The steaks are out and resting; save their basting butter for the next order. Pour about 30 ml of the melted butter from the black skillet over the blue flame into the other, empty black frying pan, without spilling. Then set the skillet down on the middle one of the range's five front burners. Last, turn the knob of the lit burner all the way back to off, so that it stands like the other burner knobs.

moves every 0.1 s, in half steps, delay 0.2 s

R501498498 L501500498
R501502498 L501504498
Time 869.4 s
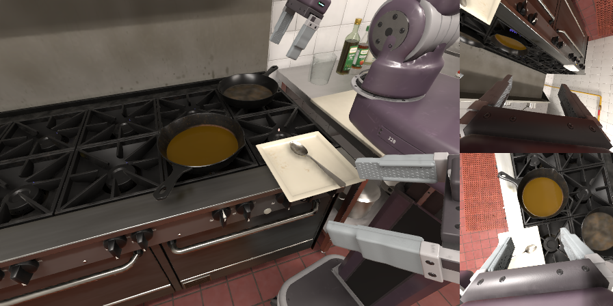C542 R530549403456590496474492596094e574449360 L530556291433550554440506420094e590461264

R501514498e500514500 L501514498e500514500
R501528498e501530498 L498526499e503528500
R500538500e500540500 L498538499e500540500
R500548500e498542506 L501548498e491546498
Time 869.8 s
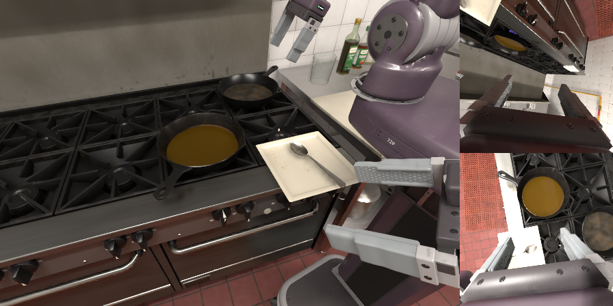C542 R530552403456590496474492596094e574450360 L531559291433550554440506420094e590463264

R500550497e496544507 L501550498e491548498
R500544497e499542502 L501544498e498544499
R501538498e501540498 L501538498e503540500
R501536498e501540498 L501536498e503538500
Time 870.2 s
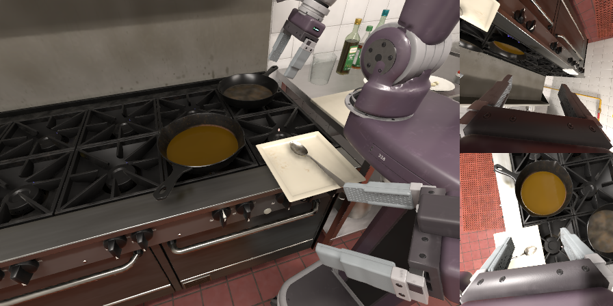C542 R530563403456590496474492596094e573460361 L530570291433550554440506420094e588473263

R501538498e500540500 L501540498e500540500
R500540500e500540500 L501542498e500542500
R500538500e501542498 L500538500e502540501
R501538498e501542498 L500538500e502540501
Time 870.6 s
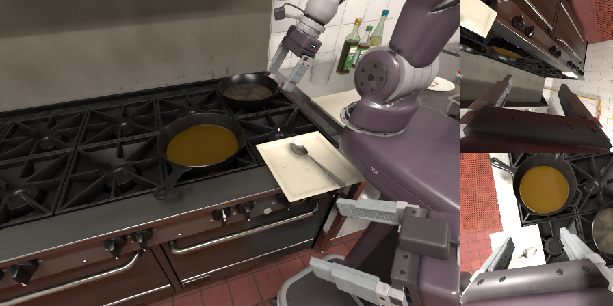C542 R530572403456590496474492596094e573469361 L531579291433550554440506420094e588482263

R501536498e501540496 L501538498e504540501
R501528498e504540490 L501528498e511534502
R501514498e504526490 L501514498e510518504
hold
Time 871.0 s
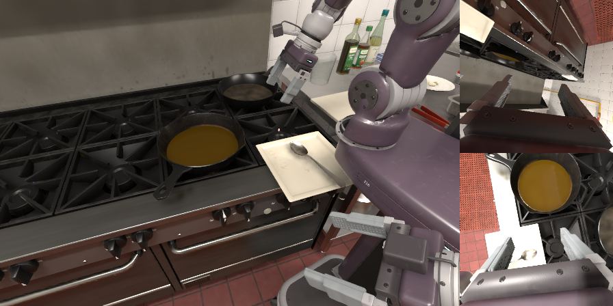C542 R530579403456590496474492596094e573478361 L530586291433550554440506420094e589491264

hold
hold
hold
hold
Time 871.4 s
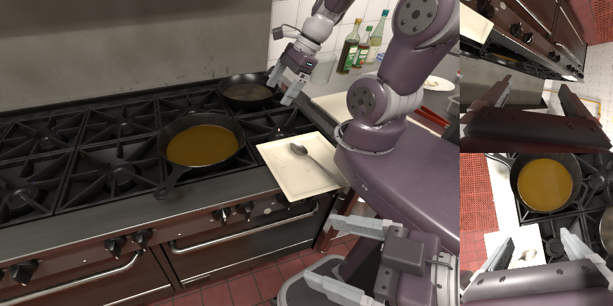C542 R530581403456590496474492596094e574481359 L531588291433550554440506420094e590493264

R502504510503498497460
R503510527507496492460
R505518546512494486460
R506526561516490482483
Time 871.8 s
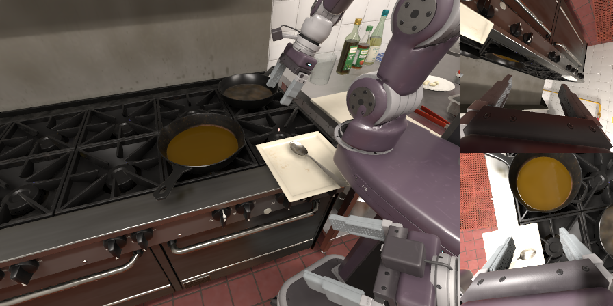C542 R531582405458591497473491596074e574481360 L531588291433550554440506420094e590493264

R507528568521488479500
R509526569524486478500
R506524569527486481500
R506524569529486482500
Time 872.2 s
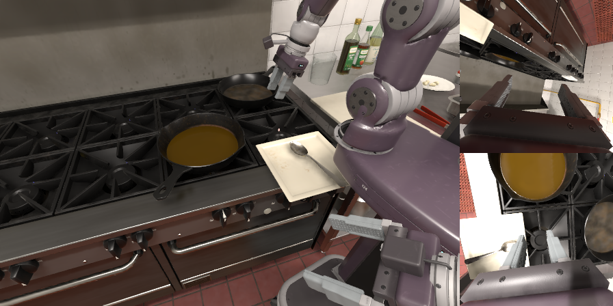C542 R532588419471596506464483592042e569483370 L530588291433550554440506420094e590493264

R507526575530488484500
R507528583530490487500
R505530592531498495500
R504534596529506504500
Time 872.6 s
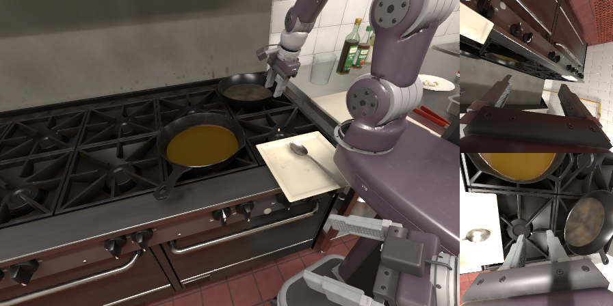C542 R533594435482596523452471583042e564486379 L531588291433550554440506420094e590493264

R502538592523514507500
R502542584518522510500
R498552567512520511500e481546568
R492558549508514509500e480550562
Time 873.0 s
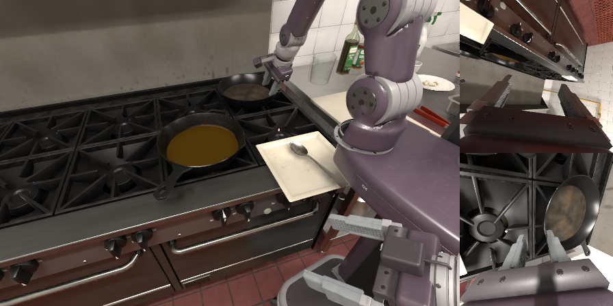C542 R533602456482590541458456579042e559493393 L531588291433550554440506420094e590493264

R492546530e485540545
R497528516e492526527
R500510506e497512513
Re499506504
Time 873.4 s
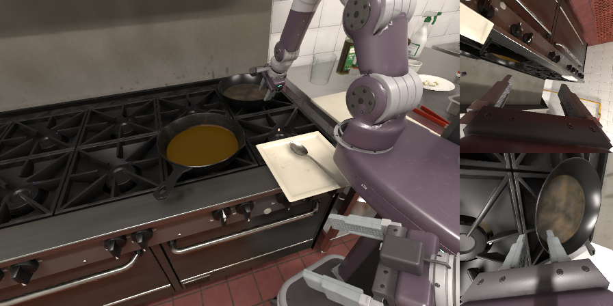C542 R531614466482587546467451581042e555503406 L530588291433550554440506420094e590493264

hold
hold
hold
hold
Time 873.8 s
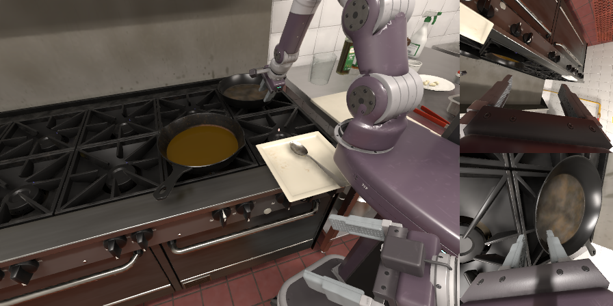C542 R531614466481587546467450580042e555504407 L531588291433550554440506420094e590493264

hold
R500496497
hold
hold
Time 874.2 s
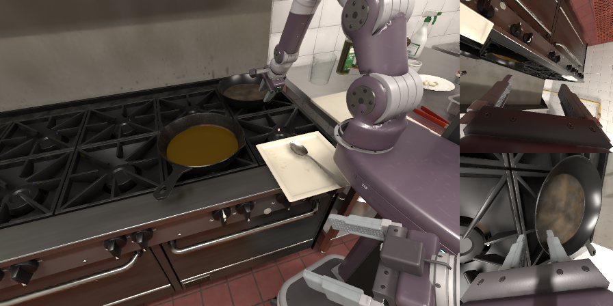C542 R531614466481587546467450580042e555504407 L530588291433550554440506420094e590493264

hold
R500506503
R499514507
R495524512
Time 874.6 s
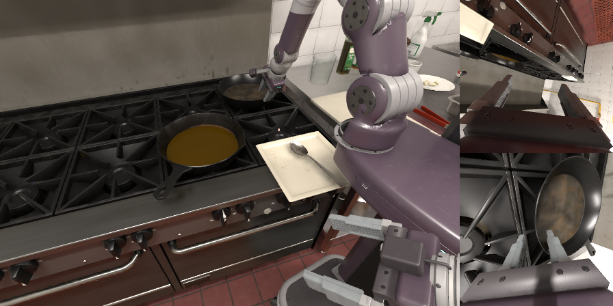C542 R531614466481587546467450580042e555504407 L530588291433550554440506420094e590493264

R494532516500500500482
R494532516
R494528513
R496520510
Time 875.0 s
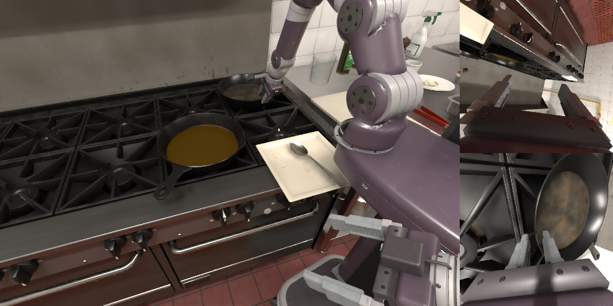C542 R530621470482587546467450580024e553509411 L530588291433550554440506420094e590493264

R498514506
R499506502
R500500500
hold
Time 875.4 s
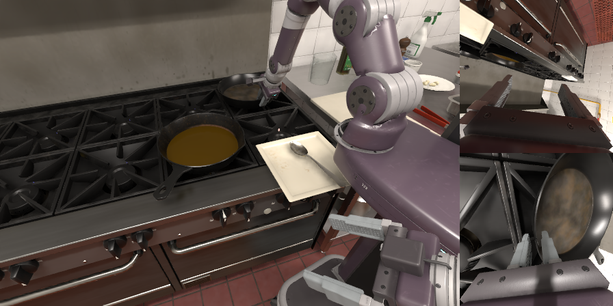C542 R528625472481587546467450580024e552514415 L531588291433550554440506420094e590493264

R501498498500500500476
hold
hold
hold
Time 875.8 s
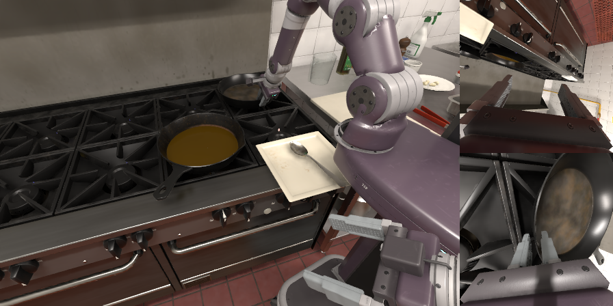C542 R528626472481587546467450580023e552514415 L531588291433550554440506420094e590493264

hold
hold
hold
hold
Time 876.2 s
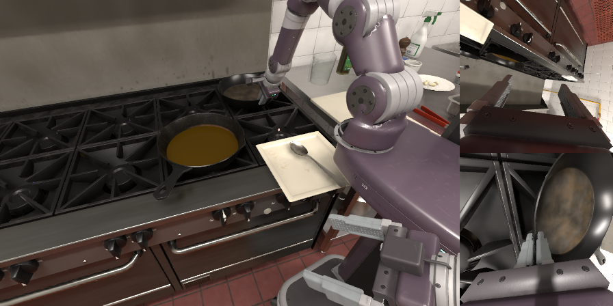C542 R528626472482587545468451581009e552514415 L530588291433550554440506420094e590493264

hold
hold
R504498490
R507498480
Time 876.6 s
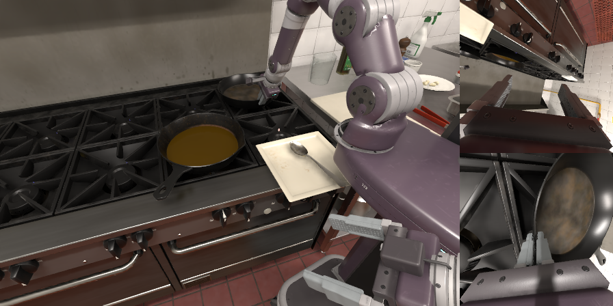C542 R528626472482587545468451581009e552514415 L531588291433550554440506420094e590493264

R514498462
R520498443
R528498429
R527496423
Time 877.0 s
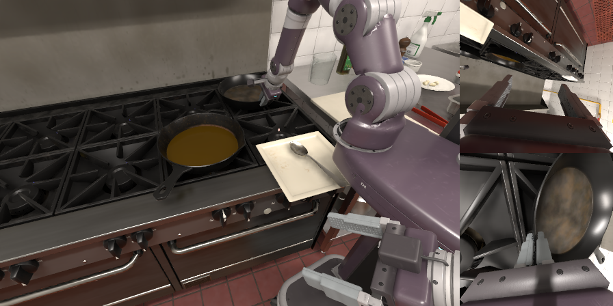C542 R530626468481586547468450580009e552513414 L530588292433551554440506420094e590493264

R530498420
R529496421
R530498423
R529498424
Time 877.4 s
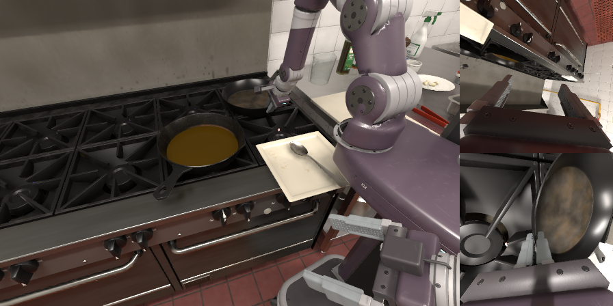C542 R535625454481587546467450580009e554509409 L530588291433550554440506420094e590493263

R530498423
R530498420
R530498420
R530496423
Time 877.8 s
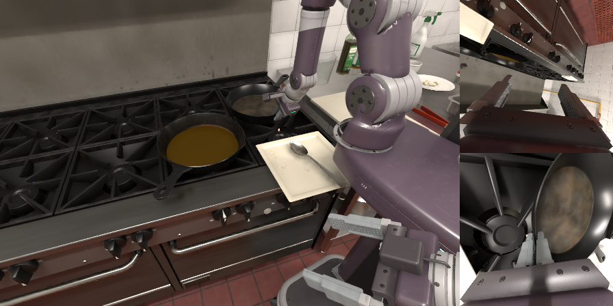C542 R541625439482587546467450580009e555506406 L530588291433550554440506420094e590493264

R528498429e504502483
R523498440e507504477 Le506502502
R518498452e506504478 Le500500500
R512498465e503502487 Le496498499
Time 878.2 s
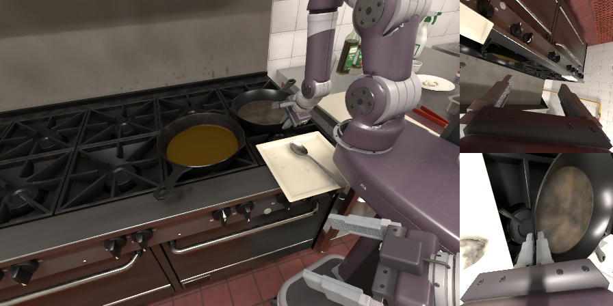C542 R546626425481587546467450580009e556506403 L530588291433550554440506420094e590493264

R506498481
hold
hold
hold
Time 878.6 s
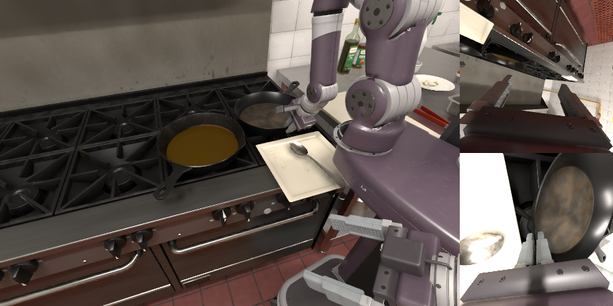C542 R548626420482587546467451581009e557506399 L530588291433550554440506420094e590493264

R501498496502500501517
hold
hold
hold
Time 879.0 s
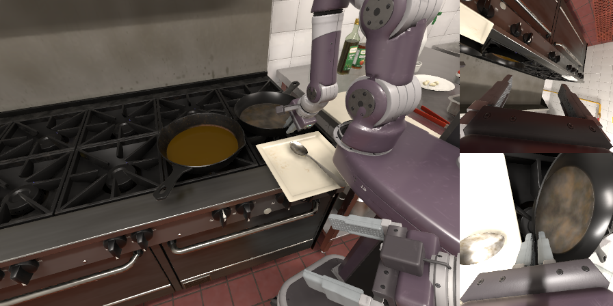C542 R548626420482587545467451581025e557506399 L530588291433550554440506420094e590493264

R501492498
R502482491
R500464482501496498500
R500446473504486495500
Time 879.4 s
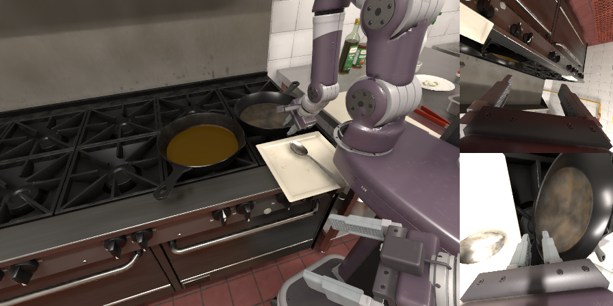C542 R549624420481587546468450581026e557506399 L530588291433550554440506420094e590493264

R492442472505478491500
R480448483505470491500
R469462496505466491500
R461476508506466490500
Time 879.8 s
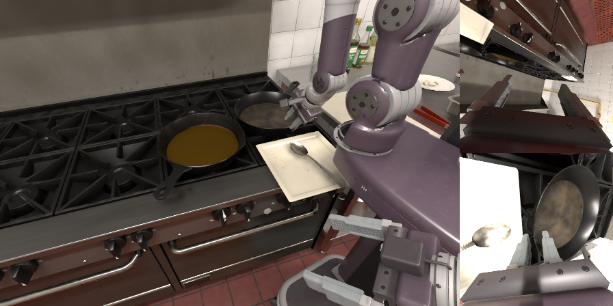C542 R547613415480586546456450574026e560496387 L531588291433550554440506420094e590493264

R456488517505466488500
R453494520502466489500
R453496520501466487500 L496502502497502503460
R455496519501468487500 L489508504496504507460
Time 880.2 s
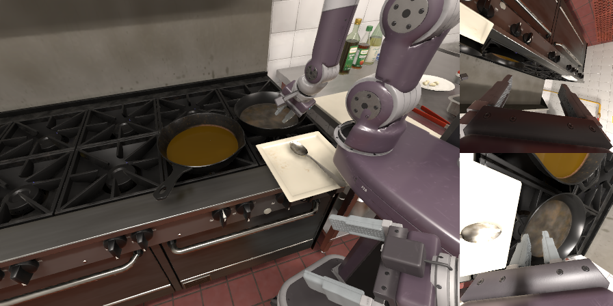C542 R538609417475586544434452558026e561491379 L531588291433550554440506420094e590493264

R455496519501468487500 L479514509493506515466
R456498520499468486500 L470520513486508522500
R456498520499468486500 L463524515484510528500
R456498520499466486500 L461526517484512528500
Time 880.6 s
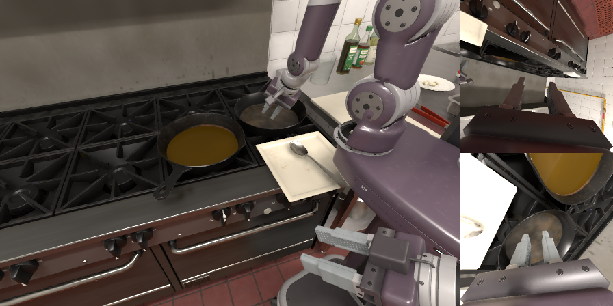C542 R528608421474589537417460538026e557491381 L527591292431547554437497422046e586496264

R457496519498466487500 L461526517482512530500
R459496517498468487500 L463526518482510530500
R459496517499468486500 L463526518482510530500
R456496517498468487500 L461526517482512530500
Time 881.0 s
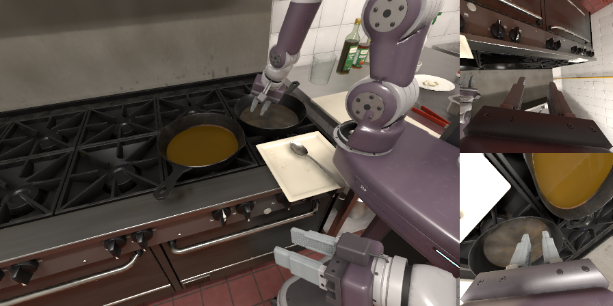C542 R518608426476592530406470516026e553493384 L518597297426539555434473430046e576505265

R460498516499468489500 L461526517484512528500
R464498514501466487500 L463526518484510528500
R470496513501466487500 L464524517482510530500
R470496513502468489500 L464524517482512530500
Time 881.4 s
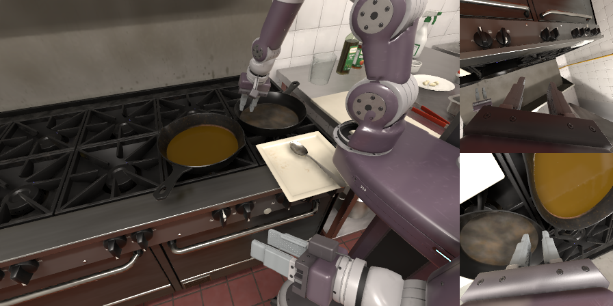C542 R508608430479595523402481492026e547495388 L509603301424530558436450441046e567516267

R470496513502468489500 L464526519482512530500
R473498513503468487500 L464526519482510530500
R473498516505468488500 L463524518482510530500
R473496516505468488500 L464526519482512530500
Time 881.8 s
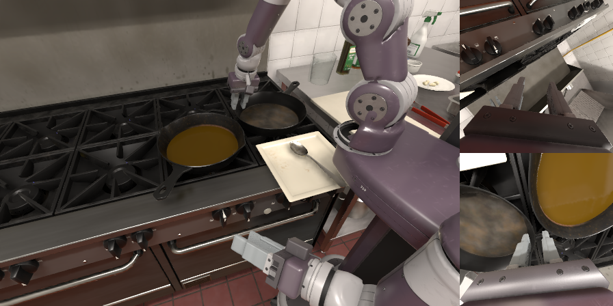C542 R501608433484597519406491467026e543498390 L500609306423520561445429455046e559528269

R474496515503468487500 L466526518482512530500
R474496515505468486500e486508507 L466526518482510530500e489556506
R471496515506468487500 L464526519481510528500
R471496518506468487500 L466526521482510527500
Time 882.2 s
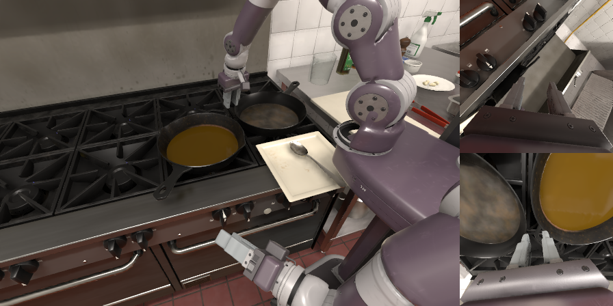C542 R495608437489598519417502444026e538502392 L492615310426512566460413470046e554540271

R471498518507468485500 L466522524484512528500
R471498518509470487500 L468516528482512530500
R473502519509470487500 L465510534482510530500
R474508520507468485500 L466506539482510530500
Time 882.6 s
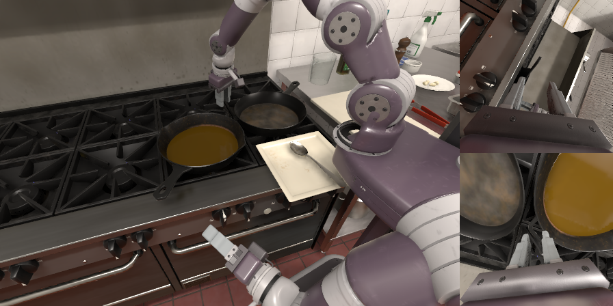C542 R488607441495597522434514426026e532506394 L484621315430505571478404485046e551553272

R482520521506470484500 L473502537485510524500
R493534520506470484500 L482500527488506516500
R500538516506474487500 L491500516494504510500
R504530511504482490500
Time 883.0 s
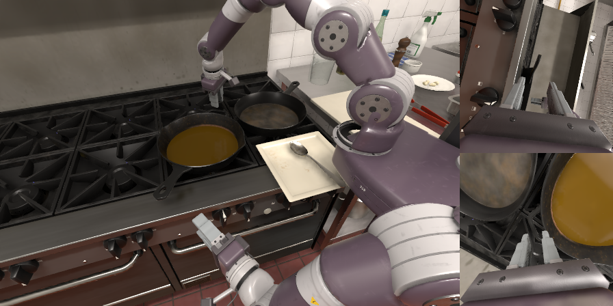C542 R482611446501596527456525414026e526512395 L476623324435501576497400498046e548562276

R503518505502490494500 L501498498499500502500
R504506501501496498500 L503496497
hold
hold
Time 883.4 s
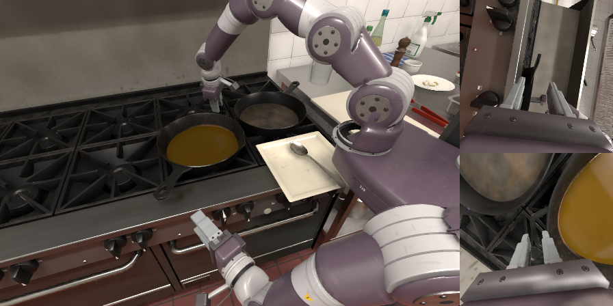C542 R482618448505595529468529410026e523519398 L475623325436500577500400500046e548563276

hold
hold
hold
R503496500 L504496498
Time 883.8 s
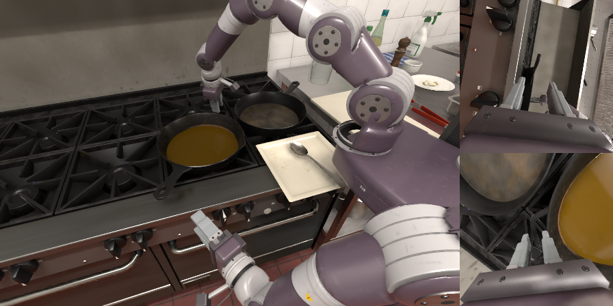C542 R482618448505595529468529410026e523519398 L476623325436500577500400500046e548563276

hold
hold
hold
R500504506500500500495
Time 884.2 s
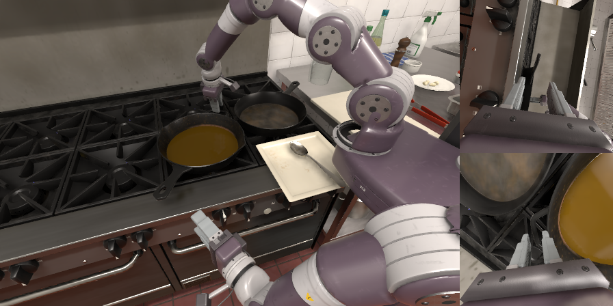C542 R482617448505596529468529410026e523519398 L476623325436500577500400500046e548563276

R499510513
R500516516
R499520513
R502522510
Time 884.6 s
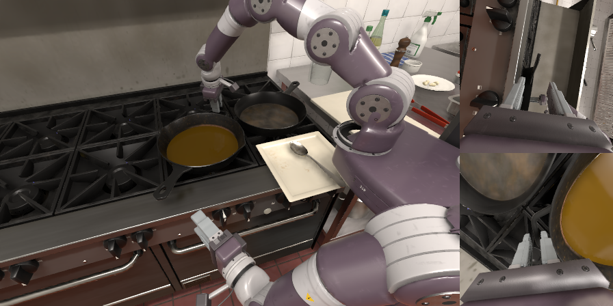C542 R482619450505596529468529410021e522520399 L476623325436500577500400500046e548563276

R503522508
R505520507
R503516505500500500479
R503510503
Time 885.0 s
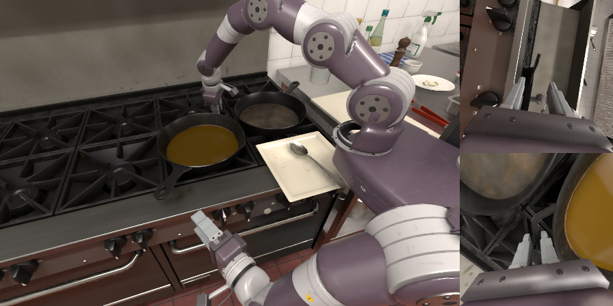C542 R482625452505596529468529410021e521525401 L476623325436500577500400500046e548563276

R502502504
hold
R502502501
hold
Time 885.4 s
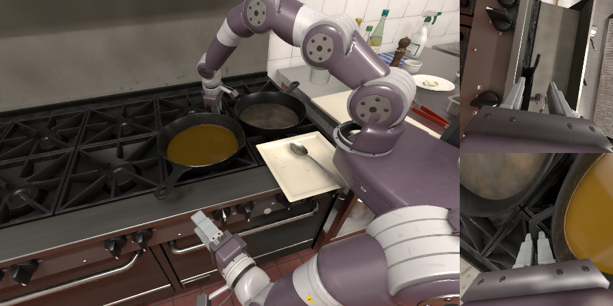C542 R482626452505596529469529410012e520527402 L476623325436500577500400500046e548563276

hold
hold
R494502500500496500500
R486502498500492500500
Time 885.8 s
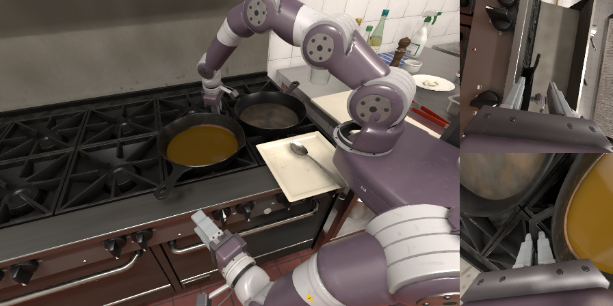C542 R482626452505596529469529410012e520527402 L476623325436500577500400500046e548563277

R476502495500488500500
R467502492500486503500
R458500487500484503500 L500500497
R452496479500482500500
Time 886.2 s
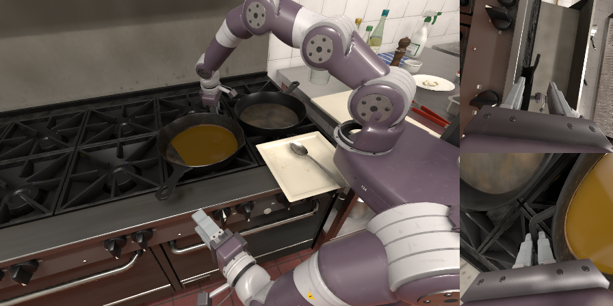C542 R479627452504596529474529408013e519528402 L476623325436500577500400500046e548563277

R451496474500480500500
R456494472500482503500
R457494470500482503500
R460494473499482502500
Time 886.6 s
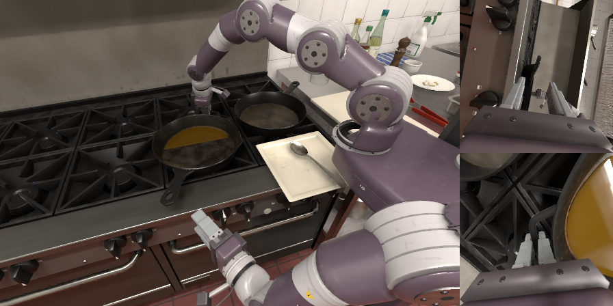C542 R470627451500595530486530405013e516531400 L476623325436500577500400500046e548563276

R464494474499484502500
R471494469499486502500
R478494468500488500500
R485494466498488499500
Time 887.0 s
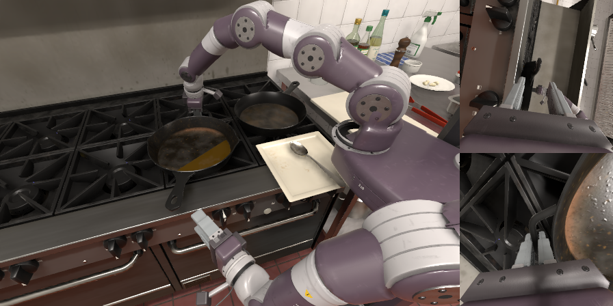C542 R461627449496595530497530405014e513534398 L476623326436500577500400500046e548563276

R491494477
hold
R501496490
R502496491499500502500 L503498500
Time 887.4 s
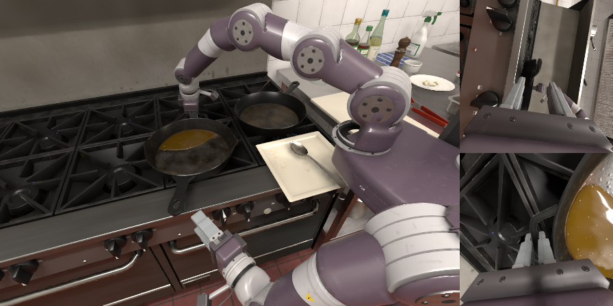C542 R458627445495595530503530405013e512535396 L476623325436500577500400500046e548563276

hold
hold
hold
hold
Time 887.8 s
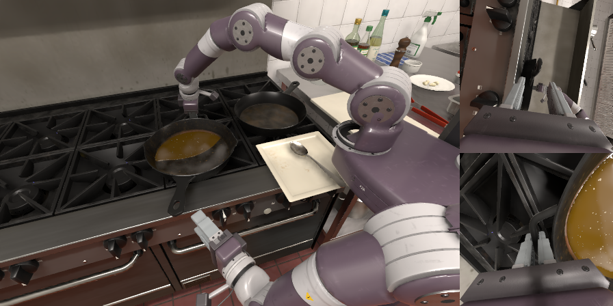C542 R458627445494595529503530405013e512535396 L476623325436500577500400500046e548563276

R502494494
hold
hold
L503496500
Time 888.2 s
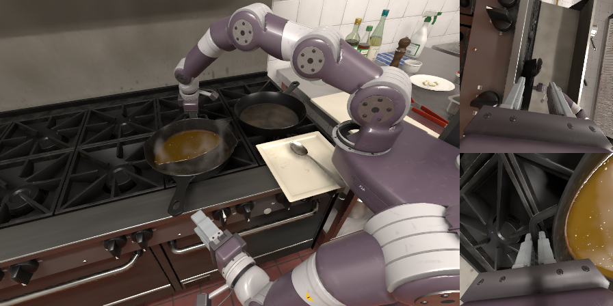C542 R458627445494595529503530405013e512535396 L476623325436500577500400500046e548563276

hold
hold
hold
hold
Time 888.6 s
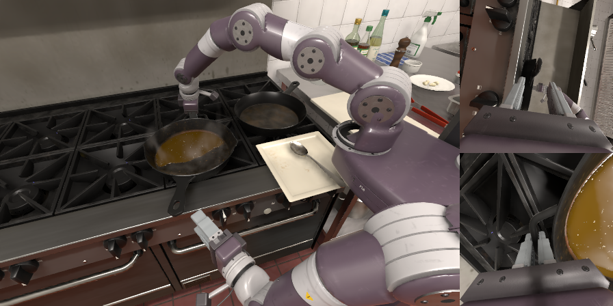C542 R458627445494595529503530405013e512535396 L476623325436500577500400500046e548563276

R502496494499502502500 L496500505
R504496495 L487500515500502500500
R503496497499504502500 L472500529500506500500
R503498497500506500500 L460500542500508500490
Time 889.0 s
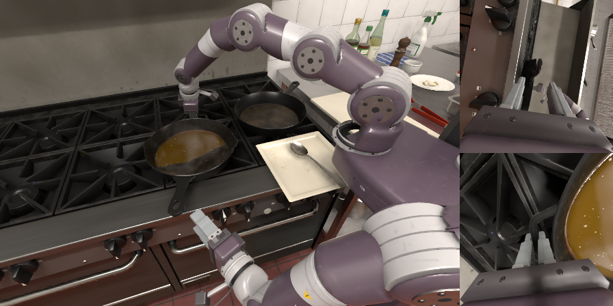C542 R458627445494595529503530404013e512535396 L475623325436500577500400500046e548563277

R503498500500506500500 L458500548
L459498550500502500500
L464498548
L469498542
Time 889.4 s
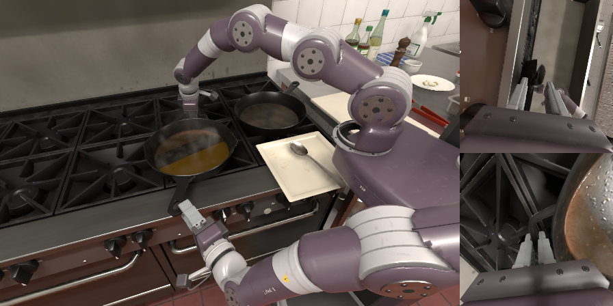C542 R458627444495596529500529404013e511535396 L465623336440500580500400500036e545570281

L478498534
L485496524
L489496519
L491498513
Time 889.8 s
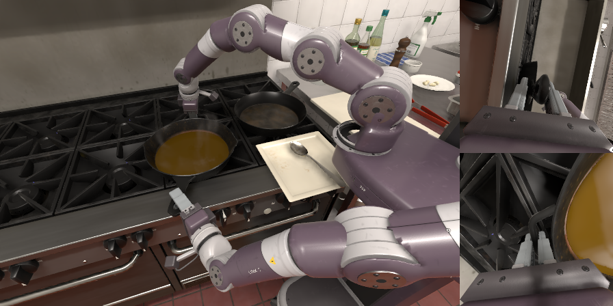C542 R458627444495596529500529404013e511535396 L459624344440500580500400500036e545578286

L496498507
hold
hold
L503498500500500500464
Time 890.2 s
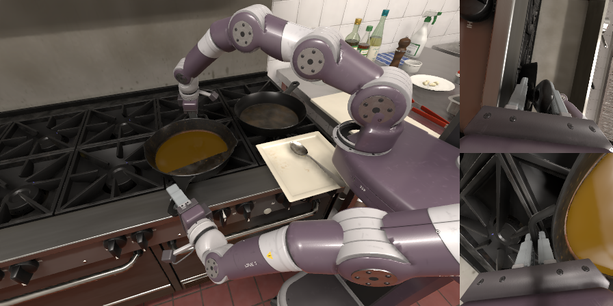C542 R458627444495596529500529404013e511535396 L457624347440500580500400500036e545581287

hold
hold
L504502498
hold
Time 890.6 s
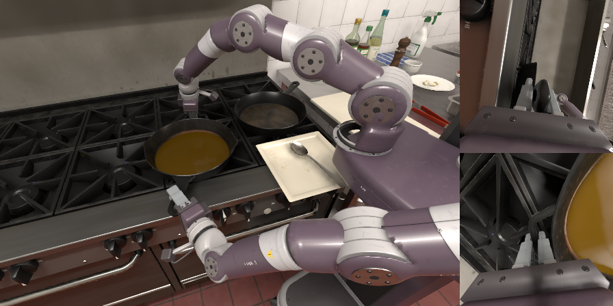C542 R458627444495596529500529404013e511535396 L457623347440501580500400501019e544580288

hold
hold
hold
hold
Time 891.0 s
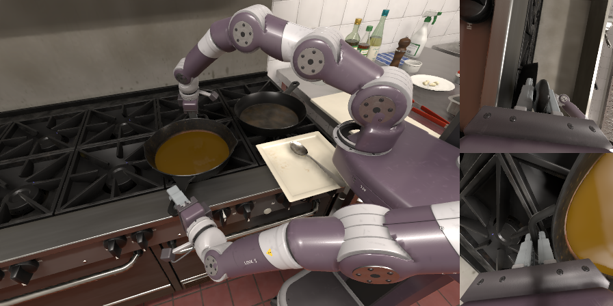C542 R458627444495596529500529404013e511535396 L457623347440503580499400503018e544579288

hold
R502494501 L504496498506500502500
R503486503 L506488500503500503500
R503474503500502503500 L506476500
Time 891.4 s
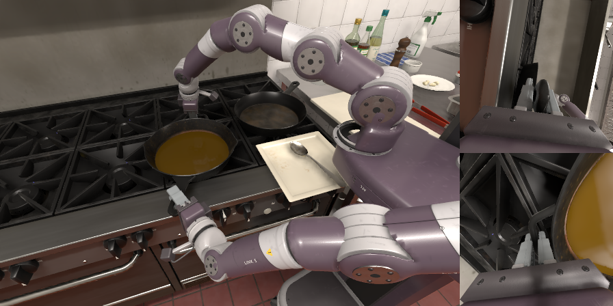C542 R458627444495596529500529404013e511535396 L457623347440503580499400503018e544579288

R503460505500502506500 L504460501507500504500
R503446505502502507500 L506444502508500507500
R505440504502502507500 L508442499508502507500
R506450500 L511454496
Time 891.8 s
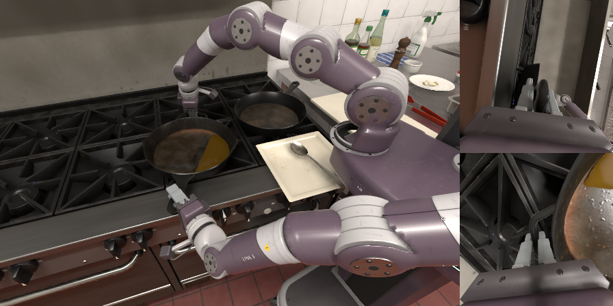C542 R458625445495596528500528404013e512533396 L456621348439504580500400505018e544575288

R503462500 L507464495
R500462500
L505484497
R500476500502500504500
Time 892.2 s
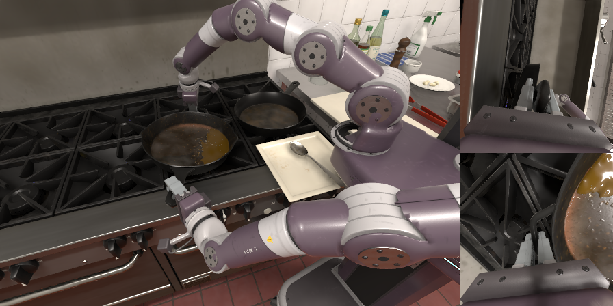C542 R459619445495596528498528404013e514529396 L457614348440502580503400504018e544569288

hold
hold
hold
hold
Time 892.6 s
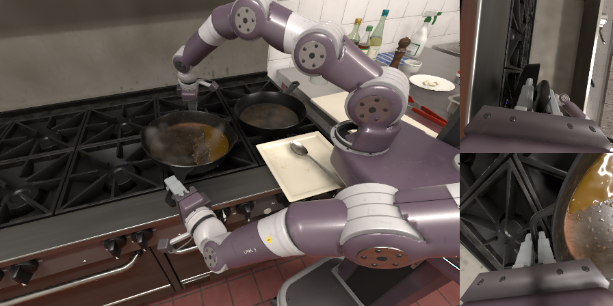C542 R459619445494596528498528404013e514528396 L457614348440501580503400504018e544569288

hold
hold
hold
hold
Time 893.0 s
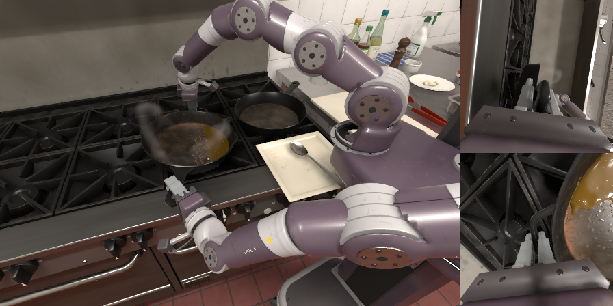C542 R459619445494596528498528404013e514528396 L457614348440501580503400504018e544569288

hold
hold
hold
hold
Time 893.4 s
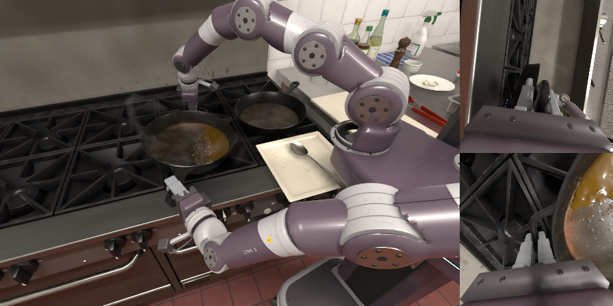C542 R459619445494596528498528404013e514528396 L457614348440501580503400504018e544569288

hold
hold
hold
hold
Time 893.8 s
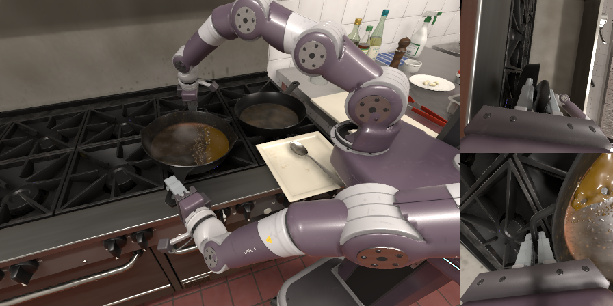C542 R459619445494596528498528404013e514528396 L457614348440501580503400504018e544569288

hold
hold
hold
hold
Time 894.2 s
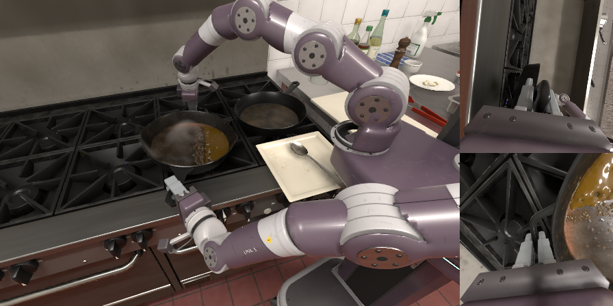C542 R459619445494596528498528404013e514528396 L457615348440501580503400504018e544569288

hold
hold
hold
hold
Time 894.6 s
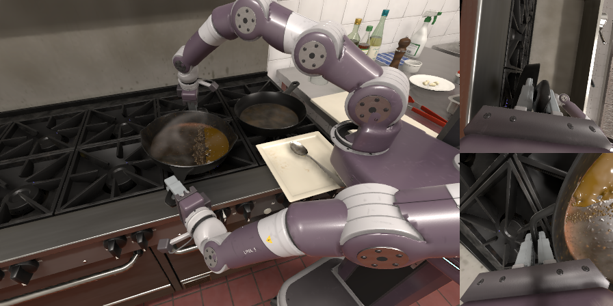C542 R459619445494596528498528404013e514528396 L457615348440501580503400504018e544569288

hold
hold
hold
hold
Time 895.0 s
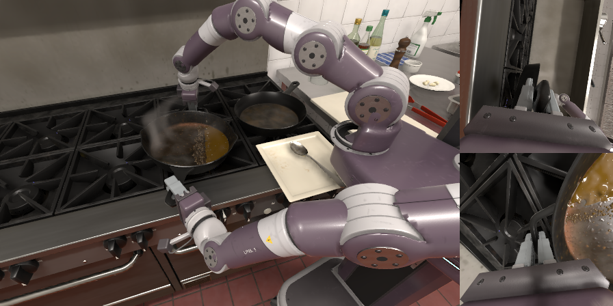C542 R459619445494596528498528404013e514528396 L457615348440501580503400504018e544569288

hold
hold
hold
hold
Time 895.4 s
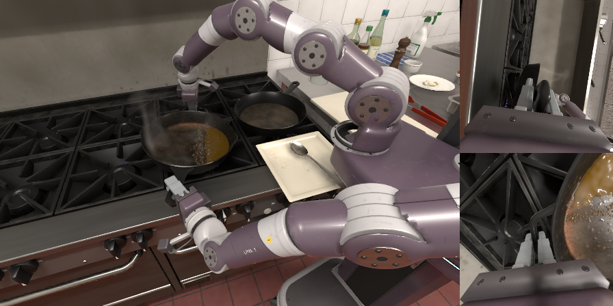C542 R459619445494596528498528404013e514528396 L457615348440501580503400504018e544569288

hold
hold
hold
hold
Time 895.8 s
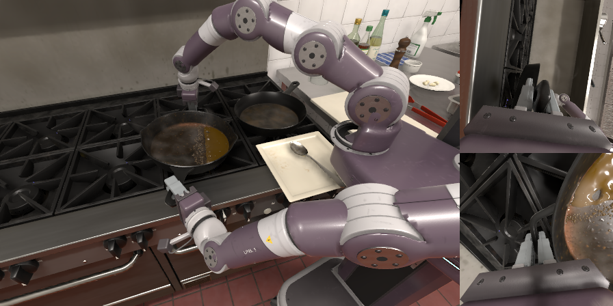C542 R459619445494596528498528404013e514528396 L457615348440501580503400504018e544569288

hold
hold
hold
hold
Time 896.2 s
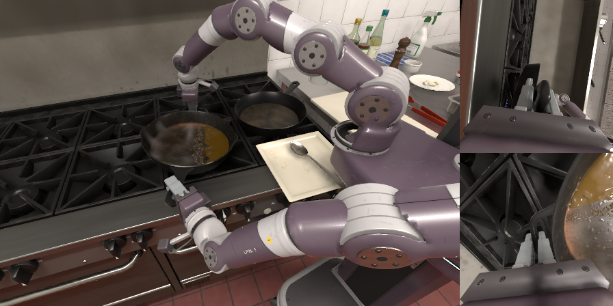C542 R459619445494596528498528404013e514528396 L457615348440501580503400504018e544569288

hold
hold
hold
hold
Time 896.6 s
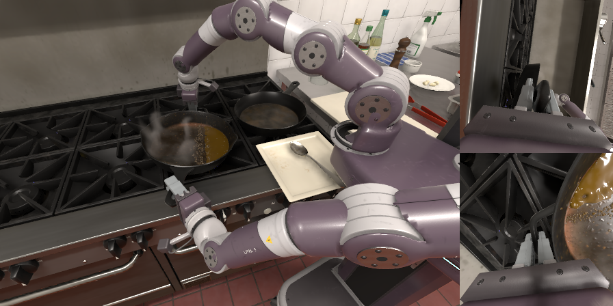C542 R459619445494596528498528404013e514528396 L457615348440501580503400504018e544569288

hold
hold
hold
hold
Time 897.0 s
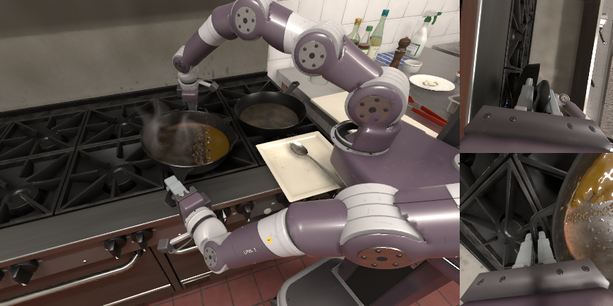C542 R459619445494596528498528404013e514528396 L457615348440501580503400504018e544569288

hold
hold
hold
hold
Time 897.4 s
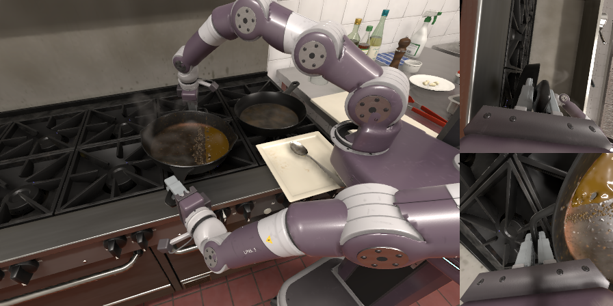C542 R459619445494596528498528404013e514528396 L457615348440501580503400504018e544569288

hold
hold
hold
hold
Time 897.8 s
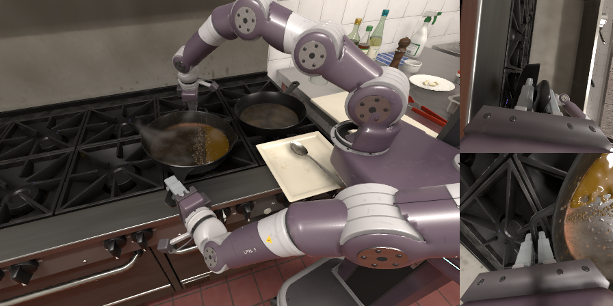C542 R459619445494596528498528404013e514528396 L457615348440501580503400504018e544569288

hold
hold
hold
hold
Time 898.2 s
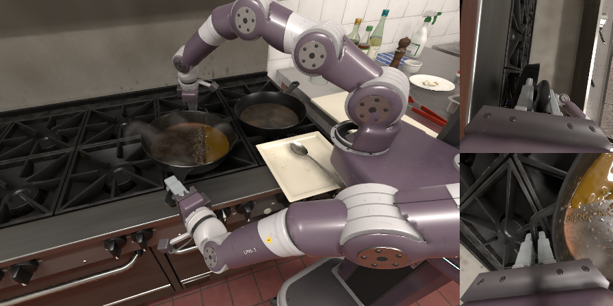C542 R459619445494596528498528404013e514528396 L457615348440501580503400504018e544569288

hold
hold
hold
hold
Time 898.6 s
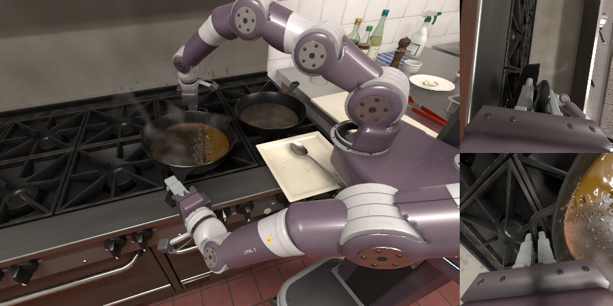C542 R459619445494596528498528404013e514528396 L457615348440501580503400504018e544569288

hold
hold
hold
hold
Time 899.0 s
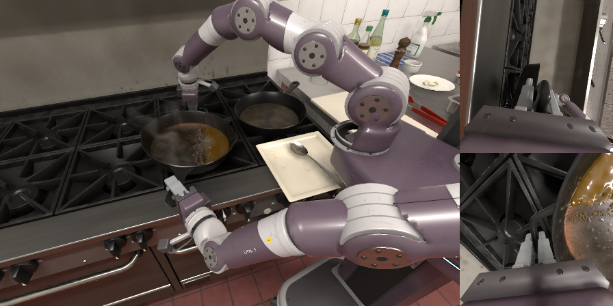C542 R459619445494596528498528404013e514528396 L457615348440501580503400504018e544569288

hold
hold
hold
hold
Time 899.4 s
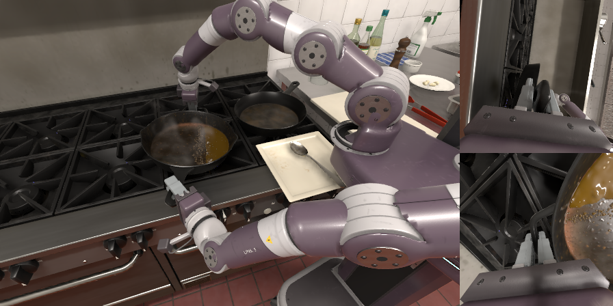C542 R459619445494596528498528404013e514528396 L457615348440501580503400504018e544569288

hold
hold
hold
hold
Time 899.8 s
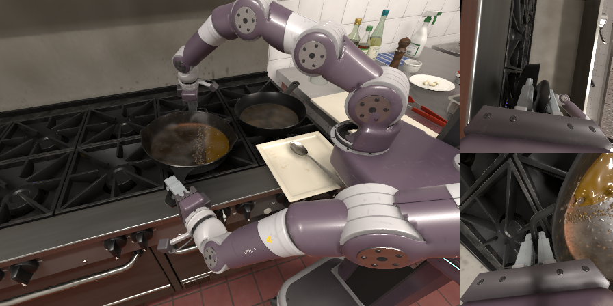C542 R459619445494596528498528404013e514528396 L457615348440501580503400504018e544569288

hold
hold
hold
hold
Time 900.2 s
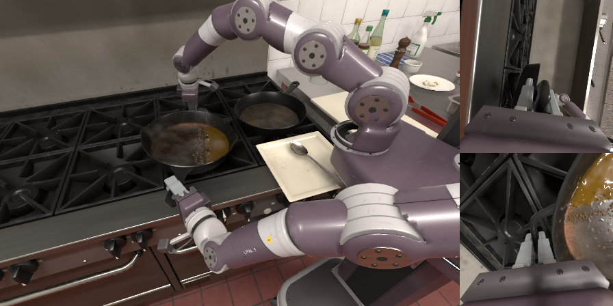C542 R459619445494596528498528404013e514528396 L457615348440501580503400504018e544569288

hold
hold
hold
hold
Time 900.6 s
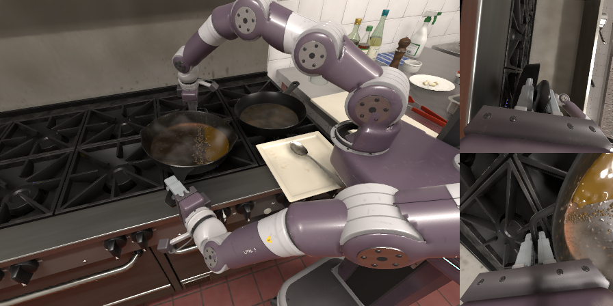C542 R459619445494596528498528404013e514528396 L457615348440501580503400504018e544569288

hold
hold
hold
hold
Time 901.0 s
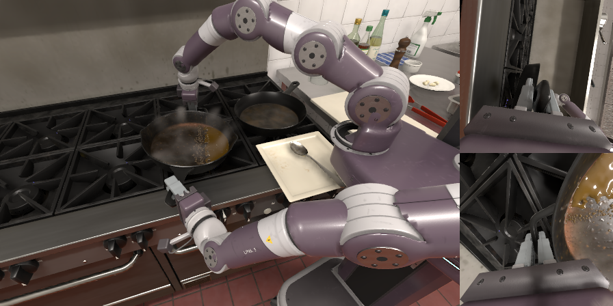C542 R459619445494596528498528404013e514528396 L457615348440501580503400504018e544569288

hold
hold
hold
hold
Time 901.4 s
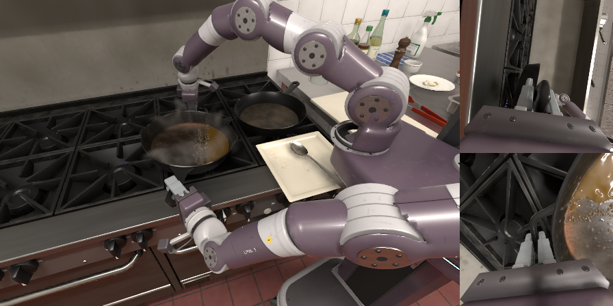C542 R459619445494596528498528404013e514528396 L457615348440501580503400504018e544569288

hold
hold
hold
hold
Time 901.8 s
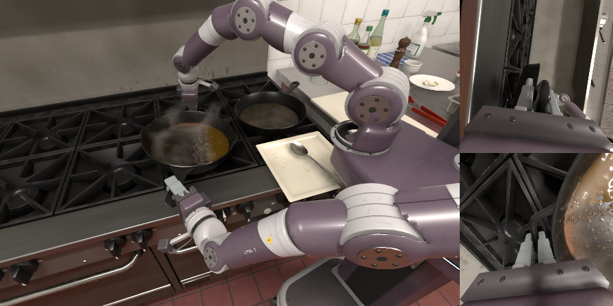C542 R459619445494596528498528404013e514528396 L457615348440501580503400504018e544569288

hold
R504470501503500505500 L507480498504502501500
R505462504 L509472502
R509452508502500507500 L512458505505502504500
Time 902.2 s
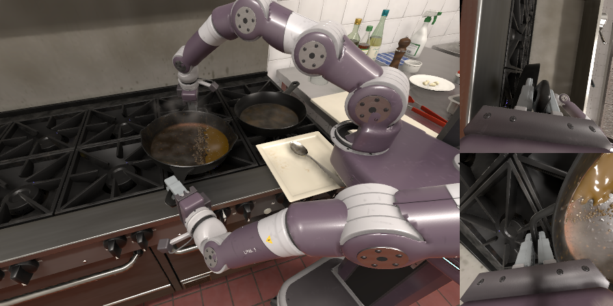C542 R459619445494596528498528404013e514528396 L457614348440501580503400504018e544569288

R512442511502502510500 L513448509503502505500
R515434513502502513500 L515442510505504507500
R515432513501502511500 L516442512505504507500
R515434516502502510500 L517444514505504507500
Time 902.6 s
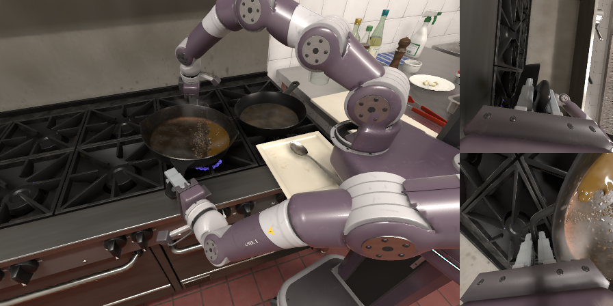C542 R460612447490595529496529404013e517523396 L458608350440499580507400504018e545564289

R517438520504502511500 L517446517503504508500
R522442524502502513500 L520450523505504510500
R526446528501502511500 L525454527506504508500
R532452533502504510500 L528458532505506507500
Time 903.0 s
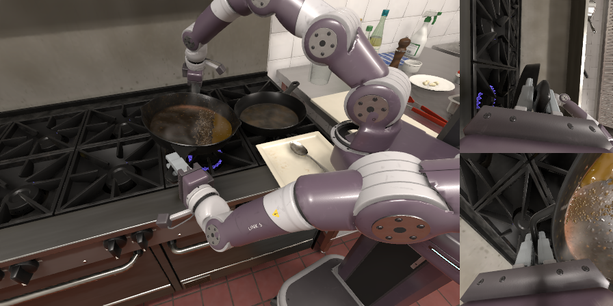C542 R463602452484594529493529404013e522516396 L460598354441494581514401503018e546558291

R537458537502504510500 L529464536505506507500
R540466543504504511500 L533474542505506507500
R544472547502504510500 L534480546505508507500
R547476549502506510500 L535480549505508507500
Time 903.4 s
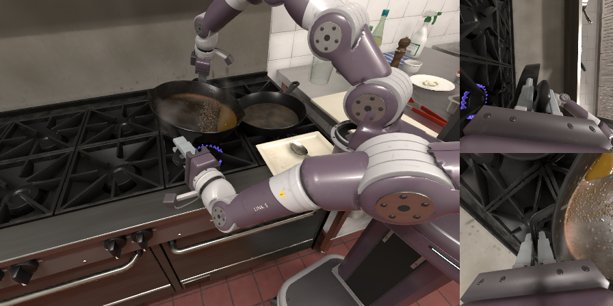C542 R469596460479593530490528405013e528512399 L464592363444490582521402502018e548554295

R547474549502506510500 L536480550505508507500
R549476548502504510500 L537480548505508507500
R547476546502504510500 L537480548505508507500
R544476541502506510500 L534480543505508507500
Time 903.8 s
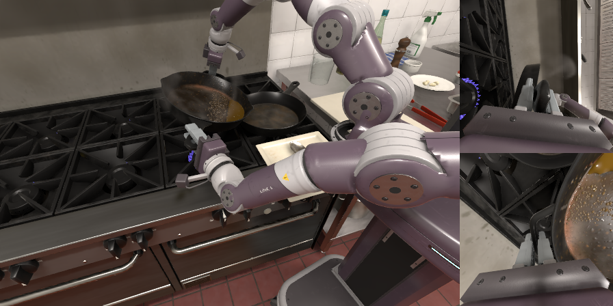C542 R478594471475592531485528405013e535511403 L470590374447486584526404501018e551554301

R538478536502504510500 L531480538505508507500
R532478528502504510500 L528482529505506507500
R528480522502504510500 L524482524505506507500
R525478520504502511500 L523482520506506508500
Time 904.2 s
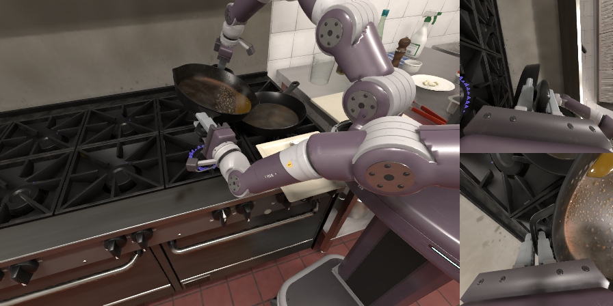C542 R486592481470590532481527406013e540512408 L476589384450483585532405500018e553556306

R524478518504502511500 L523482520506506511500
R525478517502504513500 L524482518506506511500
R525480517502504513500 L522482517506506511500
R524480515502502513500 L522482517506506511500
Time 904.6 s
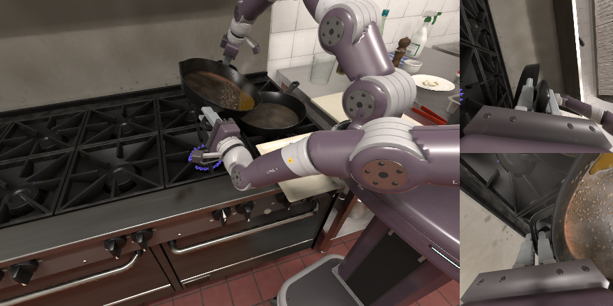C542 R491591487464587534477527407013e544512410 L479588390453479586539408499017e555558309

R521480513502502513500 L521480516506506511500
R522480511502502513500 L521480513506506511500
R522480511502504513500 L521482513508506512500
R522482511502504513500 L521480513508506512500
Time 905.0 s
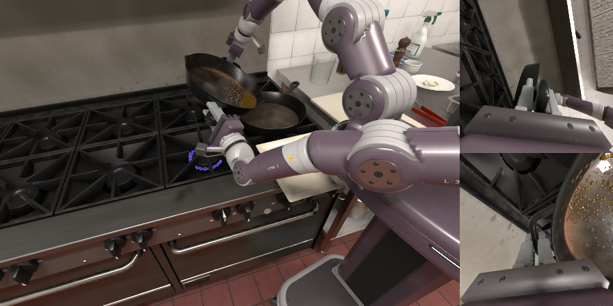C542 R494589491458583536474526407013e548512412 L482586395456475586546411498017e555561311

R522482511501502514500 L521480513508504512500
R521482510502502513500 L519480511508504509500
R516482506502502510500 L518482507506504508500
R511482499 L511482502506504505500
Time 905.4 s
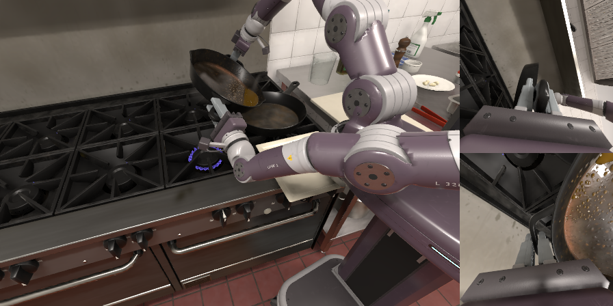C542 R498588495451579537471525408013e551512414 L485585398460470587554416496018e556564313

R508484497
hold
hold
hold
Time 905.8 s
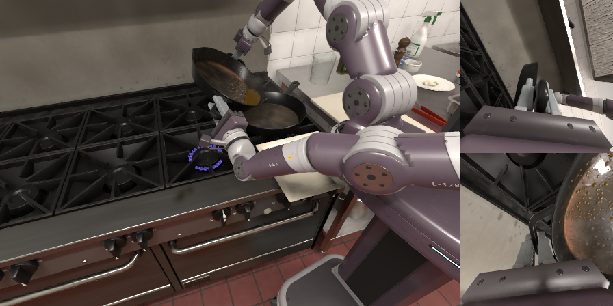C542 R499588496450578537470525408013e553512415 L486585400462469587556417495018e556565314

hold
L508486494
hold
hold
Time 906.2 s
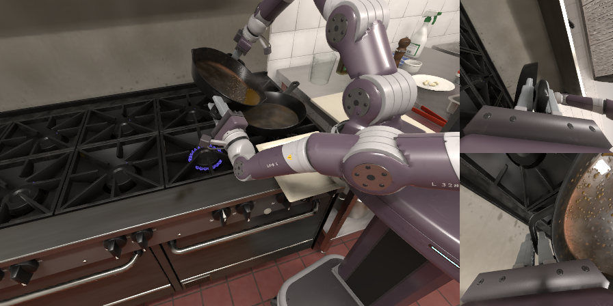C542 R499588496450578537470525408013e552512415 L486585400462469587556417495018e556565314

hold
hold
hold
hold
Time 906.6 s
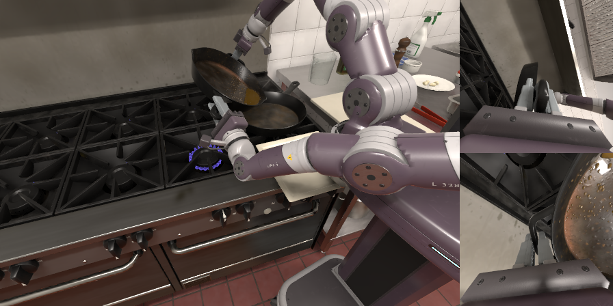C542 R499588496450578537470525408013e552512415 L486585400462469587556417495018e556565314

hold
hold
hold
hold
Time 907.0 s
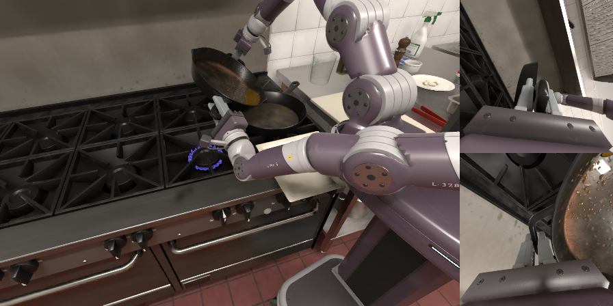C542 R499588496450578537470525408013e552512415 L486585400462469587556417495018e556565314

hold
hold
hold
hold
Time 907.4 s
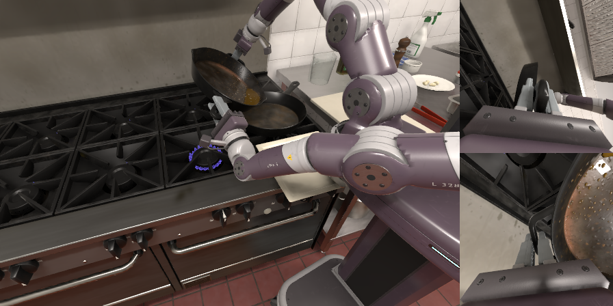C542 R499588496450578537470525408013e552512415 L486585400462469587556417495018e556565314

hold
hold
hold
hold
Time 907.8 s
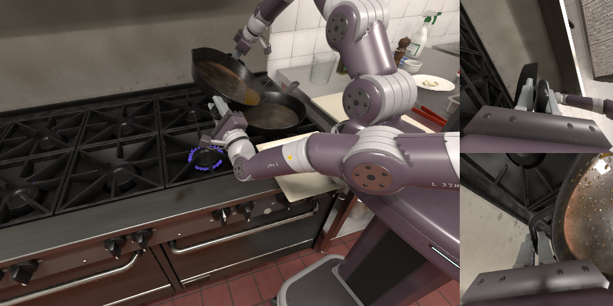C542 R499588496450578537470525408013e552512415 L486585400462469587556417495018e556565314

hold
hold
hold
hold
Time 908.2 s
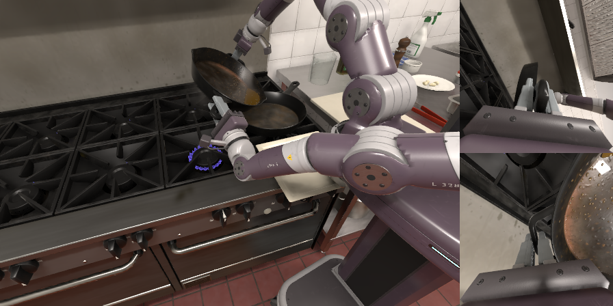C542 R499588496450578537470525408013e552512415 L486585400462469587556417495018e556565314

hold
hold
hold
hold
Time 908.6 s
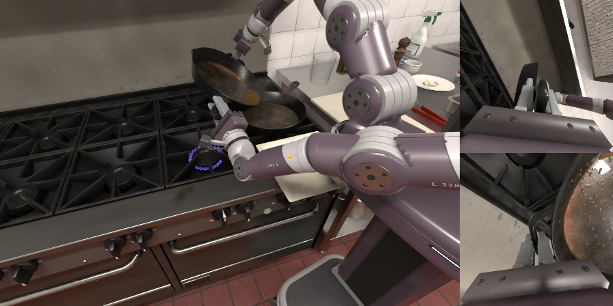C542 R499588496450578537470525408013e552512415 L486585400462469587556417495018e556565314

hold
hold
hold
R508484494503502505500 L510484495507502504500
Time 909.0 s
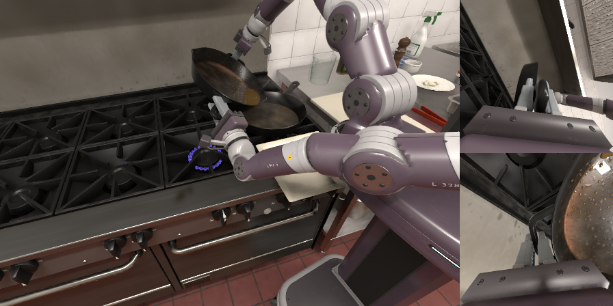C542 R499588496450578537470525408013e552512415 L486585400462469587556417495018e556565314

R510482495503502508500 L512482495508502507500
R511482494501500508500 L514482493508502507500
R512482492501500508500 L514482493509502508500
R514482493501500511500 L514480493508502509500
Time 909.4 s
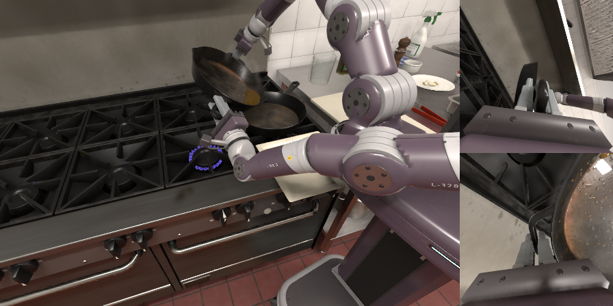C542 R499587496448576539469525408013e553512414 L486584400462468587558419495018e556566314

R514482493502500513500 L515480495508502509500
R514480493502502513500 L517480493508502509500
R512482492501502511500 L517480493509502511500
R512482492501500511500 L517480493511502512500
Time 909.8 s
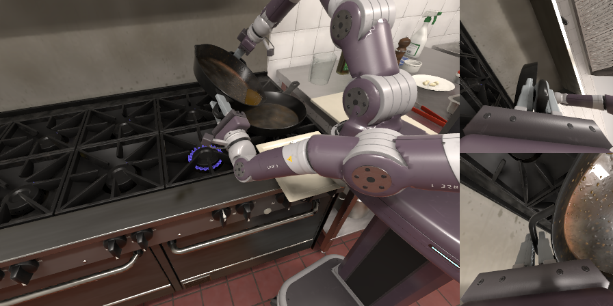C542 R500586496443572539467524408013e555511414 L488583399465465587563422494018e556566314

R514482493502500510500 L518482495512502511500
R515484492501500511500 L518482495509504511500
R515482492502500513500 L518478495509504511500
R514482493504502511500 L519480493509502511500
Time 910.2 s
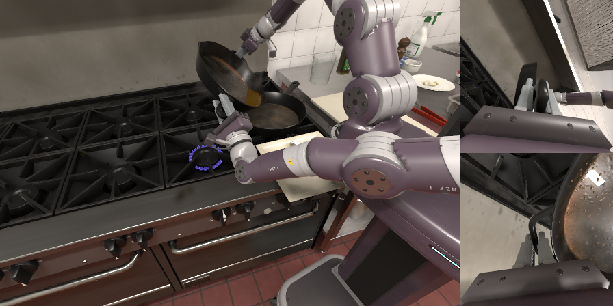C542 R502585496438568540466522409013e557511414 L490582399467460586568427492018e557568314

R514480493502502510500 L518478495509502511500
R514478493502500510500 L515478495509504511500
R512480492502500510500 L515478495508504509500
R512482492501500508500 L517480493509504508500
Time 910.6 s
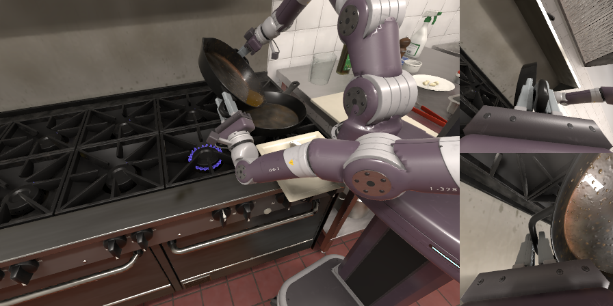C542 R504583495434563541464521409013e560510413 L492581399471457585573433491018e557568313

R511480494501500508500 L515478495509504508500
hold
hold
hold
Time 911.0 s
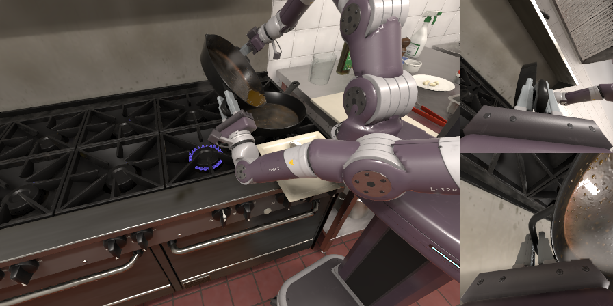C542 R505582495431559541463520409013e561510413 L493579398473455585576436491018e557569313

hold
hold
hold
hold
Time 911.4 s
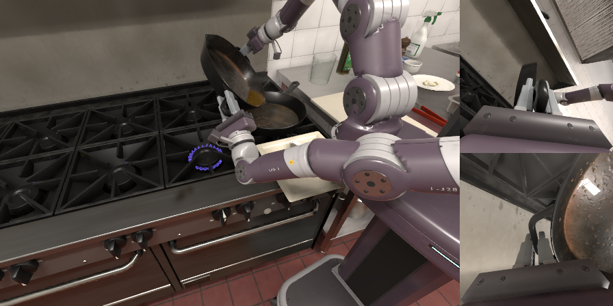C542 R505582495431560541463520409013e561510413 L493579398473455585576436491018e557569313

hold
hold
hold
hold
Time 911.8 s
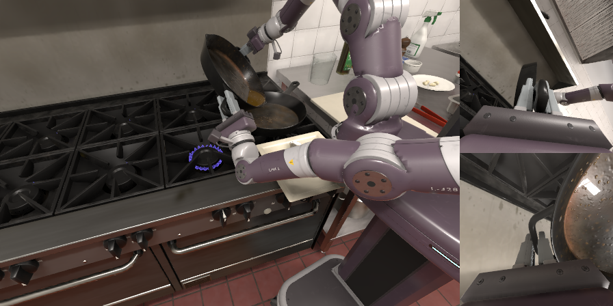C542 R505582495431560541463520409013e561510413 L493579398473455585576436491018e557569313

hold
hold
hold
hold
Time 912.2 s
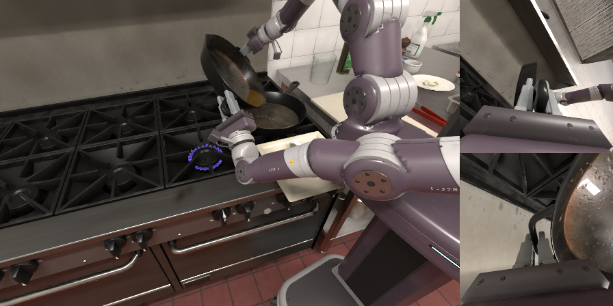C542 R505582495431560541463520409013e561510413 L493579398473455585576436491018e557569313

hold
hold
hold
hold
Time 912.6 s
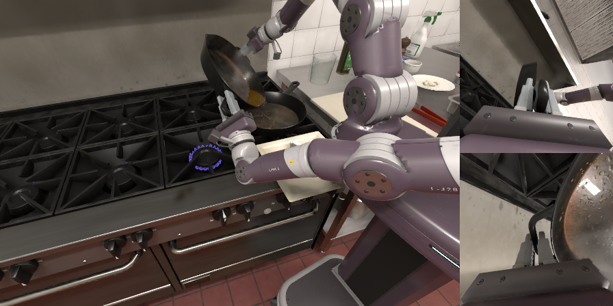C542 R505582495431560541463520409013e561510413 L493579398473455585576436491018e557569313

hold
hold
hold
hold
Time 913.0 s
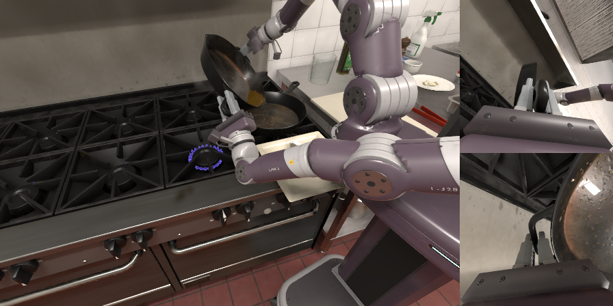C542 R505582495431560541463520409013e561510413 L493579398473455585576436491018e557569313

hold
hold
hold
hold
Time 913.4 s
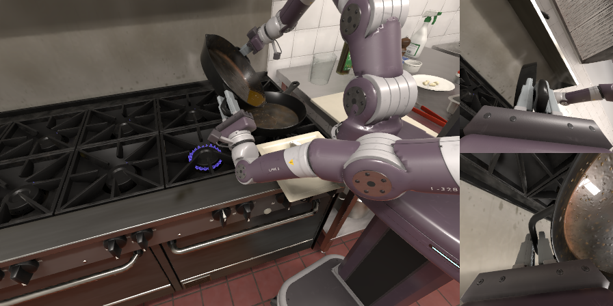C542 R505582495431560541463520409013e561510413 L493579398473455585576436491018e557569313

hold
hold
hold
hold
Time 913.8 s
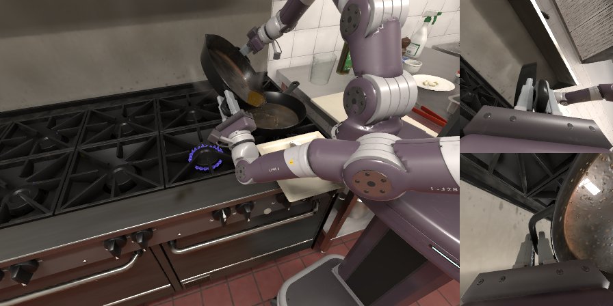C542 R505582495431560541463520409013e561510413 L493579398473455585576436491018e557569313

hold
hold
hold
hold
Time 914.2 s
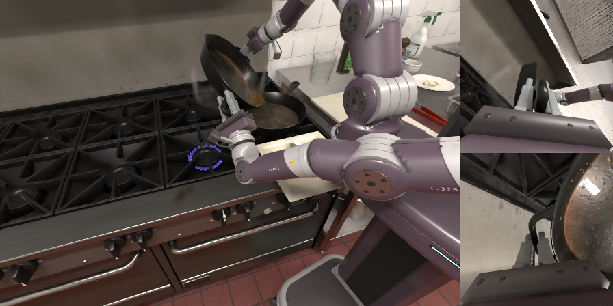C542 R505582495431560541463520409013e561510413 L493579398473455585576436491018e557569313

hold
hold
hold
R507486492500500506500 L511482494507504504500
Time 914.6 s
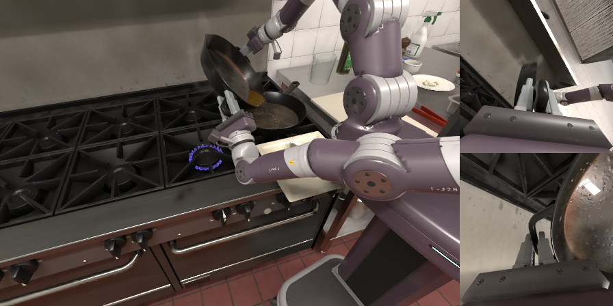C542 R505582495431560541463520409013e561510413 L493579398473455585576436491018e557569313

R508484494 L514482493509504505500
R511482494502500507500 L515482495509504508500
R511482494502500507500 L515480495509504508500
R511482494501500508500 L515478495508504507500
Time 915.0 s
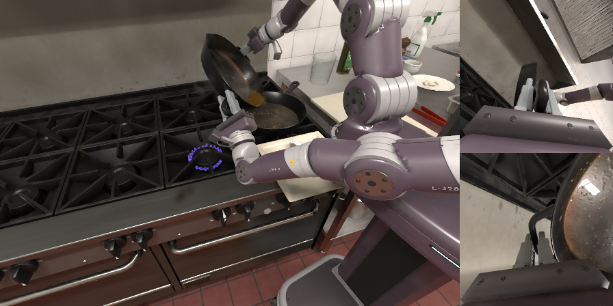C542 R506581495430558541463520409013e562510413 L494579398473454585577437491018e557568313

R511482494501502508500 L515478495509504508500
R511482494502502507500 L515480495509504508500
R511484494502500507500 L515480495509504508500
R511482494501500508500 L515480495508504509500
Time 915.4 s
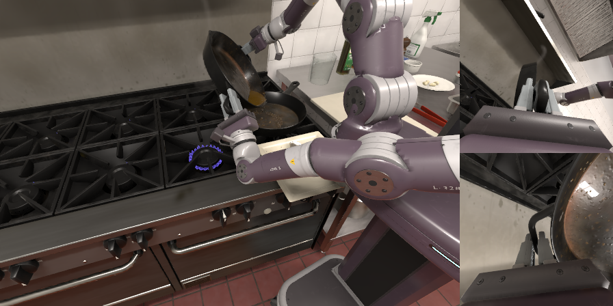C542 R507580495428555542462519409013e563510413 L495578398475453585580440490018e558568313

R511484494501500508500 L515480495509504508500
R509484492502500507500 L514482493508504507500
R509486492 L512482495508504507500
hold
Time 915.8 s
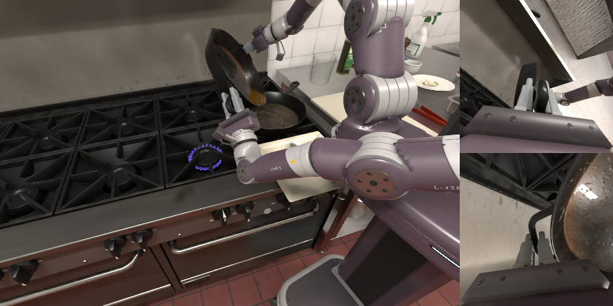C542 R508579495425552542461518409013e564510412 L497577398477451584582444490018e558568313

R505486494500500503500
hold
hold
hold
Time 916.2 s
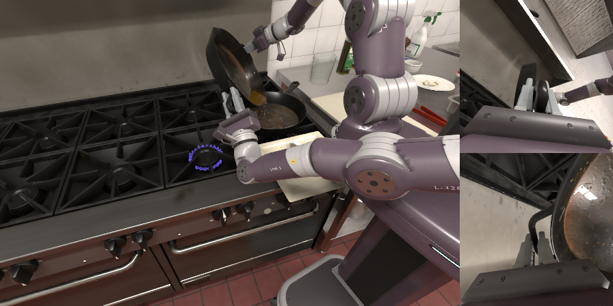C542 R509578495425551542461518410013e565510412 L497577398478451584583444490018e558568313

hold
L510484495
hold
hold
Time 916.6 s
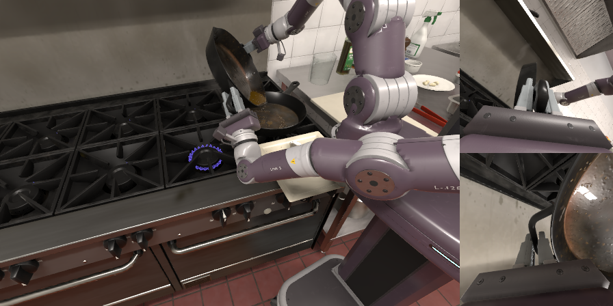C542 R508578495425551542461518410013e565510412 L497577398477451584583444490018e558568313

hold
hold
hold
hold
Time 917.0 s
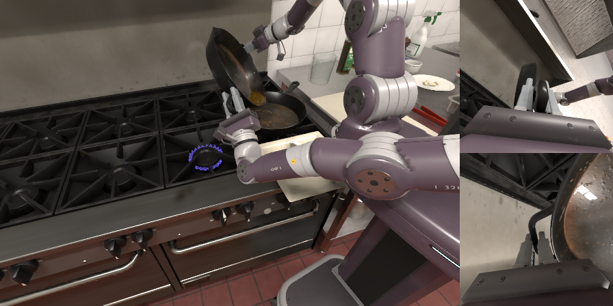C542 R508578494425551542461518410013e565510412 L497577398477451584583444490018e558568313

hold
hold
hold
hold
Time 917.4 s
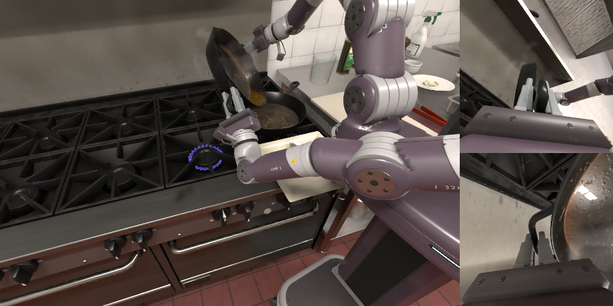C542 R508578494425551542461518410013e565510412 L497576398477451584583444490018e558568313

hold
hold
R505490494 L508486497
R501492496500500500500 L504488495506504500500
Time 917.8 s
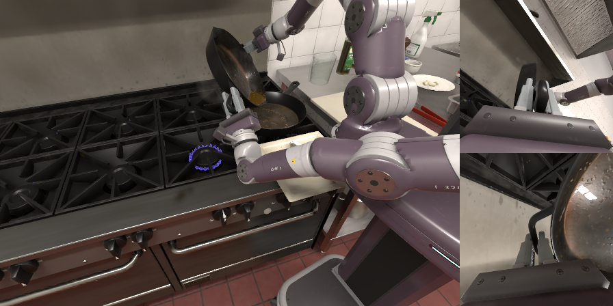C542 R508578494425551542461518410013e565510412 L497576398477451584583444490018e558568313

R497496495500500494500 L500492497507504495500
R494498495499500492500 L494494498507504492500
R491502495498500493500 L494496498505504491500
R491502495498500490500 L494496498505504491500
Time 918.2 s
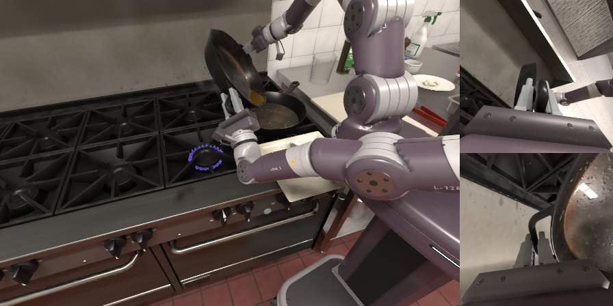C542 R507579495427554542462519409013e564510412 L496578398475452584580441490018e558568313

R493500496499500489500 L493496499506504490500
R493500496499500489500 L493496499505504488500
R493502496498500487500 L493496499505504488500
R493498496498500487500 L493494499505504488500
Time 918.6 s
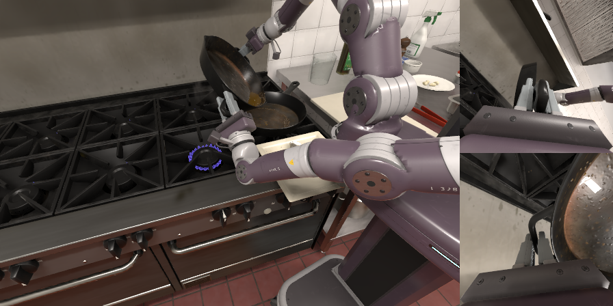C542 R504583495433562541464521409013e561510413 L492580398471456585574433491018e557569313

R493496496498500490500 L493492496505504488500
R494496495498500490500 L494492498505504488500
R495494496499500489500 L494492498505504488500
R495494496499500489500 L497492497505504488500
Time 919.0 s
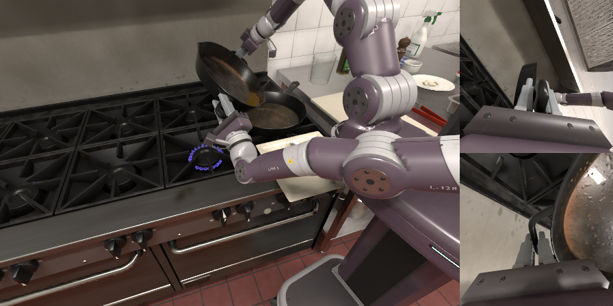C542 R501586496440570539467522408013e557511414 L489583399466462586566425493018e557568314

R497492497499500492500 L498492499506504490500
R500492497501502493500 L500492497505504491500
R500492497500502494500 L501490498507504492500
L504488495507504495500
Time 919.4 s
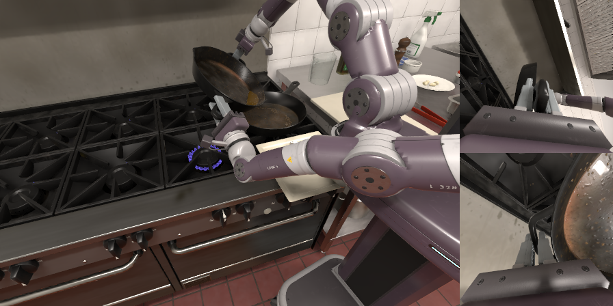C542 R499587496447576538469524408013e554512414 L486584399462466586558419494018e556567314

R505486497502500501500
hold
hold
hold
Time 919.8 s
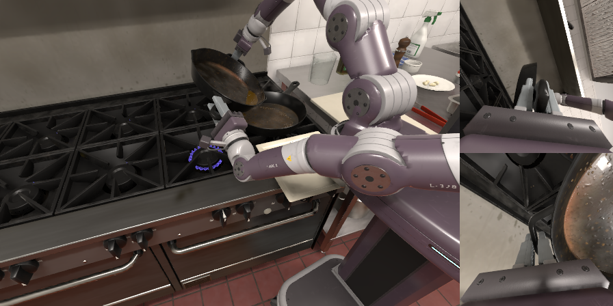C542 R499588496450578537470525408013e553512415 L485585400461468587556417494018e556566314

hold
hold
hold
hold
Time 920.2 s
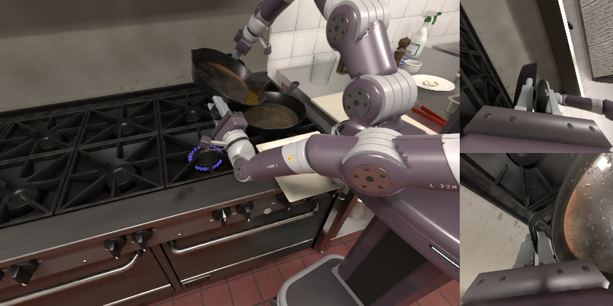C542 R499588496450578538470525408013e553512415 L485585400461468586556417494018e556566314

hold
hold
hold
hold
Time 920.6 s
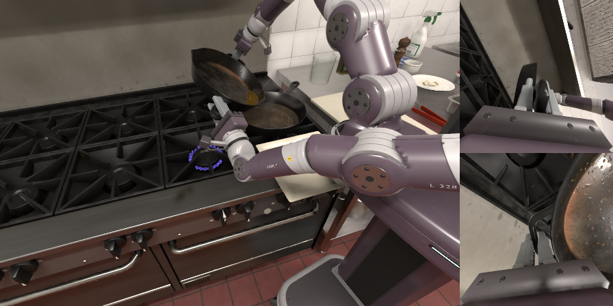C542 R499588496450578538470525408013e553512415 L485585400461468587556417494018e556566314

hold
hold
hold
hold
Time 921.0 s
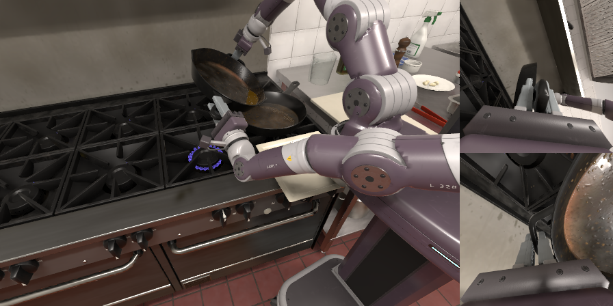C542 R499588496450578538470525408013e553512415 L485585400461468587556417494018e556566314

hold
hold
hold
hold
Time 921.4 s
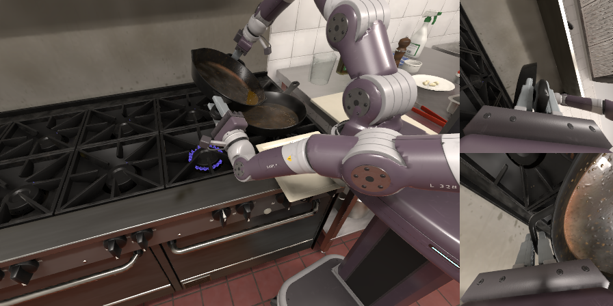C542 R499588496450578538470525408013e553512415 L485585400461468587556417494018e556566314

hold
hold
hold
hold
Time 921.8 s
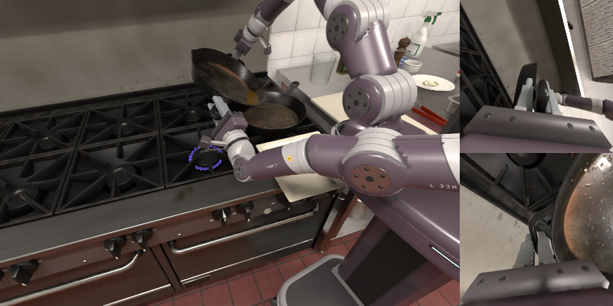C542 R499588496450578538470525408013e553512415 L485585400461468587556417494018e556566314

hold
hold
hold
hold
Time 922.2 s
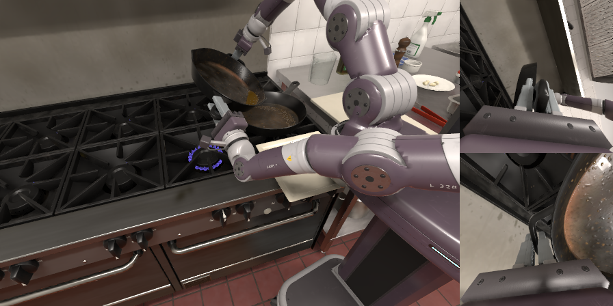C542 R499588496450578538470525408013e553512415 L485585400461468587556417494018e556566314

hold
hold
hold
hold
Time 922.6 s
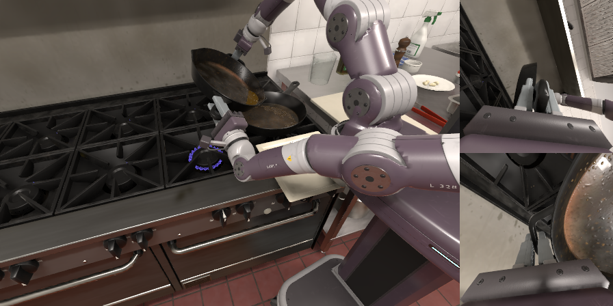C542 R499588496450578538470525408013e553512415 L485585400461468587556417494018e556566314

hold
hold
hold
R502488491500500500500 L506488490507502498500
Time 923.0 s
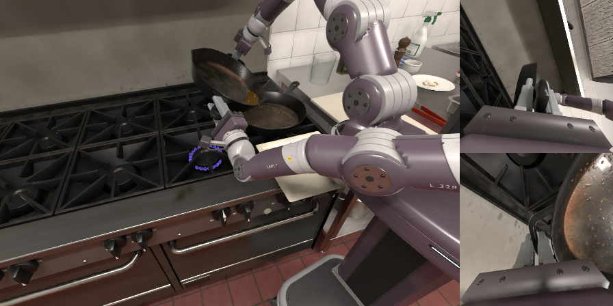C542 R499588496450578538470525408013e553512415 L485585400461468587556417494018e556566314

R499490486500500497500 L503490487505502494500
R495492482499500492500 L497492482505502491500
R490492478499498489500 L497494479505502488500
R487492478498498490500 L496492478505502486500
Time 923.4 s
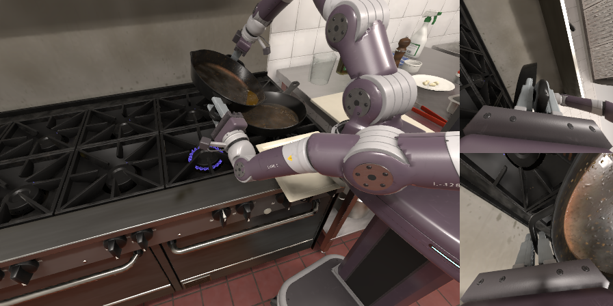C542 R498589495452580537471525408013e552512414 L485585398460470587553415495018e556565313

R489492480498498490500 L494494479505502486500
R490494478499500489500 L494494479505502488500
R490494478499500489500 L496496478503502487500
R488494477499498489500 L495494475505502486500
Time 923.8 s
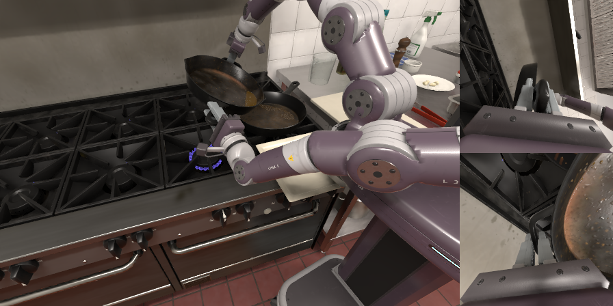C542 R494590491461585535475527407013e548512413 L482587394456476586543410497019e556561312

R485492474501498490500 L494496473505500486500
R484494470501498490500 L491496468503500487500
R478494465498496490500 L487498463503500487500
R470496455498496490500 L485500453503498487500
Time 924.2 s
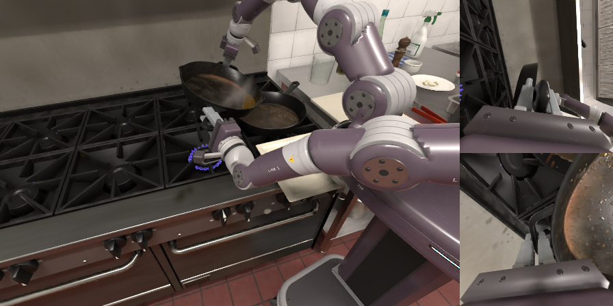C542 R490592486470589534479528406013e543513411 L479589389452482586533406498019e555558309

R461498447501494490500 L483502443505498488500
R453498438501492493500 L478504433506496490500
R448498431501492493500 L477506426506494490500
R447498427501492493500 L476504424505494488500
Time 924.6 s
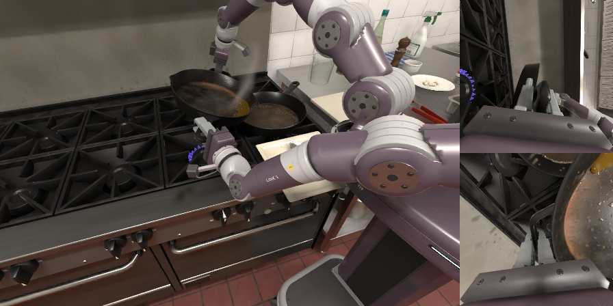C542 R482595476477592531486529405013e537514407 L474592379447487584524403500018e553555305

R447500427501492493500 L475504425505494488500
R447500430501492493500 L475504425506494490500
R447502430501490493500 L475506425505494488500
R446502431501490493500 L475504425504492490500
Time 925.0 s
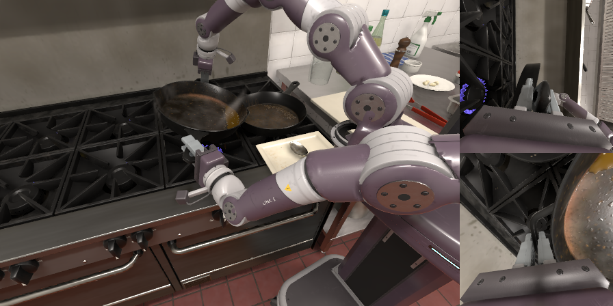C542 R469598461483594530494529405013e528514401 L467595363441492581515401501019e550553298

R447502430501490493500 L475504425504492490500
R447502430501490493500 L475504425505492491500
R447502430501492493500 L476506426505492491500
R453508438502492494500 L480510432505492491500
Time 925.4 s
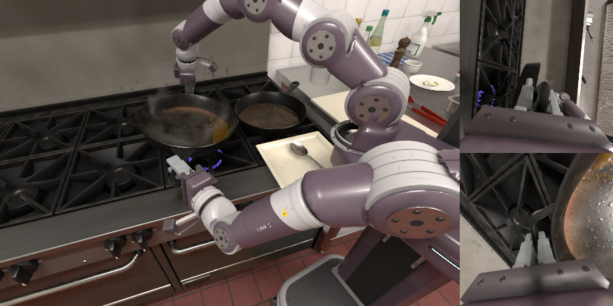C542 R456602445488595528502529404013e519519394 L460599348436497577507400502019e548553290

R461516447501492496500 L485518442505492491500
R470522461501494498500 L490524454505494491500
R477526472501494498500 L493528465505494494500
R484530478 L498534472
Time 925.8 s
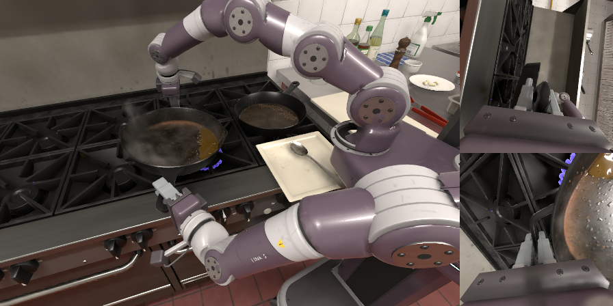C542 R445608432493596528509528405013e510527388 L454604335432501573501400502019e545555283

R490532481503496500500 L500536473503496497500
R492530485503496500500 L501536477
R495526488 L501530480505498497500
R498516493 L505522486504498498500
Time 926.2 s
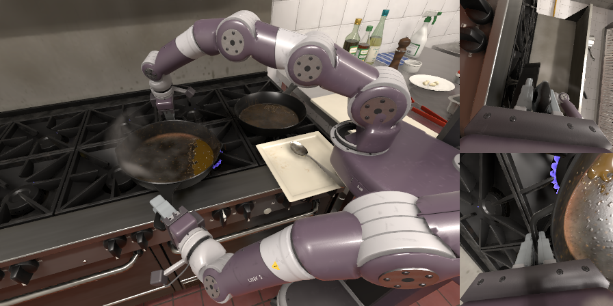C542 R440616427494596528512529405013e505536385 L452613331430502572499400502019e544564281

R503508497 L509514489
R507504501500498503500 L509510492
R509506502 L509508492504500501500
R509504502502502504500 L508506494
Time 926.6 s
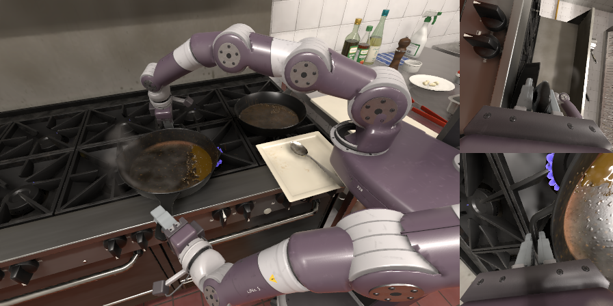C542 R438624425494596528514529405013e503542385 L451620329429503571498400502019e544571280

R509502502 L508504494
R509498502 L507496492
hold
hold
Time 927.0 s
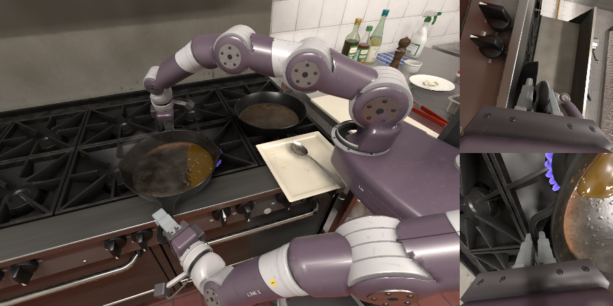C542 R438626425491596528514529405013e503543385 L451623329430503571498400502018e544574280

hold
hold
hold
hold
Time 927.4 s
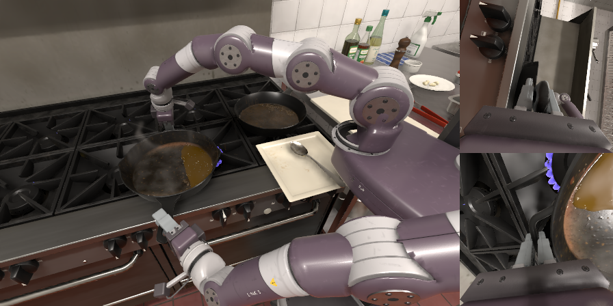C542 R438626425491596528514529405013e503543385 L451623329430503571498400502018e544575280

hold
L508496494506498502500
hold
hold
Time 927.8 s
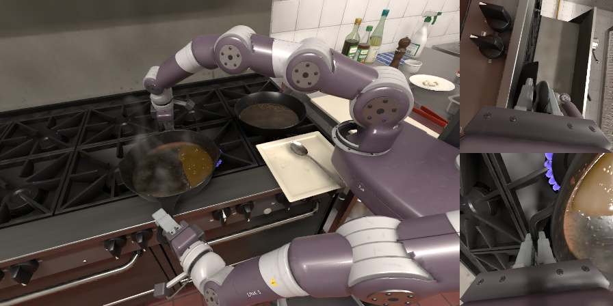C542 R438626425491596528514529405013e503543385 L451623329430503571498400502018e544575280

hold
hold
hold
hold
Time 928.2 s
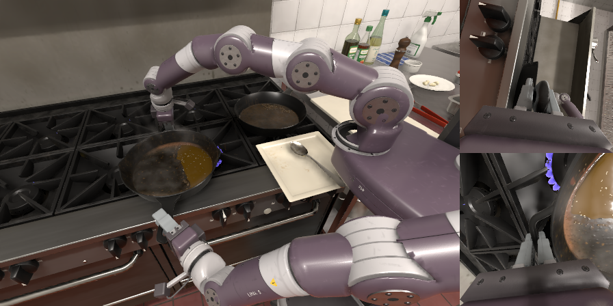C542 R438626425491596528514529405013e503543385 L451623329430503571498400502019e544575280

hold
hold
hold
hold
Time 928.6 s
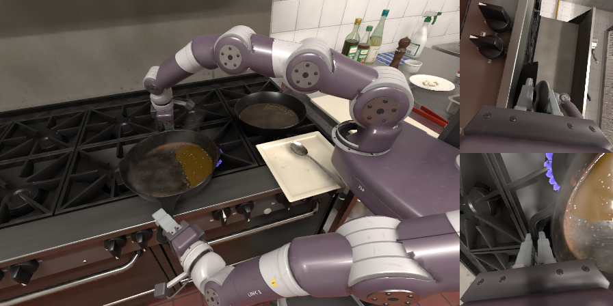C542 R438626425491596528514529405013e503543385 L451623329430503571498400502019e544575280

hold
hold
hold
hold
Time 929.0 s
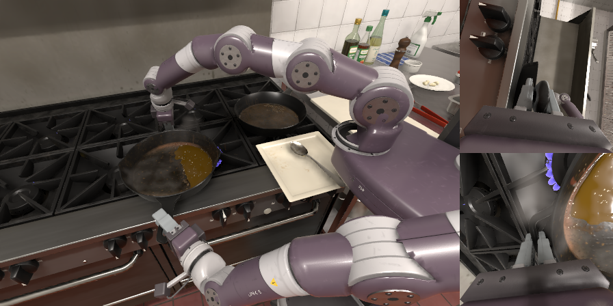C542 R438626425491596528514529405013e503543385 L451623329430503571498400502019e544575280

hold
hold
hold
hold
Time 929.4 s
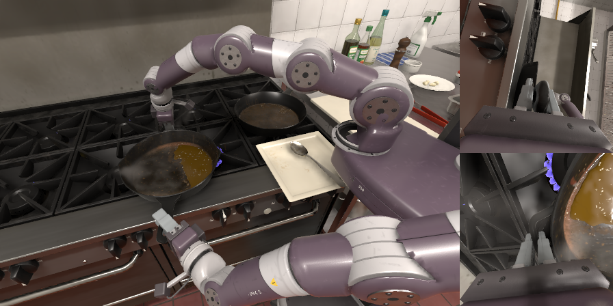C542 R438626425491596528514529405013e503543385 L451623329430503571498400502019e544575280

hold
hold
hold
hold
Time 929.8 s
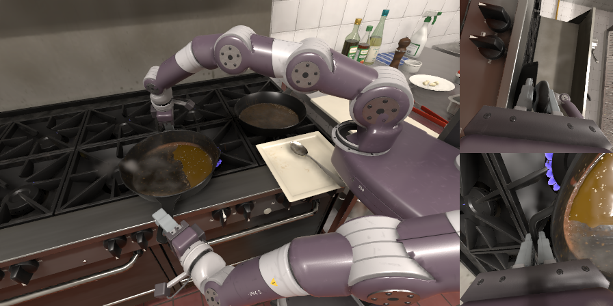C542 R438626425491596528514529405013e503543385 L451623329430503571498400502019e544575280

hold
hold
hold
hold
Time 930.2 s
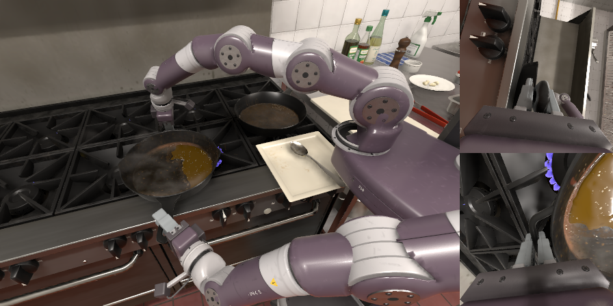C542 R438626425491596528514529405013e503543385 L451623329430503571498400502019e544575280

hold
hold
hold
hold
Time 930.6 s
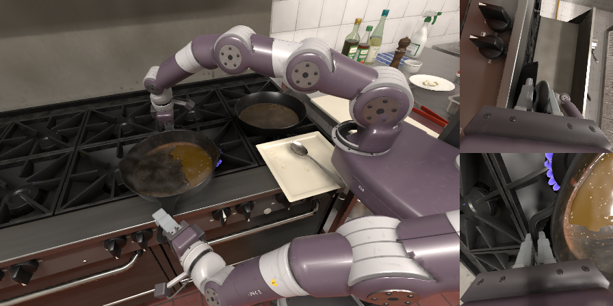C542 R438626425492596528514529405013e503543385 L451623329430503571498400502019e544575280

hold
hold
hold
hold
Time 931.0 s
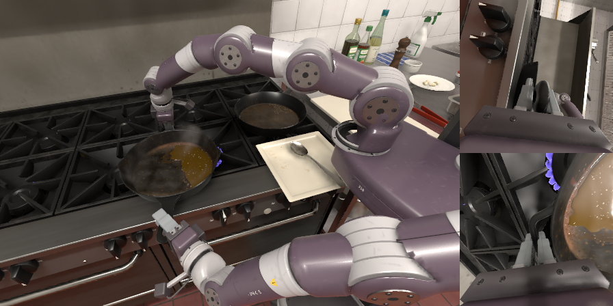C542 R438626425492596528514529405013e503543385 L451623329430503571498400502019e544575280

hold
hold
hold
hold
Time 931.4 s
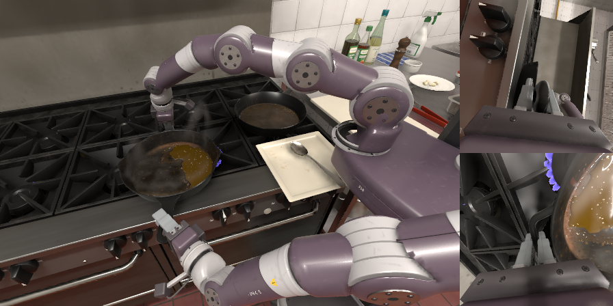C542 R438626425492596528514529405013e503543385 L451623329430503571498400502019e544575280

hold
hold
hold
hold
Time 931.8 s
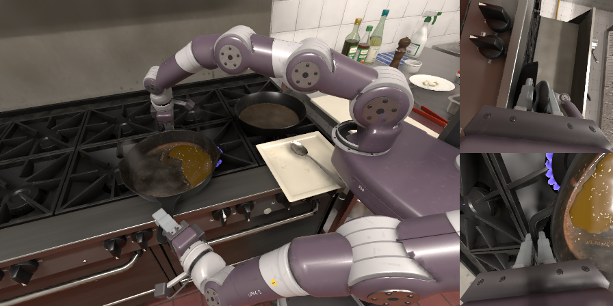C542 R438626425492596528514529405013e503543385 L451623329430503571498400502019e544575280

hold
hold
hold
hold
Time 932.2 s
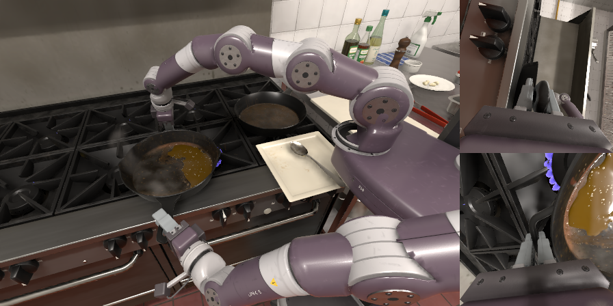C542 R438626425492596528514529405013e503543385 L451623329430503571498400502019e544575280

hold
hold
hold
hold
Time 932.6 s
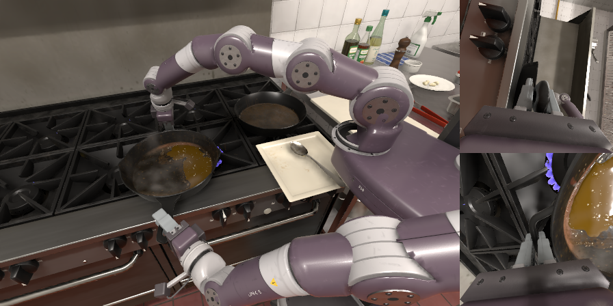C542 R438626425492596528514529405013e503543385 L451623329430503571498400502019e544575280

hold
hold
hold
hold
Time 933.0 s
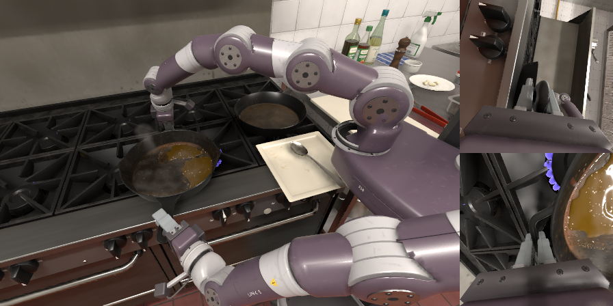C542 R438626425492596528514529405013e503543385 L451623329430503571498400502019e544575280

hold
hold
hold
hold
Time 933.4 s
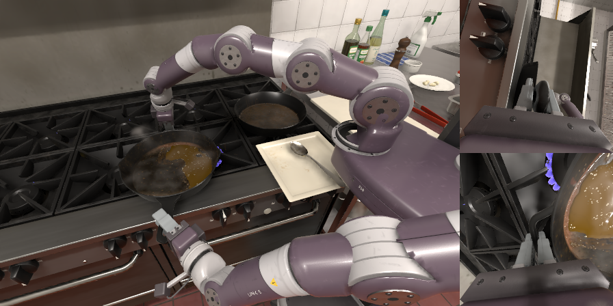C542 R438626425492596528514529405013e503543385 L451623329430503571498400502019e544575280

hold
hold
hold
hold
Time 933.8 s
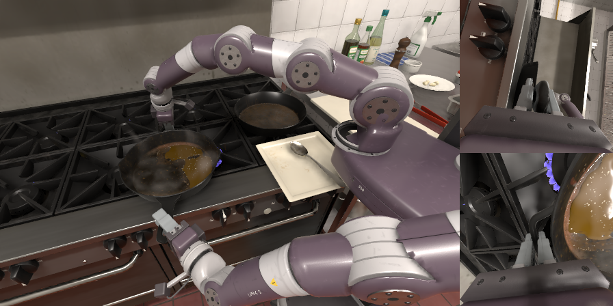C542 R438626425492596528514529405013e503543385 L451623329430503571498400502019e544575280

hold
hold
hold
hold
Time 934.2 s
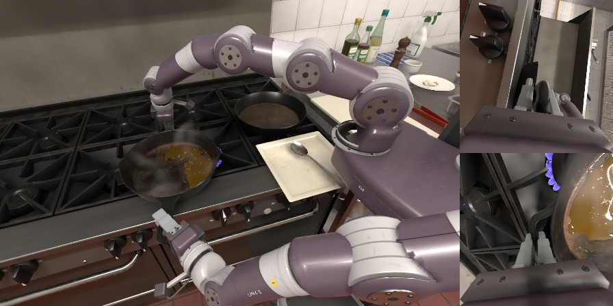C542 R438626425492596528514529405013e503543385 L451623329430503571498400502019e544575280

hold
hold
hold
hold
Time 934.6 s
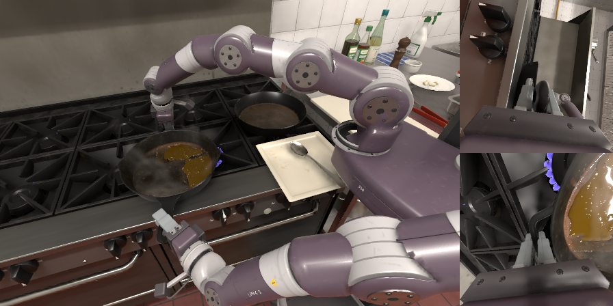C542 R438626425492596528514529405013e503543385 L451623329430503571498400502019e544575280

hold
hold
hold
hold
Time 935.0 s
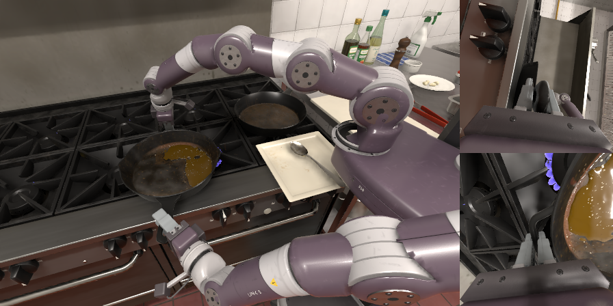C542 R438626425492596528514529405013e503543385 L451623329430503571498400502019e544575280

hold
hold
hold
hold
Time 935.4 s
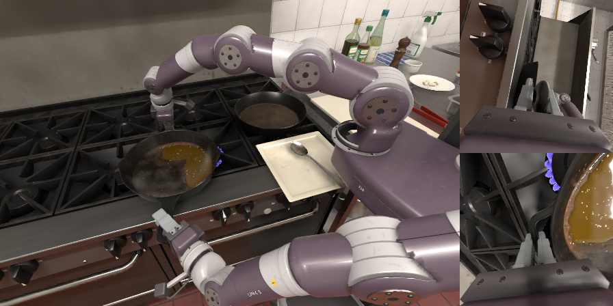C542 R438626425492596528514529405013e503543385 L451623329430503571498400502019e544575280

hold
hold
hold
hold
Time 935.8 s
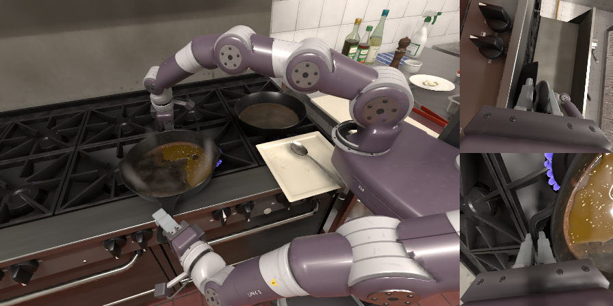C542 R438626425492596528514529405013e503543385 L451623329430503571498400502019e544575280

hold
hold
hold
hold
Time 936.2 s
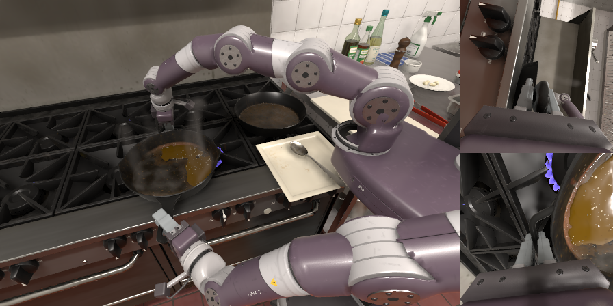C542 R438626425492596528514529405013e503543385 L451623329430503571498400502019e544575280

hold
hold
hold
hold
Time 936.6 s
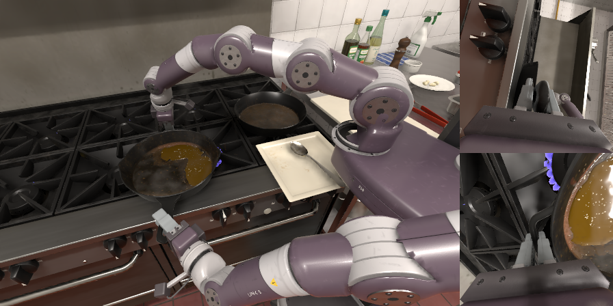C542 R438626425492596528514529405013e503543385 L451623329430503571498400502019e544575280

hold
hold
R507508504500500500510 L507502495502498501530
R507508504500500500507
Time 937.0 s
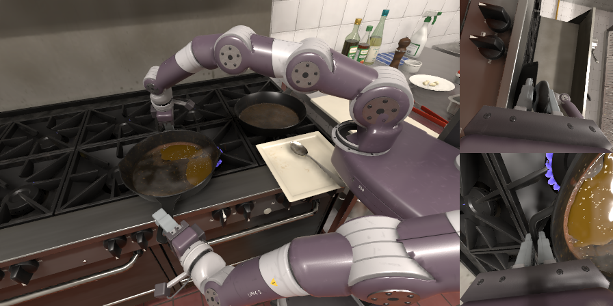C542 R438626425492596528514529405013e503543385 L451623329430503571498400502019e544575280

R511510499
hold
R505496497 L508504497
R505484497 L518502489
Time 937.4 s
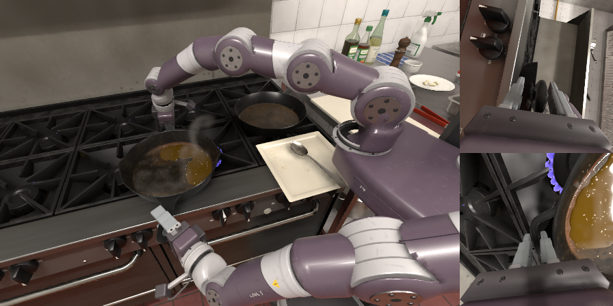C542 R438627425491596528514529405020e503544386 L452623328429502570499400502049e544575280

R507466492499502502500 L529498475
R510442482498502506500 L544498459
R518428468495504512540 L555496449
R534430452490508518540 L560496446
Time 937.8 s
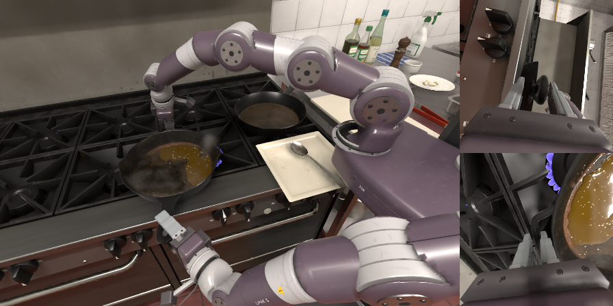C542 R439622424491596527513528405020e504541385 L456624324429502570499400502049e544573278

R553446442484510521540 L559502451503502497500
R568472437483514520539 L555510461508504488500
R575494435484516518500e550426480 L549516477511508481500
R576504434486516519500e548438478 L536522495515510473500
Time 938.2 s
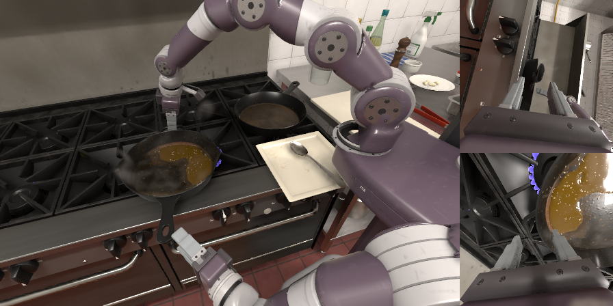C542 R445610415480596522505523403061e513519381 L466623314429502570498400501049e547565272

R576504434487514521500e548448475 L527528508516510469500
R579504434491510519500e546458474 L524528513519510469500
R577502439496508517500 L523524510518510470500
R567502444495504514500 L522520508515510473500
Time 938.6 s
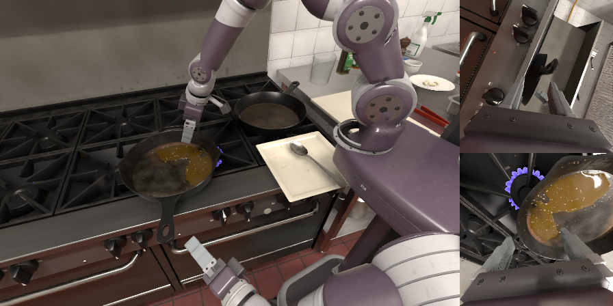C542 R463610399465593515490512401094e524505376 L475629312435508575476404489049e547564269

R560502446495502512500 L519518509513508476500
R564504442492502512500 L519520509515508476500
R571504437492500512500 L523522510516508472500
R571510437492498509500 L523522510518508470500
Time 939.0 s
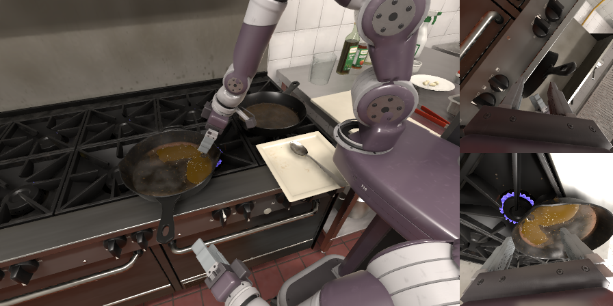C542 R477611388455588513485507401094e533498371 L479634315442511581456412480049e546567268

R567520442492498503500 L525522511518510470500
R545538457494498500500 L525526511518510470500
R518556476496498499500 L523524510518510470500
R497560492 L522524511518510470500
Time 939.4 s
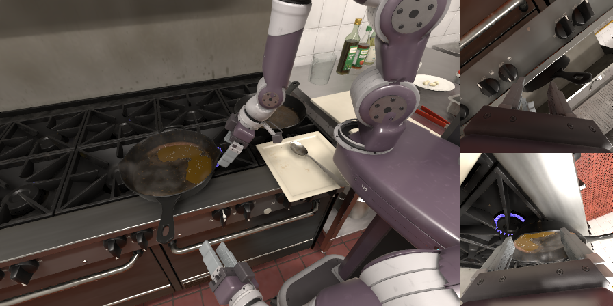C542 R492614375450586509485501401094e537497366 L484640317450511586436428472049e546572268

R484548500 L524524513518510470500
R476528503 L526522512518510470500
R470512503 L526520510518510470500
R468502504 L525520508518510470500
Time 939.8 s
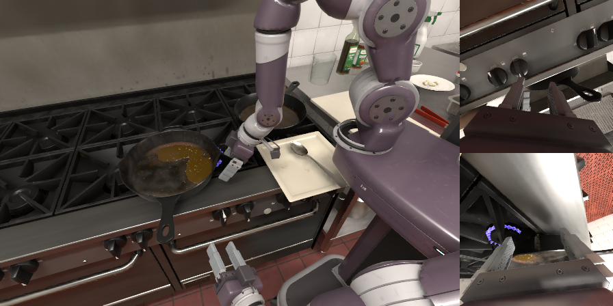C542 R490627373451587507486500401094e527507368 L489646320459509591419450469049e546578268

R470498503e473502503 L523522510518510470500e501522498
R473498503 L517520520518508470500e506546511
R466498505502500504500 L507518538519508472500
R450498509501500508500 L500512543515508476500
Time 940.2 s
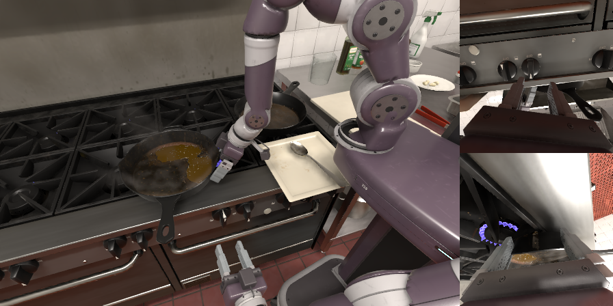C542 R484628374452587507486500401094e522509368 L494650322468505595408475470049e545586268

R433494510501500511500 L494506537509506484500
R423492512501500511500 L493502523505502491500
R420490513502500513500 L495500509
R421488511502502513500
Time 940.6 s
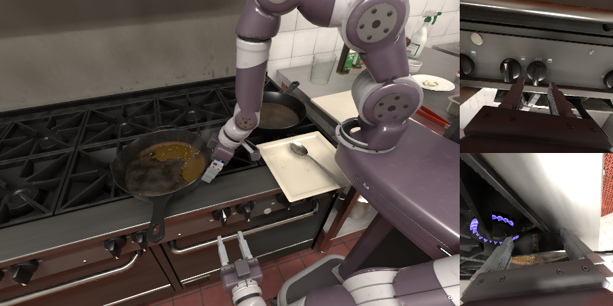C542 R475629375450586507486500401094e519511368 L494653331474501597404492474049e549596272

R424488511501502514500
R424486511502500515500
R427486511502500515500 L501498498
R423486510501502514500
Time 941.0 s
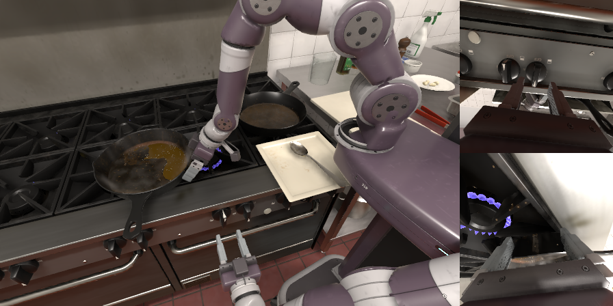C542 R461629378447584507486500401094e515515369 L493653331473500596404493473049e549597273

R424486511501502514500
R424484511501500514500
R427484511501502514500
R433484510501502514500
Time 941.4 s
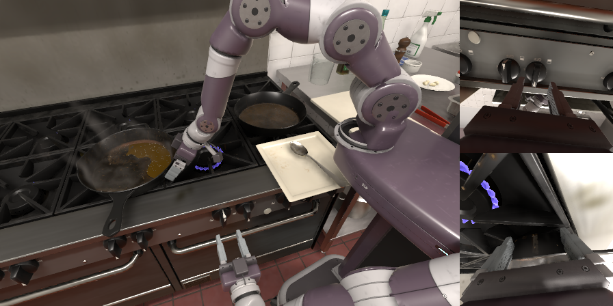C542 R447630380442581508486500401094e511520369 L493653331473500596404493473049e549597273

R442484508
R457482507
R468482506501500511500
R478482504
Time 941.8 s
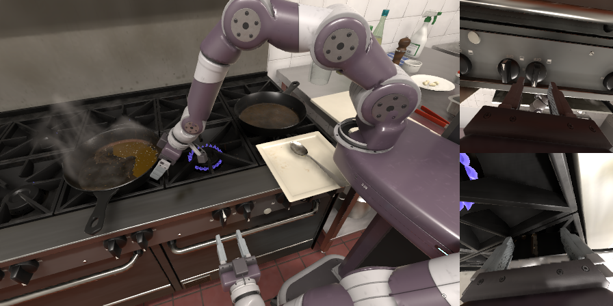C542 R435630381440579509486500401094e507525369 L493653331473500596404493473049e549597273

hold
R489482501500502506500
hold
hold
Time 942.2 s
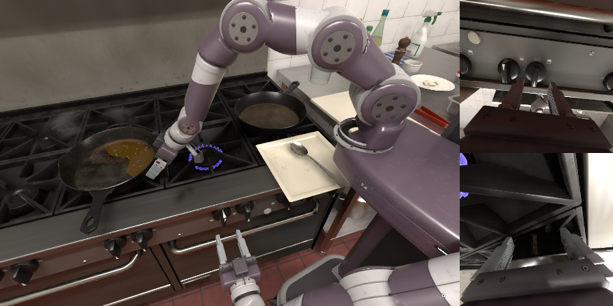C542 R433630382438578509486500401094e506526370 L493653331473500596404493473049e549597273

hold
hold
hold
R494484500
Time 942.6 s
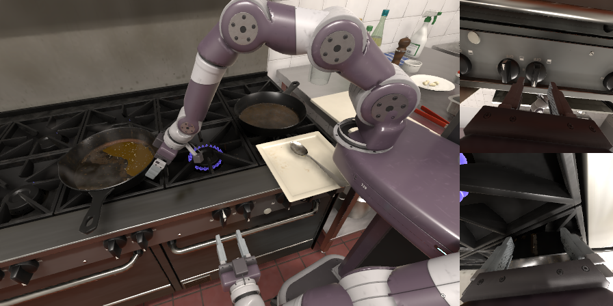C542 R433630382438578509486500401094e506526369 L493653331473500596404493473049e549597273

hold
hold
hold
hold
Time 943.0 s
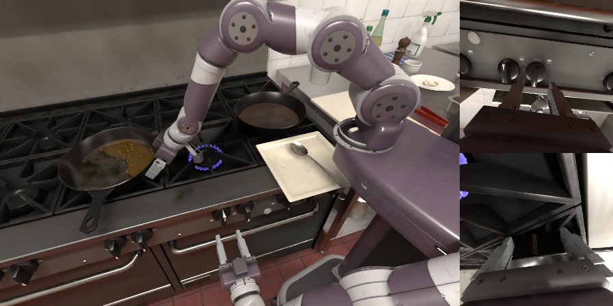C542 R433630382438578509486500401094e506526369 L493653331473500596404493473049e549597273

hold
hold
hold
hold
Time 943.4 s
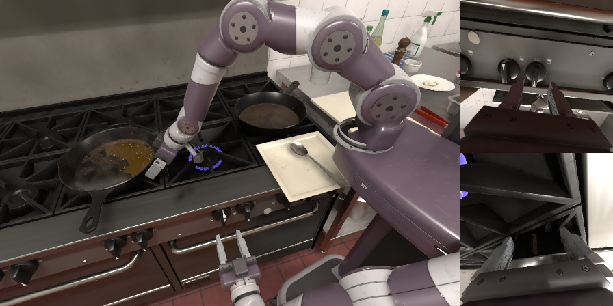C542 R433630382438578509486500401094e507526369 L493653331473500596404493473049e549597273

hold
hold
hold
hold
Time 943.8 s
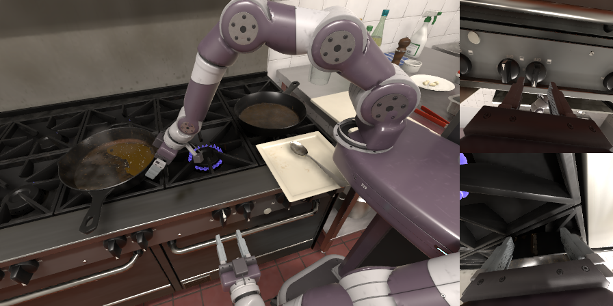C542 R433629382438578509486500401094e507526369 L493653331473500596404493473049e549597273

hold
hold
hold
hold
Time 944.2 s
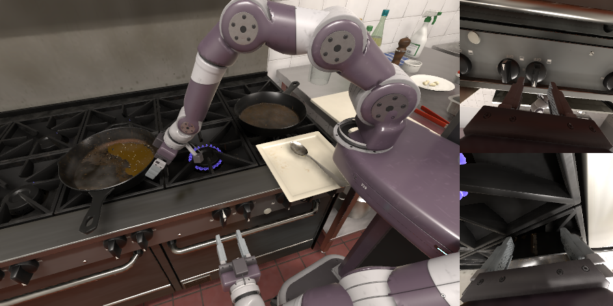C542 R433629382438578509486500401094e507526369 L493653331473500596404493473049e549597273

hold
hold
hold
hold
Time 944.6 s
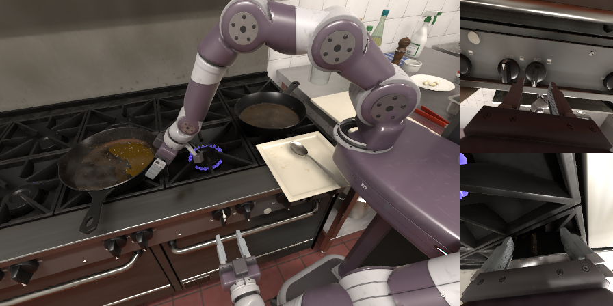C542 R433629382438578509486500401094e507526369 L493653331473500596404493473049e549597273

hold
hold
hold
hold
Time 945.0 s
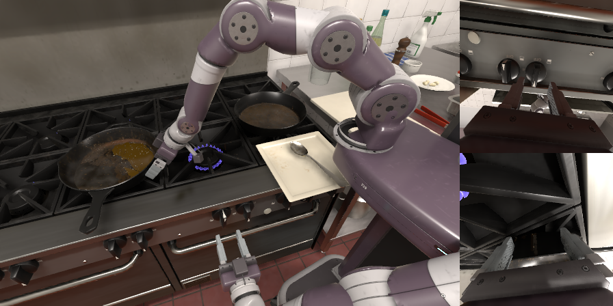C542 R433629382438578509486500401094e507526369 L493653331473500596404493473049e549597273

R503476500500500506460
R515464498500502506460
R536446495495508506460
R556438493489514504485
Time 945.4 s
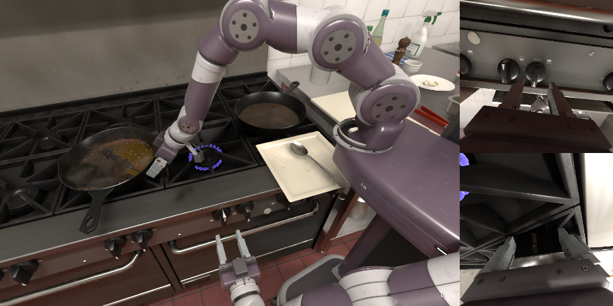C542 R434628381438578509486500401069e507525369 L493653331473500596404493473049e549597273

R573440492485520502500
R576438495482526503500
R575448499480530501500
R574460503480530501500
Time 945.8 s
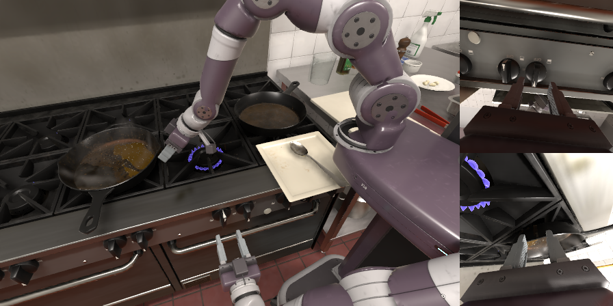C542 R446615380437577509475491404040e515512368 L493653331473500596404493474049e549597273

R572470509480530501500
R570480514482532500500
R568486517482532500500
R564490518483532501500
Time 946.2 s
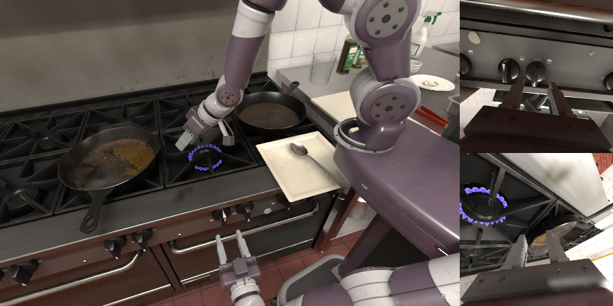C542 R460608381438578511457478413040e527501368 L493653331473500596404493474049e549597273

R562494520483532501500
R562496520484534500500
R560496520484534500500
R560498520486532501500
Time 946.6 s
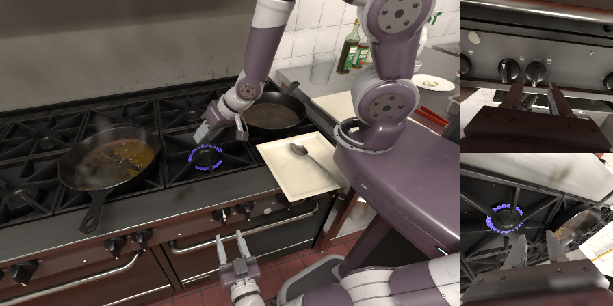C542 R475606386441579516435466432040e534497369 L493653331473500596404493474049e549597273

R558498519486532501500
R555496519485534502500
R555496519486534504500
R554498518487534502500
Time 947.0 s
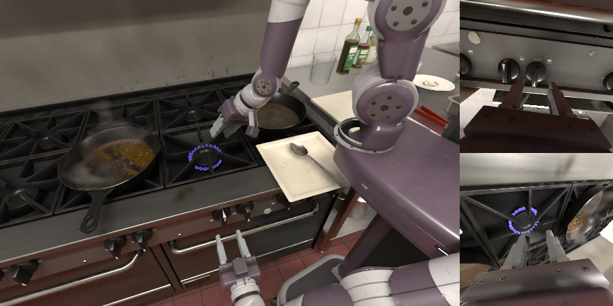C542 R487606390445581521421458455040e540494370 L493653331473500596404493473049e549597273

R554498518487534502500
R552496519489532504500e527492502
R552496519489534504500e534498498 Le499498502
R552498516489534504500
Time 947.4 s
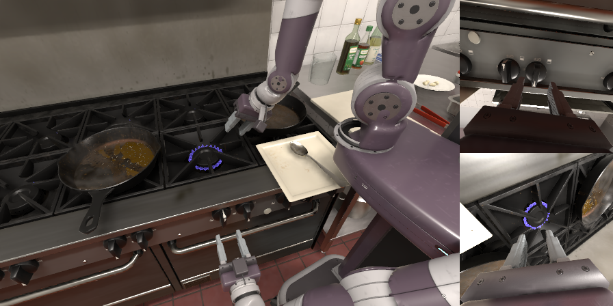C542 R499606395449582526414453481040e545492371 L493653331473500596404493473049e549597273

R552498516490534505500
R551498518492534503500
R551498518490534502500
R551498518490534505500
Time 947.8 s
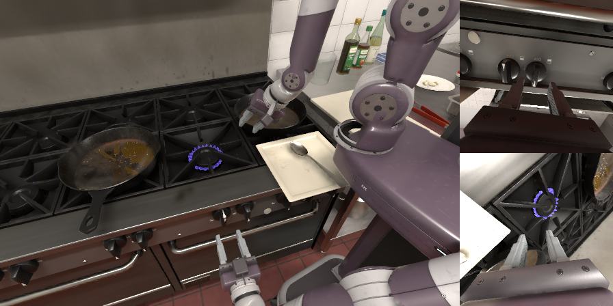C542 R510606399453583531415449508040e551491371 L493653331473500596404493473049e549597273

R551496518492534506500
R551496518493534505500
R549496516493536505500
R549498516493536505500
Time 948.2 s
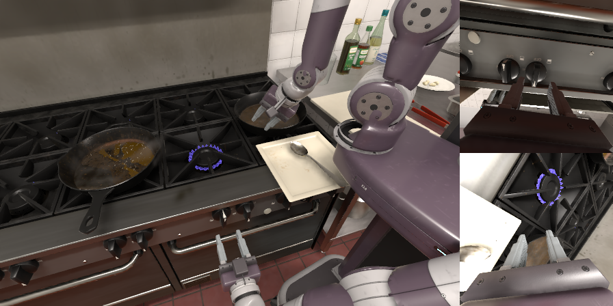C542 R521605403459584537422447534040e556490372 L493653331473500596404493473049e549597273

R551498518493534505500
R551496518496534505500
R552496516496536505500
R552498516496536505500
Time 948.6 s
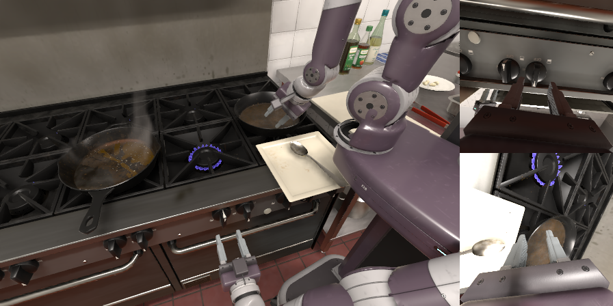C542 R531605407466584542436447556040e561489372 L493653331473500596404493473049e549597273

R552502516496536505500
R551506518496534505500
R547524517493530502500
R541540514493524499500
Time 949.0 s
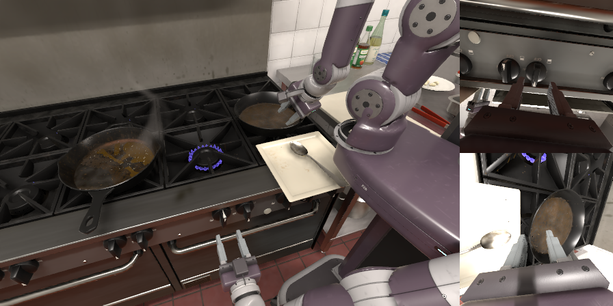C542 R542606411475585547456447573040e566489370 L493653331473500596404493473049e549597273

R529538509496514499500
R517528504
R510514501
hold
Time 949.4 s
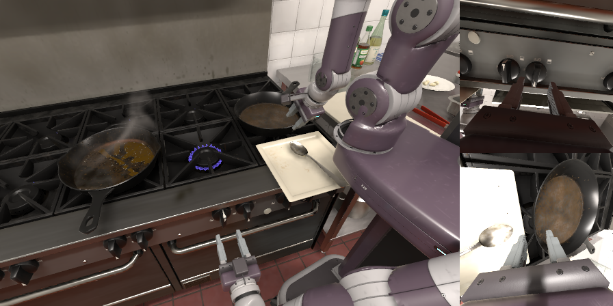C542 R550613414481587546468450581040e564494379 L493653331473500596404493473049e549597273

hold
hold
hold
hold
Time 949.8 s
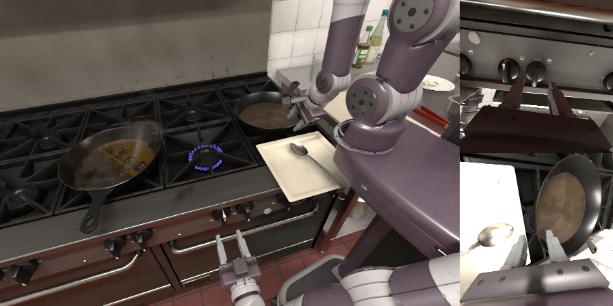C542 R550614414482587547468450580040e564496381 L493653331473500596404493473049e549597273

hold
hold
hold
hold
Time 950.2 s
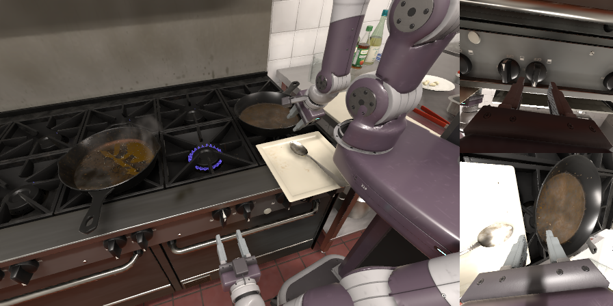C542 R550614414482587547468450580040e564496382 L493653331473500596404493473049e549597273

hold
hold
hold
hold
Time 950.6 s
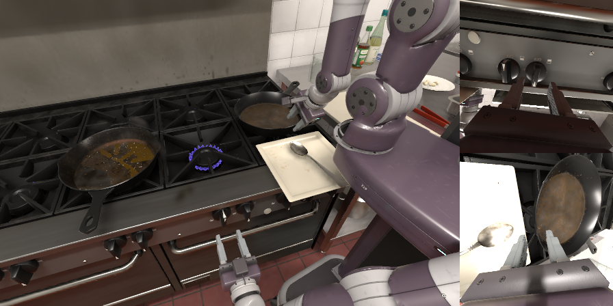C542 R550614414482587547468450580040e564496381 L493653331473500596404493473049e549597273

hold
hold
hold
hold
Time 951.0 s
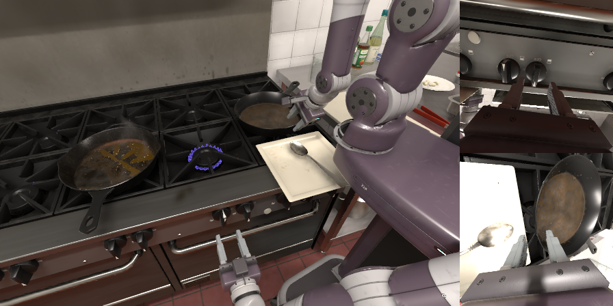C542 R550614414482587547468450580040e564496381 L493653331473500596404493473049e549597273

hold
hold
hold
hold
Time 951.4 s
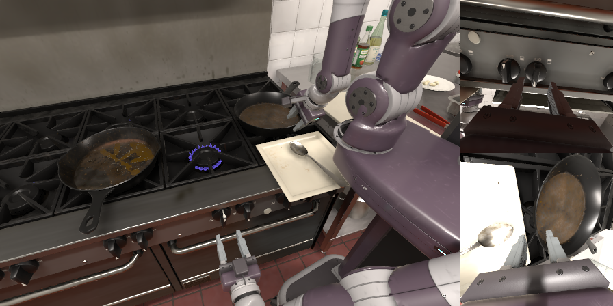C542 R550614414482587547468450580040e564496381 L493653331473500596404493473049e549597273

hold
hold
hold
hold
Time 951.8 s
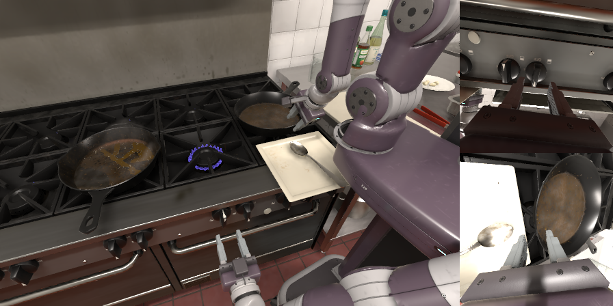C542 R550614414482587547468450580040e564496381 L493653331473500596404493473049e549597273

hold
hold
hold
hold
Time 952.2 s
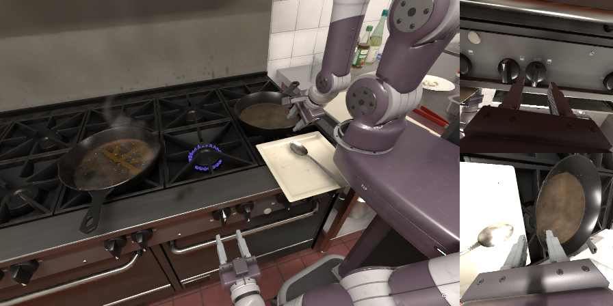C542 R550614414482587547468450580040e564496381 L493653331473500596404493473049e549597273

hold
hold
hold
R500506503
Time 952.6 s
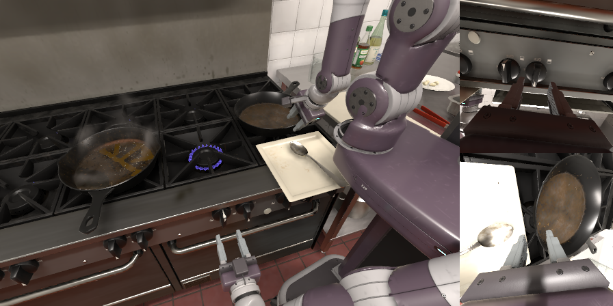C542 R550614414482587547468450580040e564496381 L493653331473500596404493473049e549597273

R499514507
R494524513
R493530518500500500484
R494530516
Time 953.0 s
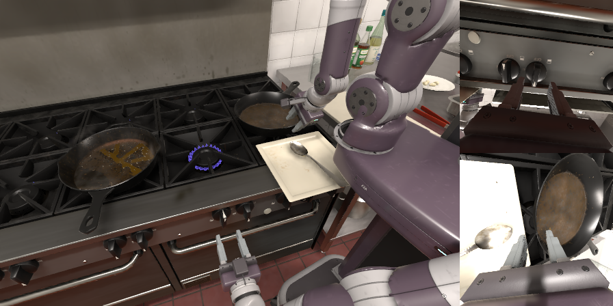C542 R550617415482587547468450580040e563497384 L493653331473500596404493473049e549597273

R497526513
R499520510
R500514506
R500506503
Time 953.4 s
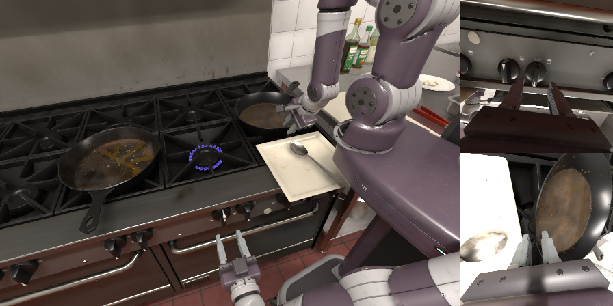C542 R548624419482587546468450580024e559504391 L493653331473500596404493473049e549597273

hold
hold
R501498498500500500476
hold
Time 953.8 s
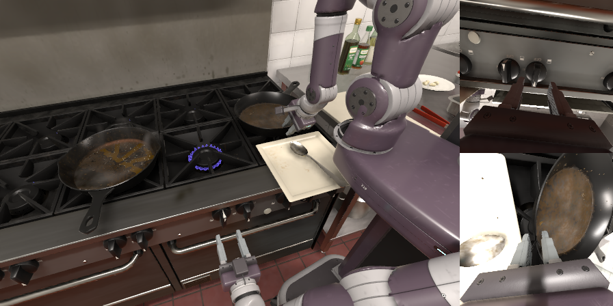C542 R548625420482587546468450580024e558506393 L493653331473500596404493473049e549597273

hold
hold
R503500497502498501500
hold
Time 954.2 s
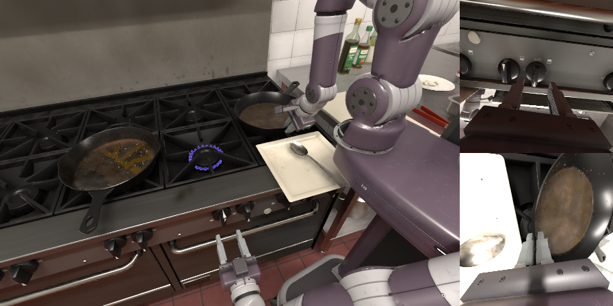C542 R547625420482587546468450581009e558506393 L493653331473500596404493473049e549597273

hold
hold
hold
hold
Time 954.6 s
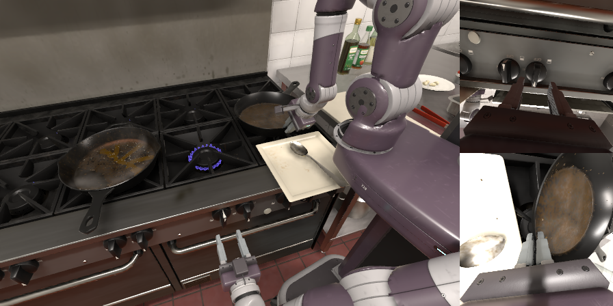C542 R547625420482587546469451581009e558506393 L493653331473500596404493473049e549597273

hold
hold
hold
R502498501
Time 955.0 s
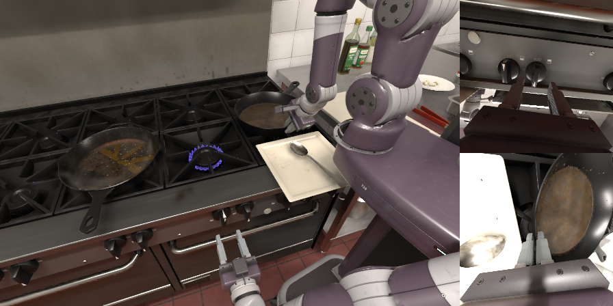C542 R547625420482587546469451581009e558506393 L493653331473500596404493473049e549597273

R499498507
R496498520
R491498535
R484498549
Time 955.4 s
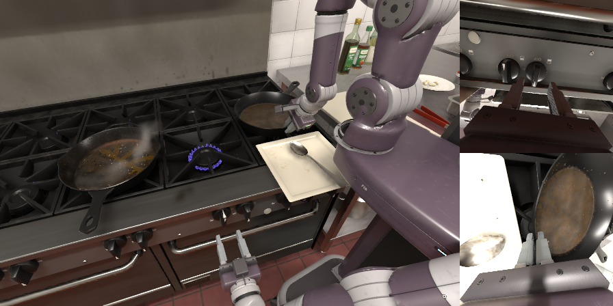C542 R547625420482587545468451582008e559506393 L493653331473500596404493473049e549597273

R477498560
R475496568
R474494573
R474494573
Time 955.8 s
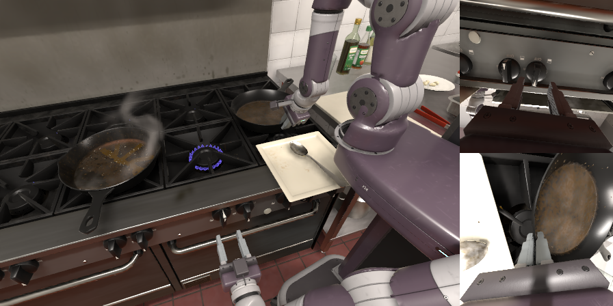C542 R545626428483588543468453582008e558506396 L493653331473500596404493473049e549597273

R475492574
R474492573
R475490571
R477490572
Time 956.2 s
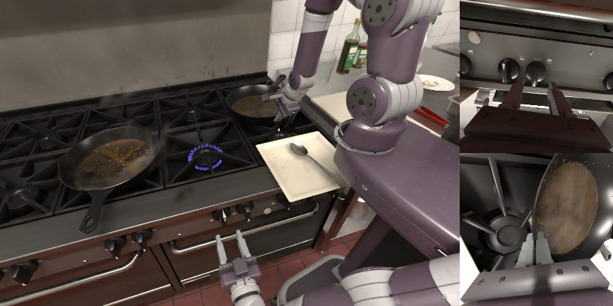C542 R540626442483588543467453582008e557508400 L493653331473500596404493473049e549597273

R476490570
R475490571
R476490570
R476490570
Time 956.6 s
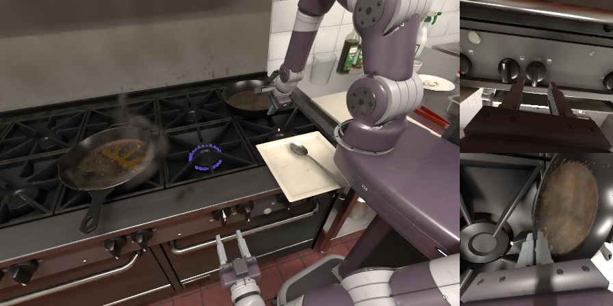C542 R535627455483588543467453582008e555511405 L493653331473500596404493473049e549597273

R480490562
R484490552
R487488542
R491488532
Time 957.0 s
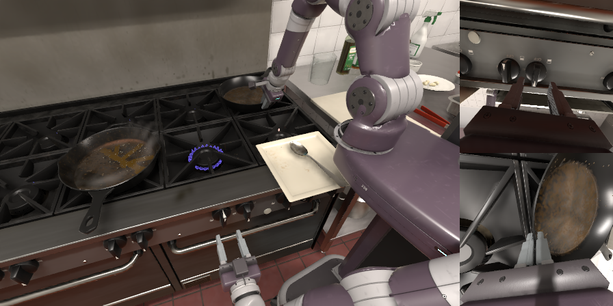C542 R531627467482588544467453582008e554515410 L493653331473500596404493473049e549597273

R492490525
hold
hold
hold
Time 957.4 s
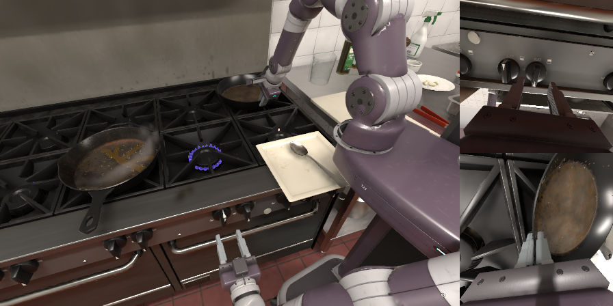C542 R529627471483588544467453582008e553516412 L493653331473500596404493473049e549597273

hold
hold
hold
hold
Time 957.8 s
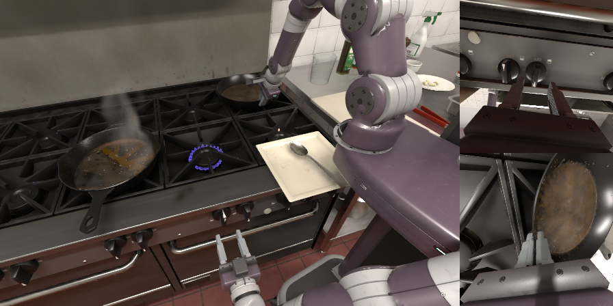C542 R529627472482588544467452582008e553517412 L493653331473500596404493473049e549597273

hold
hold
hold
hold
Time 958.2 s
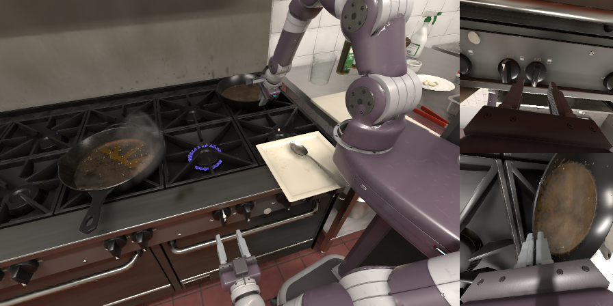C542 R529627472482588544467452582008e553517412 L493653331473500596404493473049e549597273

hold
hold
hold
hold
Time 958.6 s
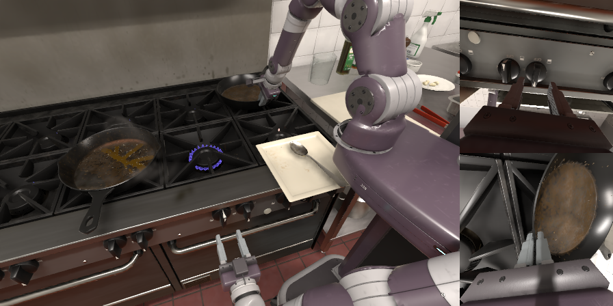C542 R529627472482588544467452582008e553517412 L493653331473500596404493473049e549597273

hold
hold
hold
hold
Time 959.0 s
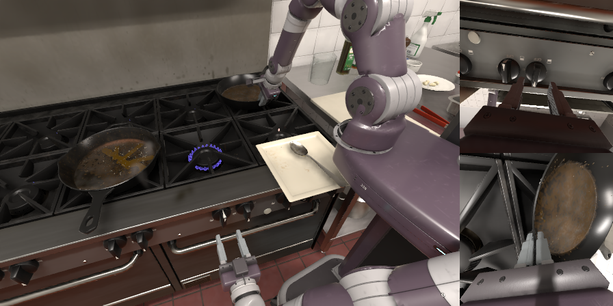C542 R529627472482588544467452582008e553517412 L493653331473500596404493473049e549597273

hold
hold
hold
R499490504506500502524
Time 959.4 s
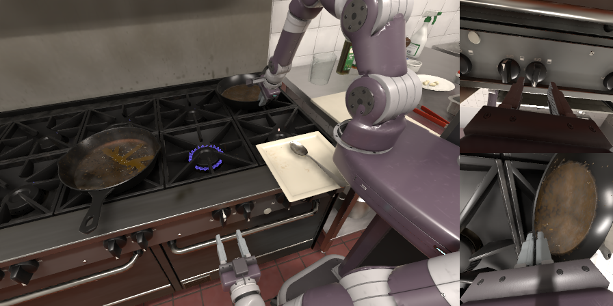C542 R529627472482588544468452582008e553517412 L493653331473500596404493473049e549597273

hold
hold
hold
R504498498
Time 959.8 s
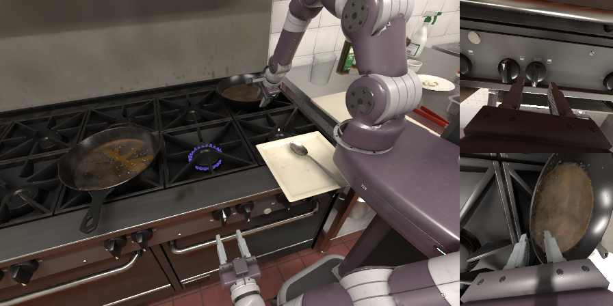C542 R528625472481587546468450581032e553516411 L493653331473500596404493473049e549597273

R504492495
R505482491 L503498500500500500492
R509468481 L500498506
R514452472 L497498516
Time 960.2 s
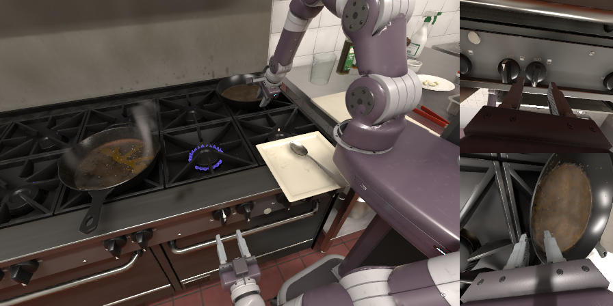C542 R529624472481586547468450580032e554516411 L493653331473500596404493473049e549597273

R515442468 L493498529
R516440463 L496498526
R514456472 L499498510
R506482487
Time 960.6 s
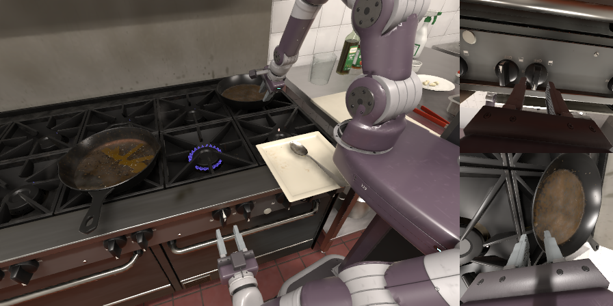C542 R531614466481586547468449580032e556507404 L492653336474500596404493474041e549598275

R503496497
hold
hold
hold
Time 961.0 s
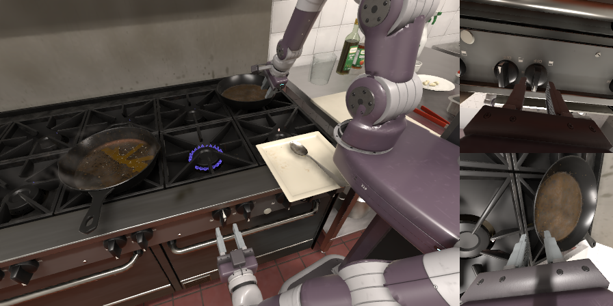C542 R532610463481586547468450580032e558503400 L492653337473500596404493473041e550599276

hold
hold
hold
hold
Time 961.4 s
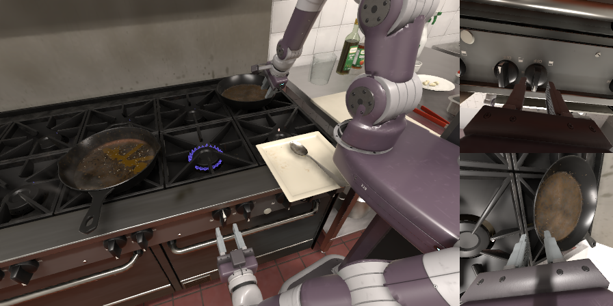C542 R532610463481586547468450580032e558503400 L492653336473500596404493473041e550599276

hold
hold
hold
hold
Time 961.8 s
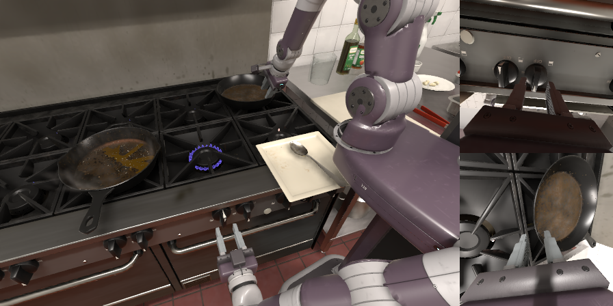C542 R532610463481586547468450580032e558503400 L492653337473500596404493473041e550599276

hold
hold
hold
hold
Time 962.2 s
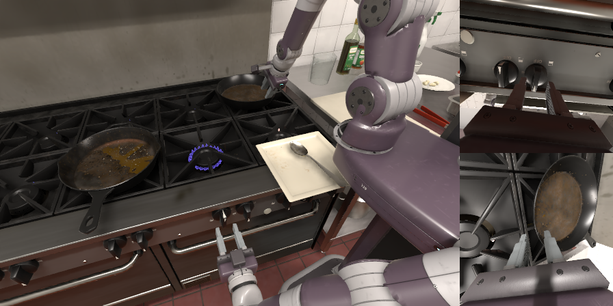C542 R532610463481586547468450580032e558503400 L492653337473500596404493473041e550599276

hold
hold
hold
hold
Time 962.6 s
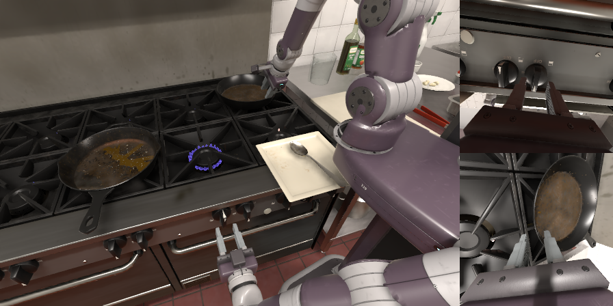C542 R532610463481586547468450580032e558503400 L492653337473500596404493473041e550599276

hold
hold
hold
hold
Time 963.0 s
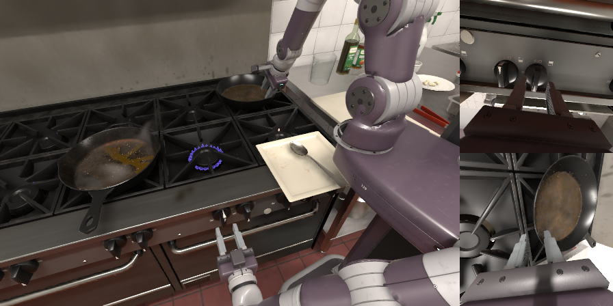C542 R532610463481586547468450580032e558503400 L492653337473500596404493473041e550599276

hold
hold
hold
hold
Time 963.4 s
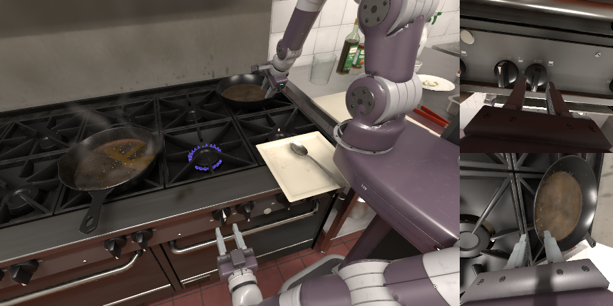C542 R532610463481586547468450580032e558503400 L492653337473500596404493473041e550599276

hold
hold
hold
hold
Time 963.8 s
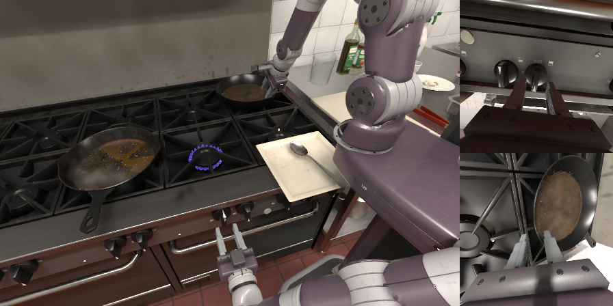C542 R532610463481586547468450580032e558503400 L492653337473500596404493473041e550599276

hold
hold
hold
hold
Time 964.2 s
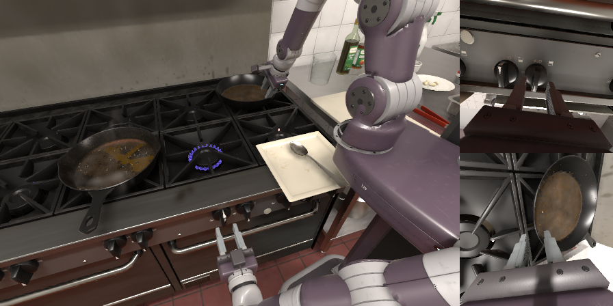C542 R532610463481586547468450580032e558503400 L492653337473500596404493473041e550599276

hold
hold
hold
hold
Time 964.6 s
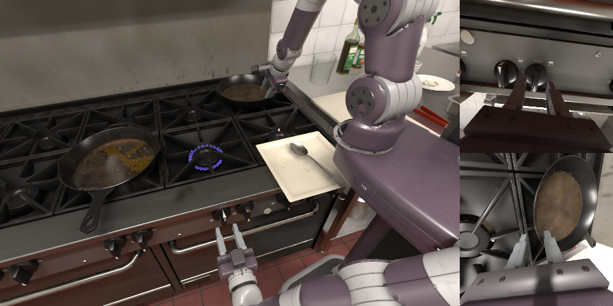C542 R532610463481586547468450580032e558503400 L492653337473500596404493473041e550599276

hold
hold
hold
hold
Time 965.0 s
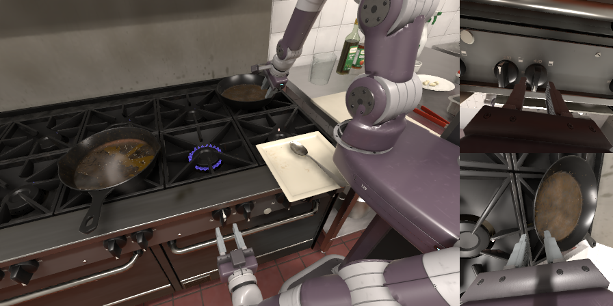C542 R532610463481586547468450580032e558503400 L492653337473500596404493473041e550599276

hold
hold
hold
hold
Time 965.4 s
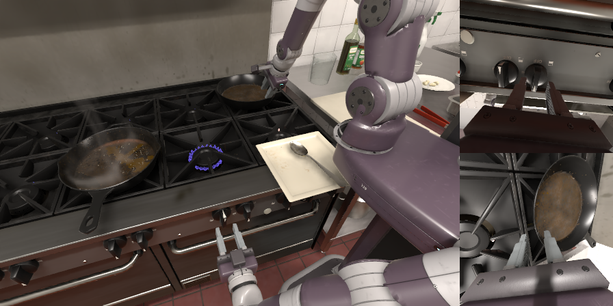C542 R532610463481586547468450580032e558503400 L492653337473500596404493473041e550599276

hold
hold
hold
hold
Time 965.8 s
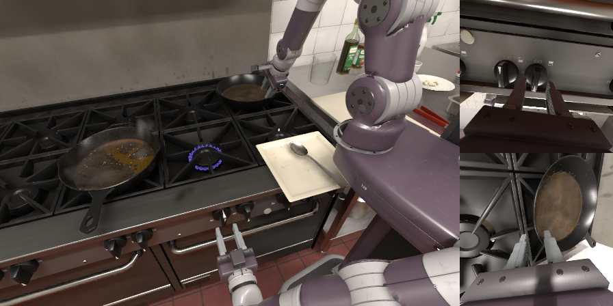C542 R532610463481586547468450580032e558503400 L492653337473500596404493473041e550599276

hold
hold
hold
hold
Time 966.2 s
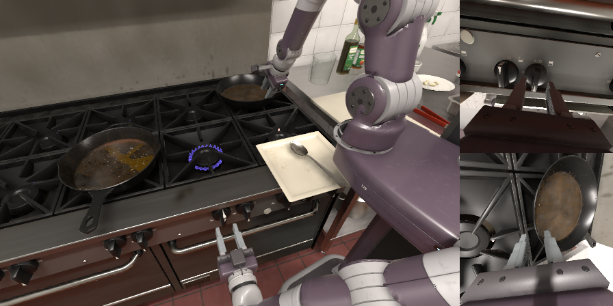C542 R532610463481586547468450580032e558503400 L492653337473500596404493473041e550599276

hold
hold
hold
hold
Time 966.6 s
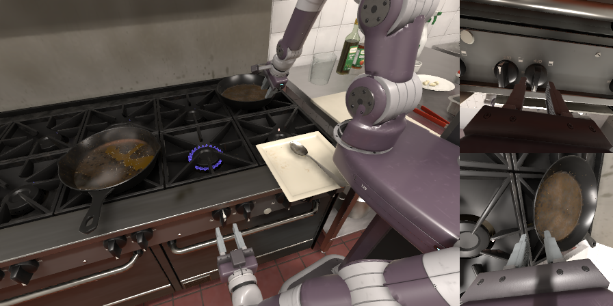C542 R532610463481586547468450580032e558503400 L492653337473500596404493473041e550599276

hold
hold
hold
hold
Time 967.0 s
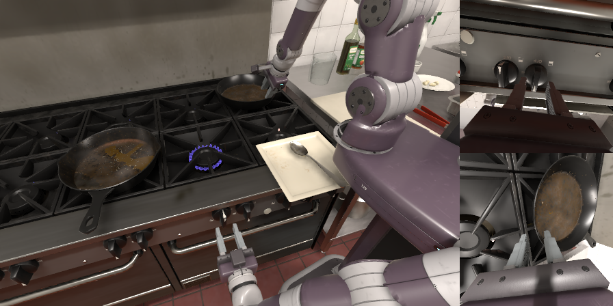C542 R532610463481586547468450580032e558503400 L492653337473500596404493473041e550599276

hold
hold
L503496500
R501496498
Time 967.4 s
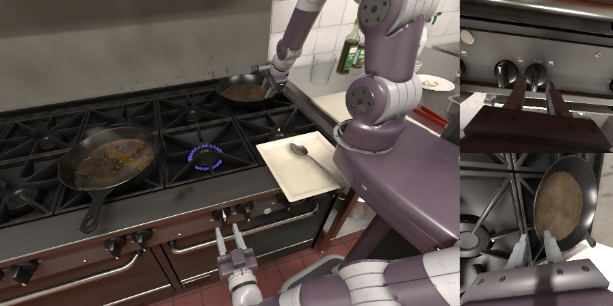C542 R532610463481586547468450580032e558503400 L492653337473500596404493473041e550599276

Re502506491 Le490492502
Re506512487 L501498498e483488501
Re504510490 Le482488503
hold
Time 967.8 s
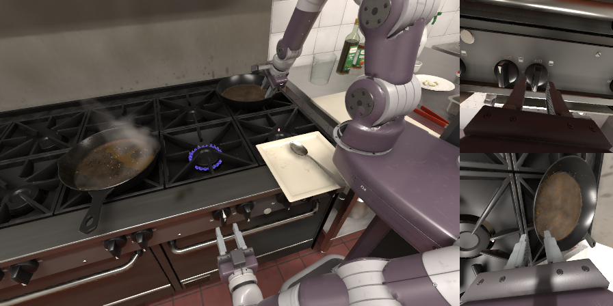C542 R532610463481586547468450580032e558503399 L492653337473500596404493473041e549598276

Le493496502
R503500500
L503500500
hold
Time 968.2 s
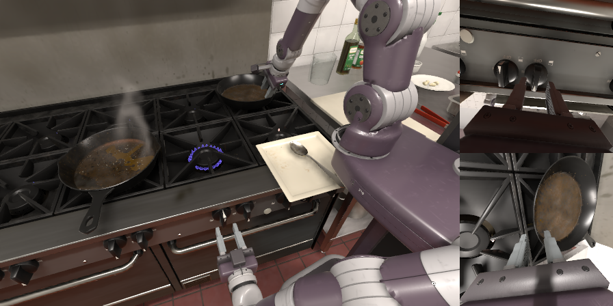C542 R532610463481586547468450580032e559504397 L492653337473500596404493473041e546596276

hold
hold
L501498498
hold
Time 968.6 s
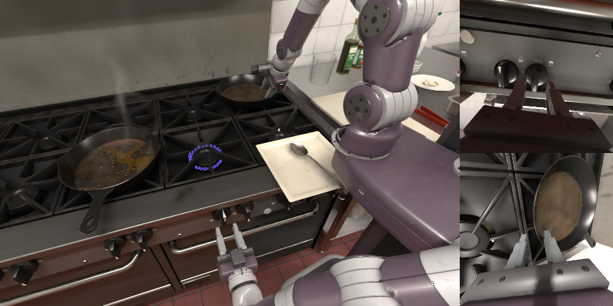C542 R532610463481586547468450580032e559505397 L492653337473500596404493473041e546596276

hold
hold
hold
hold
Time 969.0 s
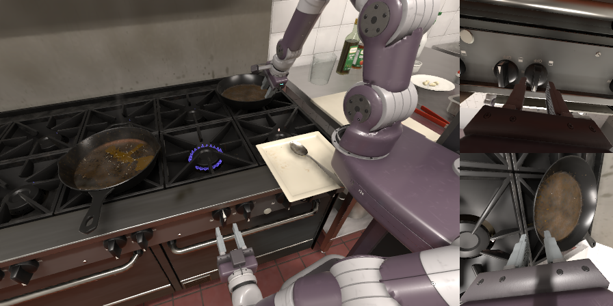C542 R532610463481586547468450580032e559505397 L492653337473500596404493473041e546596276

hold
hold
hold
hold
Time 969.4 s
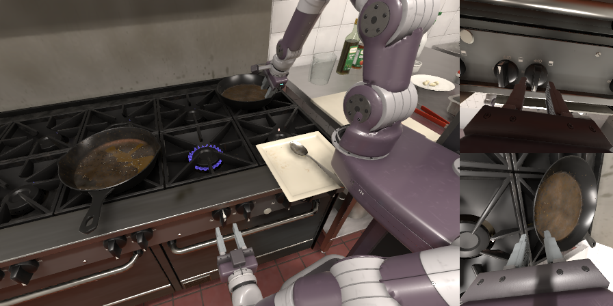C542 R532610463481586547468450580032e559505397 L492653337473500596404493473041e546596276

hold
hold
hold
hold
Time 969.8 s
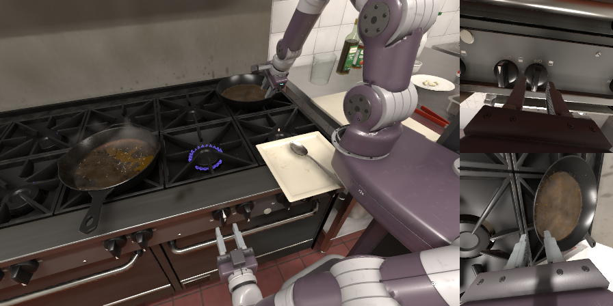C542 R532610463481586547468450580032e559505397 L492653337473500596404493473041e546596276

hold
hold
R505494491500500500528 L498498511
R509488484502500501500 L496498526500500500496
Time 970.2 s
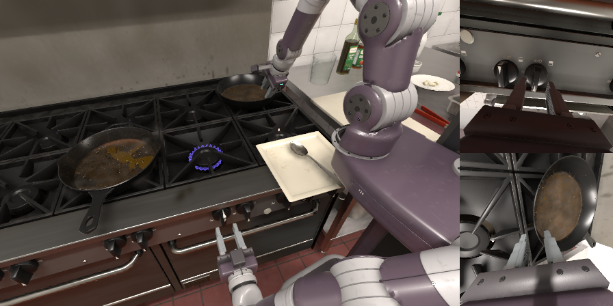C542 R532610463481586547468450580032e559505397 L492653337473500596404493473041e546596276

R513478469 L494496532
R521470455502500501500 L492496533
R524462442504500501500 L493498529
R527458436504500501500e524462439 L494496522502500501464
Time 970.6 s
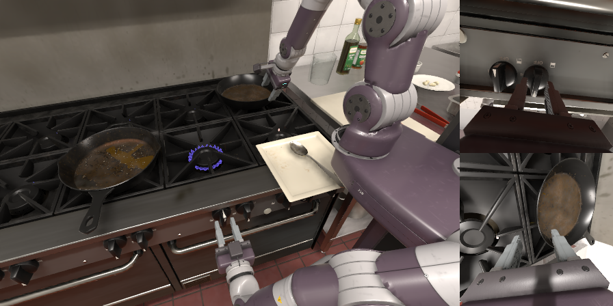C542 R534607458481586548468449580060e560502394 L490653343474500596404493474037e546597279

R526460440e523464443 L499498510
R521468449502500501500
R513480466
R502500501 L500500500500500500500
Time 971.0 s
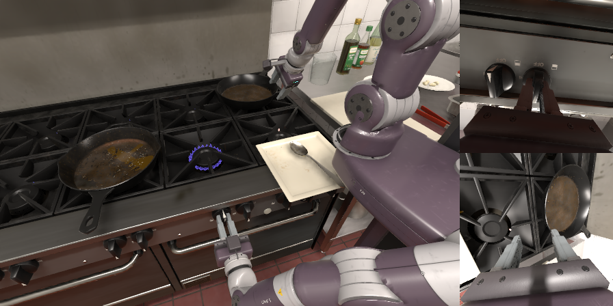C542 R539598445480584550469446578060e566494380 L489653346474500596404492474019e548600282

hold
hold
L500500503
hold
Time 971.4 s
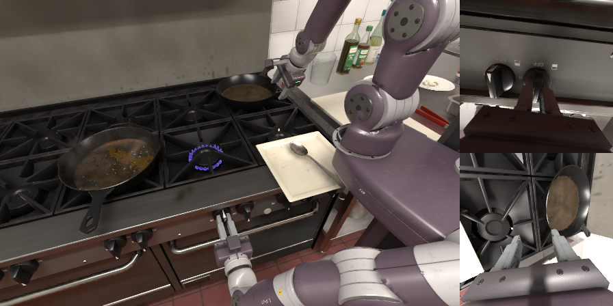C542 R540598444480584550469446578060e567493378 L489653346474500596404492474018e548600282

hold
hold
hold
R500498500
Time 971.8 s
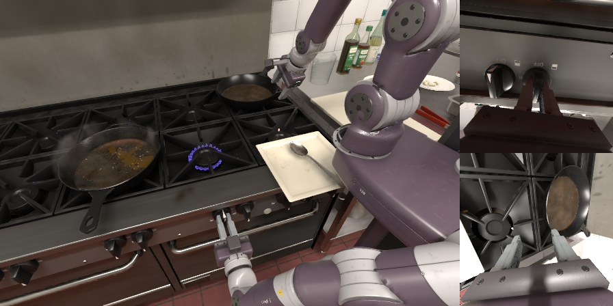C542 R540598444480584550469446578060e567493377 L489653346474500596404491474018e548600282

hold
hold
hold
hold
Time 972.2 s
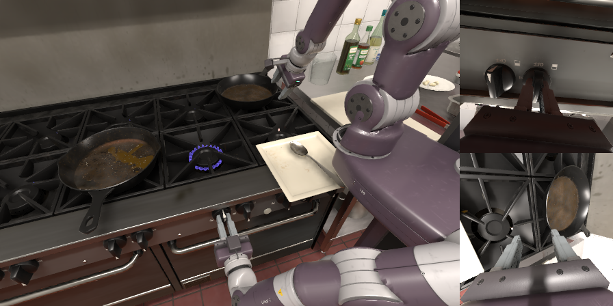C542 R540597444480584550469446578060e567493377 L489653346474500596404491474018e548600282

hold
hold
hold
hold
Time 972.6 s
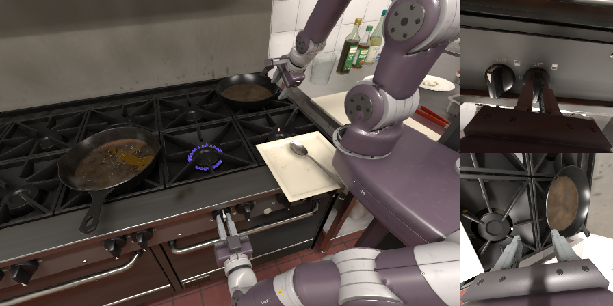C542 R540598444480584550469446578060e567493377 L489653346474500596404491474018e548600282

hold
hold
hold
hold
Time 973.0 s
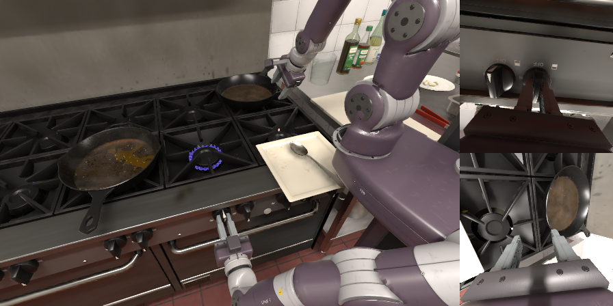C542 R540598444480584550469446578060e567493377 L489653346474500596404491474018e548600282

hold
hold
hold
hold
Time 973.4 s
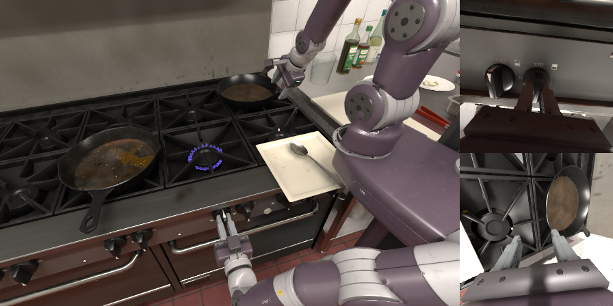C542 R540598444480584550469446578060e567493377 L489653346474500596404491474018e548600282

hold
hold
hold
hold
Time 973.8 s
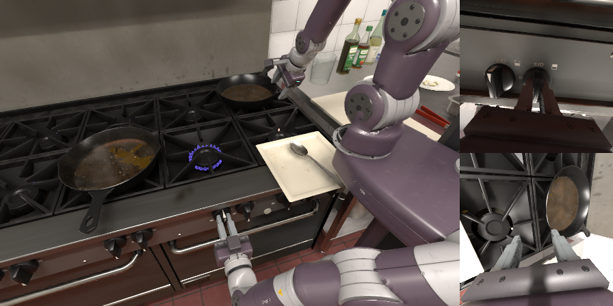C542 R540598444480584550469446578060e567493377 L489653346474500596404491474018e548600282

hold
hold
hold
L500500500495500512500
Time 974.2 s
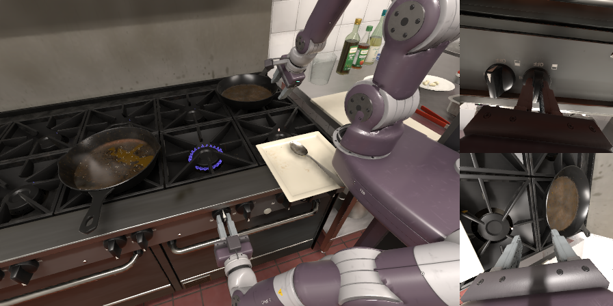C542 R540597444480584550469446578060e567493377 L489653346474500596404491474018e548600282

L500500500492500527500
L500500500485498551500
L500500500478498571500
L498500499476498585500
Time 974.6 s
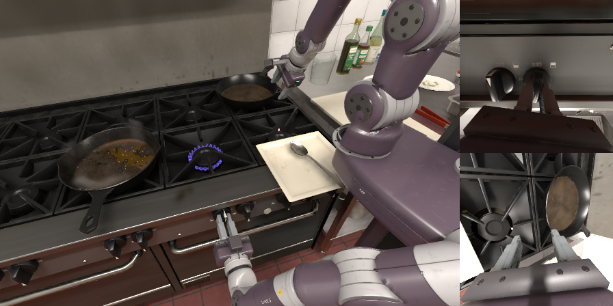C542 R540598444480584550469446578060e567493377 L489653346474500596406476474018e548600282

L498500499474498594500
L498500499473498598500
L496500499471498600500
L496498499473498601500
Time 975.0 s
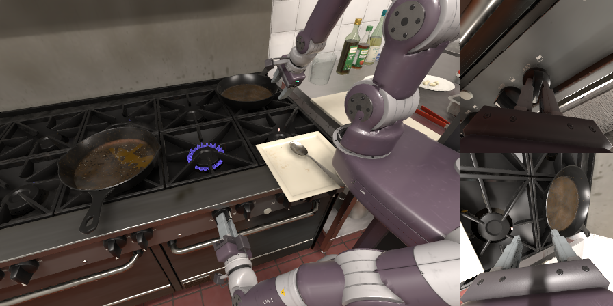C542 R540598444480584550469446578060e567493377 L490653346474500597442420485018e550601282

L496498499472498603500e508510499
L496496499473498604500e506506500
L496496499474498602500e503504500
L496494499474498600500e497502500
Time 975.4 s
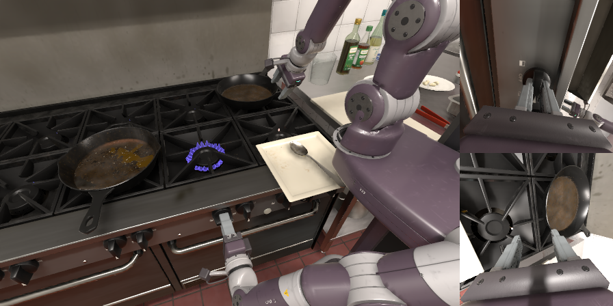C542 R540598444480584550469446578060e567493378 L490653346474501596506400502018e552604281

L496494499476500598500
L496494499477500594500e503502500
L496492499478500587500
L498492499481500576500e500498500
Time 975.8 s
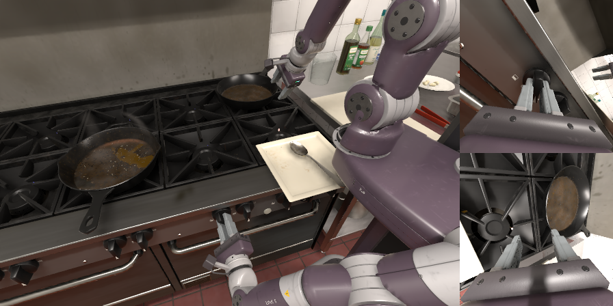C542 R540598444480584550469446578060e567493377 L490654346473501596577441522018e553604281

L498492499485500566500e499498502
L498492499488500553500e502502501
L500492500491500540500e503506500
L500492500496500523500
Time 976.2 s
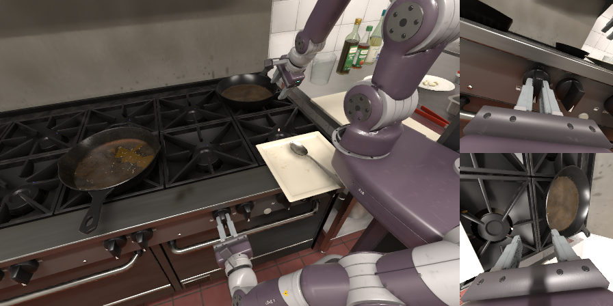C542 R540598444480584550469446578060e567493377 L489654346473501596596492527018e552604281

hold
L500492500
hold
hold
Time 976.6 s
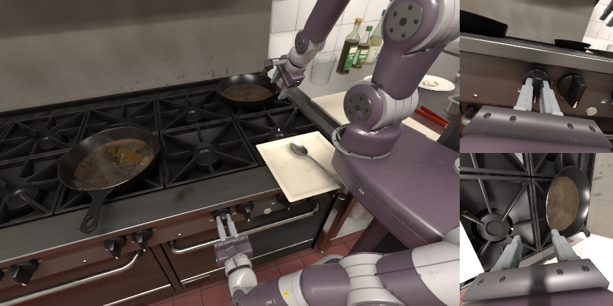C542 R539598444480584550469446578060e567493377 L489654346473501596596503527019e553604281

hold
hold
hold
hold
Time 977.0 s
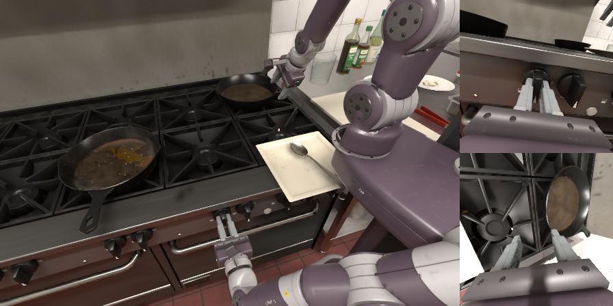C542 R539598444480584550469446578060e567493377 L489654346473501596596503527019e552604281

hold
hold
hold
hold
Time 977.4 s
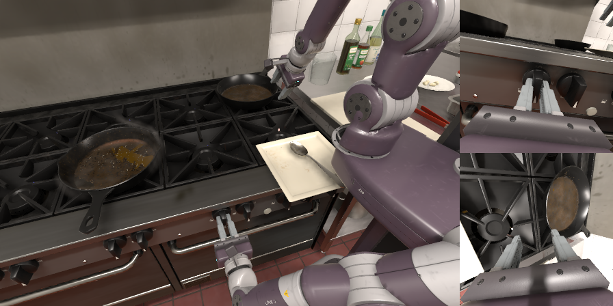C542 R539598444480584550469446578060e567493377 L489654346473501596596503527019e552604281

hold
hold
hold
hold
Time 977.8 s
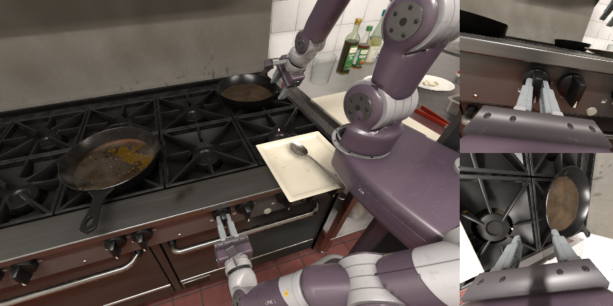C542 R539598444480584550469446578060e567493377 L489654346473501596596503527019e553604281

hold
hold
hold
hold
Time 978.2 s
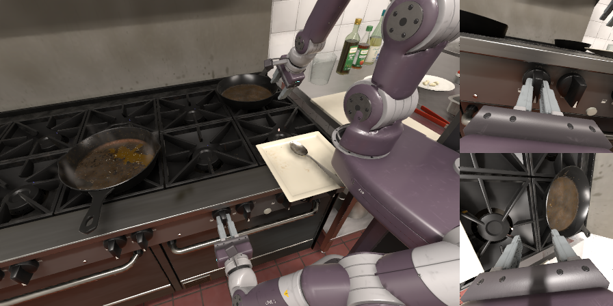C542 R539598444480584550469446578060e567493377 L489654346473501596596503527019e553604281

hold
hold
hold
hold
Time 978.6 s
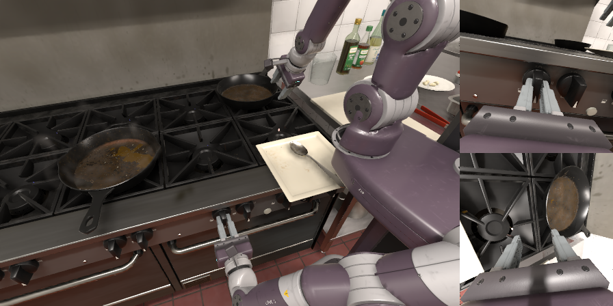C542 R539598444480584550469446578060e567493377 L489654346473501596596503527019e553604281

hold
hold
hold
hold
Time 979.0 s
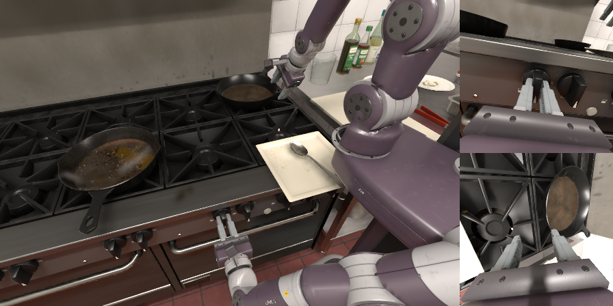C542 R539598444480584550469446578060e567493377 L489654346473501596596503527019e553604281

hold
hold
L500492500501500508525
hold
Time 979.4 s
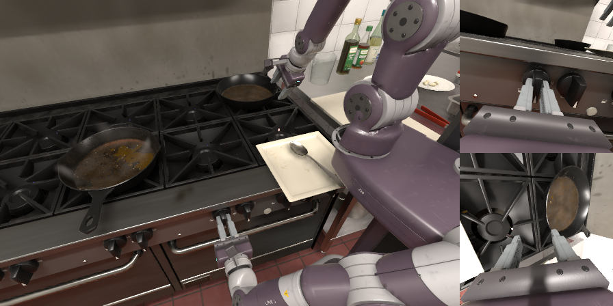C542 R539598444480584550469446578060e567493377 L489654346473501596596503527019e553604281

hold
hold
L504500495
L506498484
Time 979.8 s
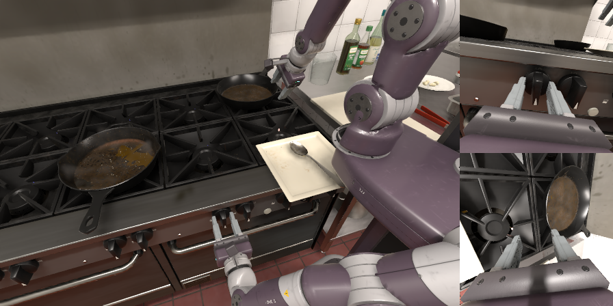C542 R540598444480584550469446578060e567493377 L489653346473500596596506527044e553604281

L511496469
L515492452
L517488441498500499526
L514480438497500497500
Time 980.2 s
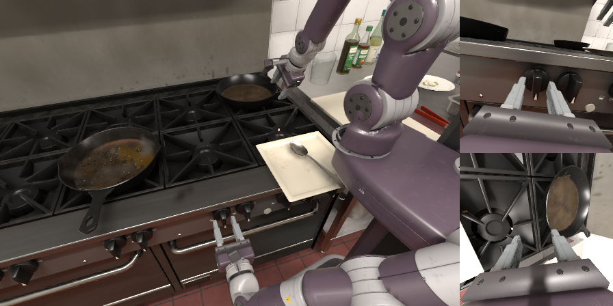C542 R540598444480584550469446578060e567493377 L490652341473500596596506527044e552603279

L510470440494502495500
L502450440488500489500
L496430444482498484500
L493420447479498482500
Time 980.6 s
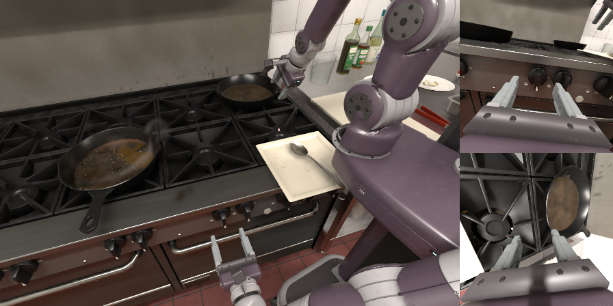C542 R540598444480584550469446578060e567493377 L493647328472504596596504528070e550592272

L491418447477500480500
L489416448477500480500
L489418448477498480500
L491424452479498482500
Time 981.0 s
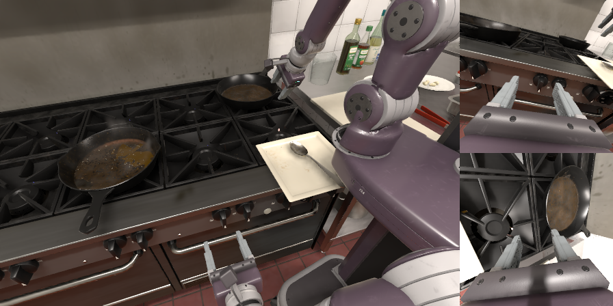C542 R540598444480584550469446578060e567493377 L490630316472523593595496530070e548565265

L493434459482500484500
L495452472486500488500
L496470483492500493500
L499486492
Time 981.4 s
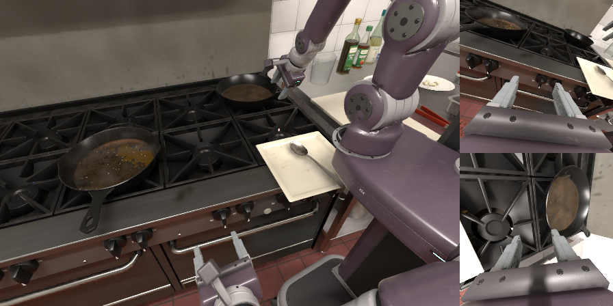C542 R540598444480584550469446578060e567493377 L488615306475540588594488532070e551545261

hold
L501498498500500500500
hold
L503498500
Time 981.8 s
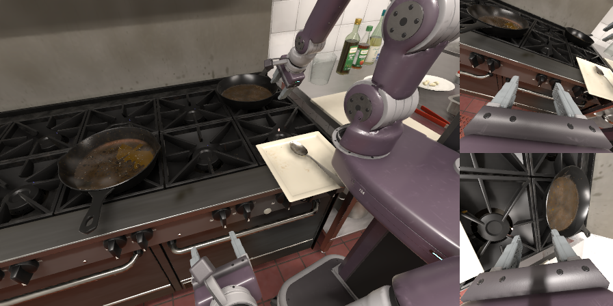C542 R540598444480584550469446578060e567493378 L487613305476542587594487533070e552541261

hold
hold
hold
hold
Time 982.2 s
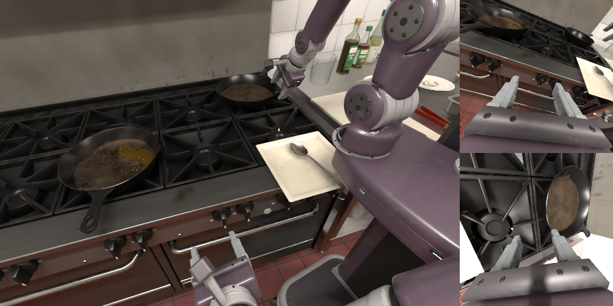C542 R540598444480584550469446578060e567493377 L487613305475542587594487533070e552541261

hold
hold
hold
hold
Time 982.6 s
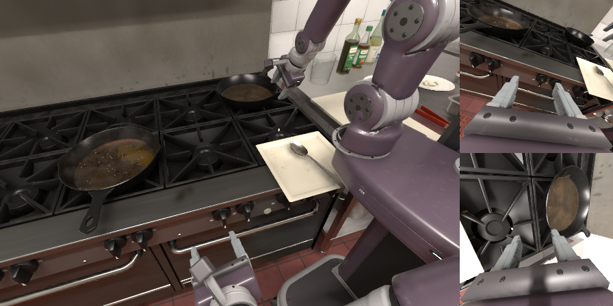C542 R540598444480584550469446578060e567493377 L487613305476542587594487533070e552541261

hold
hold
hold
hold
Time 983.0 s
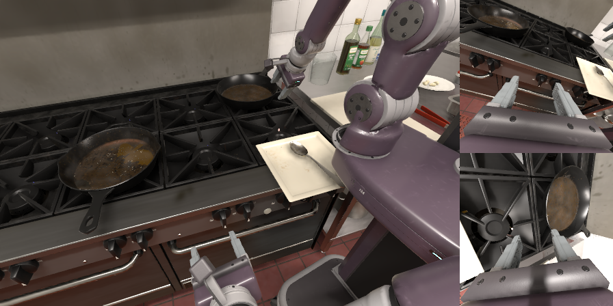C542 R540598444480584550469446578060e567493377 L487613305476542587594487533070e552541261

hold
hold
hold
hold
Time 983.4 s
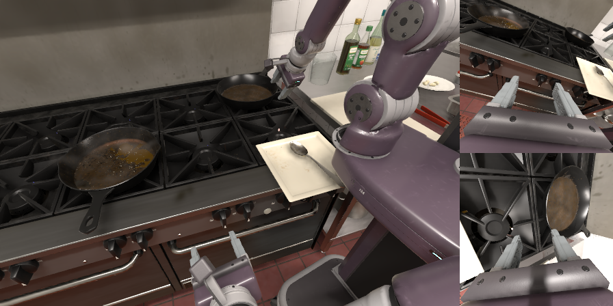C542 R540598444480584550469446578060e567493377 L487613305476542587594487533070e552541261

hold
hold
hold
hold
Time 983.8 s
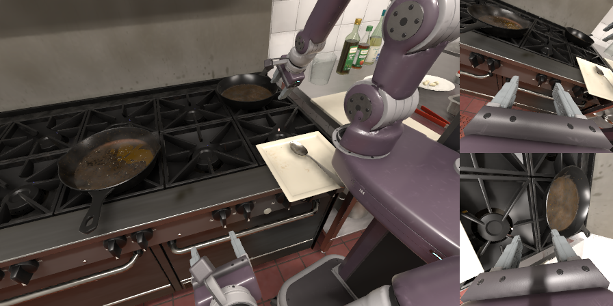C542 R540598444480584550469446578060e567493377 L487613305475542587594487533070e552541261

hold
hold
hold
hold
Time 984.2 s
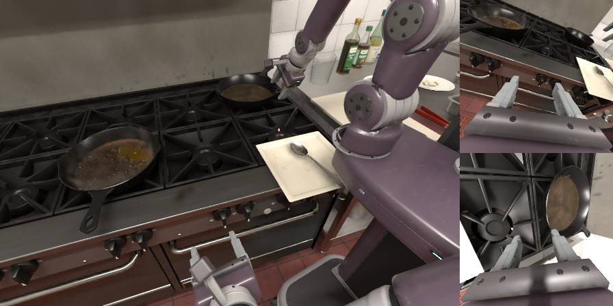C542 R540598444480584550469446578060e567493377 L487613305475542587594487533070e552541261

hold
hold
hold
hold
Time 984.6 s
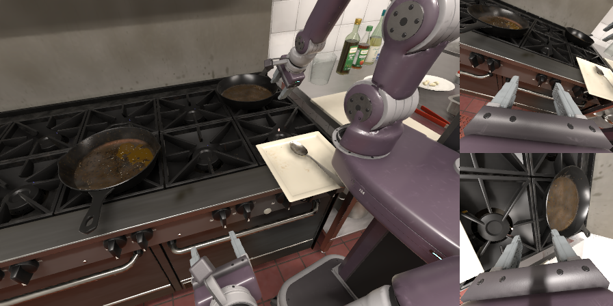C542 R540598444480584550469446578060e567493377 L487613305475542587594487533070e552541261

hold
hold
hold
hold
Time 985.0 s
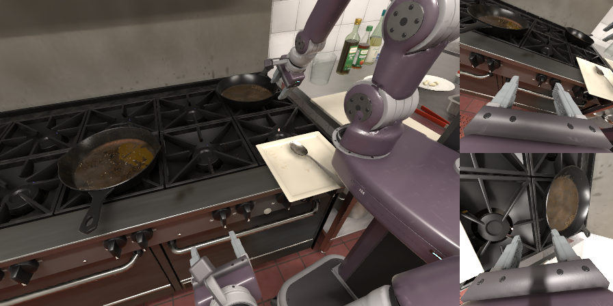C542 R540598444480584550469446578060e567493377 L487613305476542587594487533070e552541261

hold
hold
hold
hold
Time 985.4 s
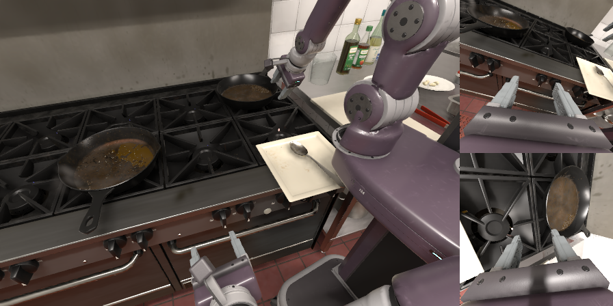C542 R540598444480584550469446578060e567493377 L487613305476542587594487533070e552541261

hold
hold
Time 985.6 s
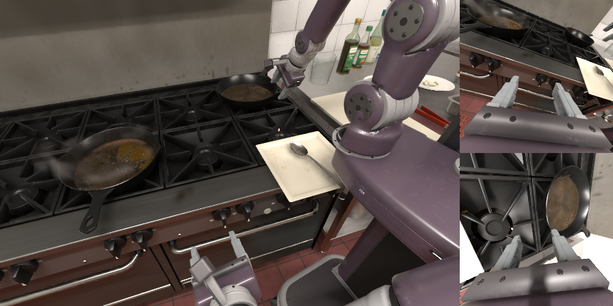C542 R540598444480584550469446578060e567493377 L487613305476542587594487533070e552541261

hold
hold
hold
hold
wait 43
done
